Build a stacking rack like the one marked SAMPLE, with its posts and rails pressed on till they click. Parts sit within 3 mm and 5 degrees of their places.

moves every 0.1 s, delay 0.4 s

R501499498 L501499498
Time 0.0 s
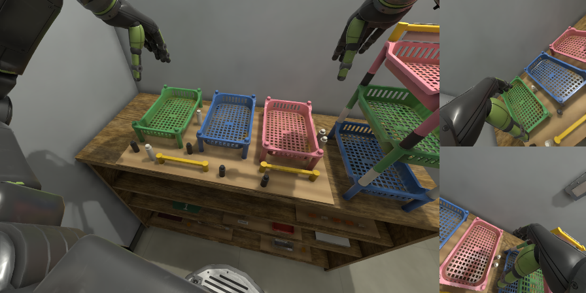C547 R570541355500600500536500593096t515488623i521606624m504606625r487607622l472604602e597532276 L458545362501600499463499407096t515512623i521394624m504394625r487393622l472396602e394541310 E521547

hold
Li501500500r500511501l500502501
R500499499 L500498499i502500500m501500500r500542494l502524507
Lm502500500r502564467l506554496
Li502500500r503552448l507562468
Lr502523455l504538454
Lr501503475l502512463
Ll500499483
Lr500500498
Lr500500498
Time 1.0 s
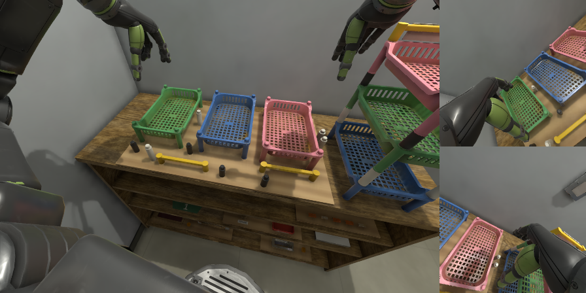C547 R569541355500600500536500593096t515488623i521606624m504606625r487607622l472604602e597532276 L458545362501600499463499407096t515512623i523395624m506394625r490460581l478458587e394541310 E521547

Ri501500500r500489501l500498501 Lr500500499
Ri502500500m501500500r500458494l502476507 Ll501500499
Rm502500500r502436467l506446496
Rm502500500r503448447l507438468
Ri501500500r502475456l504462454
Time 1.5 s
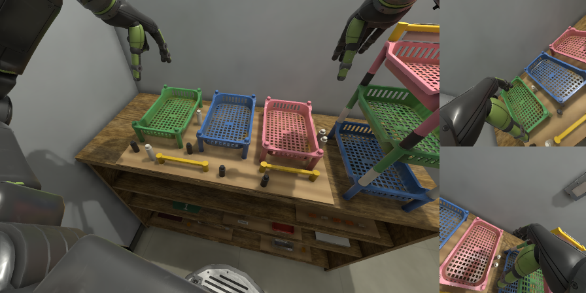C547 R569541355500600500536500593096t515488623i522605624m504606625r487600622l472603603e597532276 L458545362501600499463499407096t515512623i524395624m506394625r490460566l478461560e394541310 E521547

Rl502488462
Rl500500484
Rr500501495l501500494
R501497498l500500498 L501497499
R501492498e500493500 L501492499e500493500
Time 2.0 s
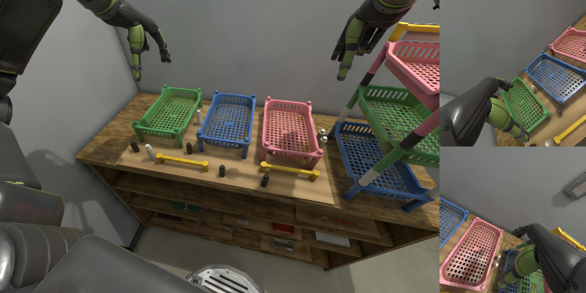C547 R569541355500600500536500593096t515488623i524605624m506606625r490539571l478539565e597532276 L458545362501600499463499407096t515512623i524395624m506394625r490460566l479461560e394541310 E521547

R501484499e500485500 L501484498e500485500
R500478499e499479501 L501478498e500479500
R500474498e498477501 L500474498e501477501
R501473498e498476501 L500472499e502477501
R501474498e498477500 L501474499e502478501
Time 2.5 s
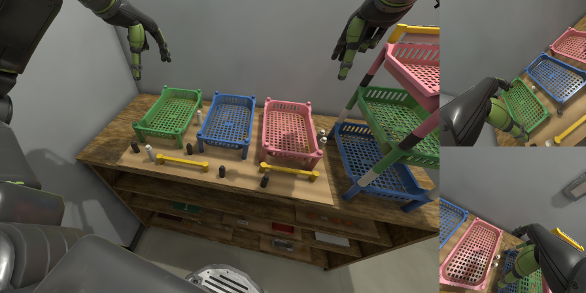C547 R570541355500600500536500593096t515488623i524605624m506606625r490540566l478539560e597532276 L458545362501600499463499407096t515512623i524395624m506394625r490460566l479461560e394541310 E521547

R501480498e499481500 L501480498e500481500
R501482499e500483501 L501481498e500483500
R501481499e500481501 L500480498e500481500
R500479498e500479500 L501479499e500480500
R500478498e500479500 L501478498e500480500
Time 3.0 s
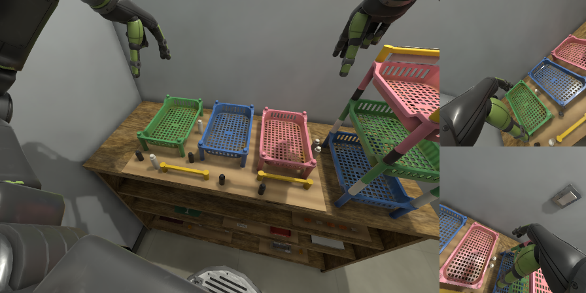C547 R569539355500600500536500593096t515488623i524605624m506606625r490540566l478539560e596530276 L458543362501600499463499407096t515512623i524395624m506394625r490460566l479461560e394540310 E521547

R501477498e499479501 L501477498e500479500
R501479498e499480501 L500478498e500479500
R501482498e500482501 L500481499e499481500
R500486498e502485500 L501486499e498483498
R501493499 L501493498
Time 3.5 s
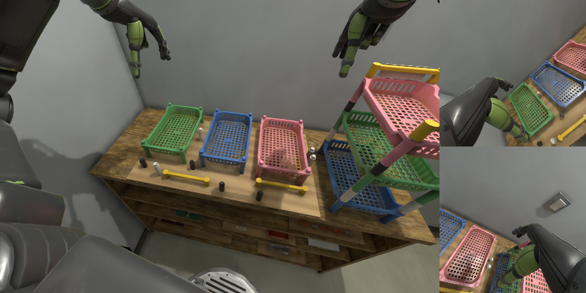C547 R569539354500600500536500593096t515488623i524605624m506606625r490540566l478539560e597532276 L458543362501600499463499407096t515512623i524395624m506394625r490460566l479461560e394542310 E521547

R501498499
hold
hold
hold
L509506495t500497501i500504501m500504500
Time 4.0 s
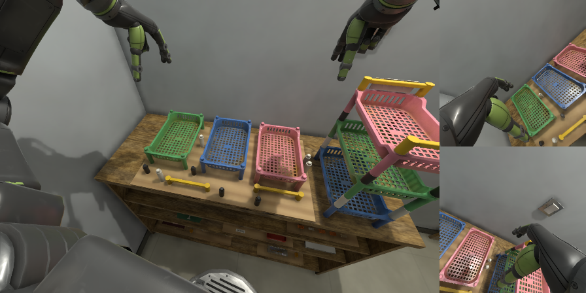C547 R570541355500600500536500593096t515488623i524605624m506606625r490540566l478539560e597532276 L458546362501600499463499407096t515512623i524395624m506394625r490460566l479461560e393541309 E521547

L517515491t500488501i500515501m500512500
L523522488m500512500
L526525486t500487500i500511500m500512500
L527526485t500489500i500511500m500512500
L527525485t500487500i500512500m500512500
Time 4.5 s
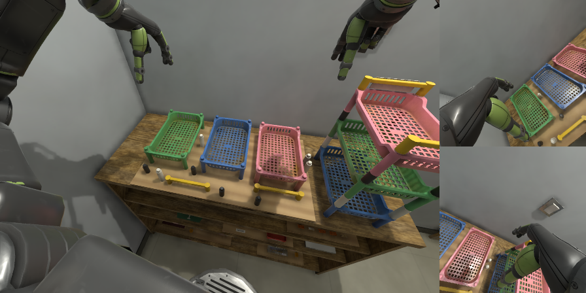C547 R569541355500600500536500593096t515488623i524605624m506606625r490540566l478539560e597532276 L461549360501600499463499407094t515508624i524401626m506398625r490460566l479461560e394542310 E521547

L527526486t500486500i500511500m500512500
L527526486t500488500i500512500m500512500
L527526486t500490500i500507500m500512500
L527526486t500492500i500506500m500505500
L527526485500500501500t500498500i500504500m500505500
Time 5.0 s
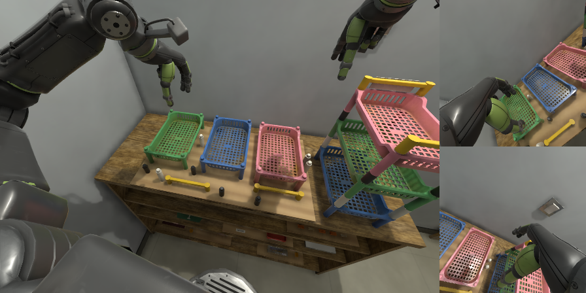C547 R569541355500600500536500593096t515488623i524605624m506606625r490540566l478539560e597532276 L476565352500600499463499407050t515486624i524422626m506420625r490460566l479461560e397545313 E521547

L527525485t500497500e518504514
L526526486t500496499i500504499m500504499
L526526486t501481495i499510497m500509497r500500497l500500498
L527527486t500499500i500499500m501500500r500500499l500501500
L527526486r500500501l500500501
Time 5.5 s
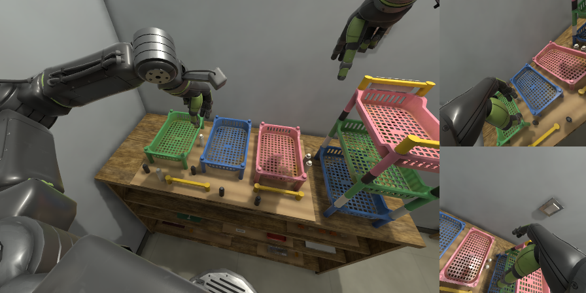C547 R569541355500600500536500593096t515488623i524605624m506606625r490540566l478539560e597532276 L489579346500600499463499407033t515478624i524430626m506430625r490460566l479461560e405548320 E521547

L527526486l500500501
L526526486r500500501
L526526486501501500500
L526526486e531513508
L526526486e531512507
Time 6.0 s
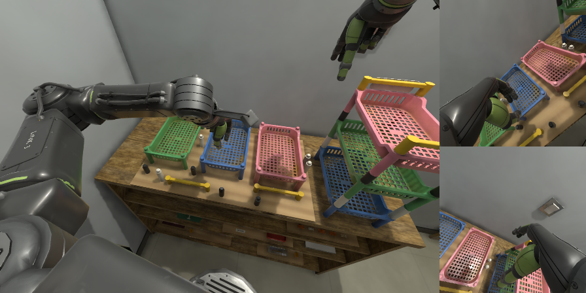C547 R569541355500600500536500593096t515488623i524605624m506606625r490540566l478539560e597532276 L505596338500600499463499407029t515475624i524431625m507431625r490460566l479461560e418555327 E521547

L525525486
L521521488
L515515492
L508507495500500500500
hold
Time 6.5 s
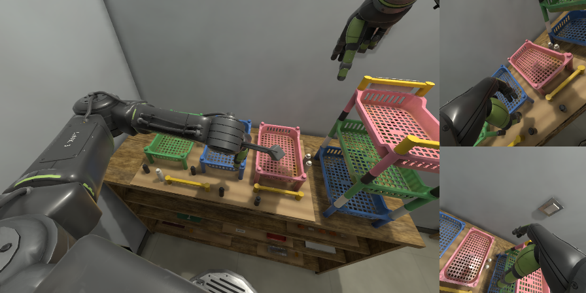C547 R569541354500600500536500593096t515488623i524605624m506606625r490540566l478539560e597532276 L518609331499600499462499407030t515475624i524431625m507431625r490460566l479461560e434562332 E521547

hold
hold
hold
hold
L499498499
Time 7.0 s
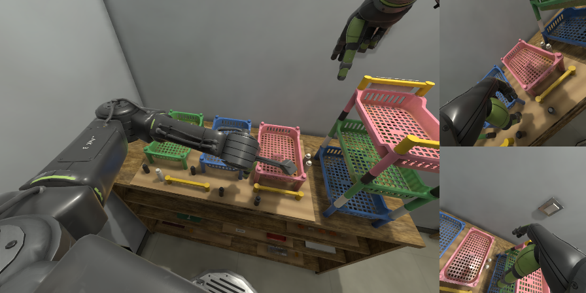C547 R569541354500600500536500593096t515488623i524605624m506606625r490540566l478539560e597532276 L522613329499600499463499407030t515475624i524431625m507431625r490460566l479461560e440565332 E521547

hold
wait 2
B501503502
B503513507
B505527513
B507540519
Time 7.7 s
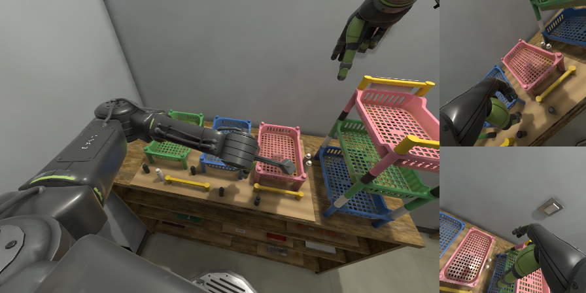C547 R569541354500600500536500593096t515488623i524605624m506606625r490540566l478539560e597532276 L522613329499600499463499407030t515475624i524431625m507431625r490460566l479461560e439565332 E521547

B508548523
L495499501 B509552525
B509550524
B508544522
B506534517
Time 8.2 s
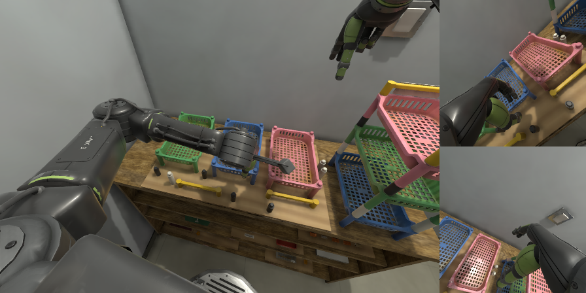C547 R568541355500600500536500593096t515488623i524605624m506606625r490540566l478539560e594531277 L520613330499600499463499407030t515475624i524431625m507431625r490460566l479461560e437565332 E521547

B504522511
hold
hold
B500500500
E489501
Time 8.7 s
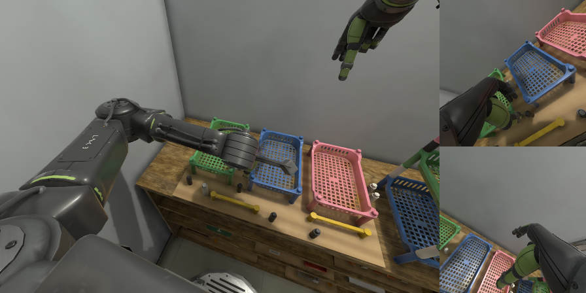C547 R570541354501600500536500593096t515488623i524605624m506606625r490540566l478539560e599532274 L523613328500600499463499407030t515475624i524431625m507431625r490460566l479461560e442565331 E521547

E464503
E434505
E414506
E415506
E438504
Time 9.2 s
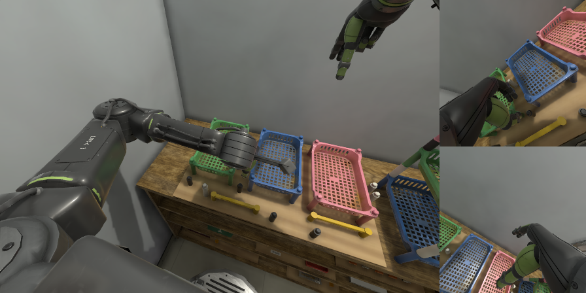C547 R563541358500600500532500595096t515488623i524605624m506606625r490540566l478539560e594532281 L517613330499600499467499406030t515475624i524431625m507431625r490460566l479461560e434565329 E519547

hold
hold
hold
hold
hold
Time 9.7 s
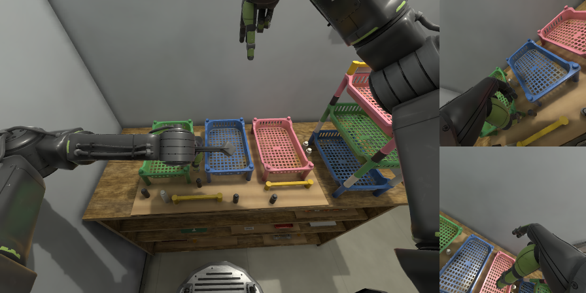C549 R511540373500600500494500600096t515488623i524605624m506606625r490540566l478539560e568531313 L478612330500600499505499400030t515475624i524431625m507431625r490460566l479461560e402565298 E497549

hold
R505497498500501500500t500502501i500497501m500498500 L500494503
R510498497501502499500t500512501i500485501m500488500 L498491509501500500500
R518510497501505499500t500511501 L496498521502500500500
R525526497501507499500t500513501i500489500m500488500 L494509532502500500500
R529534497501507498500t500512500i500490500m500488500 L492516540502500500500
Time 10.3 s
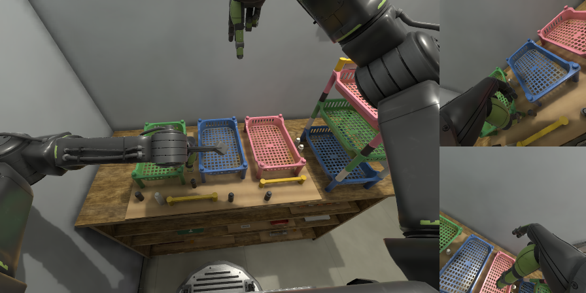C549 R510540373500600500493500600096t515488623i524605624m506606625r490540566l478539560e568531314 L477612330500600499506499400030t515475624i524431625m507431625r490460566l479461560e402564298 E496549

R530535496502507498500t500512500i500489500m500488500 L492517543503500500500e503504501
R530534496502508498500t500511500i500489500m500488500 L492517543503500500500
R529534495501508498500t500511500i500489500m500488500 L491516542504500500500
R528534495501507498500t500510500i500495500m500488500 L491516538
R529534496501507498500t500509500i500494500m500495500 L493514533503500500500
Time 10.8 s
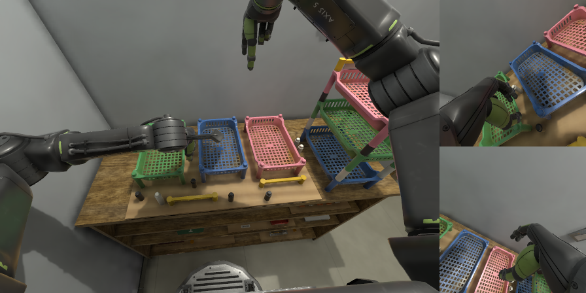C549 R522551372503600502504498600067t515506625i524586626m506588625r490540566l478539560e581539312 L474615346500600502506502400030t515475624i524431625m507431625r490460566l479461560e402566297 E496549

R529534496501508499500t500503500m500496500 L496512522
R528534496502508499500t500503500 L498511512502500500500
R528534496502507498500t501510498i500494499m500493498r500501499l501500499 L499506504
R528534496501507498500t500501500i500499500m500499500l501500500e517520487 L499501500
R528533496501508498500
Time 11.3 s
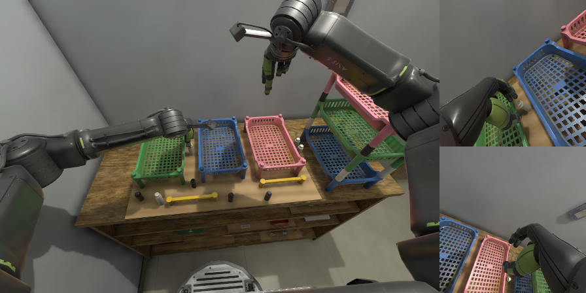C549 R539573370507600504520494598037t515521625i524572626m506573625r490540566l478539560e595550306 L470625368500600506506506400030t515475624i524431625m507431625r490460566l479461560e406569299 E496549

R529534496502508498500
R529534497502507498500i500501500
R528534497502507498500
R528534496502508498500
R528534496502508498500
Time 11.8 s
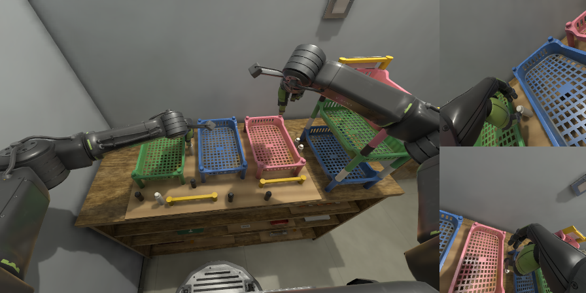C549 R555592369511599506533490594033t515523625i524570626m506571625r490541566l479539560e604559298 L470627370500600507506507400030t515475624i524431625m507431625r490460566l479461560e406571299 E496549

R528534496501508498500
R528534496501507498500
R527532496502507498500
R525530496502507498500
R516524497501505499500
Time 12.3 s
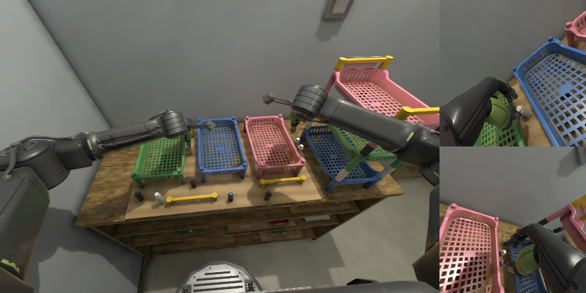C549 R570610368514599508545487589034t515522625i524571626m506571625r490541566l479539560e611566290 L470627370500600507506507400030t515475624i524431625m507431625r490460566l479461560e406571299 E496549

R509517498
R503508499
hold
hold
hold
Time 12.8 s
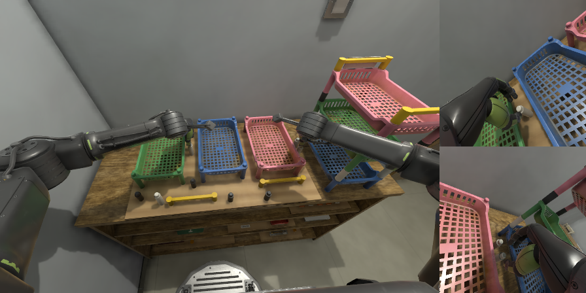C549 R582626367518598508554484583034t515522625i524571626m506571625r490541566l479539560e613571286 L470627370500600507506507400030t515475624i524431625m507431625r490460566l479461560e406571299 E496549

hold
hold
hold
R498497498
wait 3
R498504500t500506500i500494500m500495500 L498505499t500495500i500505500m500505500
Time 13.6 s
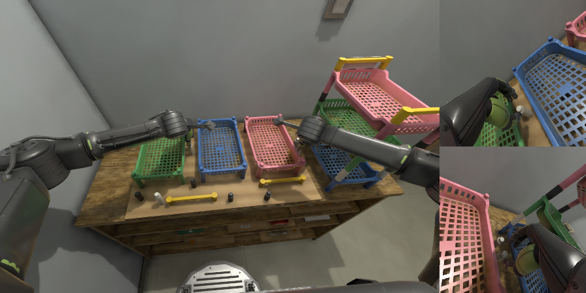C549 R582627366518598508554484583034t515522625i524571626m506571625r490541566l479539560e613571286 L470627370500600507506507400030t515475624i524431625m507431625r490460566l479461560e406571299 E496549

R497509500501501501500 L496511499500499499500e500503499
R497511500t500506500i500494500m500495500 L496513499t500495500i500506500m500505500
R498508500t500505500i500494500m500495500 L498510499t500496500i500506500m500505500
R499504499t500505500i500494500m500495500 L499506498t500496500i500506500m500505500
Rt500505500i500494500m500495500 Lt500496500i500506500m500505500
R499499498t500505500i500494500m500495500 L499499499t500496500i500506500m500505500
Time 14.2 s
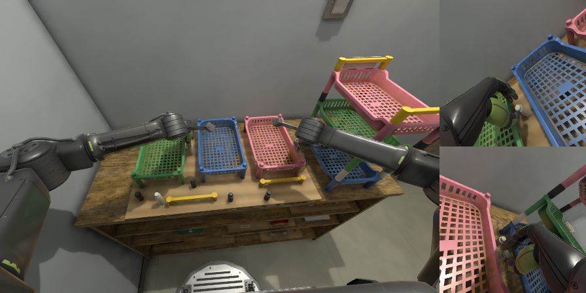C549 R582630367517598508555484582024t515527625i524566626m506567625r490541566l479539560e612572286 L469630370500600507507507400022t515471624i524435626m507435625r490460566l479461560e406572299 E496549

Rt500505500i500494500m500495500 Lt500501500i500501500m500505500
R499499499t500500499i500499500m500494500 Lt500499500i499502500m500501500
Rt500505498i499497498m500498498 Lt501494498i499504498m499501498r500500499
Rt501511497i499496498m500497498r500500498l500501498 Lt501490497i499505498m499502498r500500497l500500498
Rt501513496i499495498m500497497r500500497l501500497 L500498499l501500497
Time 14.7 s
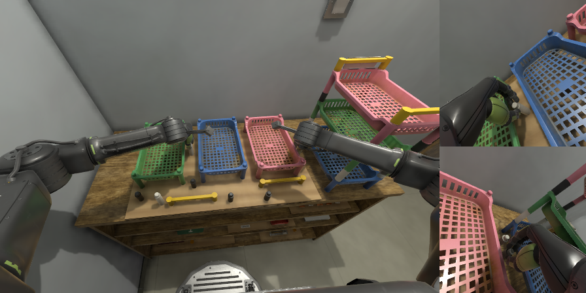C549 R582632367517598509555483582012t515533625i524558626m506560626r490541566l479539560e612573287 L469633370500600507507507401011t515468625i524442626m507441626r490460566l479461560e406573298 E496549

Rt501510497i499496499m500497498 L499489499m500503499r500500497
R500497499m500495498r500500497l501500497 L499478500m500504499r500500497l501499497
R500488499t501505499r500500497 L500466504t501492498i499505498r500500497
R499476499t501506498i499495498m500494497l500500498 L502460509t501492498m500505498r500500497l500500498
R497463498500499500500t501507498m500494497r500500497l500500498 L506460520t501490497i499506498m500506497r500500497l500500498e513477512
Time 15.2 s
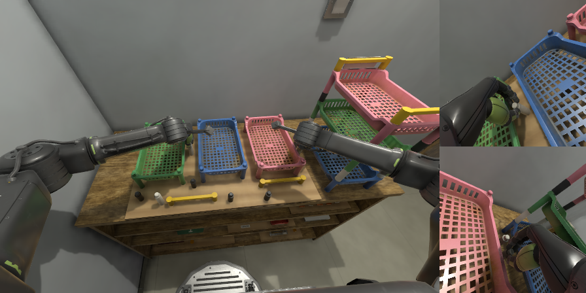C549 R582632367517598508555484582009t515535624i524557626m506560626r490541564l479539557e612573287 L469632370500600507507507400008t515466624i524443625m506442625r490460564l479461557e406572298 E496549

R495454497500498500500t501509497m500494497l500500498 L508465530500500501500
R486454493499496500500r500501497l500501498 L511473539501500502500r500499498l500499498
R474459488499492501500t502510497 L511483543501500502500
R463472483499489501500t502510497m499493497l500501499 L510489542501500502500
R456484480499487501500r500501498l500501499 L508492536t500490497r499499498l500499499
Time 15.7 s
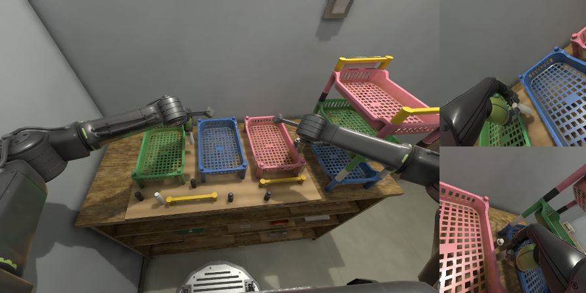C549 R581620366517598509554484583008t515535624i524555625m506559625r490540560l479539554e614568286 L471614377500600507507507400007t515465624i524444625m506442625r490460559l479460554e411562303 E496549

R451493478499485502500 L506496526501500501500
R451497477499485502500l500501499 L503500516
R451499477498485501500t501510497r499502499 L501501507r500498499l500499499
R450500477498485501500
R451499478499485502500
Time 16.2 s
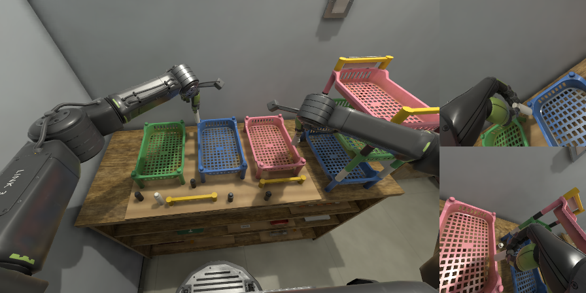C549 R563605359513599510538486591007t515535624i524556625m506559625r490542557l478541552e612564289 L477607398497600507506507400007t515465624i524444625m506442625r490459557l478459552e431559309 E496549

R452499478499485502500 L499499498501500500500
R456499480499486502500 L499499498
R461499482499488502500
R472502487499491501500
R482504491499494500500
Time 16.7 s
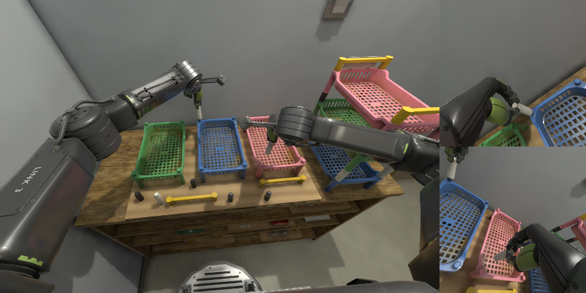C549 R534605346507599511508489599007t515536624i524556625m506559625r490543556l478542551e604567297 L478607401497600508506508401007t514465624i524444625m506442625r490457556l478458551e435559310 E496549

R491503495
R497500498500499501500
hold
hold
hold
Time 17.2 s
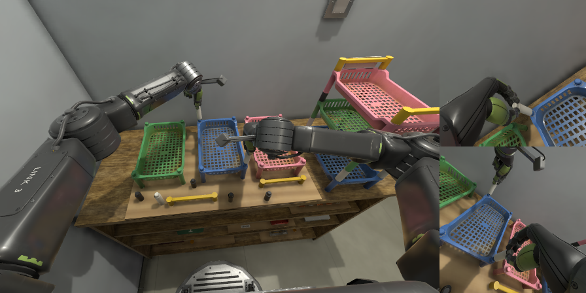C549 R521607340504599510493490599007t515536624i524556625m506559625r490543556l478542551e597569302 L478608401497600508506508401007t514465624i524444625m506442625r490457556l478458551e434559310 E496549

hold
hold
Lt502490498i499504499m499507497
Rt500510497m500492496
hold
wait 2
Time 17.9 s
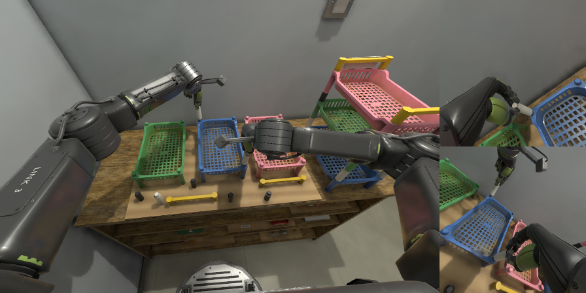C549 R521607340503599510493490599007t515536624i524556625m506559625r490543556l478542551e597569301 L478608401497600508506508401007t514465624i524444625m506442625r490457556l478458551e434559310 E496549

R498500498500500497500 L500501497501500502500
R498501498500500495500 L501503497502500504500
R498501499500500496500 L501506497501500504500
R499502499 L500507498
R499504499 L499507498t500491497i498506498m500507496
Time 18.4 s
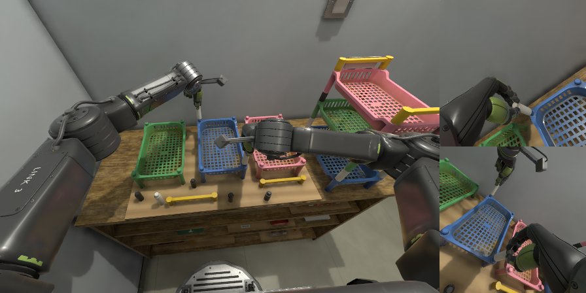C549 R521607340504599510493490599007t515536624i524556625m506559625r490543556l478542551e597569302 L478608401496600508506509401007t515465624i524444626m506442626r490457556l478458551e434559310 E496549

R500506499 L499506498t500490497i498507498m500507497
R499507499 L499503499
R499506499
R499504499
hold
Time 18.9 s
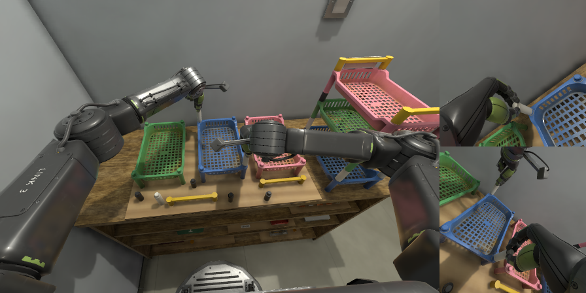C549 R521609340508599510493491599007t515536624i524556625m506559625r490543556l478542551e595570303 L478612400492599509506510401006t515465624i524444626m506444625r490457556l478458551e435561310 E496549

hold
R500504499t500511497i499496499m500491495 L499504498t500487496i499508498
R500508499t501513496i499495499m500490495 L499508498t500485495i499508497m500507496
R500511498t501514496 L499511498500500500500
R500515499m499489495 L499515499i498508497
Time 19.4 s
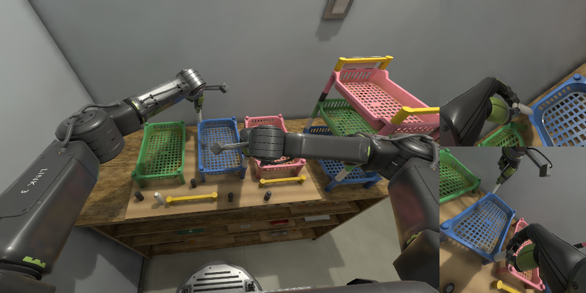C549 R521611340508599510493491599007t515536624i524556625m506559625r490543556l478542551e595571303 L478612401492599510506510401006t515465624i524444626m506444625r490457556l478458551e436561310 E496549

R500517500t502515495i499493497m499492497 L499517500m500507497
R501519500 L499519500t502485495m500507498
R501519500 L499519500
hold
hold
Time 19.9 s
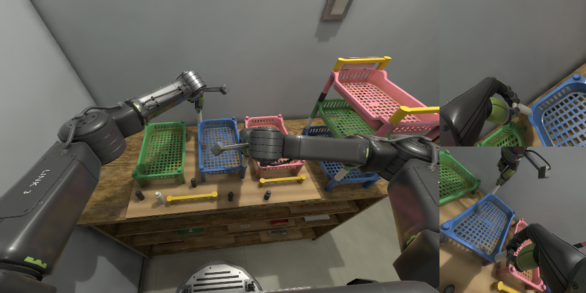C548 R520612342508599512493489599006t513537624i524555625m506560625r490543556l478542551e595572304 L478613403492599512506512401005t515464624i524444626m506444624r490457556l478458551e437562312 E496549

R502512501 L499512500e499499500
R502505500 L499505500
R501499500 L499499500
R501493500 L499493499
R501493499 L499492498
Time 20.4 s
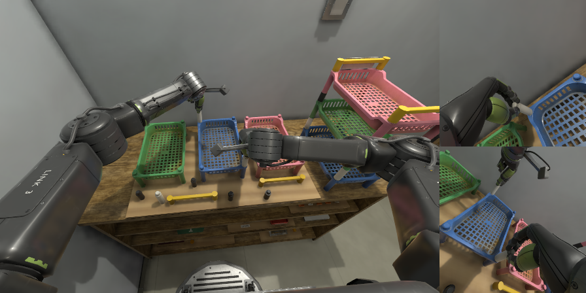C548 R520612342508599512493489599005t513537623i524553624m505561625r490543556l478542551e595572305 L478612403492599512506512401005t515463624i525444626m506443624r490457556l478458551e437562312 E496549

R500494497i498495498m500490496
hold
hold
hold
hold
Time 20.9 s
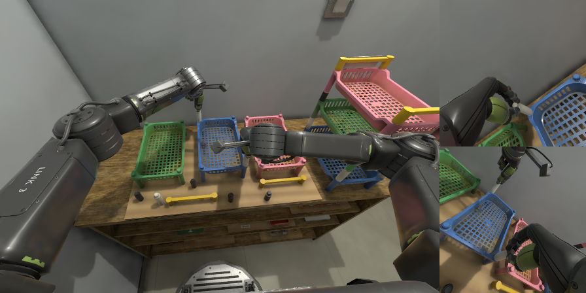C549 R521610339508599510493491599005t513538623i524554624m506561626r490543556l478542551e595570302 L478610400492599510506510401005t515464624i524444626m506444625r490457556l478458551e435559309 E496549

hold
hold
hold
hold
hold
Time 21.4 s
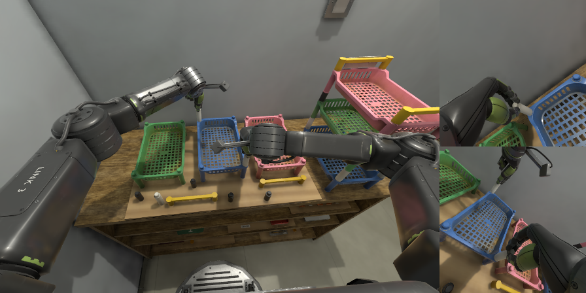C549 R521610339508599510493491599005t513538623i524554625m506561626r490543556l478542551e595570303 L478610400492599510506510401005t515464624i524444626m506444625r490457556l478458551e435559310 E496549

R499500498
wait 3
R500501499t501507498i499497499m500495498 L499501499t500492498i499504499m500504499
R500504499t499500500i500499500m500499500 L499504499t500499500i500501500m500501500
Rt500498500i500502500m500502500 Lt500502500i500498500m500498500
Rt500496500i500504500m500504500 Lt500504500i500496500m500496500
Rt501489500i501514500m500511499r500499502l500499501 Lt500510499i501487499m500489499r500501502l500501501
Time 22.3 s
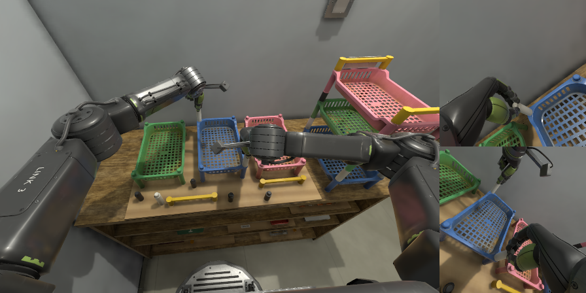C549 R521610339508599510493491599005t513538623i524554625m506561626r490543556l478542551e595570303 L478610401492599510506510401005t515464624i524444626m506444625r490457556l478458551e435560310 E496549

R500498499t501487501i501518500m500512499r501496504l501497503 L499497498t500512500i499486499m500487500r500503503l501502505
R505493501500501500500i499514500m500506499r500499505l501498505 L495492496t500507500i499490499m500491500r500501505l500501503
R512489505501503500500i499505501r500499503l501499503 L488488493500499500500t500502500i499497500r500501503l501502505
R525494511501507500500t501498500r500501505l500500502 L475491488500496499500r500500502l500500503
R537503516501510499500l500500502 L463498482500495499500m500501500r500499504
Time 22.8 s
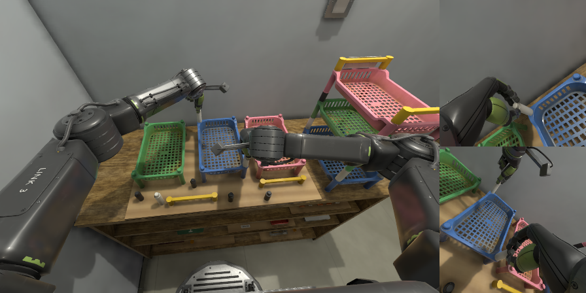C549 R521611339508599510493491599020t514530624i525562625m506568626r490543557l478541552e596571302 L478611401492599510506510401020t515472624i525436626m507436625r490458557l478458551e435560310 E496549

R543508519501511499500m501499500 L457503477500494499500r500500504l500500502
R546509521502512499500r500500502 L457504472500492499500r500500503e457502485
R547509521502513499500l501500502 L463506465500489499500e461500484
R548509521502513499500r500499501 L471508458500486499500r500501501l501500501
R546510523502513499500r500499501 L483509453499484499500
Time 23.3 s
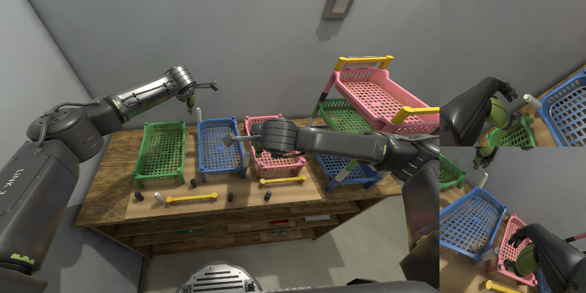C549 R537611347510599510506490599034t515523624i524571626m506572625r490541564l478539557e604568296 L463609394492599510513511401030t515476624i524430625m507431625r490459563l478460557e418560306 E496549

R544510526502515499500l500500501 L492509451499483499500r500501501
R541513529502517499500l500500501 L497510450500483499500r500500501l500501501
R539514531503518499500 L498510449500482499500e494509494
R534514530503518499500 L498510448499481499500e497508496
R529513526502517498500 L498510448499482499500e498510496
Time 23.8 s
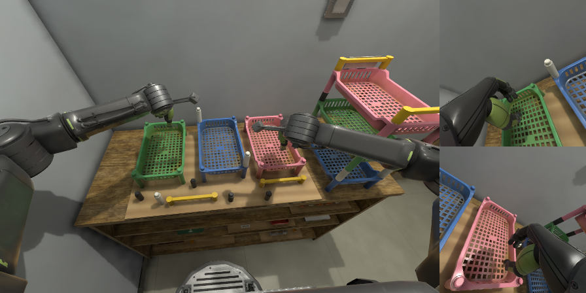C549 R560616358514599510528487595034t515523624i524571626m507571625r490540566l479539559e612568289 L450612374492599508535511407030t515476624i524430625m507431625r490460565l479460559e401562298 E496549

R520512518502512499500 L498511448499482499500e498512496
R511511510502507499500 L499510449500482499500e501504500
R504506504501503499500 L499510449500482499500e502496503
L499509449499482498500e506485507
L499509453499484498500e507479509
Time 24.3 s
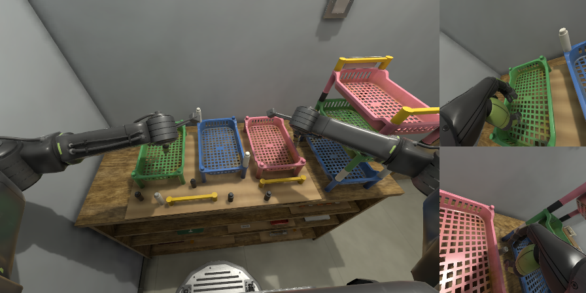C549 R579624374518598507556483581034t515523624i524571626m507571625r490540566l479539559e607571292 L448618347492599506564510424030t515476624i524430625m507431625r490460566l478461560e397568294 E496549

L499508459499486499500e510480510
L499509471499489500500e510487509
L499510483499493500500e509491507
L500507492
hold
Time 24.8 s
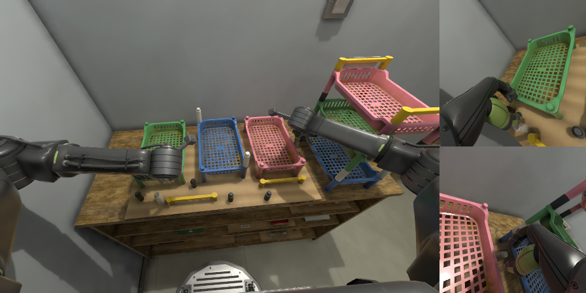C549 R581627376519598508560482578034t515523624i524571626m507571625r490540566l479539559e606572293 L447624321493600504585508448030t515476624i524430625m507431625r490460566l478461560e399561297 E496549

hold
hold
hold
hold
hold
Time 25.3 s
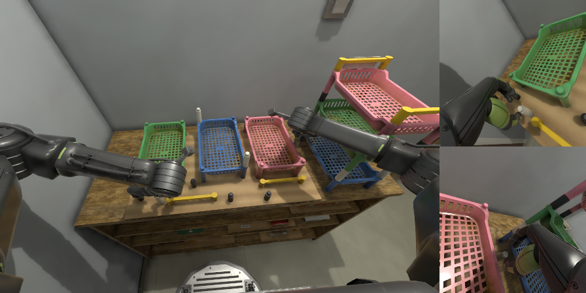C549 R581627376519598508560482578034t515523624i524571626m507571625r490540566l479539559e606572293 L447627314492600503589508455030t515476624i524430625m507431625r490460566l478461560e401559299 E496549

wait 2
R500505500t500505500i500493500m500495500 L500506499t500496500i500505500m500505500e505497503
R500511500 L501512499e508496505
R500512500i500493499m500495500 L501512499t500496500i500506500m500505500e506499504
R500509500t500504500i500493499m500495500 L500509499t500496500i500506500m500505500
R499505499t500504500i500494500m500495500 L499505499500499500500i500505500m500505500
Rt500504500m500495500 Lt500496500i500506500m500505500
Rt500504500i500495500m500495500 Lt500496500i500506500m500505500
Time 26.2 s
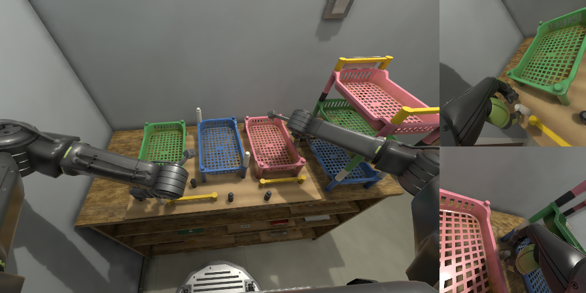C549 R582631377519598508560482578024t515527624i524564626m507566625r490540566l479539559e605574294 L448631314492600503589508455022t515472624i524435625m507436625r490460566l478461560e404558300 E496549

Rt500502500i500499500m500495500 Lt500496500i500506500m500505500
Rt500499500m500495500 Lt499501500i499506500m500501500
Rm500495500 Lt500496499i499502499m500502499
Rt500503499i499497499m500499499 Lt500491497i499503498m499503498r500500498l501499498
Rt501509498i499496499m499499499r500500499l500500499 L499499499i499501498r500500497l501500497
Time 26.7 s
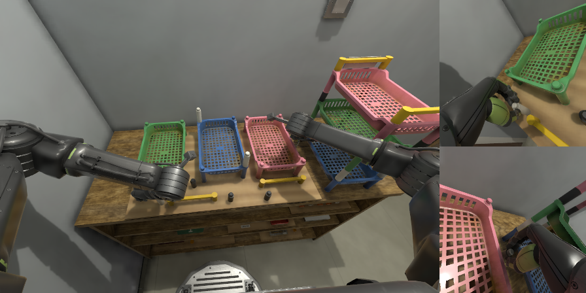C549 R581632377519598508560482578013t515531625i524559626m507558625r490540566l479539559e605574294 L448632314492600502589508456010t515469625i524444626m507442626r490460566l478461560e404559300 E496549

Rt501512497i499495498m499498498r500500497l500500497 L500489499t501491498i499503499m500504498
R500497499t501510498l501500497 L501476500500501500500i499504499m500505498r500500497l500500497e501478502
R500487499i499495498r500500497e499498502 L505464502500505500500m500506498r500500497e506457504
R499474499t501508498m500496498r500500497l501501498e503492500 L511458506500509500500l501500498e509451503
R497461499500499501500l501500498 L521461512500517501500r500500497l501499498e513461503
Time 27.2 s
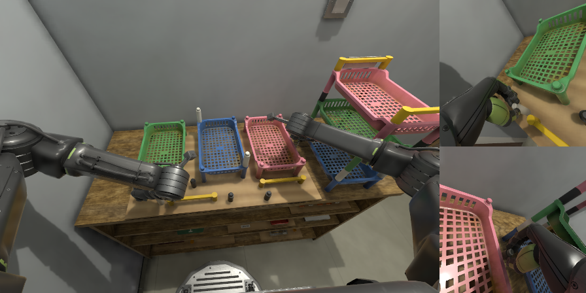C549 R581632377519598508560482578011t515532624i524558626m506557625r490540565l479539558e605574294 L448631314492600502589508456008t515466624i524444625m506442626r490460564l479461557e404558300 E496549

R493453500499495501500r500500497l500500498 L530469517500525501500e513472503
R479459504498485501500r500500497l500500498 L535479521500530501500r500499497l500500498e514481503
R463470508498476503500 L537488522500531501500t501492498l500500498e513488504
R453481513498475503500 L537492522499532501500e511492503
R449488517499478503500r500501498l500501499 L536492522500532501500t501490497m500506497r499499498l500499499e506498502
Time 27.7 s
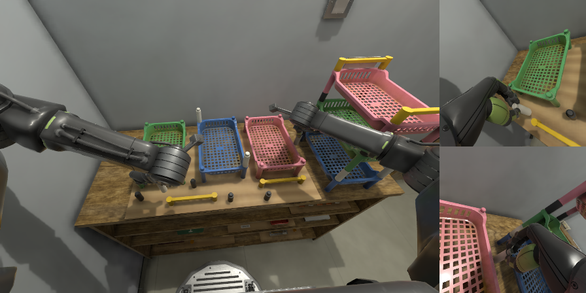C549 R580618377518598508557483580010t515532624i524558625m506557625r490540561l479539555e607569294 L457612320492600504575509434008t515467624i524445625m506443626r490460560l479460554e409538302 E496549

R448494520499483502500 L533494521500529500500t501489497i499505499m500507497l500499499
R449494523500488501500t501509497i499494498l500501499 L529495518500526500500i499505498r499499499
R449495524500490501500r499501499l500501499 L522498513500519500500m499507496r500498499l500499499
R450495523500490502500m500495498l500501499 L514502508500512499500m499508496
R450495523500490502500t501510497r499501499l500501499 L506502503500506499500t500491498i499503499m499507497
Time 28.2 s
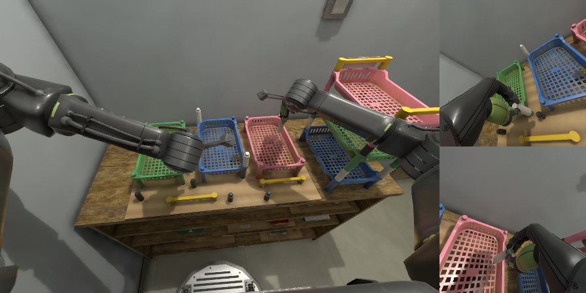C549 R553608386510599510520488597010t515532624i524558625m506557625r491541557l479541552e600565300 L479607333494600507522508403007t515466624i524445626m507443626r490459557l479459552e414534303 E496549

R451495523500490501500t501511497i498494498r500501499 Lt500493498m500506497
R454496521499491501500r500502499 Li500502499
R459496519500492501500m500494497
R470500514500494501500
R482502508501496501500
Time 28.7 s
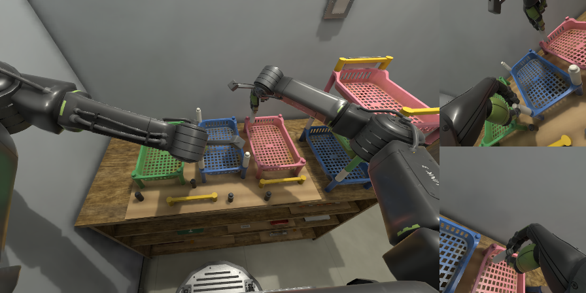C549 R529607398506599510503490599010t515532624i524558625m506557625r490542556l478542551e578564312 L484607336495600508506508401007t515466624i524445625m506443626r490457556l478458551e415534304 E496549

R492502503
hold
hold
hold
hold
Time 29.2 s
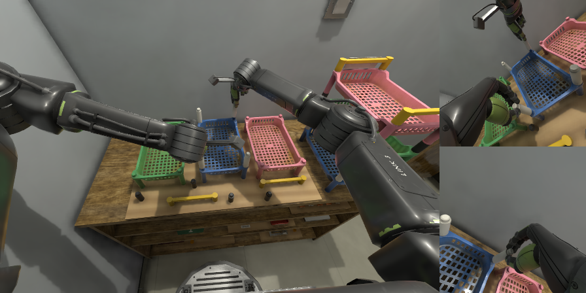C549 R515607406503599510493490599010t515532624i523558625m507557625r490543556l478542551e564563316 L484607336495600508506508401007t515467624i524446625m507443626r490457556l478458551e415534303 E496549

hold
hold
R501498499
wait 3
R501500498503500498500 L502501499500500502500
R500501497506500496500 L503503500499500503500
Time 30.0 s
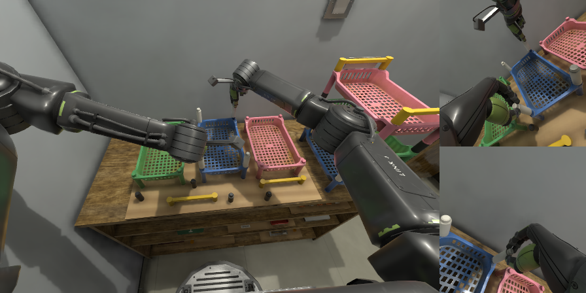C549 R515607406503599510493490599010t515532624i523558625m507557625r490543556l478542551e564563316 L484607336495600508506508401007t515467624i524446625m507443626r490457556l478458551e415534303 E496549

R500501496506500496500 L502505500
R500500497505500497500 L501506499
R500500498503500498500 L500507498
R499501498 L499506499
L499504499
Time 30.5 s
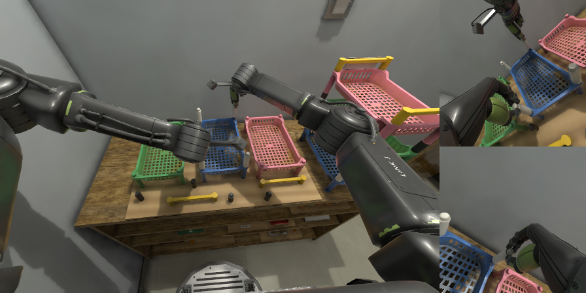C549 R515608405507598517493484598010t515532624i523558625m507557625r490543556l478542551e565564316 L485609336493599507506507400007t515467624i524446625m507443626r490457556l478458551e417535304 E496549

R500501498
R500503499 Lt501492498i499501500m499507496
R500506499 L500500499t501490497i499502500m499508496
R500507499 Lt501489497
R500506498 Li499504499m500509496
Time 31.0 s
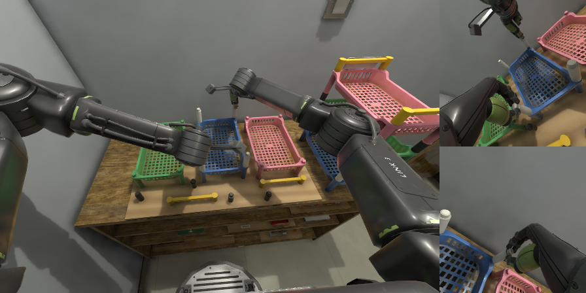C549 R515608405509598519492481598010t515532624i523558625m507557625r490543556l478542551e566564316 L485612336493599507506508400007t515467624i524446625m507443626r490457556l478458551e418537305 E496549

hold
R500501499
Li499503499m499509495
hold
Rt501512497i499494498m499492496 L500501499t501487496i499504499m499510495
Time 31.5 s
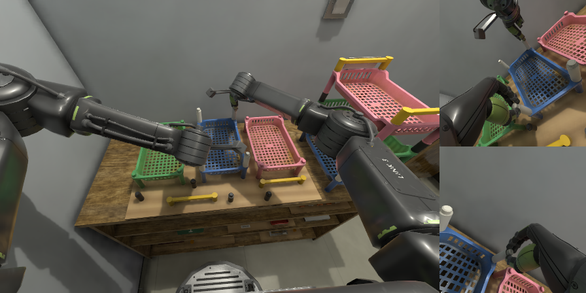C549 R515611405509598519492481598009t514533624i523557625m507557625r490543556l478542551e566566315 L485612336493599507506508400007t515466624i524446626m507443626r490457556l478458551e418537305 E496549

R501504499t501513496i499493498 L500504499t501486495i499505498m499511494
R501507499t502514496m499491496 L500508499t501485495e502501501
R501511498500500500500 L499511499e502504501
R501514499t502511497m499492496 L499514499e502508502
R501517500t502509498i499494498m500493496r500499501 L499517499i498507497m501509496
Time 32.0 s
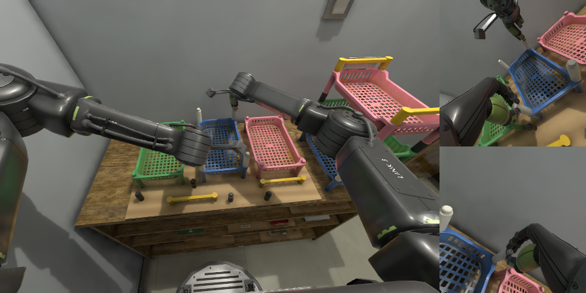C549 R515612406509598520492481598009t514533624i523557625m506557625r490543556l478542551e566566316 L485612336493599508506508400007t515466624i524446626m506443626r490457556l478458551e418537305 E496549

R501519500t502506499i499495499m500494497l501499501 L499518500
Rt502505499i499496499m501497499r500499502l501499502 L499519500
Rr500499503l501499503
R501518501
hold
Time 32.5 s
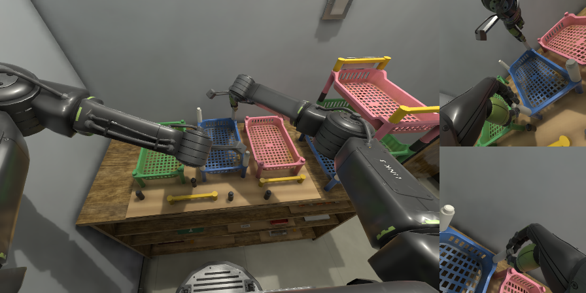C548 R515612407508597522492479597008t513534624i524558626m506557625r490543556l478542551e565567318 L485612338493599509506510401006t515465624i523446625m506442625r490457556l478458551e418537308 E496549

R501517500 L499517500
R501512501 L499512500
R501505501 L499506500
R501498500r500500501l500499501 L499499500
R501493500 L499494500
R501492499 L500493499
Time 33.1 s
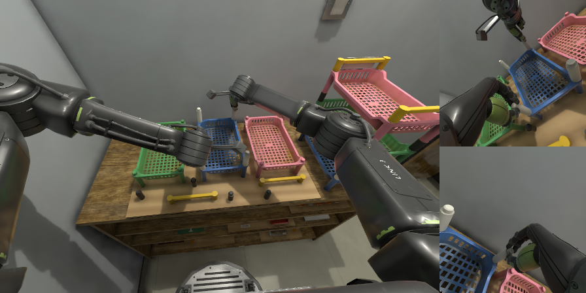C548 R515612407508597522492479597009t514534624i524558626m506558625r490542559l479541554e565567318 L485612338493599509506509401006t515465623i523446625m506442625r490457556l478458551e418537308 E496549

Rt501507498 Lt501491498i499505499m499507497
Rt502508498i499495498m499496498l500501499 L500496496
Rt502509497i499494498m499495497r500500499 Lt501491497i499505498
Rt502511497i499493498m499494497r500500498l500501498
Rt502512497i498492498r500501498
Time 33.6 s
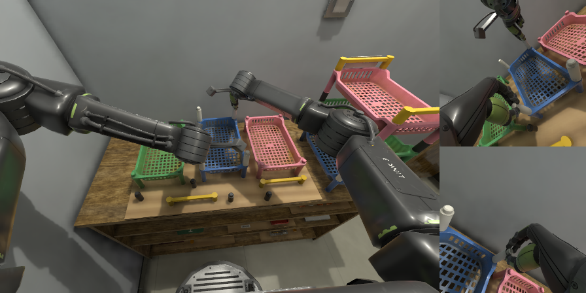C549 R515610405509598519492481598009t514534624i524558626m507557626r490542560l478540555e566565315 L485610336493600507506507400006t515465624i523446625m507442626r490457556l478458551e418535304 E496549

hold
Rt502514496i498490497m500495498r500501498l501501499
L500499498
hold
Ri497490496m500494498r500500499l500500499 L500499498
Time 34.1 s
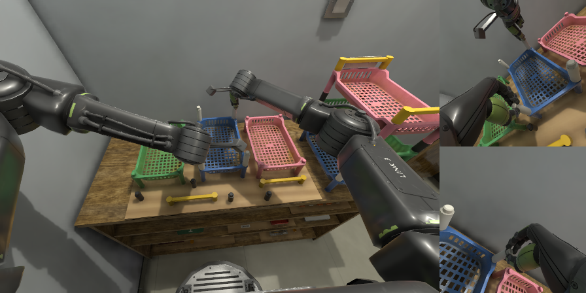C549 R515610405509598519492481598006t514536624i524557626m506555624r490542559l478541553e566565315 L485610336493599507506508400006t515465624i523446625m506442626r490457556l478458551e417535305 E496549

L500499498
hold
Rt501515495r499501499l500500499
hold
hold
R500501499t501507498i499495498m500498499 L500502498t501495498i500502499m500504498
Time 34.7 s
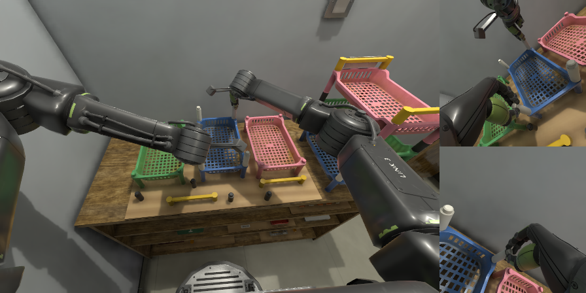C549 R515610405509598519492481598005t514536624i524557626m506554625r490543557l478542552e566565315 L485610336493599507506508400006t515465624i523446625m506442626r490457556l478458551e417535305 E496549

R500504499t501500500i501500500m500499500r501499500l500500501 L500504498t500501500i500501500m500501500
Rt500498500i500502500m500502500 Lt500502500i500498500m500498500
Rt500496500i499504500m500504500 Lt500504500i500496500m500496500
Rt500490500i500511499m500513500r500499502l500500501 Lt500511500i501486499m500488499r500501502l500501501
R500499499t500486500i500514499m500515500r500497503l501497503 L499497500t500508500i501484499r500503503l501503503
Rt501490500i500509499m500510500r500498506l501499503 L494492502i499489500m500493499r500501505l501502505
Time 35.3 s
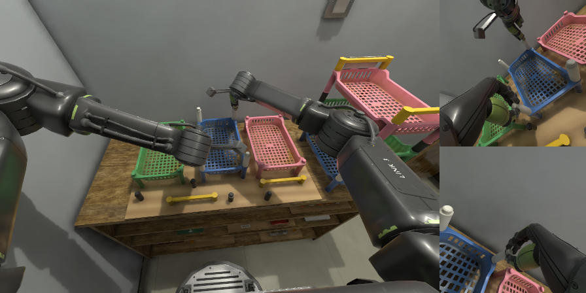C549 R515611405509598520492481598008t514534624i524559626m506555625r490542556l478542551e566565315 L485611336493599507506507400009t515467624i524444625m506441626r490457556l478458551e418536305 E496549

Rt501498500i500503500r500499504l501498504 L487488504t500501501i499497501r500501503e487491493
Ri500499500r500500503l501498503 L473493508501500500500m500501500r500500502l500500502e474492488
R499497498i500498500r500500502l500499504 L460500514502500500500r500500504l500500502e466501484
R498488496r500500502 L456505523502500499500e464506482
R495478492r500500502l500501502 L457507530502500499500e469508483
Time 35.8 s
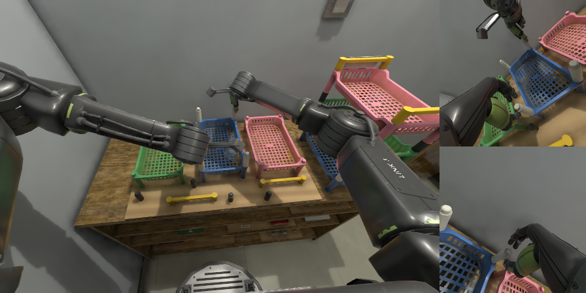C549 R515611405509598520492481598033t515522624i524571625m506569625r491540562l479539556e566565315 L481608337493599507506508400031t514476624i524430625m506430625r490459561l479461555e415534303 E496549

R487480480499500501500r500500502e503497500 L462508536503499499500r500500502l500500502e479510488
R477489465498499501500 L467509540504499499500e487511493
R472495457498499501500r499500502l500500501 L469509542504500499500e490512495
R469497454498500501500 L469509542504500499500r500501501l501500501e496512499
R469500453497500501500 L470509542504499499500e500512502
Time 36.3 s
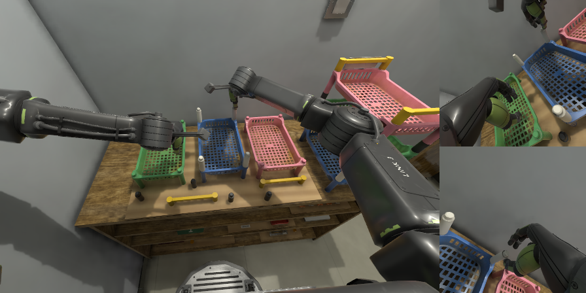C549 R512605401508598519492481598031t515524624i524569625m506569625r491540564l479539559e568563315 L461612352494599511507511401029t514475625i524431626m506431625r490459564l478461557e399537295 E496549

R468500453497499501500 L470508542504499499500e502511503
R468500454497499501500 L470509542504499499500e505512505
R467499454497499501500 L471509542505499499500e508513507
R466498456497499501500 L474507539504499499500
R464499457497500502500e474493503 L477506534504500499500
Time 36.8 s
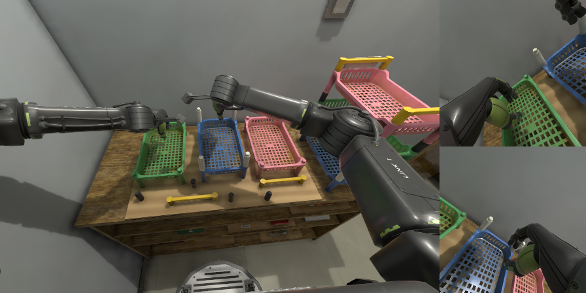C549 R496603377506599516492485598031t515524624i524569625m506569625r490540566l478539560e567565315 L444617375496599517508517402029t514475625i524431626m506431625r490460566l479461559e396542294 E496549

R462499459497500502500e469490503 L484508525503500499500
R461498461497499501500e466487502 L491509514
R460500461496499501500e464488500 L498505506
R460501463497499502500e461489497
R461509465497499502500e464493495
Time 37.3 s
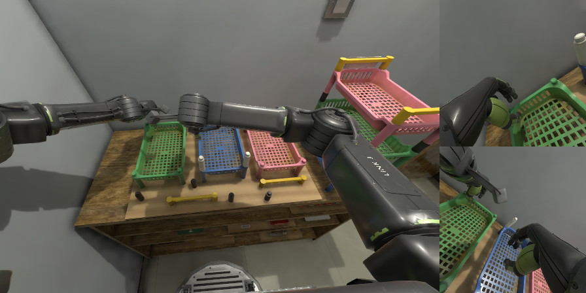C549 R476603354503599511491489599031t515524624i524569625m506569625r490540566l478539560e554564317 L430623395498597523509523403029t514475625i524431626m506431625r490460566l479461559e401549298 E496549

R466520469
R477532478498500501500
R487537487e487529491
R496533494
R500524497
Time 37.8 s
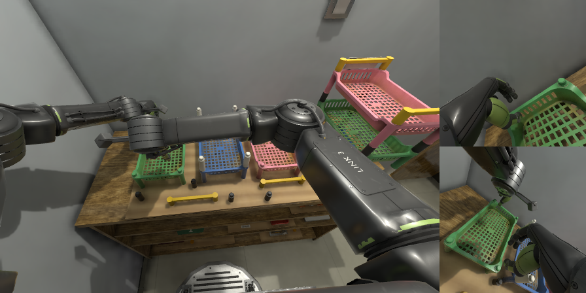C549 R453610333501600506490495599031t515524624i524569625m506569625r490540566l478539560e534560315 L429624397498597523509523403029t514475625i524431626m506431625r490460566l479461559e402550299 E496549

R502512499
hold
hold
hold
hold
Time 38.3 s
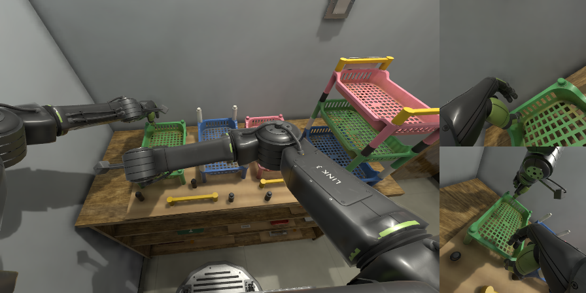C549 R451624331500600505490495599031t515524624i524569625m506569625r490540566l478539560e530570312 L430625397498597523509523403029t514475625i524431626m506431625r490460566l479461559e402550299 E496549

hold
hold
R502499500 L502499499
hold
L502498499
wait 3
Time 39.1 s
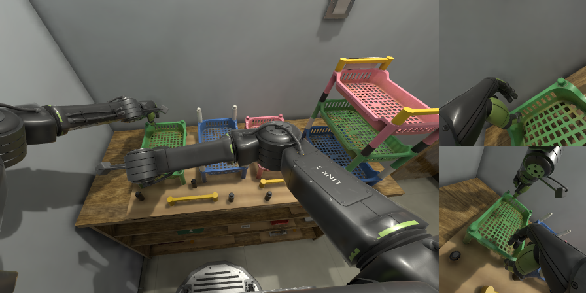C549 R451624331500600505490495599031t515524624i524569625m506569625r490540566l478539560e531570312 L430625398498597523509523403029t514475625i524431626m506431625r490460566l479461559e403551299 E496549

Re501515496
Re501527492
Re501530490
R501499499e499529488
R501499498500499500500e498529486
Re498521489
R501500499
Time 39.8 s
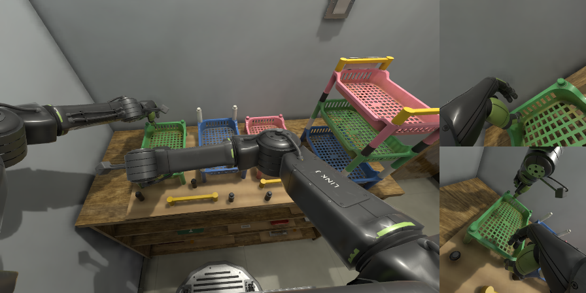C549 R451624331500600504490496599031t515524624i524569625m506569625r490540566l478539560e531579309 L430625398498597523509523403029t514475625i524431626m506431625r490460566l479461559e403550299 E496549

hold
hold
R501500499t500501500m500499500 L501500499t501497500i500502500m501501500
R500508499t500505500i500496500m500495500e500498501 L501508499t501494500i500505500m501505500
R500516499e501497502 L502516498501500500500t500494500i500505500
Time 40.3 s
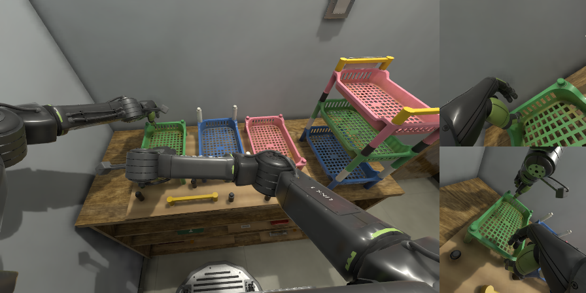C549 R451624331500600504489496599031t515524624i524569625m506569625r490540566l478539560e531588305 L430624398498597523509523403029t514475625i524431626m506431625r490460566l479461559e403550299 E496549

R500517499t500504500i500496500m500495500e501495503 L501518498t500494500i500506500m500505500
R501515499500500501500t500504500i500496500m500495500e501494503 L501514499t500495500i500506500m500505500
R501508499t500504500i500496500m500495500e500496502 L501508499t500495500i500506500m500505500
Ri500496500m500495500e500498501 Lt500495500i500506500m500505500
Rt500504500i500495500m500495500 Lt500495500i500506500m500505500
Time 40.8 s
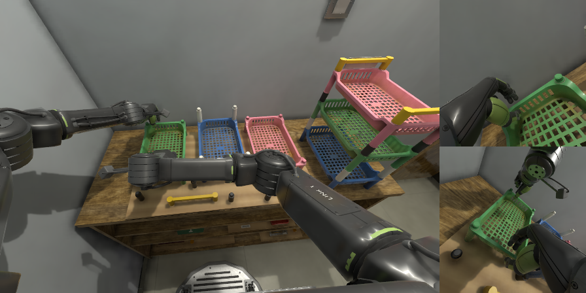C549 R451629331500600504489496599022t515528624i524565625m506564625r490540566l478539560e531586306 L430630397498597524509524403018t515469625i524436626m507436625r490460566l479461559e403554299 E496549

Rt500504500i500495500m500495500 Lt500494500m500505500
Rt500504500i500495500m500495500 Lt500499499i500501499m500505500
Rt500504500i500495500m500497500
Rt500504500i500495500m500500499 Lt501489497i499507498m499503498r500500499
R501499499t500501500i500499500m500498499 Lt501482495i498510498m499504497r500500497l500500498
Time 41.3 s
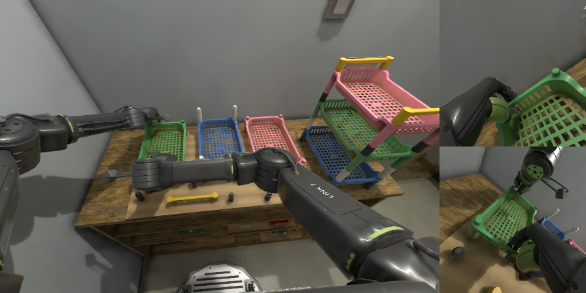C549 R451632331499600504489496599009t515534624i524559625m506557626r490540566l478539560e532585307 L430633398498597524509524403006t515464625i524443627m507443626r490460566l479461559e404556300 E496549

Rt500507498i499497499m500495498r500500499l501500499 Lt502477492i498511496m499506496
R501497499t501513495i498494497m500492497r500500497l501500497 L501496499i497511496r500500497l501500497
R501488499t501517494i498491496m500491496e499489505 L501487499r500500497
R501475499t501515494r500500497e498476510 L501475499t501481493i497512496r500500497l501499498
R501463499t501516494i498491497m499491496r500500497l501501497e498462514 L501463499r500500497l500500498
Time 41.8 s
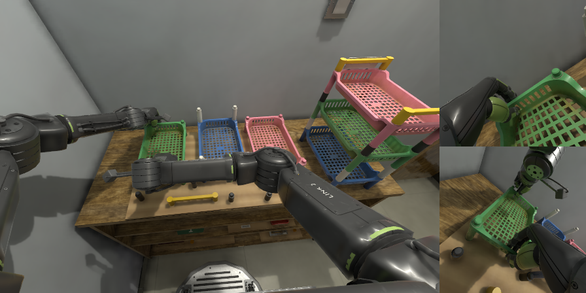C549 R451632331499600504489496599004t516537624i524556626m506555625r490540566l479539559e532585307 L430633397498597524510524403003t515462625i525444626m506445625r490460564l479461557e404556300 E496549

R501454499e498452515 L501454499
R501449499500500500500r500500497e498450512 L501449499t502481493r500500497l500500498
R502447499r500501497l500500498e500453508 L502447499
R506447499e504451506 L506447499
R513450500r500501497l500500498e510452504 L513450500r499499498l500499498e500487498
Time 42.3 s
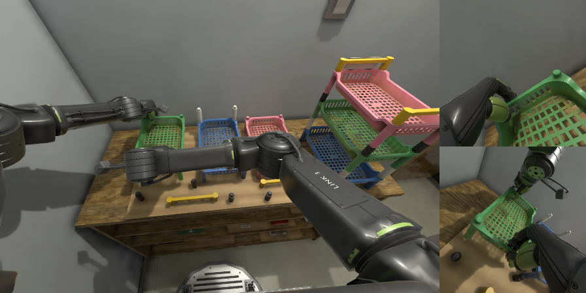C549 R451618331499600505489495599002t516538624i524555625m506554625r490540561l479540555e531570312 L430618397498597524510524403002t515462625i524443626m506445625r490460560l479461555e402547298 E496549

R526459502e524461505 L527459502500500500500e513482504
R540471504e537476506 L540472503e525481511
R550485505r500501499l500501499 L550484505i497513495r500498499l500499499e531490515
R553495505 L552494505e532499516
R552499505 L552498505e534502515
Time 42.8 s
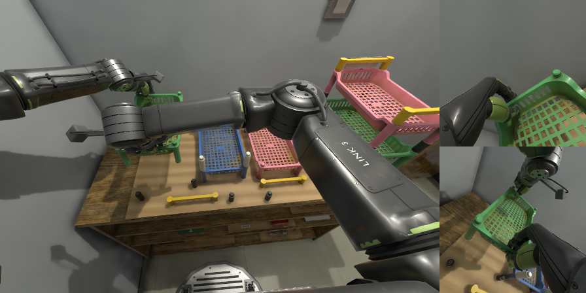C549 R457592332499600505489495599001t515538624i524555625m506554625r490541558l479540553e537545316 L436593398499597523510523403002t515462625i524443626m506445625r490459557l479460552e403534297 E496549

R551499505r500501499l500501499 L550499504e536504515
R551499504 L550499503e539505514
R551499504 L551499503e541506512
R548499504 L549499503502500500500e540508510
R543499504 L543498503e538508508
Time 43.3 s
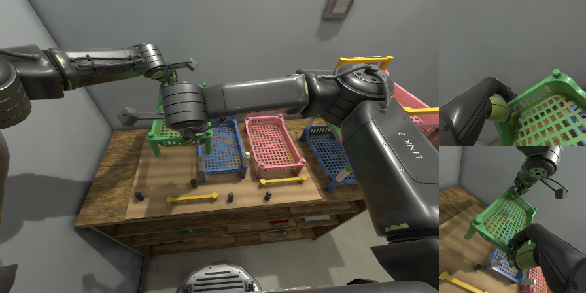C549 R486588335499600505489495599001t515538624i524555625m506554625r490542556l478541551e563543316 L465589401498597523510523403002t515462625i524443626m506446625r490458556l478459551e420531304 E496549

R531502503 L530502502
R518504502 L518504501
R506503500 L507503500
R500500499
hold
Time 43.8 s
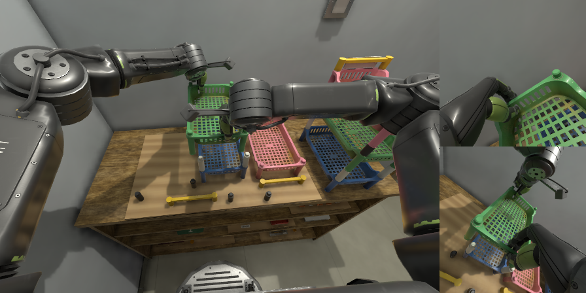C549 R506589338499600505489495599001t515538624i524555625m506553625r490542556l478542551e587545310 L486590403498597523510523403002t515462625i524443626m506445625r490458556l478459551e438534309 E496549

hold
R500498499
hold
hold
hold
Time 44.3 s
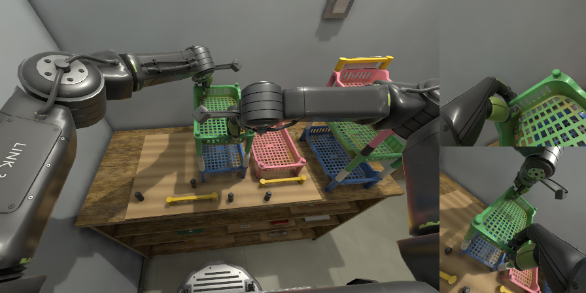C549 R509590338499600505489495599001t515538624i524555625m506553625r490542556l478542551e589545308 L488591403498597524510524403002t515462625i524443626m506445625r490458556l478459551e441536309 E496549

hold
hold
R498499498 L498498498
R497499498 L497498498
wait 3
R500503499500500498500 L500502498501500499500
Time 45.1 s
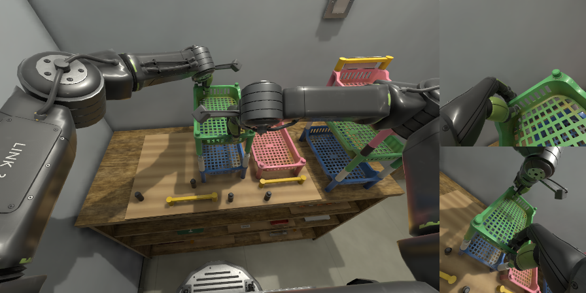C549 R509590338499600505489495599001t515538624i524555625m506553625r490542556l478542551e589545309 L488591403498597524510524403002t515462625i524443626m506445625r490458556l478459551e440535309 E496549

R500506499501500497500 L500506498502500497500
R499506499 L499506498
R499504499 L498504498
R499505498 L499504499
R500507498 L500507499
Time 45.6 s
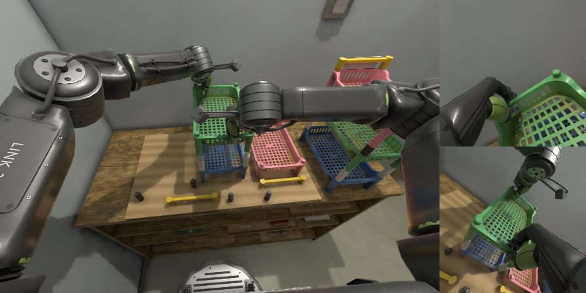C549 R508591338501600505489495599001t515538624i524555625m506553625r490542556l478542551e588546309 L488592403500597524510524403002t515462625i524443626m506445625r490458556l478459551e439536309 E496549

R500509499 L500508499
R500508499 L499507499
R499504499 L499504498
hold
hold
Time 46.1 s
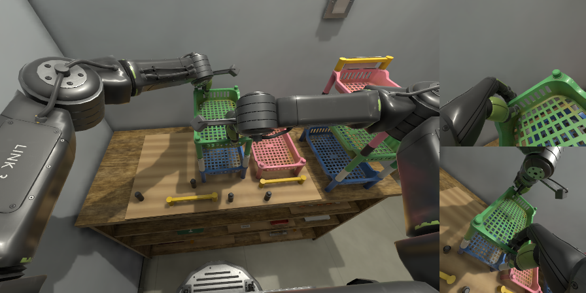C549 R508595338502600506489494599001t515538624i524555625m506553625r490542556l478542551e588548309 L488596403501597525511524404002t515462625i524443626m506445625r490458556l478459551e439538310 E496549

hold
hold
R500500499t501508497i499496498m500496498 L499499499500500500500t501491497i499507498m500503499
Rt500499500i500499500m500499500 Lt500499500i500501500m500501500
Rt500498500i500502500m500502500 Lt500502500i500498500m500498500
Rt500496500i500504500m500504500 Lt500504500i499496500m500496500
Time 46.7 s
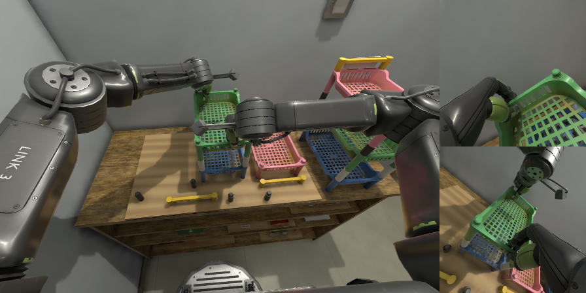C549 R508597338502600506489494599001t515538624i524554625m506553625r490542556l478542551e588548310 L488598403501597525511524404002t515462625i524443626m506445625r490458556l478459551e439539310 E496549

R499500499t500490500i500512500m500513500r500499502l500499501 Lt500510499i500490499m500489499r500501502l500501501
Rt500487500i500514500m500517500r500497503l501497503 Lt500515499i500487499m500484500r500503503l501503503
Rt500492500i500510500m500512500r500499506l500499504 Lt500511499i500491499m500490500r500502506l501502505
Rm500505500r500499504l500499503 Lt500505500i500497500
Rr500500503l500501504 Lr500500503
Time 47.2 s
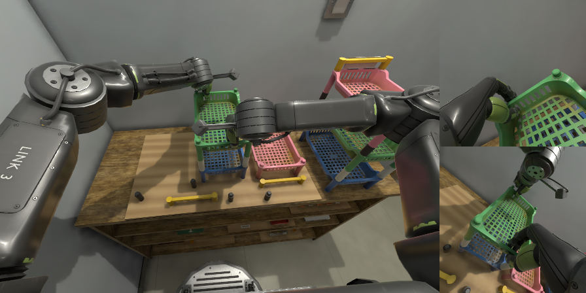C549 R509597338502600506489494599017t515530624i524562625m506562625r490541557l478541551e588549310 L488598403501597524511524404017t515469625i524436626m506438625r490458557l478459551e440539310 E496549

Rm500499500r500500502l501499504 Lt500499500i500501500r500500502l500499503
Rr500500502l501499504 Lr500500502
Rr500500502 Lr500500502l500500502
Rr500500502 Lr500500502l500500501
Rr500500502 Lr500500502l500500501
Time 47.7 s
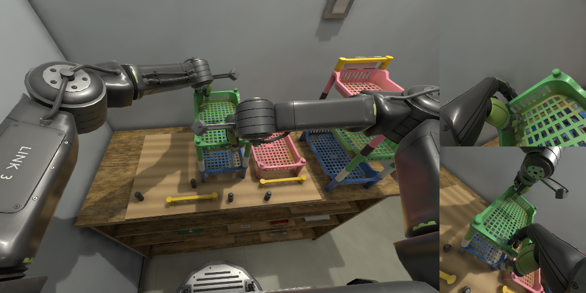C549 R508597338502600506489494599030t515524624i524569625m506570625r490540562l478540557e588549310 L488598403501597525511524404031t515477624i524430626m506430625r490460562l479461556e440539310 E496549

Ll500500501
hold
R499495499 L499495498
R499488499 L499488498
R502482499 L499481498
R507480499 L499477496e501487498
R519479501 L498478485
R534479503 L497484469498501500500
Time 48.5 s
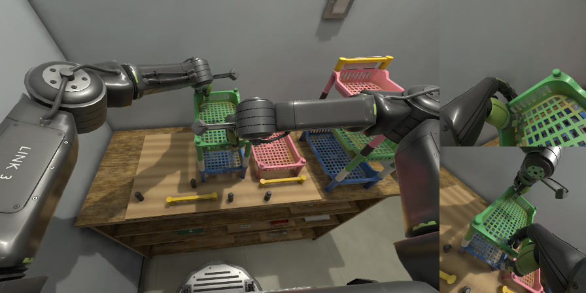C549 R508596338502600506489494599030t515524624i524569625m506569625r490540565l479539559e588547309 L487597403501597525511524404030t515476624i524431626m506430625r490460566l478460559e439538309 E496549

R543488504501503500500 L495492456497501500500
R546505504501508500500 L494497450497501500500e471479488
R540523498501512500500 L493499448497501500500e473481487
R529537489500515500500 L493500447497500500500e477483487
R518545481500516500500 L493501447496500500500
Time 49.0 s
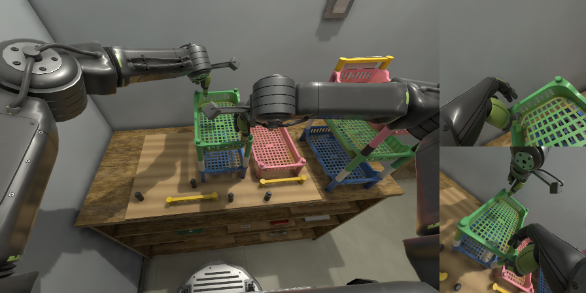C549 R520586339502600506489494599030t515524624i524569625m506569625r490540565l479539559e600544301 L486587394501597523510523403030t515476624i524431626m506430625r490460566l478460559e431528306 E496549

R510547475501515500500 L492501447496501501500
R507546472501515500500 L491500448496501501500e481488487
R507546471501515500500 L490499448495501500500e482488486
R506544472501514500500 L490501448495501500500e482491486
R506541475500513500500e490526503 L489504449495501501500e483494487
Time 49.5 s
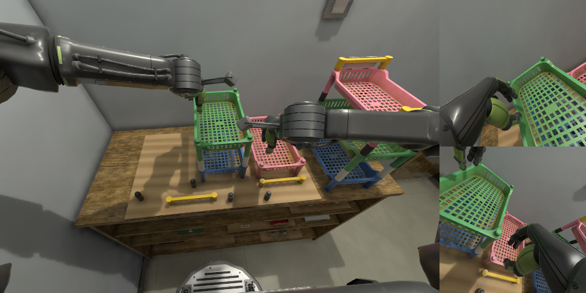C549 R536603335503600507514493599030t515524624i524569625m506569625r490540565l479539559e608554296 L483587366501598519509518402030t515476624i524431626m506430625r490460566l478460559e417519299 E496549

R505534480500511500500e490515505 L489513454495501501500e487498492
R503525487501507500500e491506506 L491527463496501501500
R501516494500503500500e494500505 L494541475497501500500
R500506498 L497548488498500500500
L499551496
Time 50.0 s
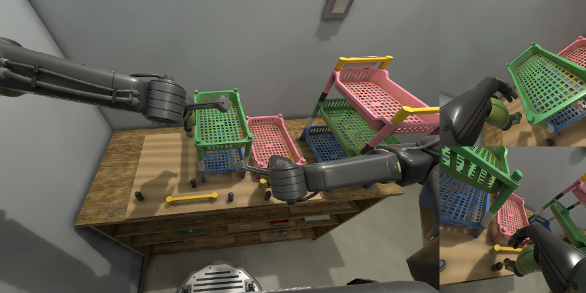C549 R540627321503600507539492592030t515524624i524569625m506569625r490540565l479539559e603568298 L477588339500599512507512401030t515476624i524431626m506430625r490460566l478460559e408514292 E496549

R499499499500500500500 L500551499e509535518
L500548499e509534515
L499543498e503539511
R500498499 L499536498e499539507
L498527499500500500500e498529503
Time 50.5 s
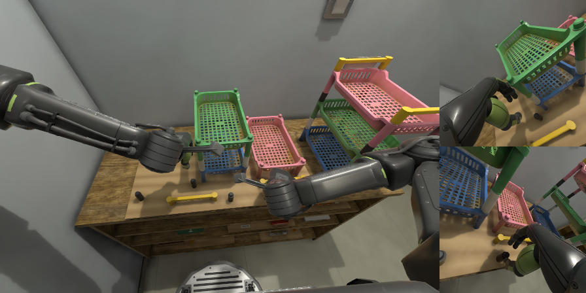C549 R541633318504600507543492590030t515524624i524569625m506569625r490540565l479539559e602568299 L475613330499600508506508401030t515476624i524431626m506430625r490460566l478460559e410529300 E496549

L499516500
hold
hold
hold
hold
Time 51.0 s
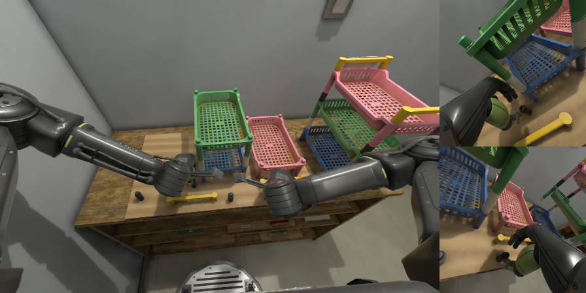C549 R541632318504600507543492590030t515524624i524569625m506569625r490540565l479539559e602568299 L475632330499600508506508400030t515476624i524431626m506430625r490460566l478460559e411545304 E496549

hold
hold
hold
L500499499
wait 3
R500505498t500504500i500495500m500495500 L501505499t500496500i500506500m500505500
R501511498 L501511499e500514501
R501512498t500504500i500495500m500495500 L500512500i500506500e497518500
R500509499t500504500i500495500m500495500 L499509500t500497500i500506499m500505500e496516498
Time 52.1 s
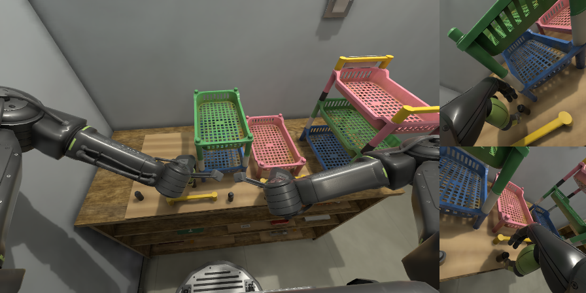C549 R541632319504600507543492590030t515524624i524569625m506569625r490540565l479539559e602568299 L475633330499600508506508400030t515476624i524431626m506430625r490460566l478460559e411545304 E496549

R499505499i500495500m500495500 L500505499t500497500i500506499
Rt499503500i500495500m500495500 Lt500497500i500505500m500505500
Rt499503500i500495500m500495500 Lt500496500i500504500m500505500
Rt500499500i500494500m500495500 Lt500496500i500504500m500505500
Rt500501500i500498500m500499500 Lt500498500i500499500m500505500
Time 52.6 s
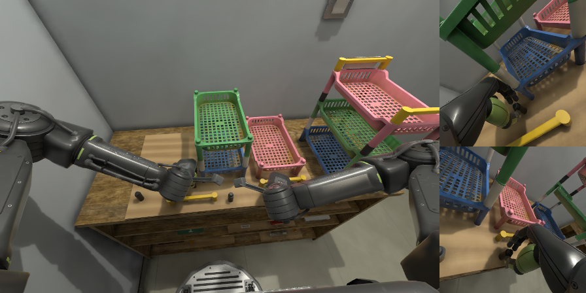C549 R541638318504600507543492590017t516530624i524562626m506561625r490540565l479539559e601571298 L475639330499600507506508400017t515471624i524440625m506438625r490460566l478460559e411553304 E496549

Rt501506499i499498499m500498499 Lt500501500i500499500m500503500
Rt501510497m500498498r500501498l500501498 Lt501495499i499502499m500501499
R500498500t501509498i499498499r500500497 L499498499t501491498i499505499m500502498r500499498l501500498
R499488501t500508498i499496499m500496499l501500497 L499489499t501492498i499504499r500500497
R498477504501498500500i499495499m500495499r500500497l500500498 L499477500t500495499l501500497
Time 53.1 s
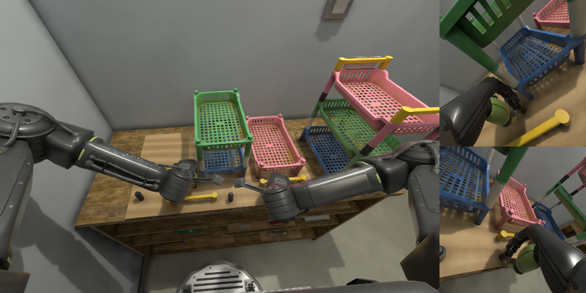C549 R541638318504600507543492590013t515530625i524557626m506558626r490540565l479539559e601571298 L475639331499600508506508400012t515470625i524442625m506443626r490460566l478460559e411553304 E496549

R496465510501494500500t500506498i499495498m499495498l500500498 L499465503t500495499i500503499m500504499r500500497
R495456516500491499500r500500497l500500498 L498457507t500494498i500504499m500504498r500500497l500500498e493469494
R494451519500490499500t500507498r500500497l501501498 L496455514r500500497l500500498e493465492
R493450520500490499500l501501498 L493455522t500493498i499504499m500505498r500500497l500500498
R493450520500489499500i500497499r499501498l500501498 L490459530500500501500l500499498
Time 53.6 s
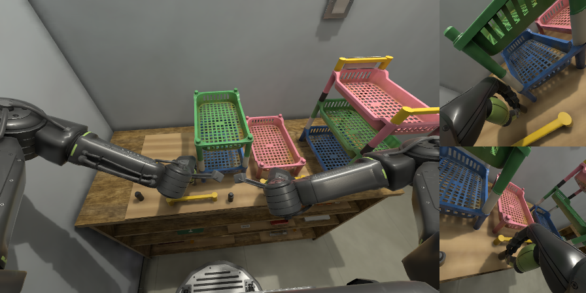C549 R541629321503600508540491591009t515533624i523557626m507557626r490540561l479540556e603565299 L475630331499600508506508401008t515467624i523444625m506443625r490460563l479460556e408547303 E496549

R493449520500489499500 L488464534
R494449520500490499500 L488467537m499505498r500499498l500499498e495483492
R493449520501489500500m500495498r500501499l500501498 L488468539e500486495
R488450516501488500500 L488469539501500501500e502488497
R482452512500488499500 L488469538t501492498r499499499l500499499e504490499
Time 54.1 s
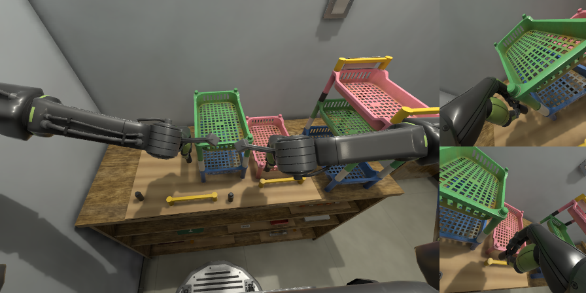C549 R537603332504600508520491597008t515533624i524556625m506557625r490541558l478541553e607549297 L471608345498600508506508400008t514467624i524445625m507443625r490460559l479460553e404532298 E496549

R474462506500488499500r500501499 L488469539501500501500e507492501
R469473501501489499500 L489470540e511494504
R475492499 L496472541501500501500t501493498r500498499
R484505499500498500500 L505474542
R493509499 L516480542t501492498
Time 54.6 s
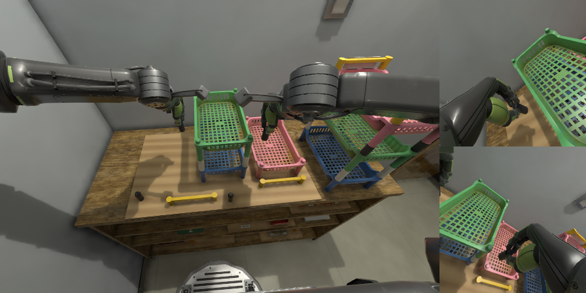C549 R529578340503600509499491600008t515533624i524556625m506557626r490542557l478542551e604536297 L465591367497600508506508400007t514466624i524445625m506443625r490459557l478458552e405525296 E496549

L523485541501500501500t501491498i499504499
L525489537t502490497i499505498m500506497
L524491531
L517496522i499506498
L510501512t501490497
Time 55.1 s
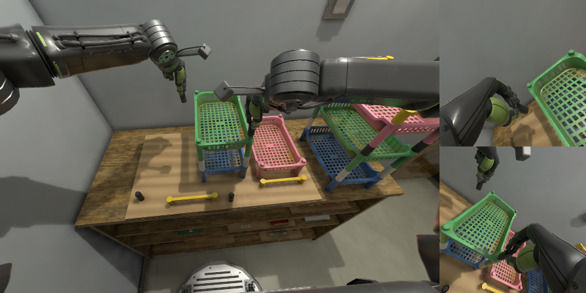C549 R521577340503599510493491599008t515533624i524556625m506557626r490542556l478542551e599535301 L470579390496600508505508400007t515466624i524445625m506444625r490457556l478458551e421526303 E496549

L504502505t500492498i499505499m500504499
Lt500494498i499504498m500503499
hold
Lt500493498
Li499503499
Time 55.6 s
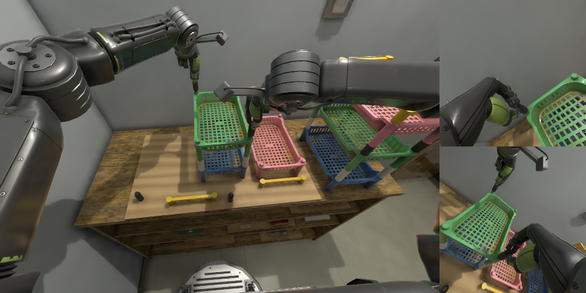C549 R521577340503599510493491599008t515533624i524556625m506557626r490542556l478542551e598535301 L478578401496600508505508401006t515466624i524445626m506445625r490457556l478458551e437532308 E496549

hold
hold
hold
hold
L498499498
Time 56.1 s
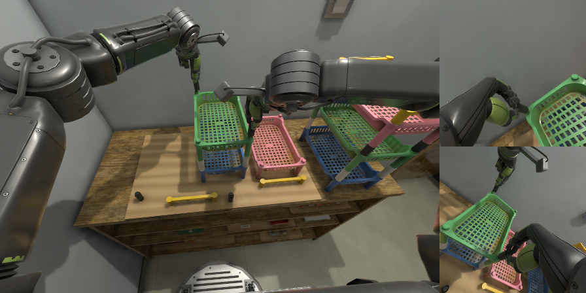C549 R521577340503599510493491599008t515533624i524556625m506557626r490542556l478542551e598535301 L478578401496600509505509401007t515467624i524445625m506445625r490457556l478458551e437532308 E496549

Lt501492498i499504499
hold
hold
R499500500500500499500 L499499498500500504500t501491498i499505498
R498502500499500499500 L499500498500500506500
R498505500499500499500 L500501498500500504500
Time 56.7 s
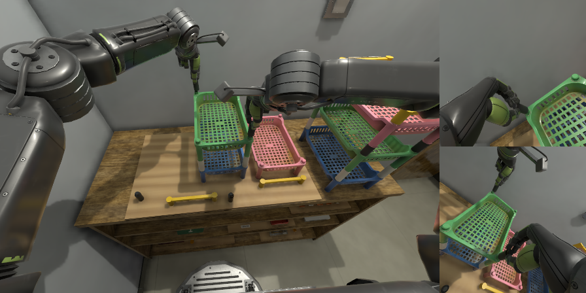C549 R521577340503599510493491599008t515533624i524556625m506557626r490542556l478542551e598535301 L478578401496600509505509401006t515466624i524445625m506445625r490457556l478458551e437532308 E496549

R499506499 L499503498500500502500
R499507499 L498505498t501493498i498503499
R499506499t500507499i499498500m500494497 L499506498e502501500
R499503499 L499507498
L499505499
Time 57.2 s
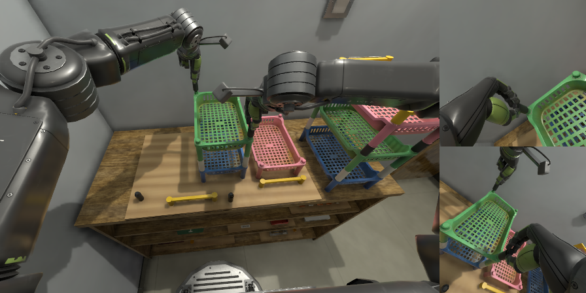C549 R521580340504600509493492599008t515533624i524556625m506557626r490542556l478542551e597536302 L478579401490599509505509401006t515466624i524446625m506445625r490457556l478458551e439532308 E496549

L499504499
L499501498t501492498i499505498
R499500499t500508498i500497499 Lt501491497
Rr500501499 Lt501489497i499506498
Rt500510496i499496498m500493496 L499502499t501487496i499507498m500505498
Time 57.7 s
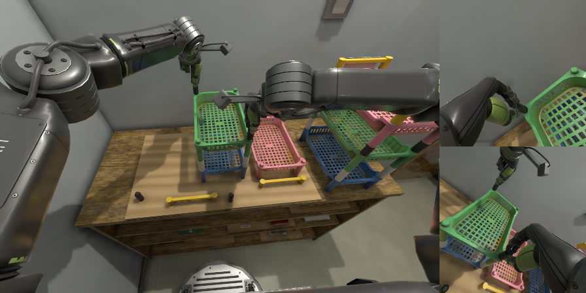C549 R521582341504600509493492599008t515533624i523556625m506557626r490542556l478542551e598537302 L478582401490599509505509401007t515466624i523445625m506445625r490457556l478458551e439533309 E496549

R499503499t500514495i499494498m500491495 L499504498t501486495i499508497
R499507499t500515495m499490495 L499507498m499506497
R499510498 L499511498t501486495
R500514499t502514495 L499515499
R500516499 L499517499
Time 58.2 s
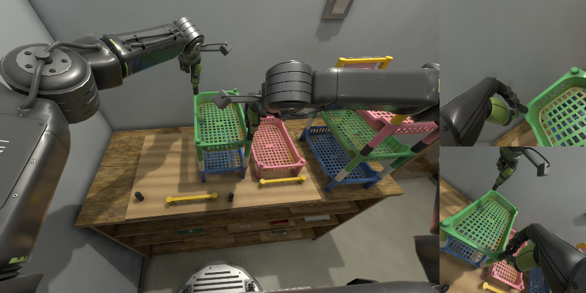C549 R521582341504600509493492599008t515534624i524555625m506557625r490543556l478542551e598537303 L478582401490599509505510401006t515466624i524445625m506445625r490457556l478458551e439533309 E496549

R500518500i498494498m500491497 L499519500
hold
R500517500
hold
hold
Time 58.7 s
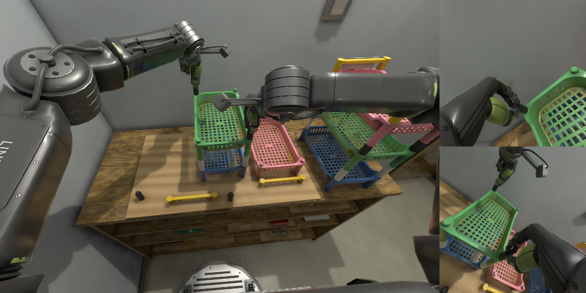C548 R521583342504599511493489599006t513535623i524554625m505558625r490543556l478542551e598538304 L478583403490599511505511401005t514465623i524446625m506444624r490457556l478458551e439534311 E496549

R500511500 L498512500
R500505500 L498505500
R500498500 L498499500
R500493499 L498493499
R499492499 L498492498
hold
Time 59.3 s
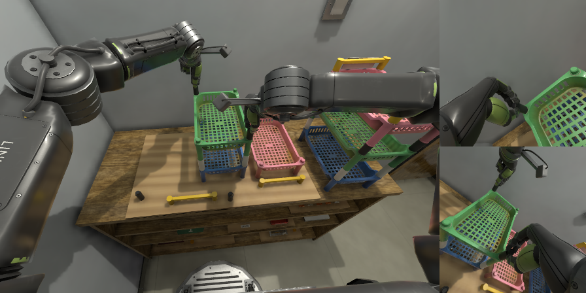C548 R521582342504599510493490599007t513535623i523555625m505557625r490543556l478542551e598538304 L478583402490599510505510401005t514465623i524446625m506445624r490457556l478458551e439534310 E496549

Rt503509498i499496498m500494497
hold
hold
hold
hold
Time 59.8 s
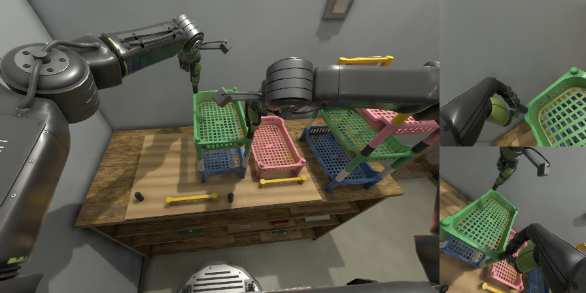C549 R521581340504600509493492599007t513534623i523555625m506557626r490543556l478542551e598536302 L478581401490599509505509401005t515465624i524446625m506445624r490457556l478458551e439532308 E496549

Lt502486495i498506497
R499500498t501505499i500498500m500497499 L499500498t501493498i499503499m500503499
R499503498t500500499i500500501m500499500 L499503498t500501500i500501500m500501500
R500504498t500498500i500502500m500502500 L499503498t500502500i500498500m500498500
R500501499t500496500i500504499m500504500 Lt500504500i500496500m500496500
Rt501489500i501513499m500513499r500499502l500499501 Lt500510500i501486500m500487500r500501502l500501501
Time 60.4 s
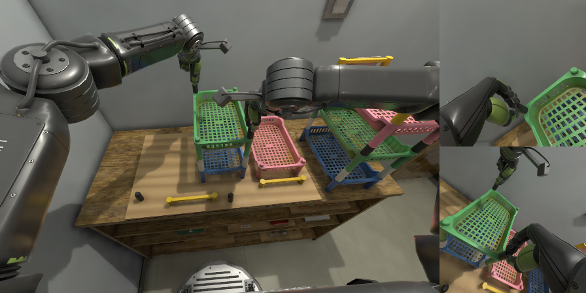C549 R521581340504600509493492599007t514534624i523555625m506558626r490543556l478542551e598536302 L478581401490599509505509401005t515465624i524445625m506445624r490457556l478458551e439533308 E496549

Ri500515499m500511499r500497503l501497503 Lt500511500i500486500m500487500r500500504l501502505
R498493498t501495500i500510500m500507499r500499505l500499504 L497496497t500505500i499490500m500491500r500502506l500501503
R498483496t501499501i499503501r500499503l500499503 L492490495500499500500i499497500r500501503l501502504
R493479487i500499501r499501505l500501504 L480491491500497499500r500503504l501502503e483491496
R485484473500500501500r500499505l501499504e489486503 L466500485501495499500m501500500r500502503e469489494
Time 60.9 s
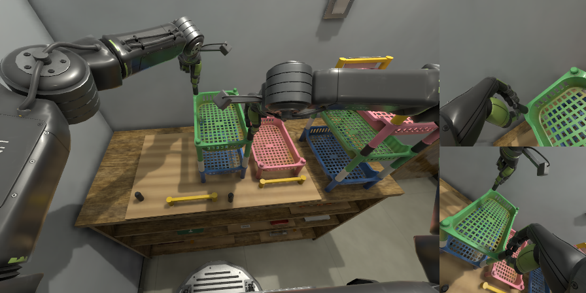C549 R521582340504600509493492599023t514527624i524564625m506566626r490542557l478541551e598537302 L478582401490599509505509401021t514473624i525437625m506436625r490458557l478459552e439533308 E496549

R478493461500500502500r500499505l501499504e484488507 L456507480501493499500r500501503l500500502
R475501456500500503500e479491510 L454510477500492499500r500500502
R478514460 L456514474500490499500l500500501
R484531470499500501500 L462517469500487499500r500499501l500500501
R491543481499500501500 L470522464500484500500
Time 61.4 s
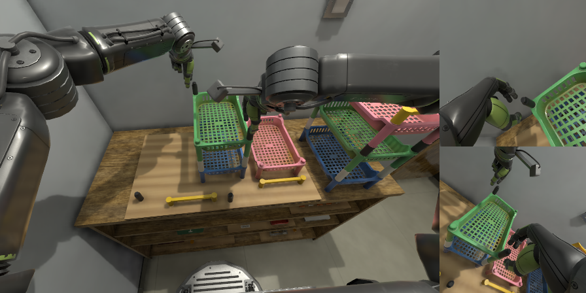C549 R517575333503600509493491599031t515524625i524569626m506570625r490541564l479539558e593531303 L467581397490599509511510401030t515476624i524431625m506431625r490461564l479462558e425528305 E496549

R497549491 L478524460500482500500
R501551497 L484525458500481499500e485500492
R501551499 L487526457500481499500e490502495
R501551499 L489527456500480499500e492505497
R501551500 L489527455500480499500e494508499
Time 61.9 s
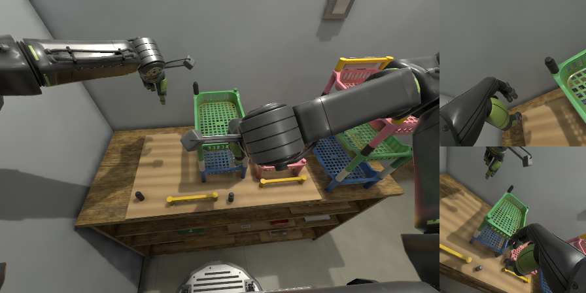C549 R509592317500600508493492599031t515524625i524569626m506570625r490540566l479539559e583538311 L446592379489599507537511408030t515476624i524431625m507431625r490460566l478461559e408527298 E496549

R501548499 L489527456500480499500e495510500
R501544499 L490527456500479499500e495512501
R500535499 L489527456500479499500e496514502
R500526499 L489528455500480499500e497515502
R501515499 L489528456500480499500
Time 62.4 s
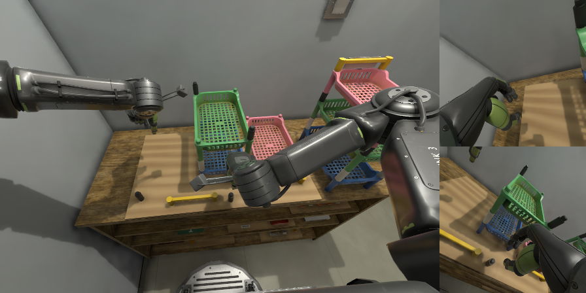C549 R509618317500600508493492599030t515524625i524569626m506570625r490540566l479539559e581556313 L439605358490599505565511425030t515476624i524431625m507431625r490459566l478461559e402529295 E496549

R501506499 L489527456500480499500
L489525458500481499500
L490523461500482499500
L492521469500486499500e498515500
L496517481500491500500
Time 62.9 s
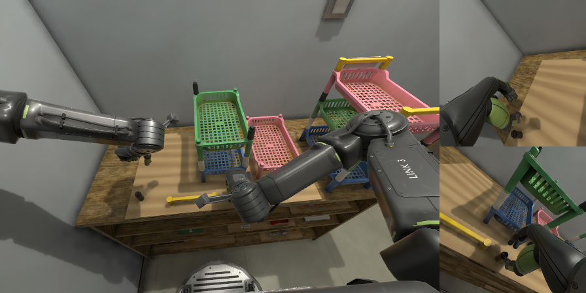C549 R509633317500600508493492599030t515524625i524569626m506570625r490540566l479539559e580564312 L432622331491600502591509459030t515476624i524431625m507431625r490459566l478461559e398538295 E496549

L499511490500495500500
L500504496
L500500499
hold
hold
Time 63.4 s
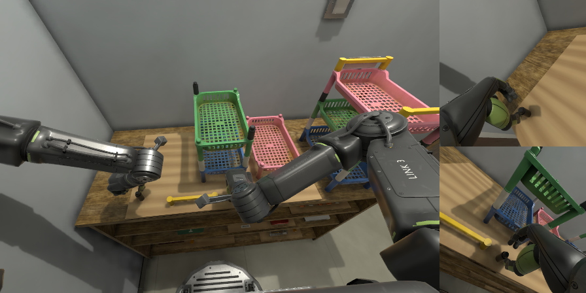C549 R509633317500600508493492599030t515524625i524569626m506570625r490540566l479539559e580564313 L428632318491600500597508479030t515476624i524431625m507431625r490459566l478461559e397546295 E496549

hold
hold
hold
R502499500 L502499500
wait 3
R500505498t500506500i500494500m501495500 L501505500t500496500i500504500m500504500
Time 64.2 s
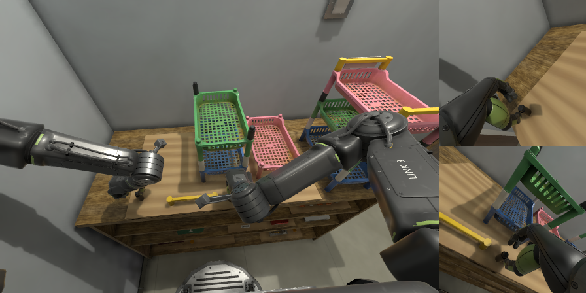C549 R509633317500600508493492599030t515524625i524569626m506570625r490540566l479539559e580564312 L428633318492600500598508480030t515476624i524431625m507431625r490459566l478461559e397546295 E496549

R500511498 L501512500
R500512498t500506500i500494500m500495500 L501513500i500505500
R500510499t500505500i500494500m500495500 L501510500t500497500i500505500m500504500e501512501
R501505499t500505500i500494500m500495500 L501505499i500505500m500504500e499510500
R501501499t500505500i500494500m500495500 Lt500497500i500505500
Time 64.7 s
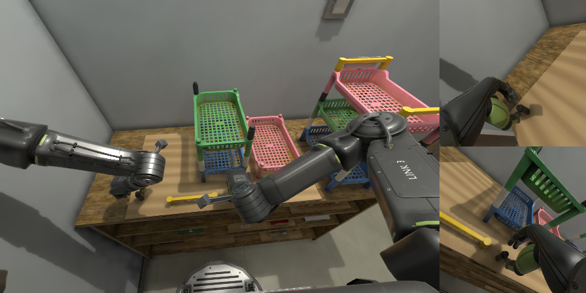C549 R509635317500600508493492599023t515528625i524565626m507566625r490540566l479539559e580565312 L429635318492600500598508480024t515473624i524434625m507434625r490459566l478461559e397548296 E496549

Rt500500499i500499500m500495500 Lt500497500i500505500m500504500
R500500499m500495500 Li500505500m500504500
Rm500495500 Lt500497501i500505500m500504501
Rm500495500 Lt500497501i500501500m500504501
Rt500500501m500494499 Lt500501500m500505500
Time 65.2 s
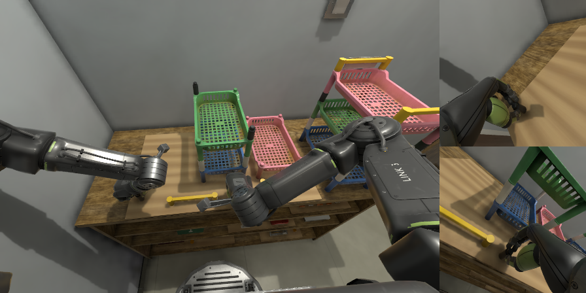C549 R509638317500600508493492599012t515533625i524559626m506559625r490540566l479539559e580567312 L429639318492600500598508480014t515469624i524441625m507439625r490459566l478461559e397551296 E496549

R501498499t500502500i499497499m500499499 Lt501496499i499503499m500502499
R501489499t500507498i499495498m499498498r500500499l500500499 Lt501492497i499505498m499503497r500500498l501499498
R500477499t501509497m499498498r500500497l500500498 Lr500500497
R500464499t501509498i499495499m500496499l501500497 Lt501491498i499504499m500503498l501499497
R500454499t501506499m500497499r500500497 Li499504499m500504498r500500497
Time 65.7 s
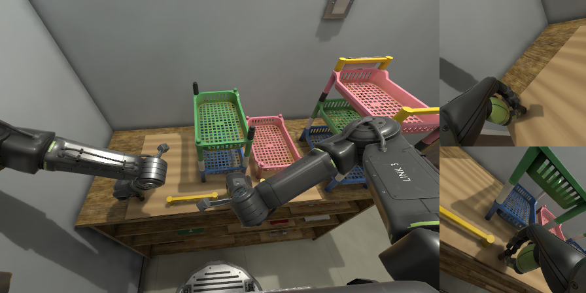C549 R509638317500600508493492599012t515530625i524559626m507554626r490540566l479539559e579567312 L429638318492600500598508480011t515469625i524444625m507443626r490459566l478461559e397551296 E496549

R500449499t501506499i499494499r500500497l501501497 Li499505499m500505498r500500497l500500498
R500447499t501507498m500496498r500500497 L501498499t501491498m500506498l500500498
R500446499500500501500t501509498i499493498r500500497l500500498 L504489500500503500500t501490497i499506498r500500497l500500498e498499499
R500446499t501510497i499493497r500500497l500500498 L509477501500507500500t501489497m500506498l500499498
R501447500t501508498m500499500l500500498 L519467503500513500500m499507497r500499497l500499498
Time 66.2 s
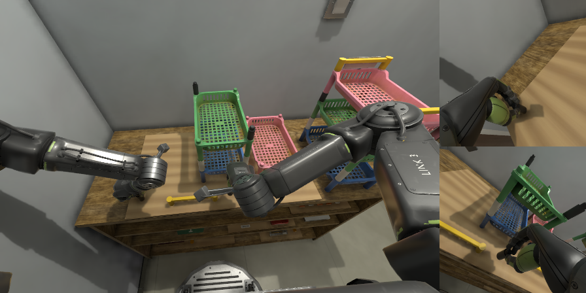C549 R509618317500600508493492599007t515533624i523557626m506552624r490540562l479539556e581555313 L429638318492600500598508480008t515466624i524445625m506442625r490459562l479460556e397551296 E496549

R501448503t502506498i499494498m499500500r500501498l500501498 L528461505500519501500l500499498
R502451513 L533457505500522501500e517467507
R503458525500500499500r500501499l500501499 L534456505500523501500r499499498l500499498e518463505
R503471538i498493498m500499500r499501499l500501499 L534455505500523501500e514466501
R503483547t502504499i499495498m501500500r499502499l500501500 L534455506499524500500e510469497
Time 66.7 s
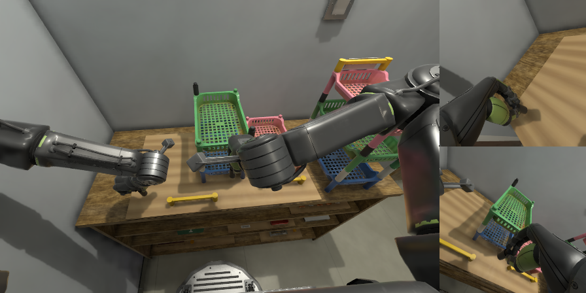C549 R509590318499600508493491599005t514534624i524557625m506550624r490540558l479540553e585537310 L437626320492600502592508462007t515466624i524446625m506443626r490459558l478459552e399545297 E496549

R503493551i499494498r500501501l500500501 L534456506499524500500e509471495
R503498552501500499500t502506499 L533456506500523500500e508472493
R503500552t502508499i498494498m500499500r500501500 L534455505500523500500
R503500551t502509498i498493498m500498500l500501499 L533455505500524501500
R503500551502500499500t502510497i498492497m499498499r499501498 L533455506500524501500
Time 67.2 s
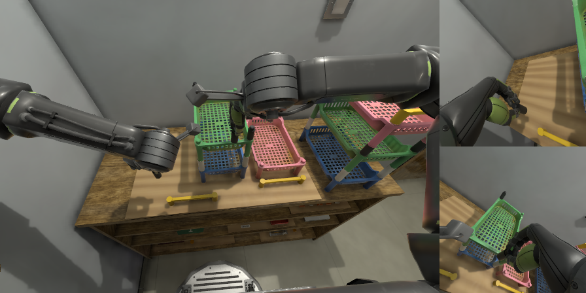C549 R510576339500600508493492599005t515533624i524557626m506550624r490542557l478541552e589532307 L455602323492600505567509426007t515466624i524446625m506443626r490458556l478458551e405526297 E496549

R503501552t502510497i498491497m499497499 L534459508499523500500
R503501552r500500499 L533474516499522500500
R503501552m500499500 L530490523500520500500
R502501552501500499500t503510497i498490496 L522502520500514500500
R502501551 L513508514500508500500
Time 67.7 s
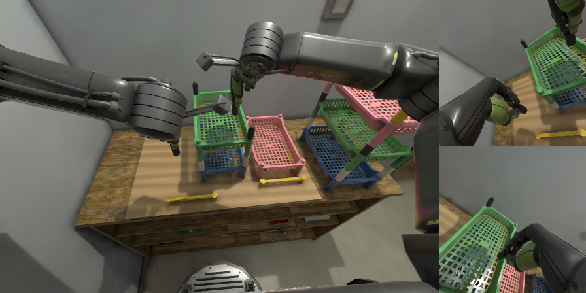C549 R512575368502600509493492599004t515534624i524557626m506549623r490543557l478542551e585535310 L474578327493600507528509404007t515466624i524446625m506443626r490458556l478458551e409514293 E496549

R502500546502501499500 L505507506
R501500540 L501502500
R501503529
R501505518
R500505508
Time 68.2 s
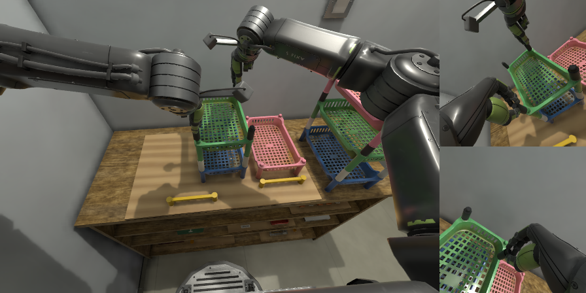C549 R514575398503600509493491599003t515534624i524557626m506548623r490543556l478542551e571538314 L484578336495600508506508400007t515466624i524446625m506443626r490458556l478458551e412517295 E496549

Rt503506498i498492497m500502500
Rt502503499i498494498m501504501
Rr500499501l501499501
Rt502505499m500501501r500499502l501499502
Rt502505499i499495498
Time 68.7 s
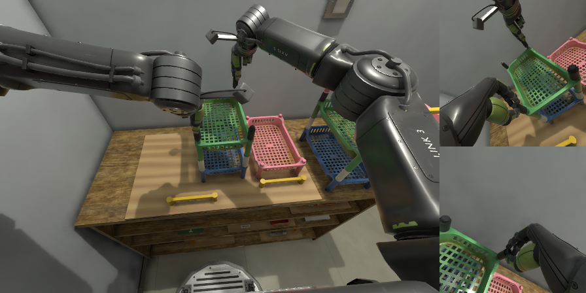C549 R515577406503599510493490599003t515534624i524557626m506548623r490543556l478542551e563540316 L484578336495600508506508401007t515466624i524446625m506443626r490458556l478458551e413517296 E496549

hold
Rr500500501
Lt500489496r500499500
hold
R500498498
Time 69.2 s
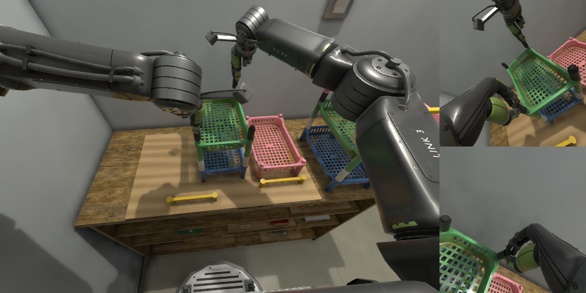C549 R514577406503599510493490599006t515532625i524556625m506551624r490542558l478541553e563540316 L484578336495600508506508401007t515466624i524446625m506443626r490458556l478458551e413517296 E496549

L500499498
R500498498
hold
hold
R500500499500500495500 L500500500
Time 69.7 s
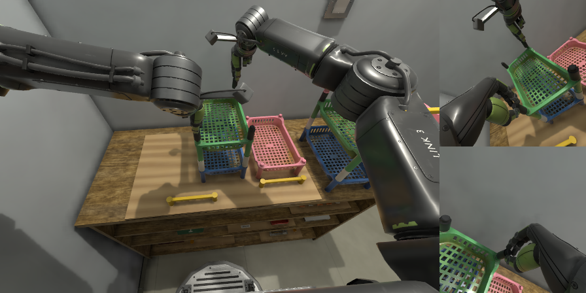C549 R514577405503599510493490599006t515532625i524556625m506550624r490542559l478541553e563539316 L484578336495600508506508401006t514466624i524446625m506442626r490457556l478458551e413517296 E496549

R500501500500500492500 L501500500501500501500
R499501500500499494500 L500501500t501490497m500508496
R500502499 L500502499
R500505498 L500504499
R501506498 L501506499
R501506499 L500507499
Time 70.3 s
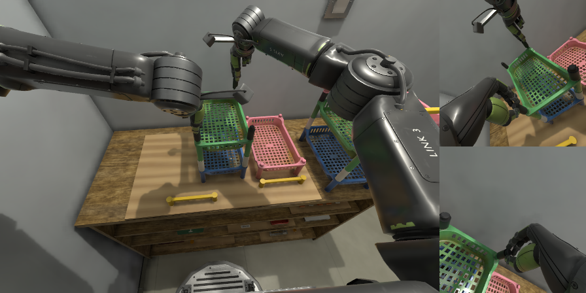C549 R515578406510599510492491599006t515532625i524556625m506550624r490542559l478541553e560539316 L485578336494599509506509401006t514466624i524446625m506442626r490457556l478458551e413517296 E496549

R500506499 L500506498
L500503499
R500501498
Rt501506498i499494498
Rt502507498m500499499r500500499
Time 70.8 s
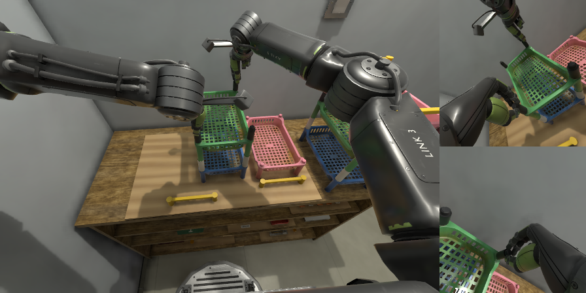C549 R515581406511599510492491599006t515532625i524556625m506551624r490542559l478541553e560541317 L484581336494599509506509401006t514466624i524446625m506442626r490457556l478458551e413519297 E496549

Rt502508498i499493498m500498499r500500498l500500499
Rt502509498r500501498l500501498
R500502498t502514496i498490497m500496498 L500502499t502487496i498506498m500509495
R500506498t502515496i498489496r500501499 L500506499t502486496i498507498m500510495
R500509499i497488495r500500499 L500510498
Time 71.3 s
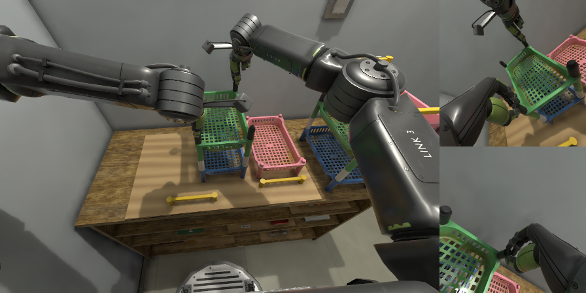C549 R515581406511599510492491599005t515533624i524557625m506550624r490542559l478541553e560541317 L485582336494599509506509401006t514466624i524446625m506443626r490457556l478458551e413519297 E496549

R500513499t503514496i497488496 L500513499
R500516499 L499516500t503485495i498506497m499508496
R501518500 L498518500
R500519500t503514495i498489496m500497499 L499519500
hold
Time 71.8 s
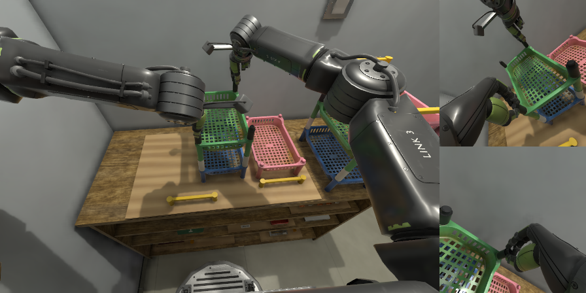C548 R514582407510599511492490599002t514535624i524557626m506547623r490543557l478542551e560541318 L485582337495599510506511401006t513466624i524447625m506442625r490457556l478458551e414520299 E496549

hold
R500512501 L498512501
R500505501 L498506501
R499499501 L498499501
R499493500 L498494500499500500500
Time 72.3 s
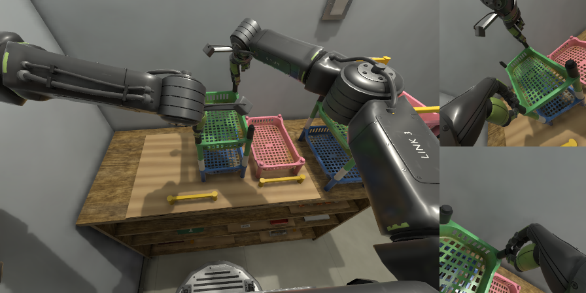C548 R515582408510599513492488599001t514536624i525557626m506548623r490543556l478542551e560542319 L485583338495599511506512401005t512465623i523447625m505441625r490457556l478458551e414521300 E496549

R499492498 L499493499
R500493496t502510497i498492498m500501500
hold
hold
Ri497491497m500499500
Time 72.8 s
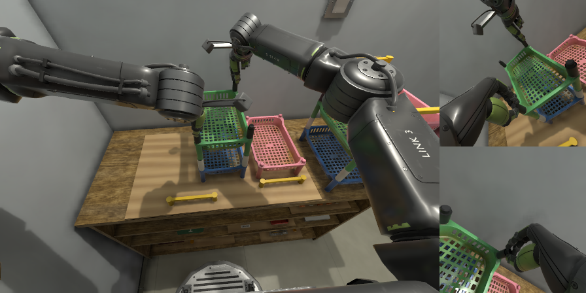C549 R514581406511599510492491599001t514536624i525557626m506547623r490543556l478542551e560540316 L484581336494599508506509401006t513465623i523447625m505442625r490457556l478458551e413519297 E496549

hold
hold
hold
hold
R500501498t501508498i499493498 L500501499t503489497i499505498m500507497
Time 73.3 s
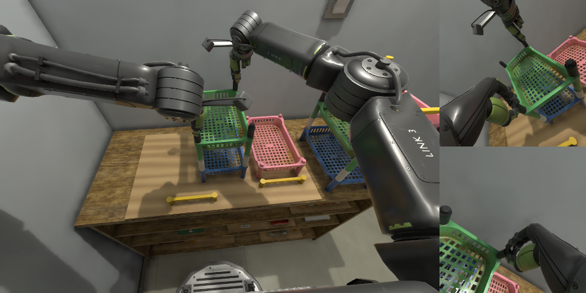C549 R515580406511599510492491599002t514536624i525558627m506547623r490543556l478542551e560540317 L485581336494599509506509401006t513465623i523447625m505441626r490457556l478458551e413519297 E496549

R500503498t500503499i499497499 L500504499t501496499i500502499m500503499
R500503499t500499500i500501500m500501500 Lt500501500i500499500m500499500
R500500499t500497500i499503500m500503500 Lt500503500i500497500m500497500
Rt500495500i500505500m500506500 Lt500505500i500495500m500494500
R500498498t501487500i499514499m501522501r500499504l500500502 L500497499t501511500i501485500m500489499r500502503l500501501
Rt501491500i499511498m500525501l500500503 L499488500t502509500i500485500m500492499r500502506l501502505
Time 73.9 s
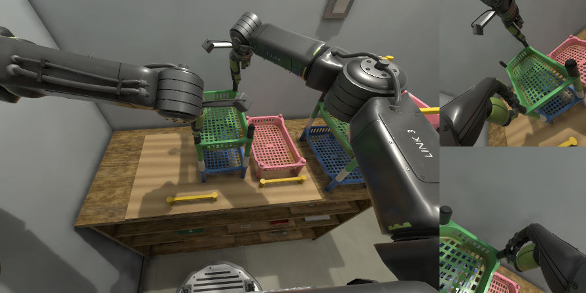C549 R515581406511599510492491599004t514534624i525558627m506547623r490543556l478542551e560540317 L485582336494599509506509401007t512466624i524446625m505441626r490457556l478458551e413520298 E496549

Rt501495500i499506499m500518501l500499503 L496480502500499500500t502505501i500490501m501495500r500501504l500502504
Rm500504501r500497504l501498506 L484482512499497499500r500500503l501501506e489496492
Rr500498504l501497504 L473488524498494498500i500501500r500500502e482501491
Rl501499503 L467492533497493498500i500501500l501500504e482506493
R500498499r500500502l500500502 L467493536497493498500r500500502l500500502e486508496
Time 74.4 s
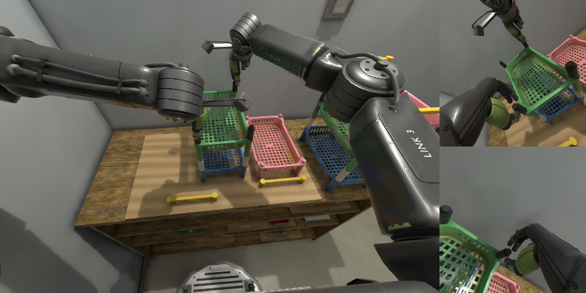C549 R514581406511599510492491599031t515524624i523570625m507570624r490542560l478542553e560540317 L484579336494599509506509401030t514476624i524431625m505431625r490459560l478460553e412518296 E496549

R500489497r500500502 L469493539498493498500r500500502e492508499
R500480491l500500501 L473493541498494498500r500500502e498508503
R500481475499498501500r500501501 L475494542498494498500r500500502e504508506
R500488459497496502500 L477494542499495499500
R500493450497494502500 L481495538499496499500
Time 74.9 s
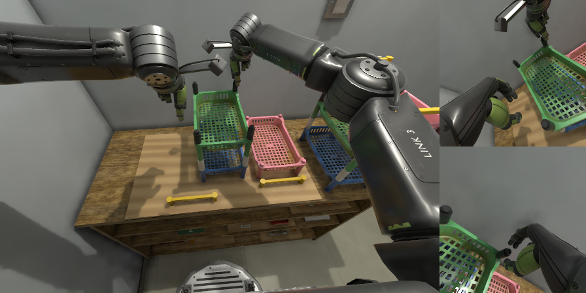C549 R515581406511599510492491599031t515524624i523570625m507570625r490540564l479539559e561540316 L470574352497600504517504402030t514476625i524431626m506430625r490459563l478461559e405520293 E496549

R497493447497494502500 L484494534500496499500
R492494447497494503500 L487496525500497500500
R486494448497494503500 L491497517500498500500
R481494450496495502500 L495498508
R476494452496495501500
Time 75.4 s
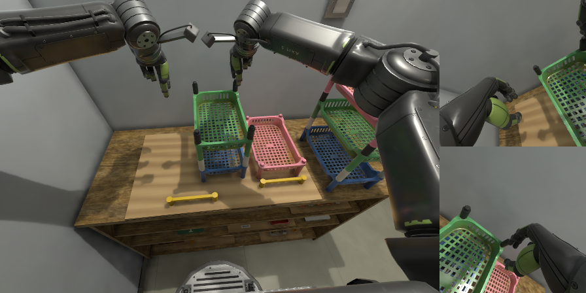C549 R514573388508599508485493599031t515524624i523570625m507570625r490540566l479539559e577535312 L457571375500600499527499404030t514476625i524431626m506430625r490459565l478461559e408524297 E496549

R472495454497495501500
R470495456497495502500 L500499499
R471495459497496502500
R475495464498496501500
R481497472498497501500
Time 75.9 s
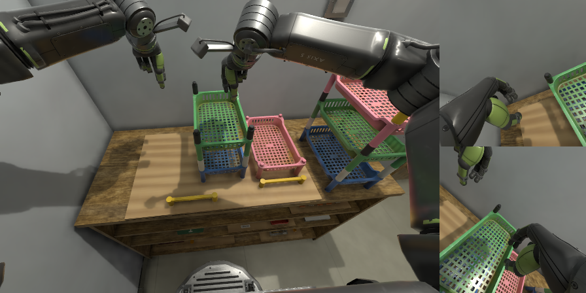C549 R504571361504600504476497597031t515524624i523570625m507570625r490540566l479539559e581532310 L454570382501600499529499404030t514476625i524431626m506430625r490459565l478461559e410525299 E496549

R487498481499498501500
R494498490
R499498496
hold
hold
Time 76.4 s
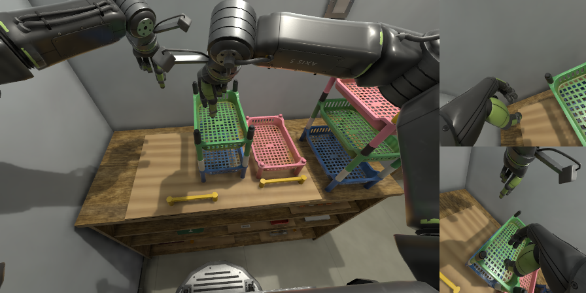C549 R491569343501600500470500595031t515524624i523570625m507570625r490540566l479539559e575529312 L454570382501600499529499404030t514476625i524431626m506430625r490459565l478461559e411525299 E496549

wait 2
B500500499
B501497492
B502492478
B504486462
B505481449
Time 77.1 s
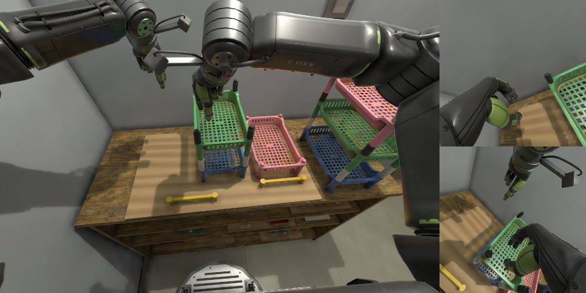C549 R490569341501600500469500595031t515524624i523570625m507570625r490540566l479539559e574529312 L454570382501600499529499404030t514476625i524431626m506430625r490459565l478461559e410525299 E496549

B506477438
B506475432
B506475431
B505476433
R498498497500500500500 B505478438
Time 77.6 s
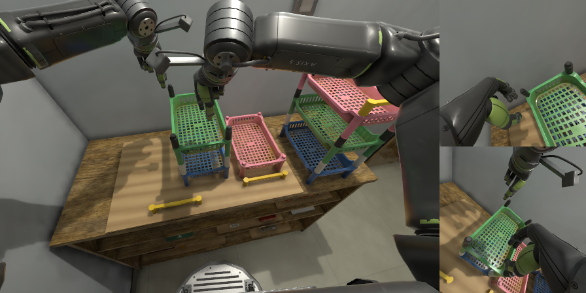C549 R491569342501600500469500595031t515524624i523570625m507570625r490540566l479539559e576529311 L455570382501600499529499404030t514476625i524431626m506430625r490459565l478461559e412525299 E496549

B505481448
B504485460
B502491475
hold
hold
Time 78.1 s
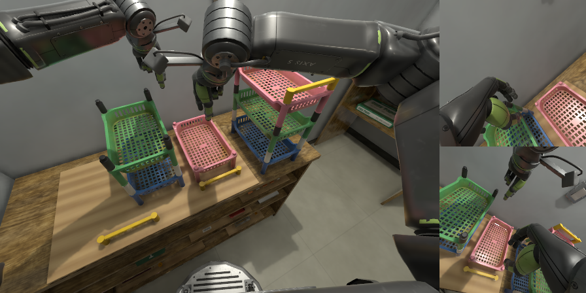C549 R489569341500600500469500595031t515524624i523570625m507570625r490540566l479539559e574529311 L454570382500600499529499404030t514476625i524431626m506430625r490459565l478461559e410525298 E496549

hold
hold
hold
hold
hold
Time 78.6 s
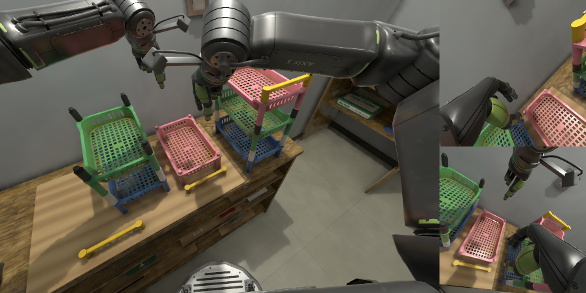C549 R490569341501600500469500595031t515524624i523570625m507570625r490540566l479539559e575529312 L454570382501600499529499404030t514476625i524431626m506430625r490459565l478461559e411525299 E496549

hold
hold
hold
E503500
L501499499 E521500
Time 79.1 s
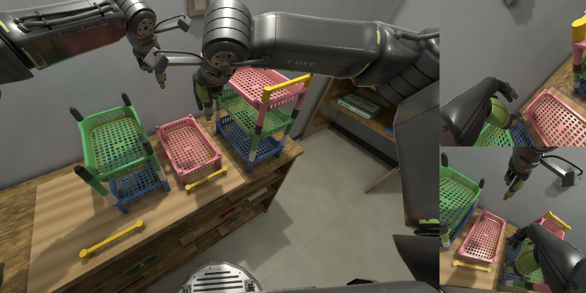C549 R490569341500600500469500595031t515524624i523570625m507570625r490540566l479539559e574529311 L454570382500600499529499404030t514476625i524431626m506430625r490459565l478461559e410525299 E496549

E552500
E584500
E604500
E605500
E587501
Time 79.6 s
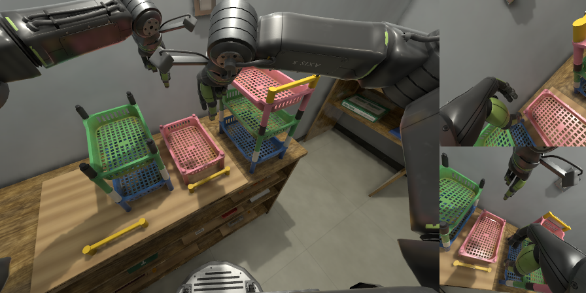C549 R503569342500600500481500598031t515524624i523570625m507570625r490540566l479539559e583529301 L473570387500600499517499401030t514476625i524431626m506430625r490459565l478461559e420525309 E503549

E554501
hold
hold
hold
hold
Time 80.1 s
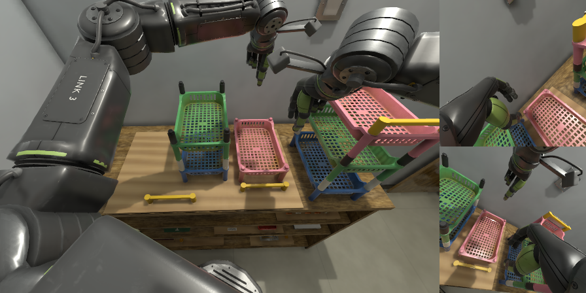C549 R551569329500600500525500597031t515524624i523570625m507570625r490540566l479539559e606529258 L543570382500600499473499404030t514476625i524431626m506430625r490459565l478461559e461525336 E529549

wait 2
R500499499500499500500 L499498500501499500500
R501501500 L499501503502498500500
R502517500501497500500 L498517507503497499500
R502535501502495500500 L497535510504496499500
R503546502501495500500 L497545513505495499500
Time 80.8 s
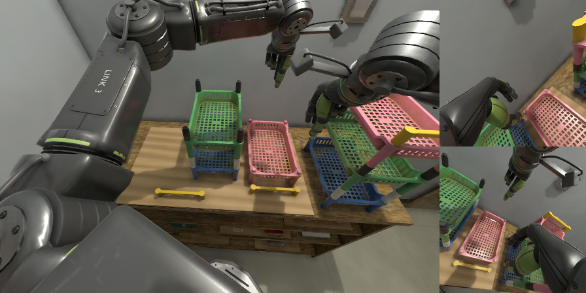C549 R554569327500600499528500596031t515524624i523570625m507570625r490540566l479539559e607529255 L547570381500600499470499404030t514476625i524431626m506430625r490459565l478461559e465525337 E531549

R503549502501495500500 L497547514505494499500e506522505
R503550502502494500500 L496549514505494499500e508522504
R502549501502494500500 L496548513506494499500e508524503
R502549501502494500500 L496547512506494499500e510526502
R503548501502494500500 L496546513505494499500e513528501
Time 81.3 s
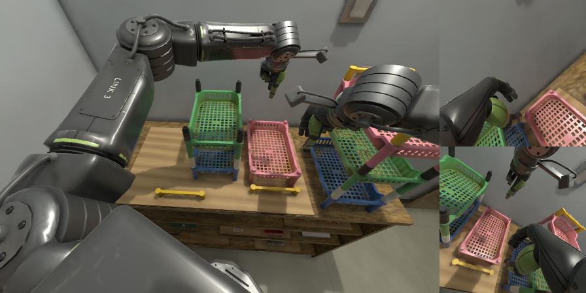C549 R555587328500600501520499598031t515524624i523570625m507570625r490540566l479539559e610539254 L546589388501600507479507403030t514476625i524431626m506430625r490459565l478461559e465534339 E531549

R503544501501495500500 L497543512505495499500e514528500
R502538501501496500500 L498538510505496499500e513525499
R501529500501497500500 L498529507503497499500
R500520499 L498520504502498499500
R500510499 L498509501
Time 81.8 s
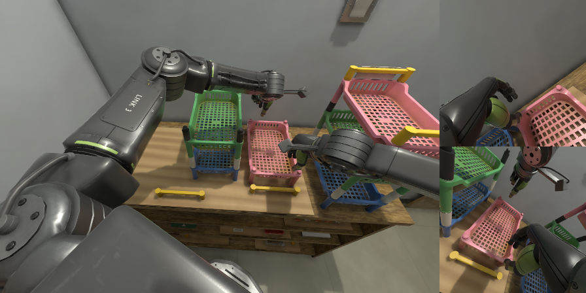C549 R557614330500600504509496600031t515524624i523570625m507570625r490540566l479539559e612555253 L544615396501599516489516402030t514476625i524431626m506430625r490459565l478461559e470547340 E531549

hold
hold
hold
hold
hold
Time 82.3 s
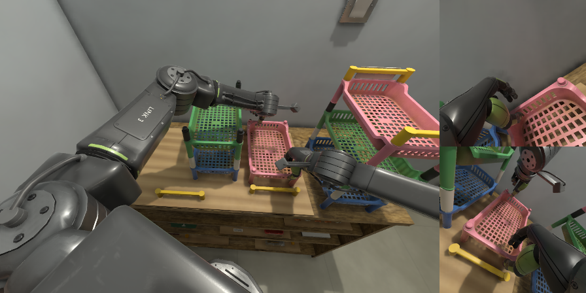C549 R557624330500600504506496600031t515524624i523570625m507570625r490540566l479539559e612561252 L544625399502598519493520402030t514476625i524431626m506430625r490459565l478461559e472554339 E531549

hold
R500498500
hold
R500499499
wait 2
R500508499t500504500i501495500m500495500 L500508498t501494500i500506500m500505500
R500516499501500499500 L500516498
R500518499t500504500i500495500m500495500 L500519498t500494500i500506500m500505500
R500515499t500504500i500494500m500495500 L500515499t500495500i500506500m500505500
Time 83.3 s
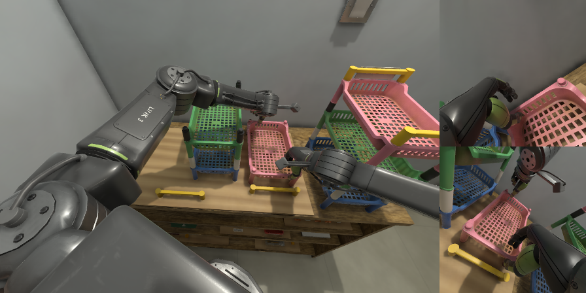C549 R557624331500600504506496600031t515524624i523570625m507570625r490540566l479539559e612561252 L544625398502598519493520402030t514476625i524431626m506430625r490459565l478461559e472554339 E531549

R500508499500500500500i500495500m500495500 L500508499t500495500i500506500m500505500
Rt500503500i500494500m500495500 Lt500495500i500506500m500505500
Rt500503500i500494500m500495500 Lt500495500i500507500m500506500
Rt500504500i500494500m500495500 Lt500495500i500503500m500506500
Rt500504500i500494500m500495500 Lt500498500i500501499m500506500
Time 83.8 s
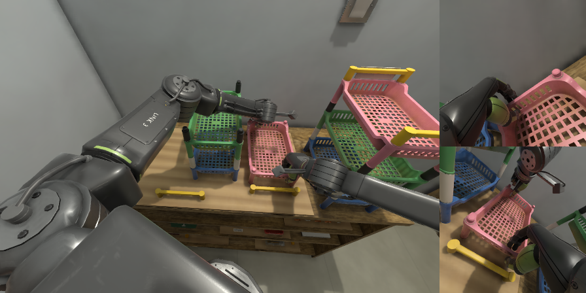C549 R557632331500600505506495600017t515530624i524562626m507562625r490540566l479539559e611566252 L544633398502598519493519402013t515467625i524440626m506438626r490459565l478461559e474559338 E531549

Rt500504500i500494500m500495500 Lt500500499m500506500
Rt500504500i500498499m500495500 Lt500494498i499506498m500502499
Rt500503499i499497498m499498499 Lt501487496i498509498m500503497r500500498l501500499
Rt501510496i498495497m499497497r500500498l500500498 Lt502480493i498511497m499505496r500500497l501500497
R499498498t502517494i497491497m499494496r500500497 L499496499t502480493
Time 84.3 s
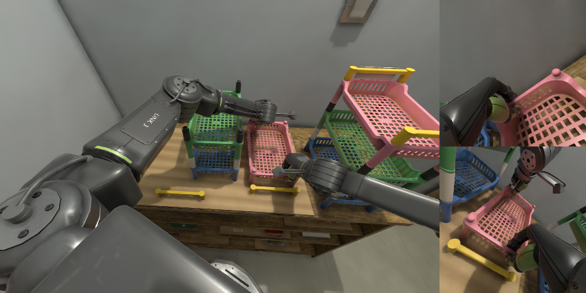C549 R557632331500600505506495600006t515534624i524554626m507555626r490540566l479539559e611566252 L544633398502598519493519402005t515465625i524443626m506446626r490459565l478461559e474559339 E531549

R499488499m499493496l501500497 L499487499i498511496r500500497
R500475499r500500497 L499475499r500500497l501500498e499484502
R500462499i498491496r500500497l501501498 L499461499l501500498
R499453498t501515495l501500498 L499453499r500500497l500500498
R499447499r500500497l500500498 L500447500
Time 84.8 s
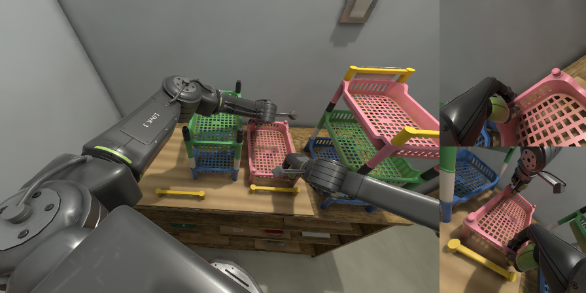C549 R557630330500600505506495600003t515536624i523553626m506554625r490540563l479539557e611565252 L544631398502598519493519402001t516462624i525445626m506447625r490459562l479460556e474558339 E531549

R499447499 L500447500t501482493r500499497l500500498e497475500
R500447499m500493497r500501497l500500498 L500446499e497472498
R500446499 L500445499e498473497
R500446498 L499446499r500499499l500499499e499478497
R500446498499500500500r499501498l500501498 L499445499e501478496
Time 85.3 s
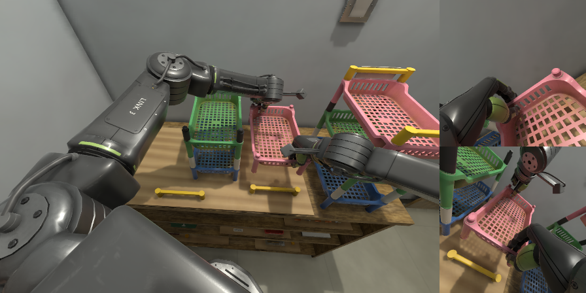C549 R557606331501600505506494600003t515536624i523553625m505554625r491540559l479540554e613551252 L544607398502598519493519402002t516462624i525445626m506447625r490459558l479460554e470544340 E531549

R499446499 L498445500e502478495
R495447499 L496447500r499499499l500499499e501478494
R485452500 L485452501
R473459501t501514495r500502500l500501500 L473458502
R459473503500499500500 L458472504501499500500
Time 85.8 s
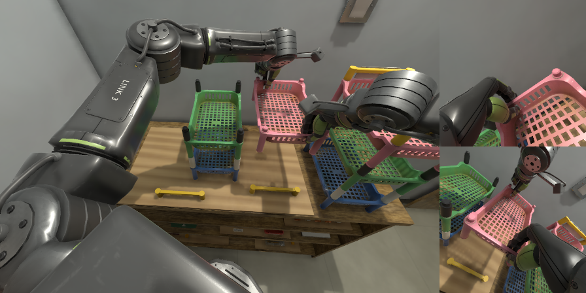C549 R557577331501600505506495600003t515536624i523554625m506554625r490542556l479540552e611535250 L544577398502598519493519402001t515462624i525445626m506447625r490458557l478459552e468530338 E531549

R450487504 L449487505
R447495505 L446496505e453500499
R447498505 L445499505500500500500
R449499504 L446500504i496512495
R450500503 L448499503
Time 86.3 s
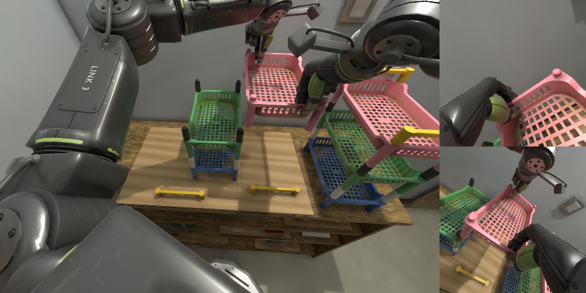C549 R538559332500600505506495600003t515536624i523554625m506554625r490543556l478542551e600523259 L525559401502598520494520402001t515462624i525445626m506447625r490457556l478459551e453523337 E531549

R453499502500499500500e460486515 L451498503
R458500502e462483509 L457499503501499501500
R470502501e472491507 L469501502
R481504500 L481504501
R493503500 L492503500
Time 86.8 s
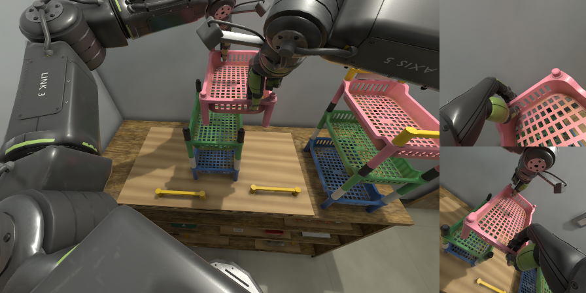C549 R513559335501600505505495600003t515536624i523554625m506554625r490543556l478542551e580517270 L500559403502598519494519402001t515462624i523445626m506447625r490457556l478459551e429526333 E531549

hold
hold
hold
hold
hold
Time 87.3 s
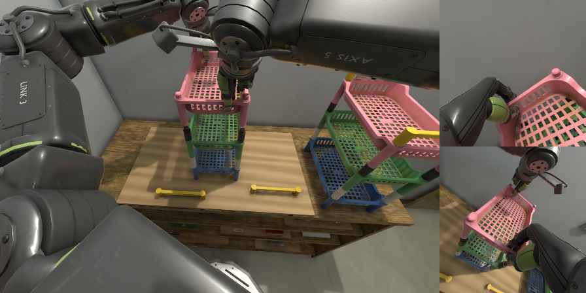C549 R504560336501600505505495600003t515536624i523554625m506554625r490543556l478542551e572515273 L490561405501598520495520402001t515462624i523445626m506447624r490457556l478459551e422529331 E531549

hold
hold
R502499497 L502498498
hold
hold
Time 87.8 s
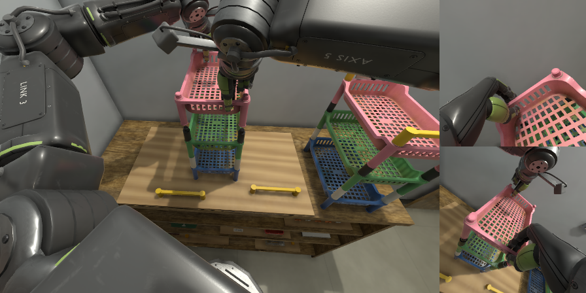C549 R504560336501600505505495600003t515536624i523554625m506554625r490543556l478542551e571515273 L490561405501598520495520402001t515462624i523445626m506447624r490457556l478459551e422529331 E531549

Lt501482493i499511496m500504498
L500498499
R500499498 L500499499
R501503499 L500503500500500500500
R501506500499500500500 L500507501
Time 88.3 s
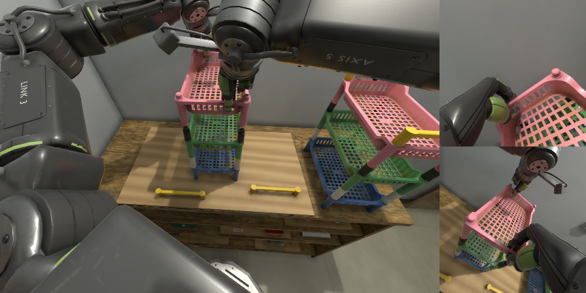C549 R504560336501600505505495600003t515536624i523554625m506554625r490543556l478542551e572515273 L490561404501598520495520402001t515462624i523445626m506447625r490457556l478459551e422529331 E531549

R501505500 L500506500
R500503499 L500504499
R500504497 L500504499
R500506497 L500506498e500500500
R501508498 L500507498
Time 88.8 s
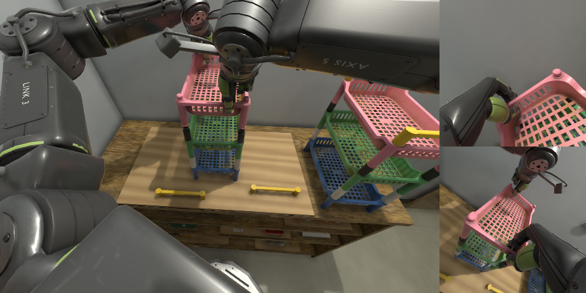C549 R504563337501600504505496600003t515536624i523554625m506554625r490543556l478542551e572516273 L490563405501598519495519402001t515463624i525445626m506447625r490457556l478459551e422530331 E531549

R501508498 L500506499
L500504499
R500500498
Rt500514495
hold
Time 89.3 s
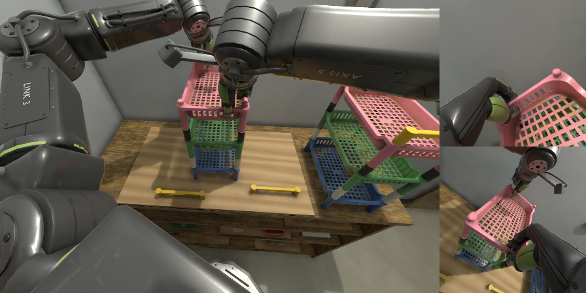C549 R504567337501600504505496600003t515536624i523554625m506554625r490543556l478542551e572518274 L490567405501598519495519402001t515463624i525445626m506447625r490457556l478459551e421530331 E531549

hold
Rt500507498i499495499m500496499 Lt500491497i498506498m500502499
R501500498t501500500i500499500m500499500 Lt500499500i500501500m500501500
Rt500498500i500502500m500502500 Lt500502500i500498500m500498500
Rt500496500i500504500m500504500 Lt500504500i500496500m500496500
Rt500490500i500514500m500513500r500499502l500499501 Lt500510500i501488499m500488500r500501502l500501501
Rt500488500i500516499m500516499r500498506l500499504 Lt500514499i499486499m500484500r501503503l500501504
Rt500493500i500511499m500511500r500499504l500499503 L501499498t500509499i499490499m500488500r500502506l500501503
Rm500504500r500497504l501499505 Lt500503500r500501504l501501505
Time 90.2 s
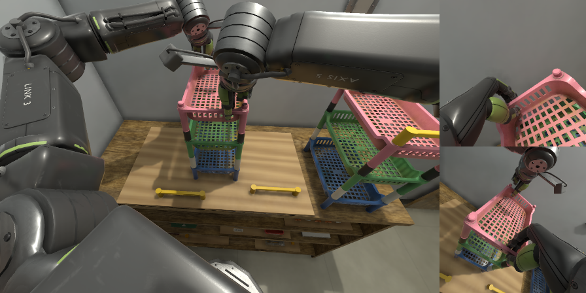C549 R504567337501600504505496600007t515534624i523556626m506556625r490543556l478542551e572518274 L490567405501598519495519402006t515466625i525443626m506445625r490457556l478459551e421531332 E531549

Rr500499504l501499504 Li499500500r500500503l501501504
Ri500499500r500498504l501499504 Lr500500502l501501504
Rr500500502 Lr500500502
Rr500500502 Lr500500502l500500502
R500498498l500500501 Lr500500502
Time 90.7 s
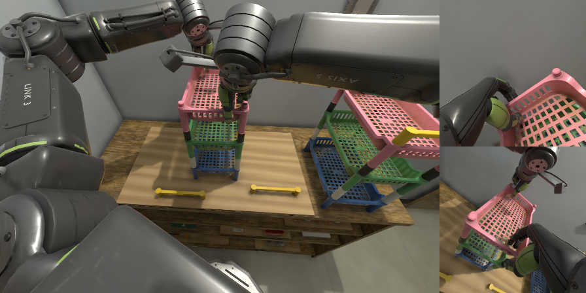C549 R504567336501600504505496600031t515524624i523570625m506570625r490540563l479540557e572518274 L490568405501598519495519402031t515476624i524430625m506430625r490460562l478461557e421531331 E531549

Lr500500502
L500498498
hold
R501495498 L500494498
R501489498 L501488499
R501482498 L502483496499500500500
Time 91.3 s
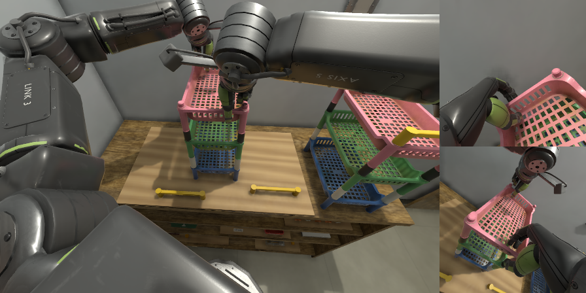C549 R504567336501600504505496600030t515524624i523569625m506570625r490540566l479539560e572518274 L490568405501598519495519402030t515476625i524431625m506430625r490460566l478461560e421531331 E531549

R502476498 L504480492499501500500
R511474494 L510481483498503501500
R526478486500502501500e519485484 L519486471495506501500
R539485480500504501500 L527488463494507501500
R547493477499505500500 L532489459494507501500e511487500
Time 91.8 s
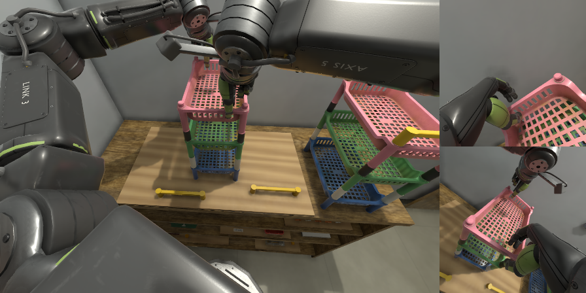C549 R504560336501600504505496600030t515524624i523569625m506570625r490540566l479539560e572515273 L491562404501598518494518402030t515476625i524431625m506430625r490460566l478461560e422529331 E531549

R550498476499505500500 L535490460494506501500e516486501
R549499477499505500500 L536491462495505501500e521487503
R548500477498505500500 L537493464495505501500e524488503
R548499477498505500500 L537493464496504500500e526487502
R549499476499505500500 L536493466496504500500
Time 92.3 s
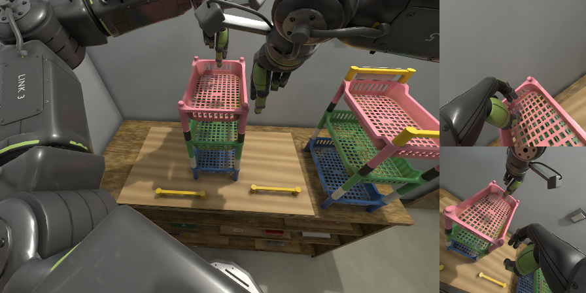C549 R524554327500600504512496599030t515524624i523569625m506570625r490540566l479539560e589511261 L505556385501600508482508402030t515476625i524431625m506430625r490460566l478461560e427523331 E531549

R549499476499505499500 L533493468497504501500
R546499477498504499500 L527496474497503501500
R542499479499504500500 L520496481498502500500
R535499483499504500500 L512497488
R525499487
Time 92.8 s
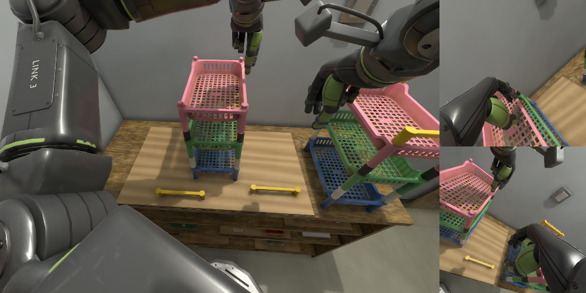C549 R551554315500600502521498598030t515524624i523569625m506570625r490540566l479539560e608514244 L524553366499600501474501403030t515476625i524431625m506430625r490460566l478461560e441516333 E531549

R514499492499501499500
R505499497
R500499500500501500500
hold
R499499499 L500499499
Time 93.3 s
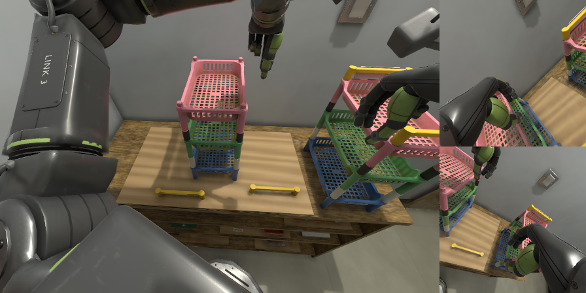C549 R568554307500600500526500597030t515524624i523569625m506570625r490540566l479539560e616519231 L529552361499600499473499404030t515476625i524431625m506430625r490460566l478461560e445515333 E531549

hold
hold
hold
hold
hold
R499498499 L499499499
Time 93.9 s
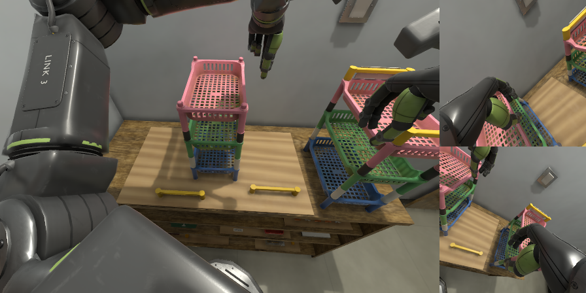C549 R568554307500600500527500596030t515524624i523569625m506570625r490540566l479539560e616519231 L529552361499600499473499404030t515476625i524431625m506430625r490460566l478461560e446515333 E531549

R498498500
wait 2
L499499499
hold
B499501504
B497503517
B494505534
B491508550
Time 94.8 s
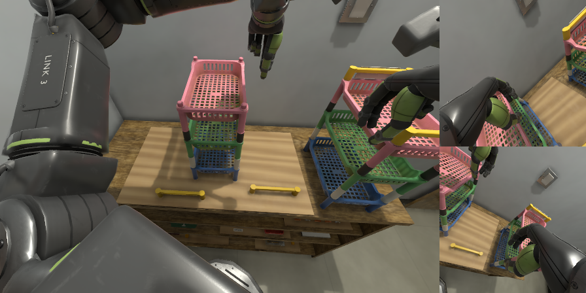C549 R568554307500600500527500596030t515524624i523569625m506570625r490540566l479539560e616519231 L529552361499600499473499404030t515476625i524431625m506430625r490460566l478461560e445515333 E531549

B489510560
B489511564
R498499499 L498499499 B489510563
B490508555
B492506542
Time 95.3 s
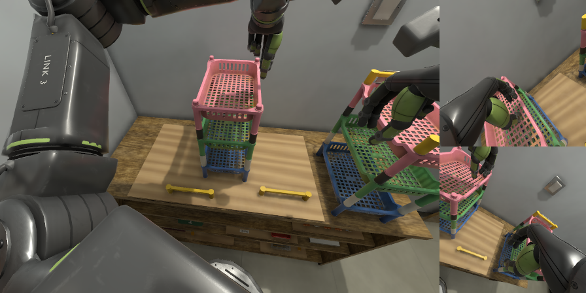C549 R567554307500600500527500596030t515524624i523569625m506570625r490540566l479539560e614519234 L529552361499600499473499404030t515476625i524431625m506430625r490460566l478461560e441515331 E531549

B496504526
hold
hold
hold
hold
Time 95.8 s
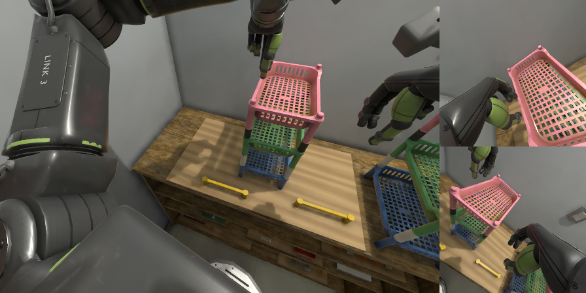C549 R568554307501600500527500596030t515524624i523569625m506570625r490540566l479539560e617519232 L530552361500600499473499404030t515476625i524431625m506430625r490460566l478461560e446515332 E531549

hold
hold
hold
hold
hold
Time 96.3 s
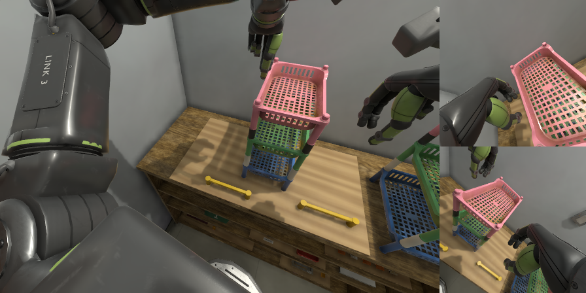C549 R567554307500600500527500596030t515524624i523569625m506570625r490540566l479539560e616519231 L529552361499600499473499404030t515476625i524431625m506430625r490460566l478461560e445515333 E531549

hold
E496500
E477500
E448500
E425500
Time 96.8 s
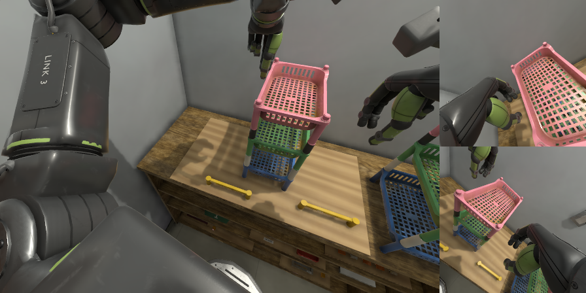C549 R568554307500600500527500596030t515524624i523569625m506570625r490540566l479539560e616519231 L529552361499600499473499404030t515476625i524431625m506430625r490460566l478461560e445515333 E531549

E419500
E438500
hold
hold
hold
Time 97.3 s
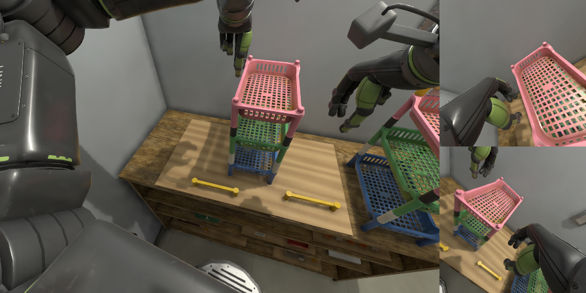C549 R549554320500600500505500600030t515524624i523569625m506570625r490540566l479539560e613519256 L500552365499600499494499400030t515476625i524431625m506430625r490460566l478461560e425515319 E518549

hold
hold
hold
Rm500499500 Lt500498500
R502499499t501502500 L498498496t500496499
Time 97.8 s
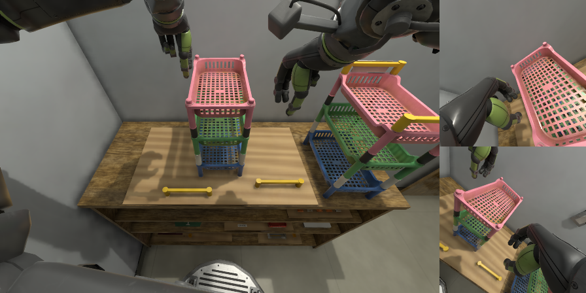C549 R534554328500600500488500599030t515524624i523569625m506570625r490540566l479539560e607519275 L478552363500600499511499401030t515476625i524431625m506430625r490460566l478461560e411515305 E508549

R504503499501501500500t501508499i500497500m500497499r500500498l500500498 L495500492501501500500t500491498i500503499m500503499r500500499l501500498
R507520499t500502500i500499500m500499500r499500500l501500500 L491515486502501500500t500497499i500501500m500501500r500500501l501500500
R510538500501502500500t500507498i500496499m500496499r500500498l500500499 L487533481503501500500t500493499i500503500m500503500r500500499l500500499
R512548501501502500500t500501500i500499500m500499500r500500501l500500501 L484544478503502500500t501489497i499505499m500505499r500500497l500500497
R512551501502502500500t500497501i500501501m500500501 L484546477504502500500t500504501i500498500m500499500r500500501l500500501e474520491
R513551501502502500500i500502501 L485545477504502500500t500509502i500498501m500498501r500500502e478519491
R514551500502502500500 L486546476503502500500r500500502l500500502e480522492
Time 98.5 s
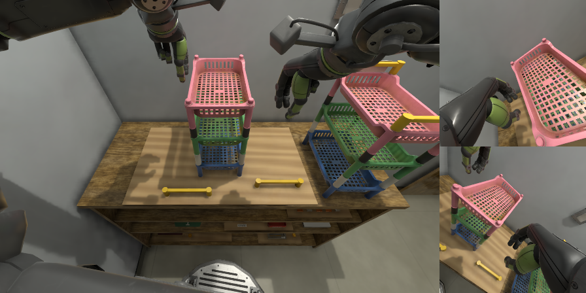C549 R537562328500600501490499600023t515529623i523567625m506567625r490540565l479539559e611524275 L474559358499600502510502401022t515469623i524433625m506432625r490460566l479461559e404518303 E508549

R513551500502502500500 L489547476503502500500e484523495
R513551500502502500500 L492547475503502500500e490524498
R514551501502503500500 L497546475503502500500e495522502
R513552501 L501546474504502501500e500521507
R513551501502502501500 L504545474504502501500e507523512
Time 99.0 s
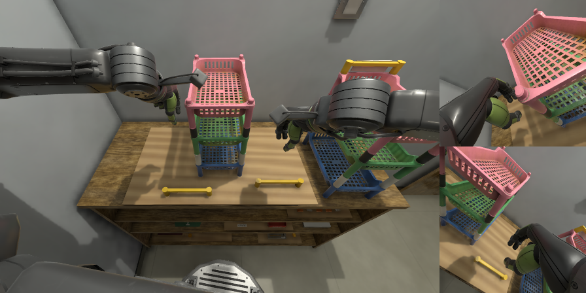C549 R544591329500600504494496600026t515526624i523568626m506567626r490540566l478539560e617539273 L466585346500600509506509401027t515474624i523432626m506432625r490460566l479461560e392530299 E508549

R513550500502502501500 L507546474503502500500e511527515
R513547500502502500500 L509546474503502500500e517531518
R511541500502502500500 L509545474504502500500e521534519
R506532500 L507542476504501500500e521533515
R503523499 L506538479503501500500
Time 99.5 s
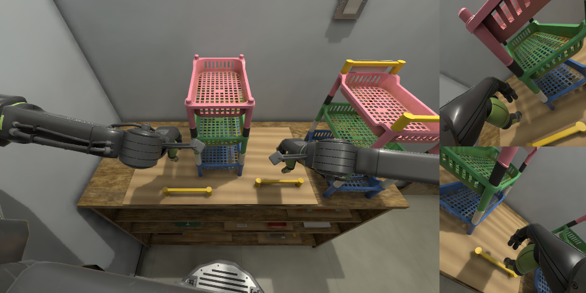C549 R551619330499600507498493600026t515526624i523568626m506567626r490540566l478539560e620554271 L466611333500599516502516401027t515474625i523432626m506432625r490460566l478461560e393543303 E508549

R500509500 L504528487502501500500e509530503
L501522493e503527497
L500510498e498513497
hold
L500499499
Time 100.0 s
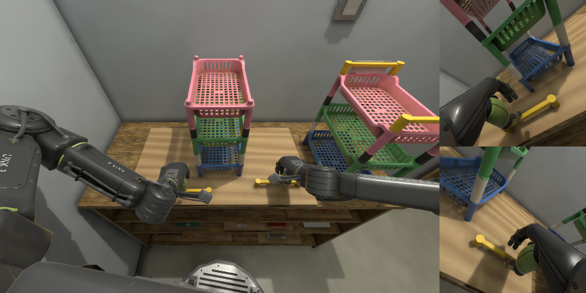C549 R554636330499600508500492600026t515526624i523568626m506567626r490540566l478539560e619563270 L470633322500598521500521402027t515474625i523432626m506432625r490460566l478461560e402562310 E508549

hold
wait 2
R500507499t500506500i500495500m500494500 L500506500t500494500i500506500m500505500
R500513499500501499500 L500513500
R500515500i500494500m500494500 L500515500t500494500i500506500m500505500
R500512500t500505500i500494500m500494500 L500512500501501500500t500495500i500506500m500505500e498510497
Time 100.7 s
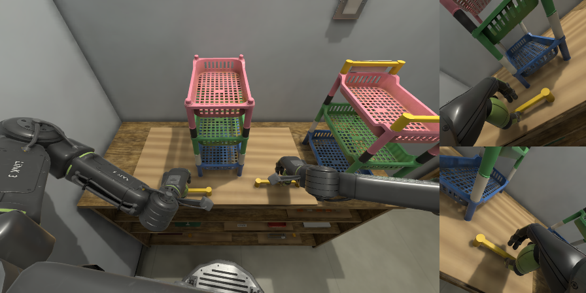C549 R554635331499600508500492600026t515526624i523568626m506567626r490540566l478539560e619563270 L470635321500598521500521402027t515474625i523432626m506432625r490460566l478461560e402565309 E508549

R500506499t500504500i500494500m500494500 L499507499t500495500i500506500m500505500
Rt500504500i500494500m500494500 Lt500495500i500506500m500505500
Rt500499500i500494500m500499499 Lt499500500i500501500m500505500
Rt500504499i500498499m500497498 Lt500498499i500503499m500501499
R500500499t500509497i499497498m500496497r500500498l501500498 Lt500493498i499505498m500502499r500500499
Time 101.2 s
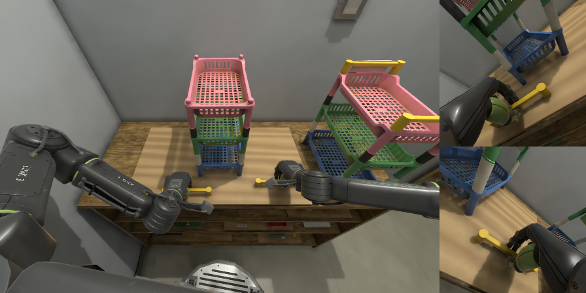C549 R554642331500600508501492600011t515534625i524559626m506559626r490540566l478539560e618566271 L470642322500598522499522402011t515466625i524441626m506439626r490460566l478461560e403570308 E508549

Rt501512496r500500497 Lt501488497i499507498m500503498r500500497l501500497
Rt501511497l501500497 Li499506498
Ri499496498m500495498r500500497 L500497499t501490497r500500497
Rt501509498r500500497l501500497 L500488499r500500497l501500497e496499497
L502477500
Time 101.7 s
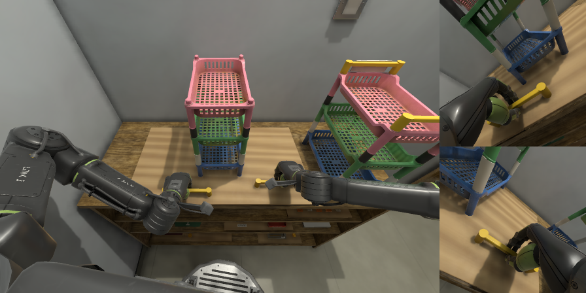C549 R554642331500600508501492600008t515534624i524557625m506557625r490540564l479539558e618566271 L470642322500598522499522402009t515466625i524443626m506441625r490460565l479461559e403570308 E508549

Rr500500497l500500498 L511467499r500500497
Rl500500498 L522461498r500499497l500500498
L529459498e532482521
Rr500501498l500501498 L532457498e538477523
L533456498500499500500r500499498l500499498e538480520
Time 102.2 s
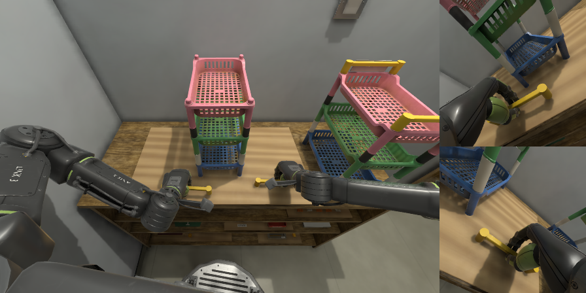C549 R554642331500600508501492600008t516534625i523558625m507557625r490540560l479539554e618566271 L474631321501598522499522402008t515465625i524443626m507441625r490460560l479461554e402567308 E508549

L531457498e536473517
Rt500509497m499496499r500501499l500501499e500500500 L527454498e534455513
R499497499 L522451498t502490497r499499499l500499499e529441506
R499487499 L516449498e517432497
R498475499i500495499m500495498r499501499l500501499 L510448498e507431487
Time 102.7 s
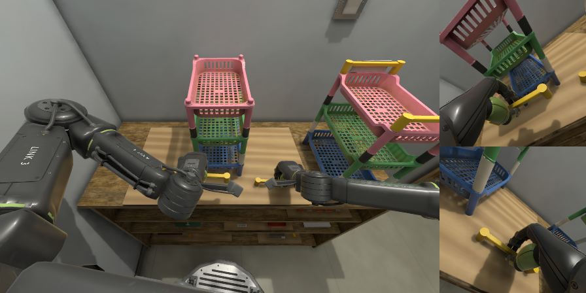C549 R554642331500600508501492600008t516534625i523558625m507557625r490541558l479540552e618566271 L489611321500598521500521402008t515465625i524443626m507441625r490459557l479460552e421556319 E508549

R491462498 L504446498r500498499l500499500e497434478
R483453497 L501445499e489449477
R478449497 L499446504e484468480
R477450497499499500500e491473515 L499449511e484480484
R476449497e489470516 L501451519e486486487
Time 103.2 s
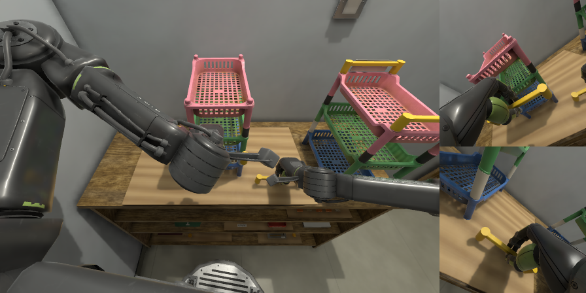C549 R552632330500600508501492600008t515534624i524557625m506557626r490542556l478542551e618561271 L497583320500598522500522402008t515465625i524443626m507442625r490458556l478459551e429521315 E508549

R476448497 L503455526e491491491
R477448496 L504460534e495495495
R477448496499500500500 L505466540e500498499
R476449496 L506476544e504502503
R476448496 L506484548e508505507
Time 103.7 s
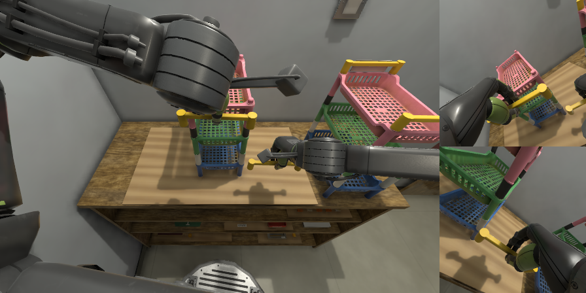C549 R541605329500600508500492600008t515534624i524557625m507557626r490542556l478542551e614547278 L498556328500598521500521402008t515465625i524443626m507442625r490457556l478458551e422509307 E508549

R477449496 L507491550e511512512
R476449497499499500500 L507497552
R473452501 L507500551
R468455507 L507500551
R464462515 L506501551
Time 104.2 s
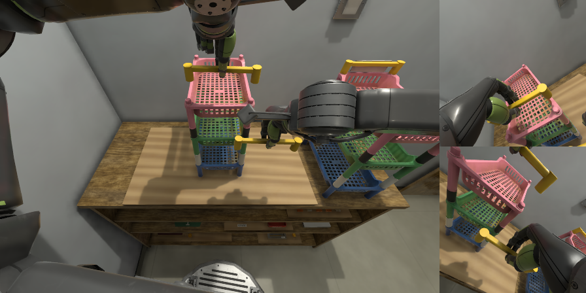C549 R528577327500600507500493600008t515534624i524557625m507557626r490542556l478542551e604530284 L502544353500598521499521402008t515465625i524443626m507442625r490457556l478458551e425511309 E508549

R461470522 L503503552e524511509
R462477525 L498505552500500500500e523511507
R465482524 L493507550
R475490518 L489509545500500500500
R484497511 L488510538499499500500
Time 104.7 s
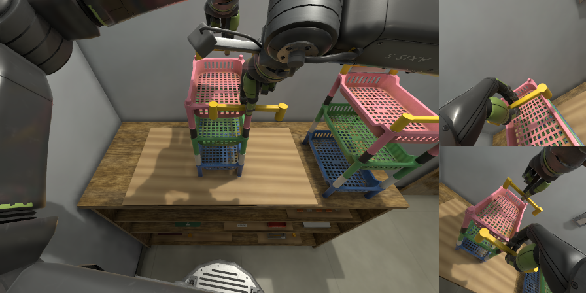C549 R511555333500600506499494600008t515534624i524557625m507557626r490542556l478542551e586517291 L506545382500598520500520402008t515465625i524443626m507441625r490457556l478458551e436517315 E508549

R493499504 L492510527
L496509515500500500500t503490497m499504498
L499505506
Rt501510497r500501500
hold
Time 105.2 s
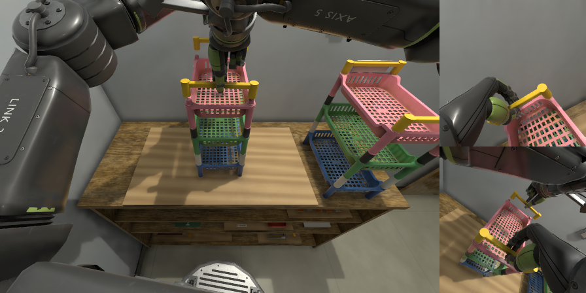C549 R498551342501600506499494600008t515534624i524557625m507557626r490542556l478542551e573515294 L501549405500598518500518402008t515465625i524443626m507442625r490457556l478458551e448524317 E508549

hold
hold
R501502500500500498500 L500503499498499499500
R502504501500500496500 L500506500496498498500
R502504500 L501506500497498499500
R501503499 L500504499
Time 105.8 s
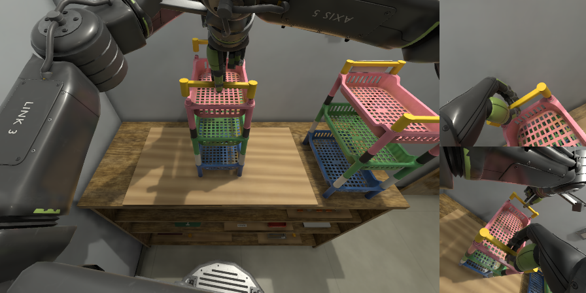C549 R498551342500600506499494600008t515534624i524557625m507557626r490543556l478542551e573515295 L500551407500598518500518402008t516465625i524443626m506442625r490457556l478458551e449525318 E508549

R500505498 L500505498
R500506498 L500506497500500500500
R500504498 L500505498
hold
hold
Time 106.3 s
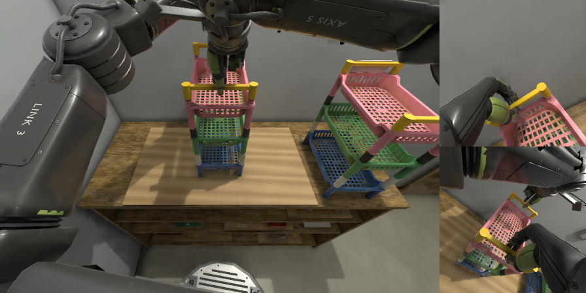C549 R499554342504600506499494600008t515534624i524557625m507557626r490543556l478542551e572515295 L500554407501599514503514401008t516465625i524443626m506442625r490457556l478458551e451527318 E508549

hold
hold
hold
hold
R500501499t501505498i499498499m500498499 L500501498t501495499i499503499m500502500
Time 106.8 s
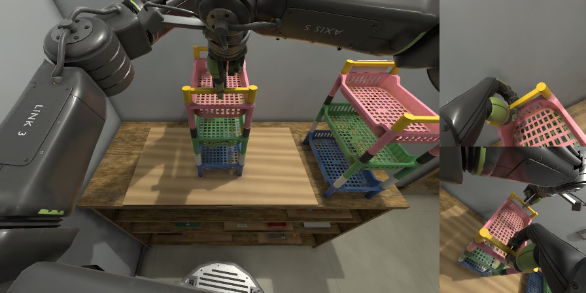C549 R499555342504600506499494600008t515534624i524557625m507557626r490543556l478542551e572516295 L500556408502599514503514401008t516465625i524443626m506442625r490457556l478458551e451528319 E508549

R500503499t500499500i500499500m500499500 L500504498t499500500i500501500m500501500
Rt500498500i500502500m500502500 Lt500502500i500498500m500498500
R501500499t500496500i500504500m500505500 Lt500504500i500496500m500495500
R501499499t500496500i500507500m500508500r500499502l500499501 Lt500505500i500492500m500494500r500501502l500501501
R501498499i500505500m500505500r500499504l501497503 L500498499i500494500m500496500r500504504l501502505
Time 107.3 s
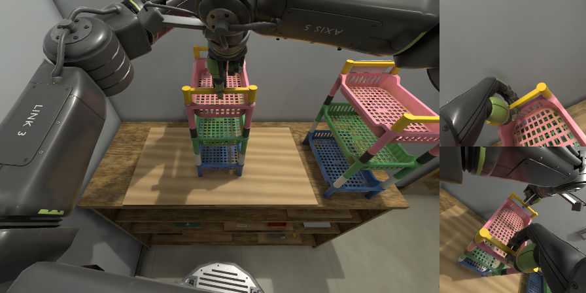C549 R499556343504600506499494600009t516534624i524557625m507557626r490543556l478542551e572516296 L500557407502599514503514401009t516466625i524442626m506442625r490457556l478458551e450528319 E508549

R500492498t500499500l500499504 L500491498t500501500i500497500m500499500r500501505l500501503
R501486498502500500500r500499506l501499503 L499485497502501500500r500501503l501501506
R502488497506500502500t500501500r500499505l501499505 L498485496504502501500r500499504
R503492496509500503500r500499505 L497490496505502501500i500501499r500500504l501501504
R503496496509500502500r500500502l500500504 L498495496e492497498
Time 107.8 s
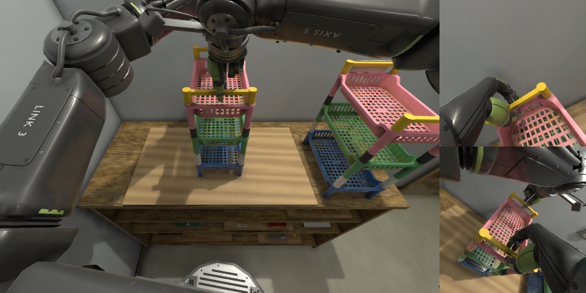C549 R499556343504600506499494600020t515529625i524564625m507564626r490542559l478540553e572516295 L500557408502599514503514401021t515471625i524435626m506436625r490459559l478460554e450528319 E508549

R502497496507500502500r500500502l500500502 L499498498502500500500r500500502e498497499
L500499499501500500500r500500502
R501499499
Lr500501501
hold
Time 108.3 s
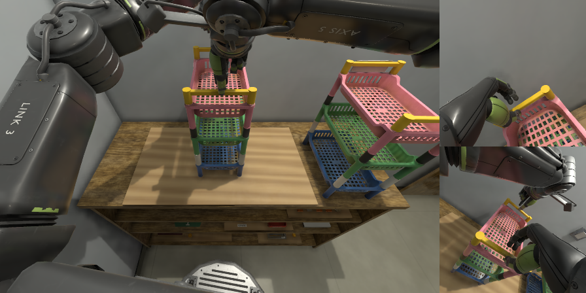C549 R500551342501598518499482598019t515530624i524564625m507564626r490541565l479539559e576515293 L499552407501598519500519402019t515470625i524436625m506436625r490459564l479461559e446525318 E508549

hold
hold
R500498498501500500500t500505500i499495500m500494500 L501498498t500494499i500504500m500505500
R500498499501500499500
R500499499t500505500i500495500m500494500 Lt500494500i499504500m500505500
Rt500505500i500495500m500494500 Li499504500m500505500
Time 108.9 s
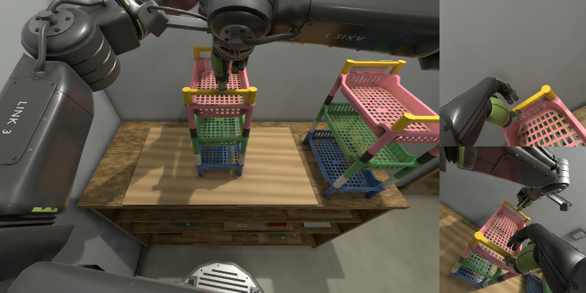C549 R500551342500598520499480598019t515530624i524564625m507564626r490541566l479539560e576515293 L499552407501598520500520402019t515470625i524436625m506436625r490460566l479461559e446525318 E508549

Rt500505500i500495500m500494500 L500499498t499497500i500504500m501505500
R500500498t500505500i500494500m500494500 Lt499495500i500504500m501505500
Rt499505500i500494500m500495499 L500500498i500504500m500505500
R500501499t500502500i500498500m500498499 Lt500495500i500504500m500504500
R500502499t500506498i499496498m499496498r500500499l500500499 L500502498t500496500i500505500
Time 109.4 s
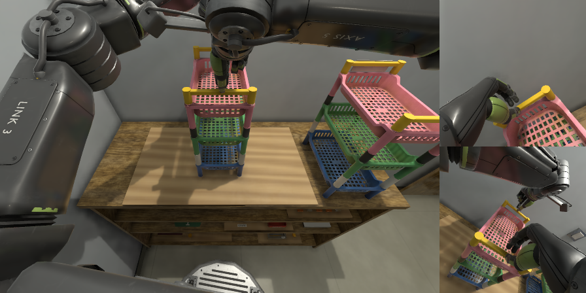C549 R500551342501598520499480598002t516538625i524555626m507554626r490541566l479539560e576514293 L499552407501598520500520402004t515463624i524443625m506445625r490460566l479461559e446525318 E508549

R501504498t501512496i498494498m499494498r500500497l501501498 L500504498t501497499i500501500m500502499
R501507498t502516494i498492497m499492496l501500497 L500507498t501492497i499503499m499505498r500500499l500500499
R501510499500500500500r500500497l501501497 L500511498499500500500t501486495i498505498m499508496r500500497l500500497
R501513499m499491496r500500497 L500513498t502484494i498507497m499510496
R501515499r500500497l500500498 L500516498r500500497
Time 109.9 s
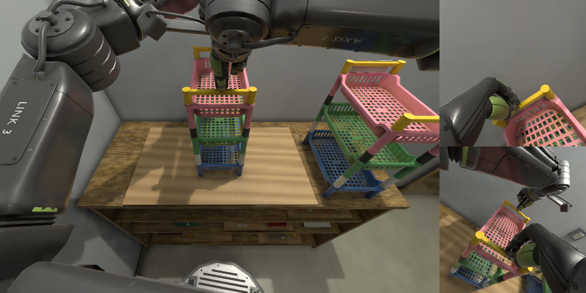C549 R500552342500598521499479598000t515543624i523551625m506551625r490541564l479539558e576515294 L499552407501598520500520402000t515458624i524448625m507448626r490460566l479461559e446525319 E508549

R500517499r500500497l500500498 L500518499m499510496r500500497l501499498
R501518499r500500497l500500498 L500519499l501499498
R501519499l500501498 L500519499r500500497l501499498
R501518500r500501497l500501498 L500518500r500500497l500500498
R501513501 L500513501l500500498
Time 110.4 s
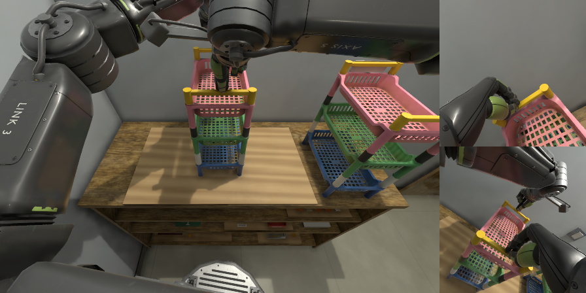C549 R500552343500597523499477597000t515544624i523550625m506551625r490540561l479539555e577515295 L500553408501598522500522402000t515455624i523448625m507448625r490460562l479461556e445526320 E508549

R501507502 L500507501r500499498l500500498
R501501502r500501499l500501499 L500501502l500499498
R501496502 L500496502498500500500r499499498
R501495501l500501499 L500495500r499499499
Rt501512495i498494498m500494497r499501499 L500496498t501489496i499504498m499506497
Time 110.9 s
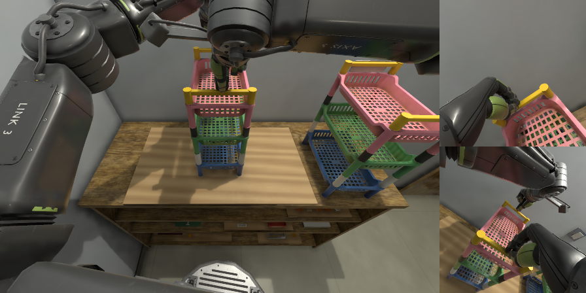C549 R500552342500598522499478598000t515544624i523550625m506550625r490541557l478541552e576515295 L500553407501598521500521402000t515455624i523448625m507448625r490460558l479460553e445526320 E508549

Rt501509497i499496499m500497498r499501500 Lt501494498i500502499m499503498r500499500l500500501
Ri499495498l501500501 Lt501493498m499504498r500499502l500500502
Ri499495498r500500501l501499501 Lt501492497i499503499r500500502
Rt501511496m500495497 Lt501490496i499504498m500506497r500500501
Rt501512495i498494498 Lt501490496
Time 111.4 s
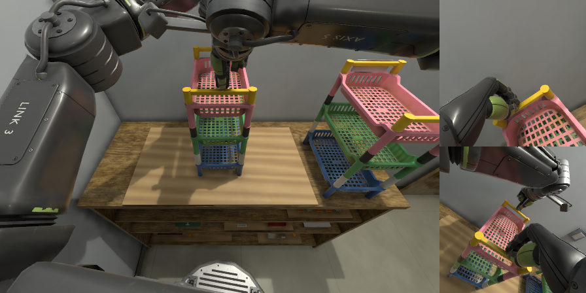C549 R500551342501598521499479598000t515543624i523550626m506549625r490543556l478542551e576514293 L499552407501598519500519402000t515456624i523448625m506449625r490458557l478459551e446525318 E508549

Rt501508497i499498499m500498498r500499502l500500501 Lt501495498i499501499m500502498r500500501l501501501
R500499499500500501500t500496500i500507500m500508500l501499504 L500499499t500506500i500494501m500493500r500501504l500500502
Rt500485500i502517501m500515500r500498506l501497504 Lt500515501i501488501m500486500l501502504
R500500498t500483501i502515500m500515501r500499504l500498506 Lt500517501i501488501m500486501l500501503
Rt500487501i500510500 Li500491500m500490500r500500502
R500500499r500500502 L500500498m500496500r500500502l500500502
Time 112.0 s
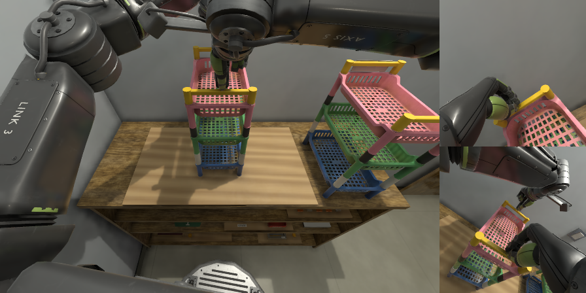C549 R500551342500598521499479598000t515543624i524551626m506550625r490542558l478541552e576514293 L499552407501598519500519402000t515456624i523447625m506449625r490458559l478459554e446525318 E508549

R500504499499500500500m500501500r500500502 L500504499r500500502
R500509500498500500500r500500502 L499509499499500500500r500500502
R500510500498500500500r500500502 L500510499498500500500l501500501
R500509500498500500500 L500509500497500500500r500501501
R500506499 L500505499
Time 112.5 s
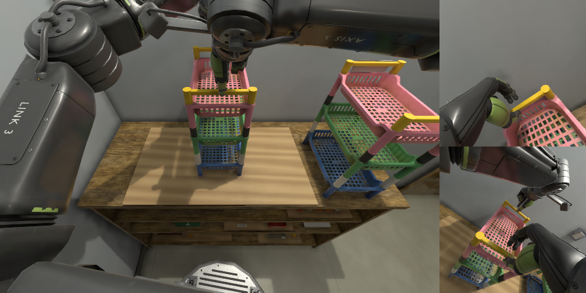C549 R500551342500598520499480598024t515527625i524567626m506566626r490540564l478539559e576515294 L499552407501598519500519402024t515472625i524434625m506434625r490459564l478461558e446526318 E508549

L500501498l500500501
hold
hold
hold
hold
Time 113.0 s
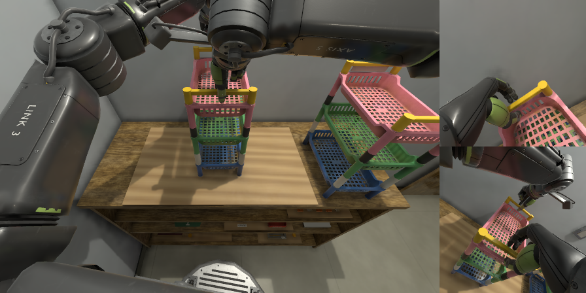C549 R500556342500599517499483599025t515527625i524567626m506566626r490540566l478539559e576517294 L499557407501599516500516401024t515473625i524433625m506434625r490460566l479461559e447528319 E508549

R501498500t500506500i500494500m500495500 L500499499t500494500i500505500m500505500
R502498500499500500500 L500499500
Rt500506500i500494500m500494500 Li500505500m500505500
Rt500506500i500494500m500494500 Lt499495500i500505500m500505500
Rt500505500i500494500m500494500 Lt499495500i500505500m500505500
R500499499t500501500i500493500m500494500 L500499498500499501500t500499500i500505500m500505500
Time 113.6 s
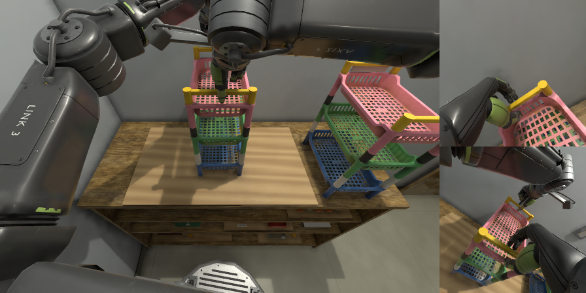C549 R500556343500599517499483599017t515531625i524562626m506563626r490540566l478539559e576517294 L499557408501599516500516401017t516469625i524437625m506437625r490460566l479461560e447528319 E508549

Rt500505499i499497499m500498499 Lm500501500
Rt501511496i498495497m500496497r500500498l501501499 Lt501492498i499503499m500503498l500500499
Rt501519493i498494496m499494496r500500497l501501497 Lt501485495i499504498m500505497r500500497l500500497
Ri498493497 Lt502481493i498506497m499507496l501500497
R500496499i499491497m499492496r500500497 L500496498t501483494i499507497r500500497
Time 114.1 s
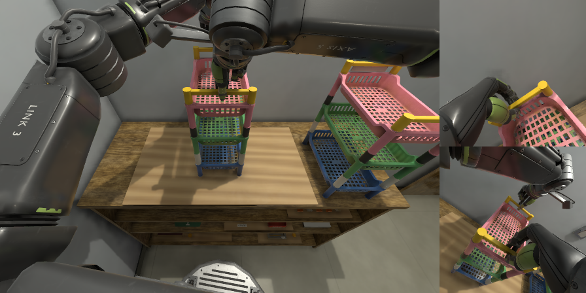C549 R500556343500599516499484599009t515533625i525557627m506557626r490540566l478539559e576517294 L499557408500599516500516401010t515467625i524442626m506442626r490460566l479461560e448528319 E508549

R500494499r500500497l500500498 L500494498i499508497m499508496r500500497l501499498
Rl500500498 L500494498l501500498
R500497498t502517494r500500497l500501498 Lr500500497l500500498
Lr500500497l500500498
Rr500501497l500501498
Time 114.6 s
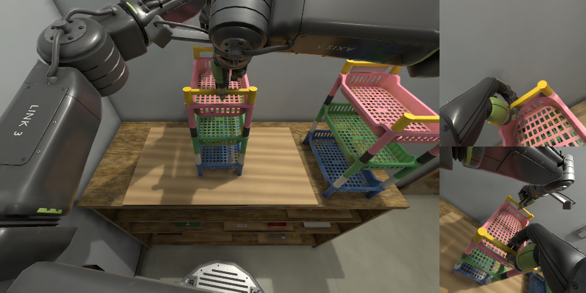C549 R500555343500599516499484599007t515535624i524557625m506558625r490540562l479540556e576517294 L499556408500599516500516401007t515464624i524442625m506442625r490460563l479461557e448528319 E508549

Lr500499498l500499498
L500498498
Rr500501498l500501498
Lr500499499l500499498
R501499499t501513496i498493498m500494498r500501499 L500499498t501488496i498506498m500506497l500499499
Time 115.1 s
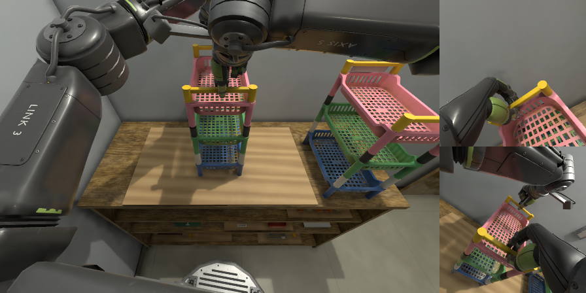C549 R500555343500599516499484599007t515535624i525557626m506558625r490541558l478541553e576516294 L499556408500599516500516401007t515464624i524442625m506442625r490460558l479460553e448527319 E508549

R501502499t500504499i499498499m500498499r500500501l500499501 L500502499t500496499i499502499m500502499l501500500
R500504499t500499500i500501500m500501500r500499501 L500504499t500501500i500499500m500499500r500501501l500501501
R500503499t500497500i500503500m500503500 L500503498t500503500i501497500m500497500
Rt500495500i500505500m500505500 L500500498t500505500i501495500m500495500
Rt500484500i500517500m500516500r500499504l500500502 Lt500517500i500483500m500483500r500500502l501501502
R501496498t500476500i500525500m500524500l501498503 L500497498t500524500i500476500m500476500r499499505l501502503
R501487497t500481500i500520500l501499505 L498488497t500519500i499481500m500481500l501501505
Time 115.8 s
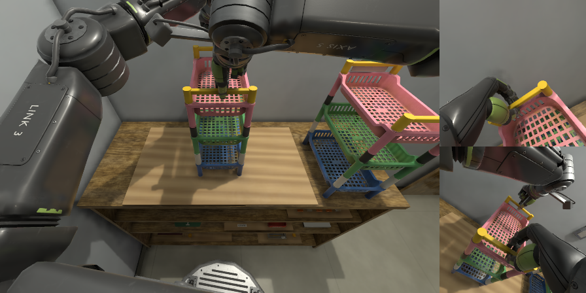C549 R500556343500599516499484599010t515533625i524558626m506559625r490541557l478541552e576517294 L499557408500599516500516401010t515466625i524441625m506441625r491459558l478459552e448528319 E508549

R500476495i499511499r500501504 L494479494r500501503
R500466485l500500503 L480480485r500501503l500500503e474488495
R499461475r500501503 L466486476r500500502e452489493
R498460471r500500502l500500502 L456489470r500500502l500500502e443493490
R498464472 L454490469e445496486
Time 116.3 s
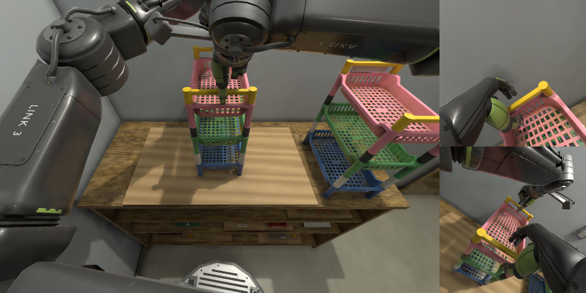C549 R500551342500599516499484599059t515510625i524584626m506584626r490540562l479540557e576515293 L498552407500599516500516401058t515490625i524417625m506416625r490459563l479461557e447526318 E508549

R500476479r500499501 L455490470r500500501
R502489487499500500500 L456490471
R502496494 L457490471
L457490470
L460490472
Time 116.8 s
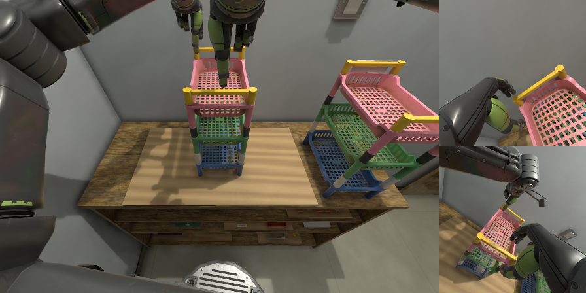C549 R500534330500599517499483599061t515509625i524585625m506584625r490541565l478540559e576505287 L479547395500599517500517401060t515491625i524416625m506416625r490460565l479461559e419522312 E508549

R501499498 L465492475e471502479
L475497481
L485502488
L494503495
hold
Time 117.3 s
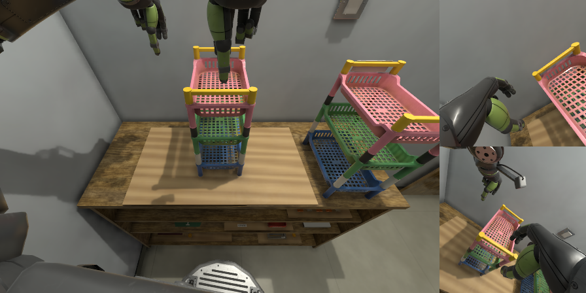C549 R500532328500599516499484599061t515509625i524585625m506584625r490540566l478540559e576504287 L455542380500599517500517401060t515491625i524416625m506416625r490460566l479461560e397524300 E508549

hold
hold
L501498498
hold
hold
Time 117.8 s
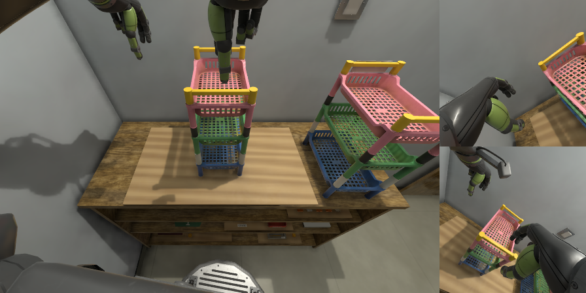C549 R500532328500599516499484599061t515509625i524585625m506584625r490540566l478540559e576504287 L449543376500599516500516401060t515491625i524416625m506416625r490460566l479461560e393525297 E508549

hold
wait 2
R502499498
L502498498
R502499498
hold
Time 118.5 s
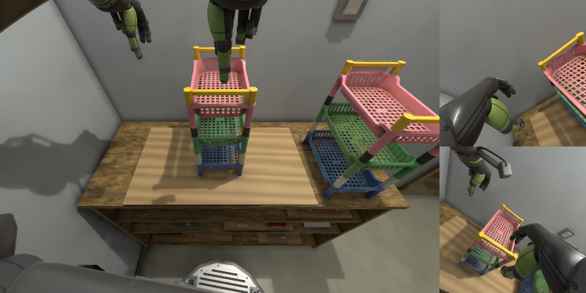C549 R500532328500599516499484599061t515509625i524585625m506584625r490540566l478540559e576504287 L449543376500599516500516401060t515491625i524416625m506416625r490460566l479461560e393525297 E508549

hold
hold
L501499499
hold
hold
hold
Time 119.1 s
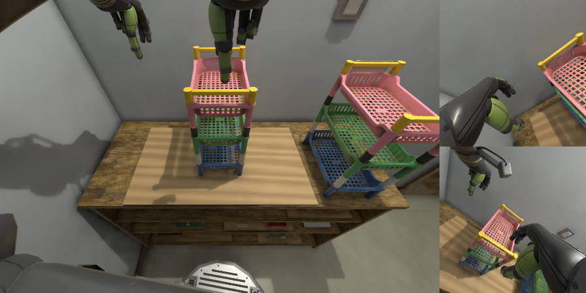C549 R501532328500599516499484599061t515509625i524585625m506584625r490540566l478540559e577504287 L449542376500599516500516401060t515491625i524416625m506416625r490460566l479461560e393525297 E508549

hold
hold
hold
hold
hold
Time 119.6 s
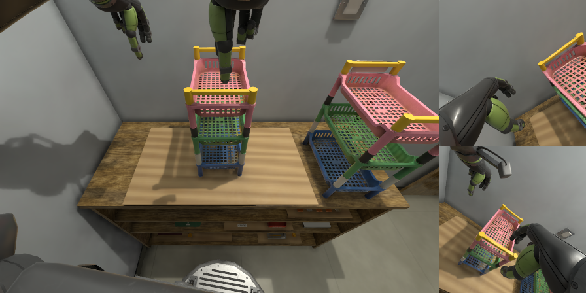C549 R501532328500599516499484599061t515509625i524585625m506584625r490540566l478540559e577504287 L449542376500599516500516401060t515491625i524416625m506416625r490460566l479461560e393525297 E508549

done
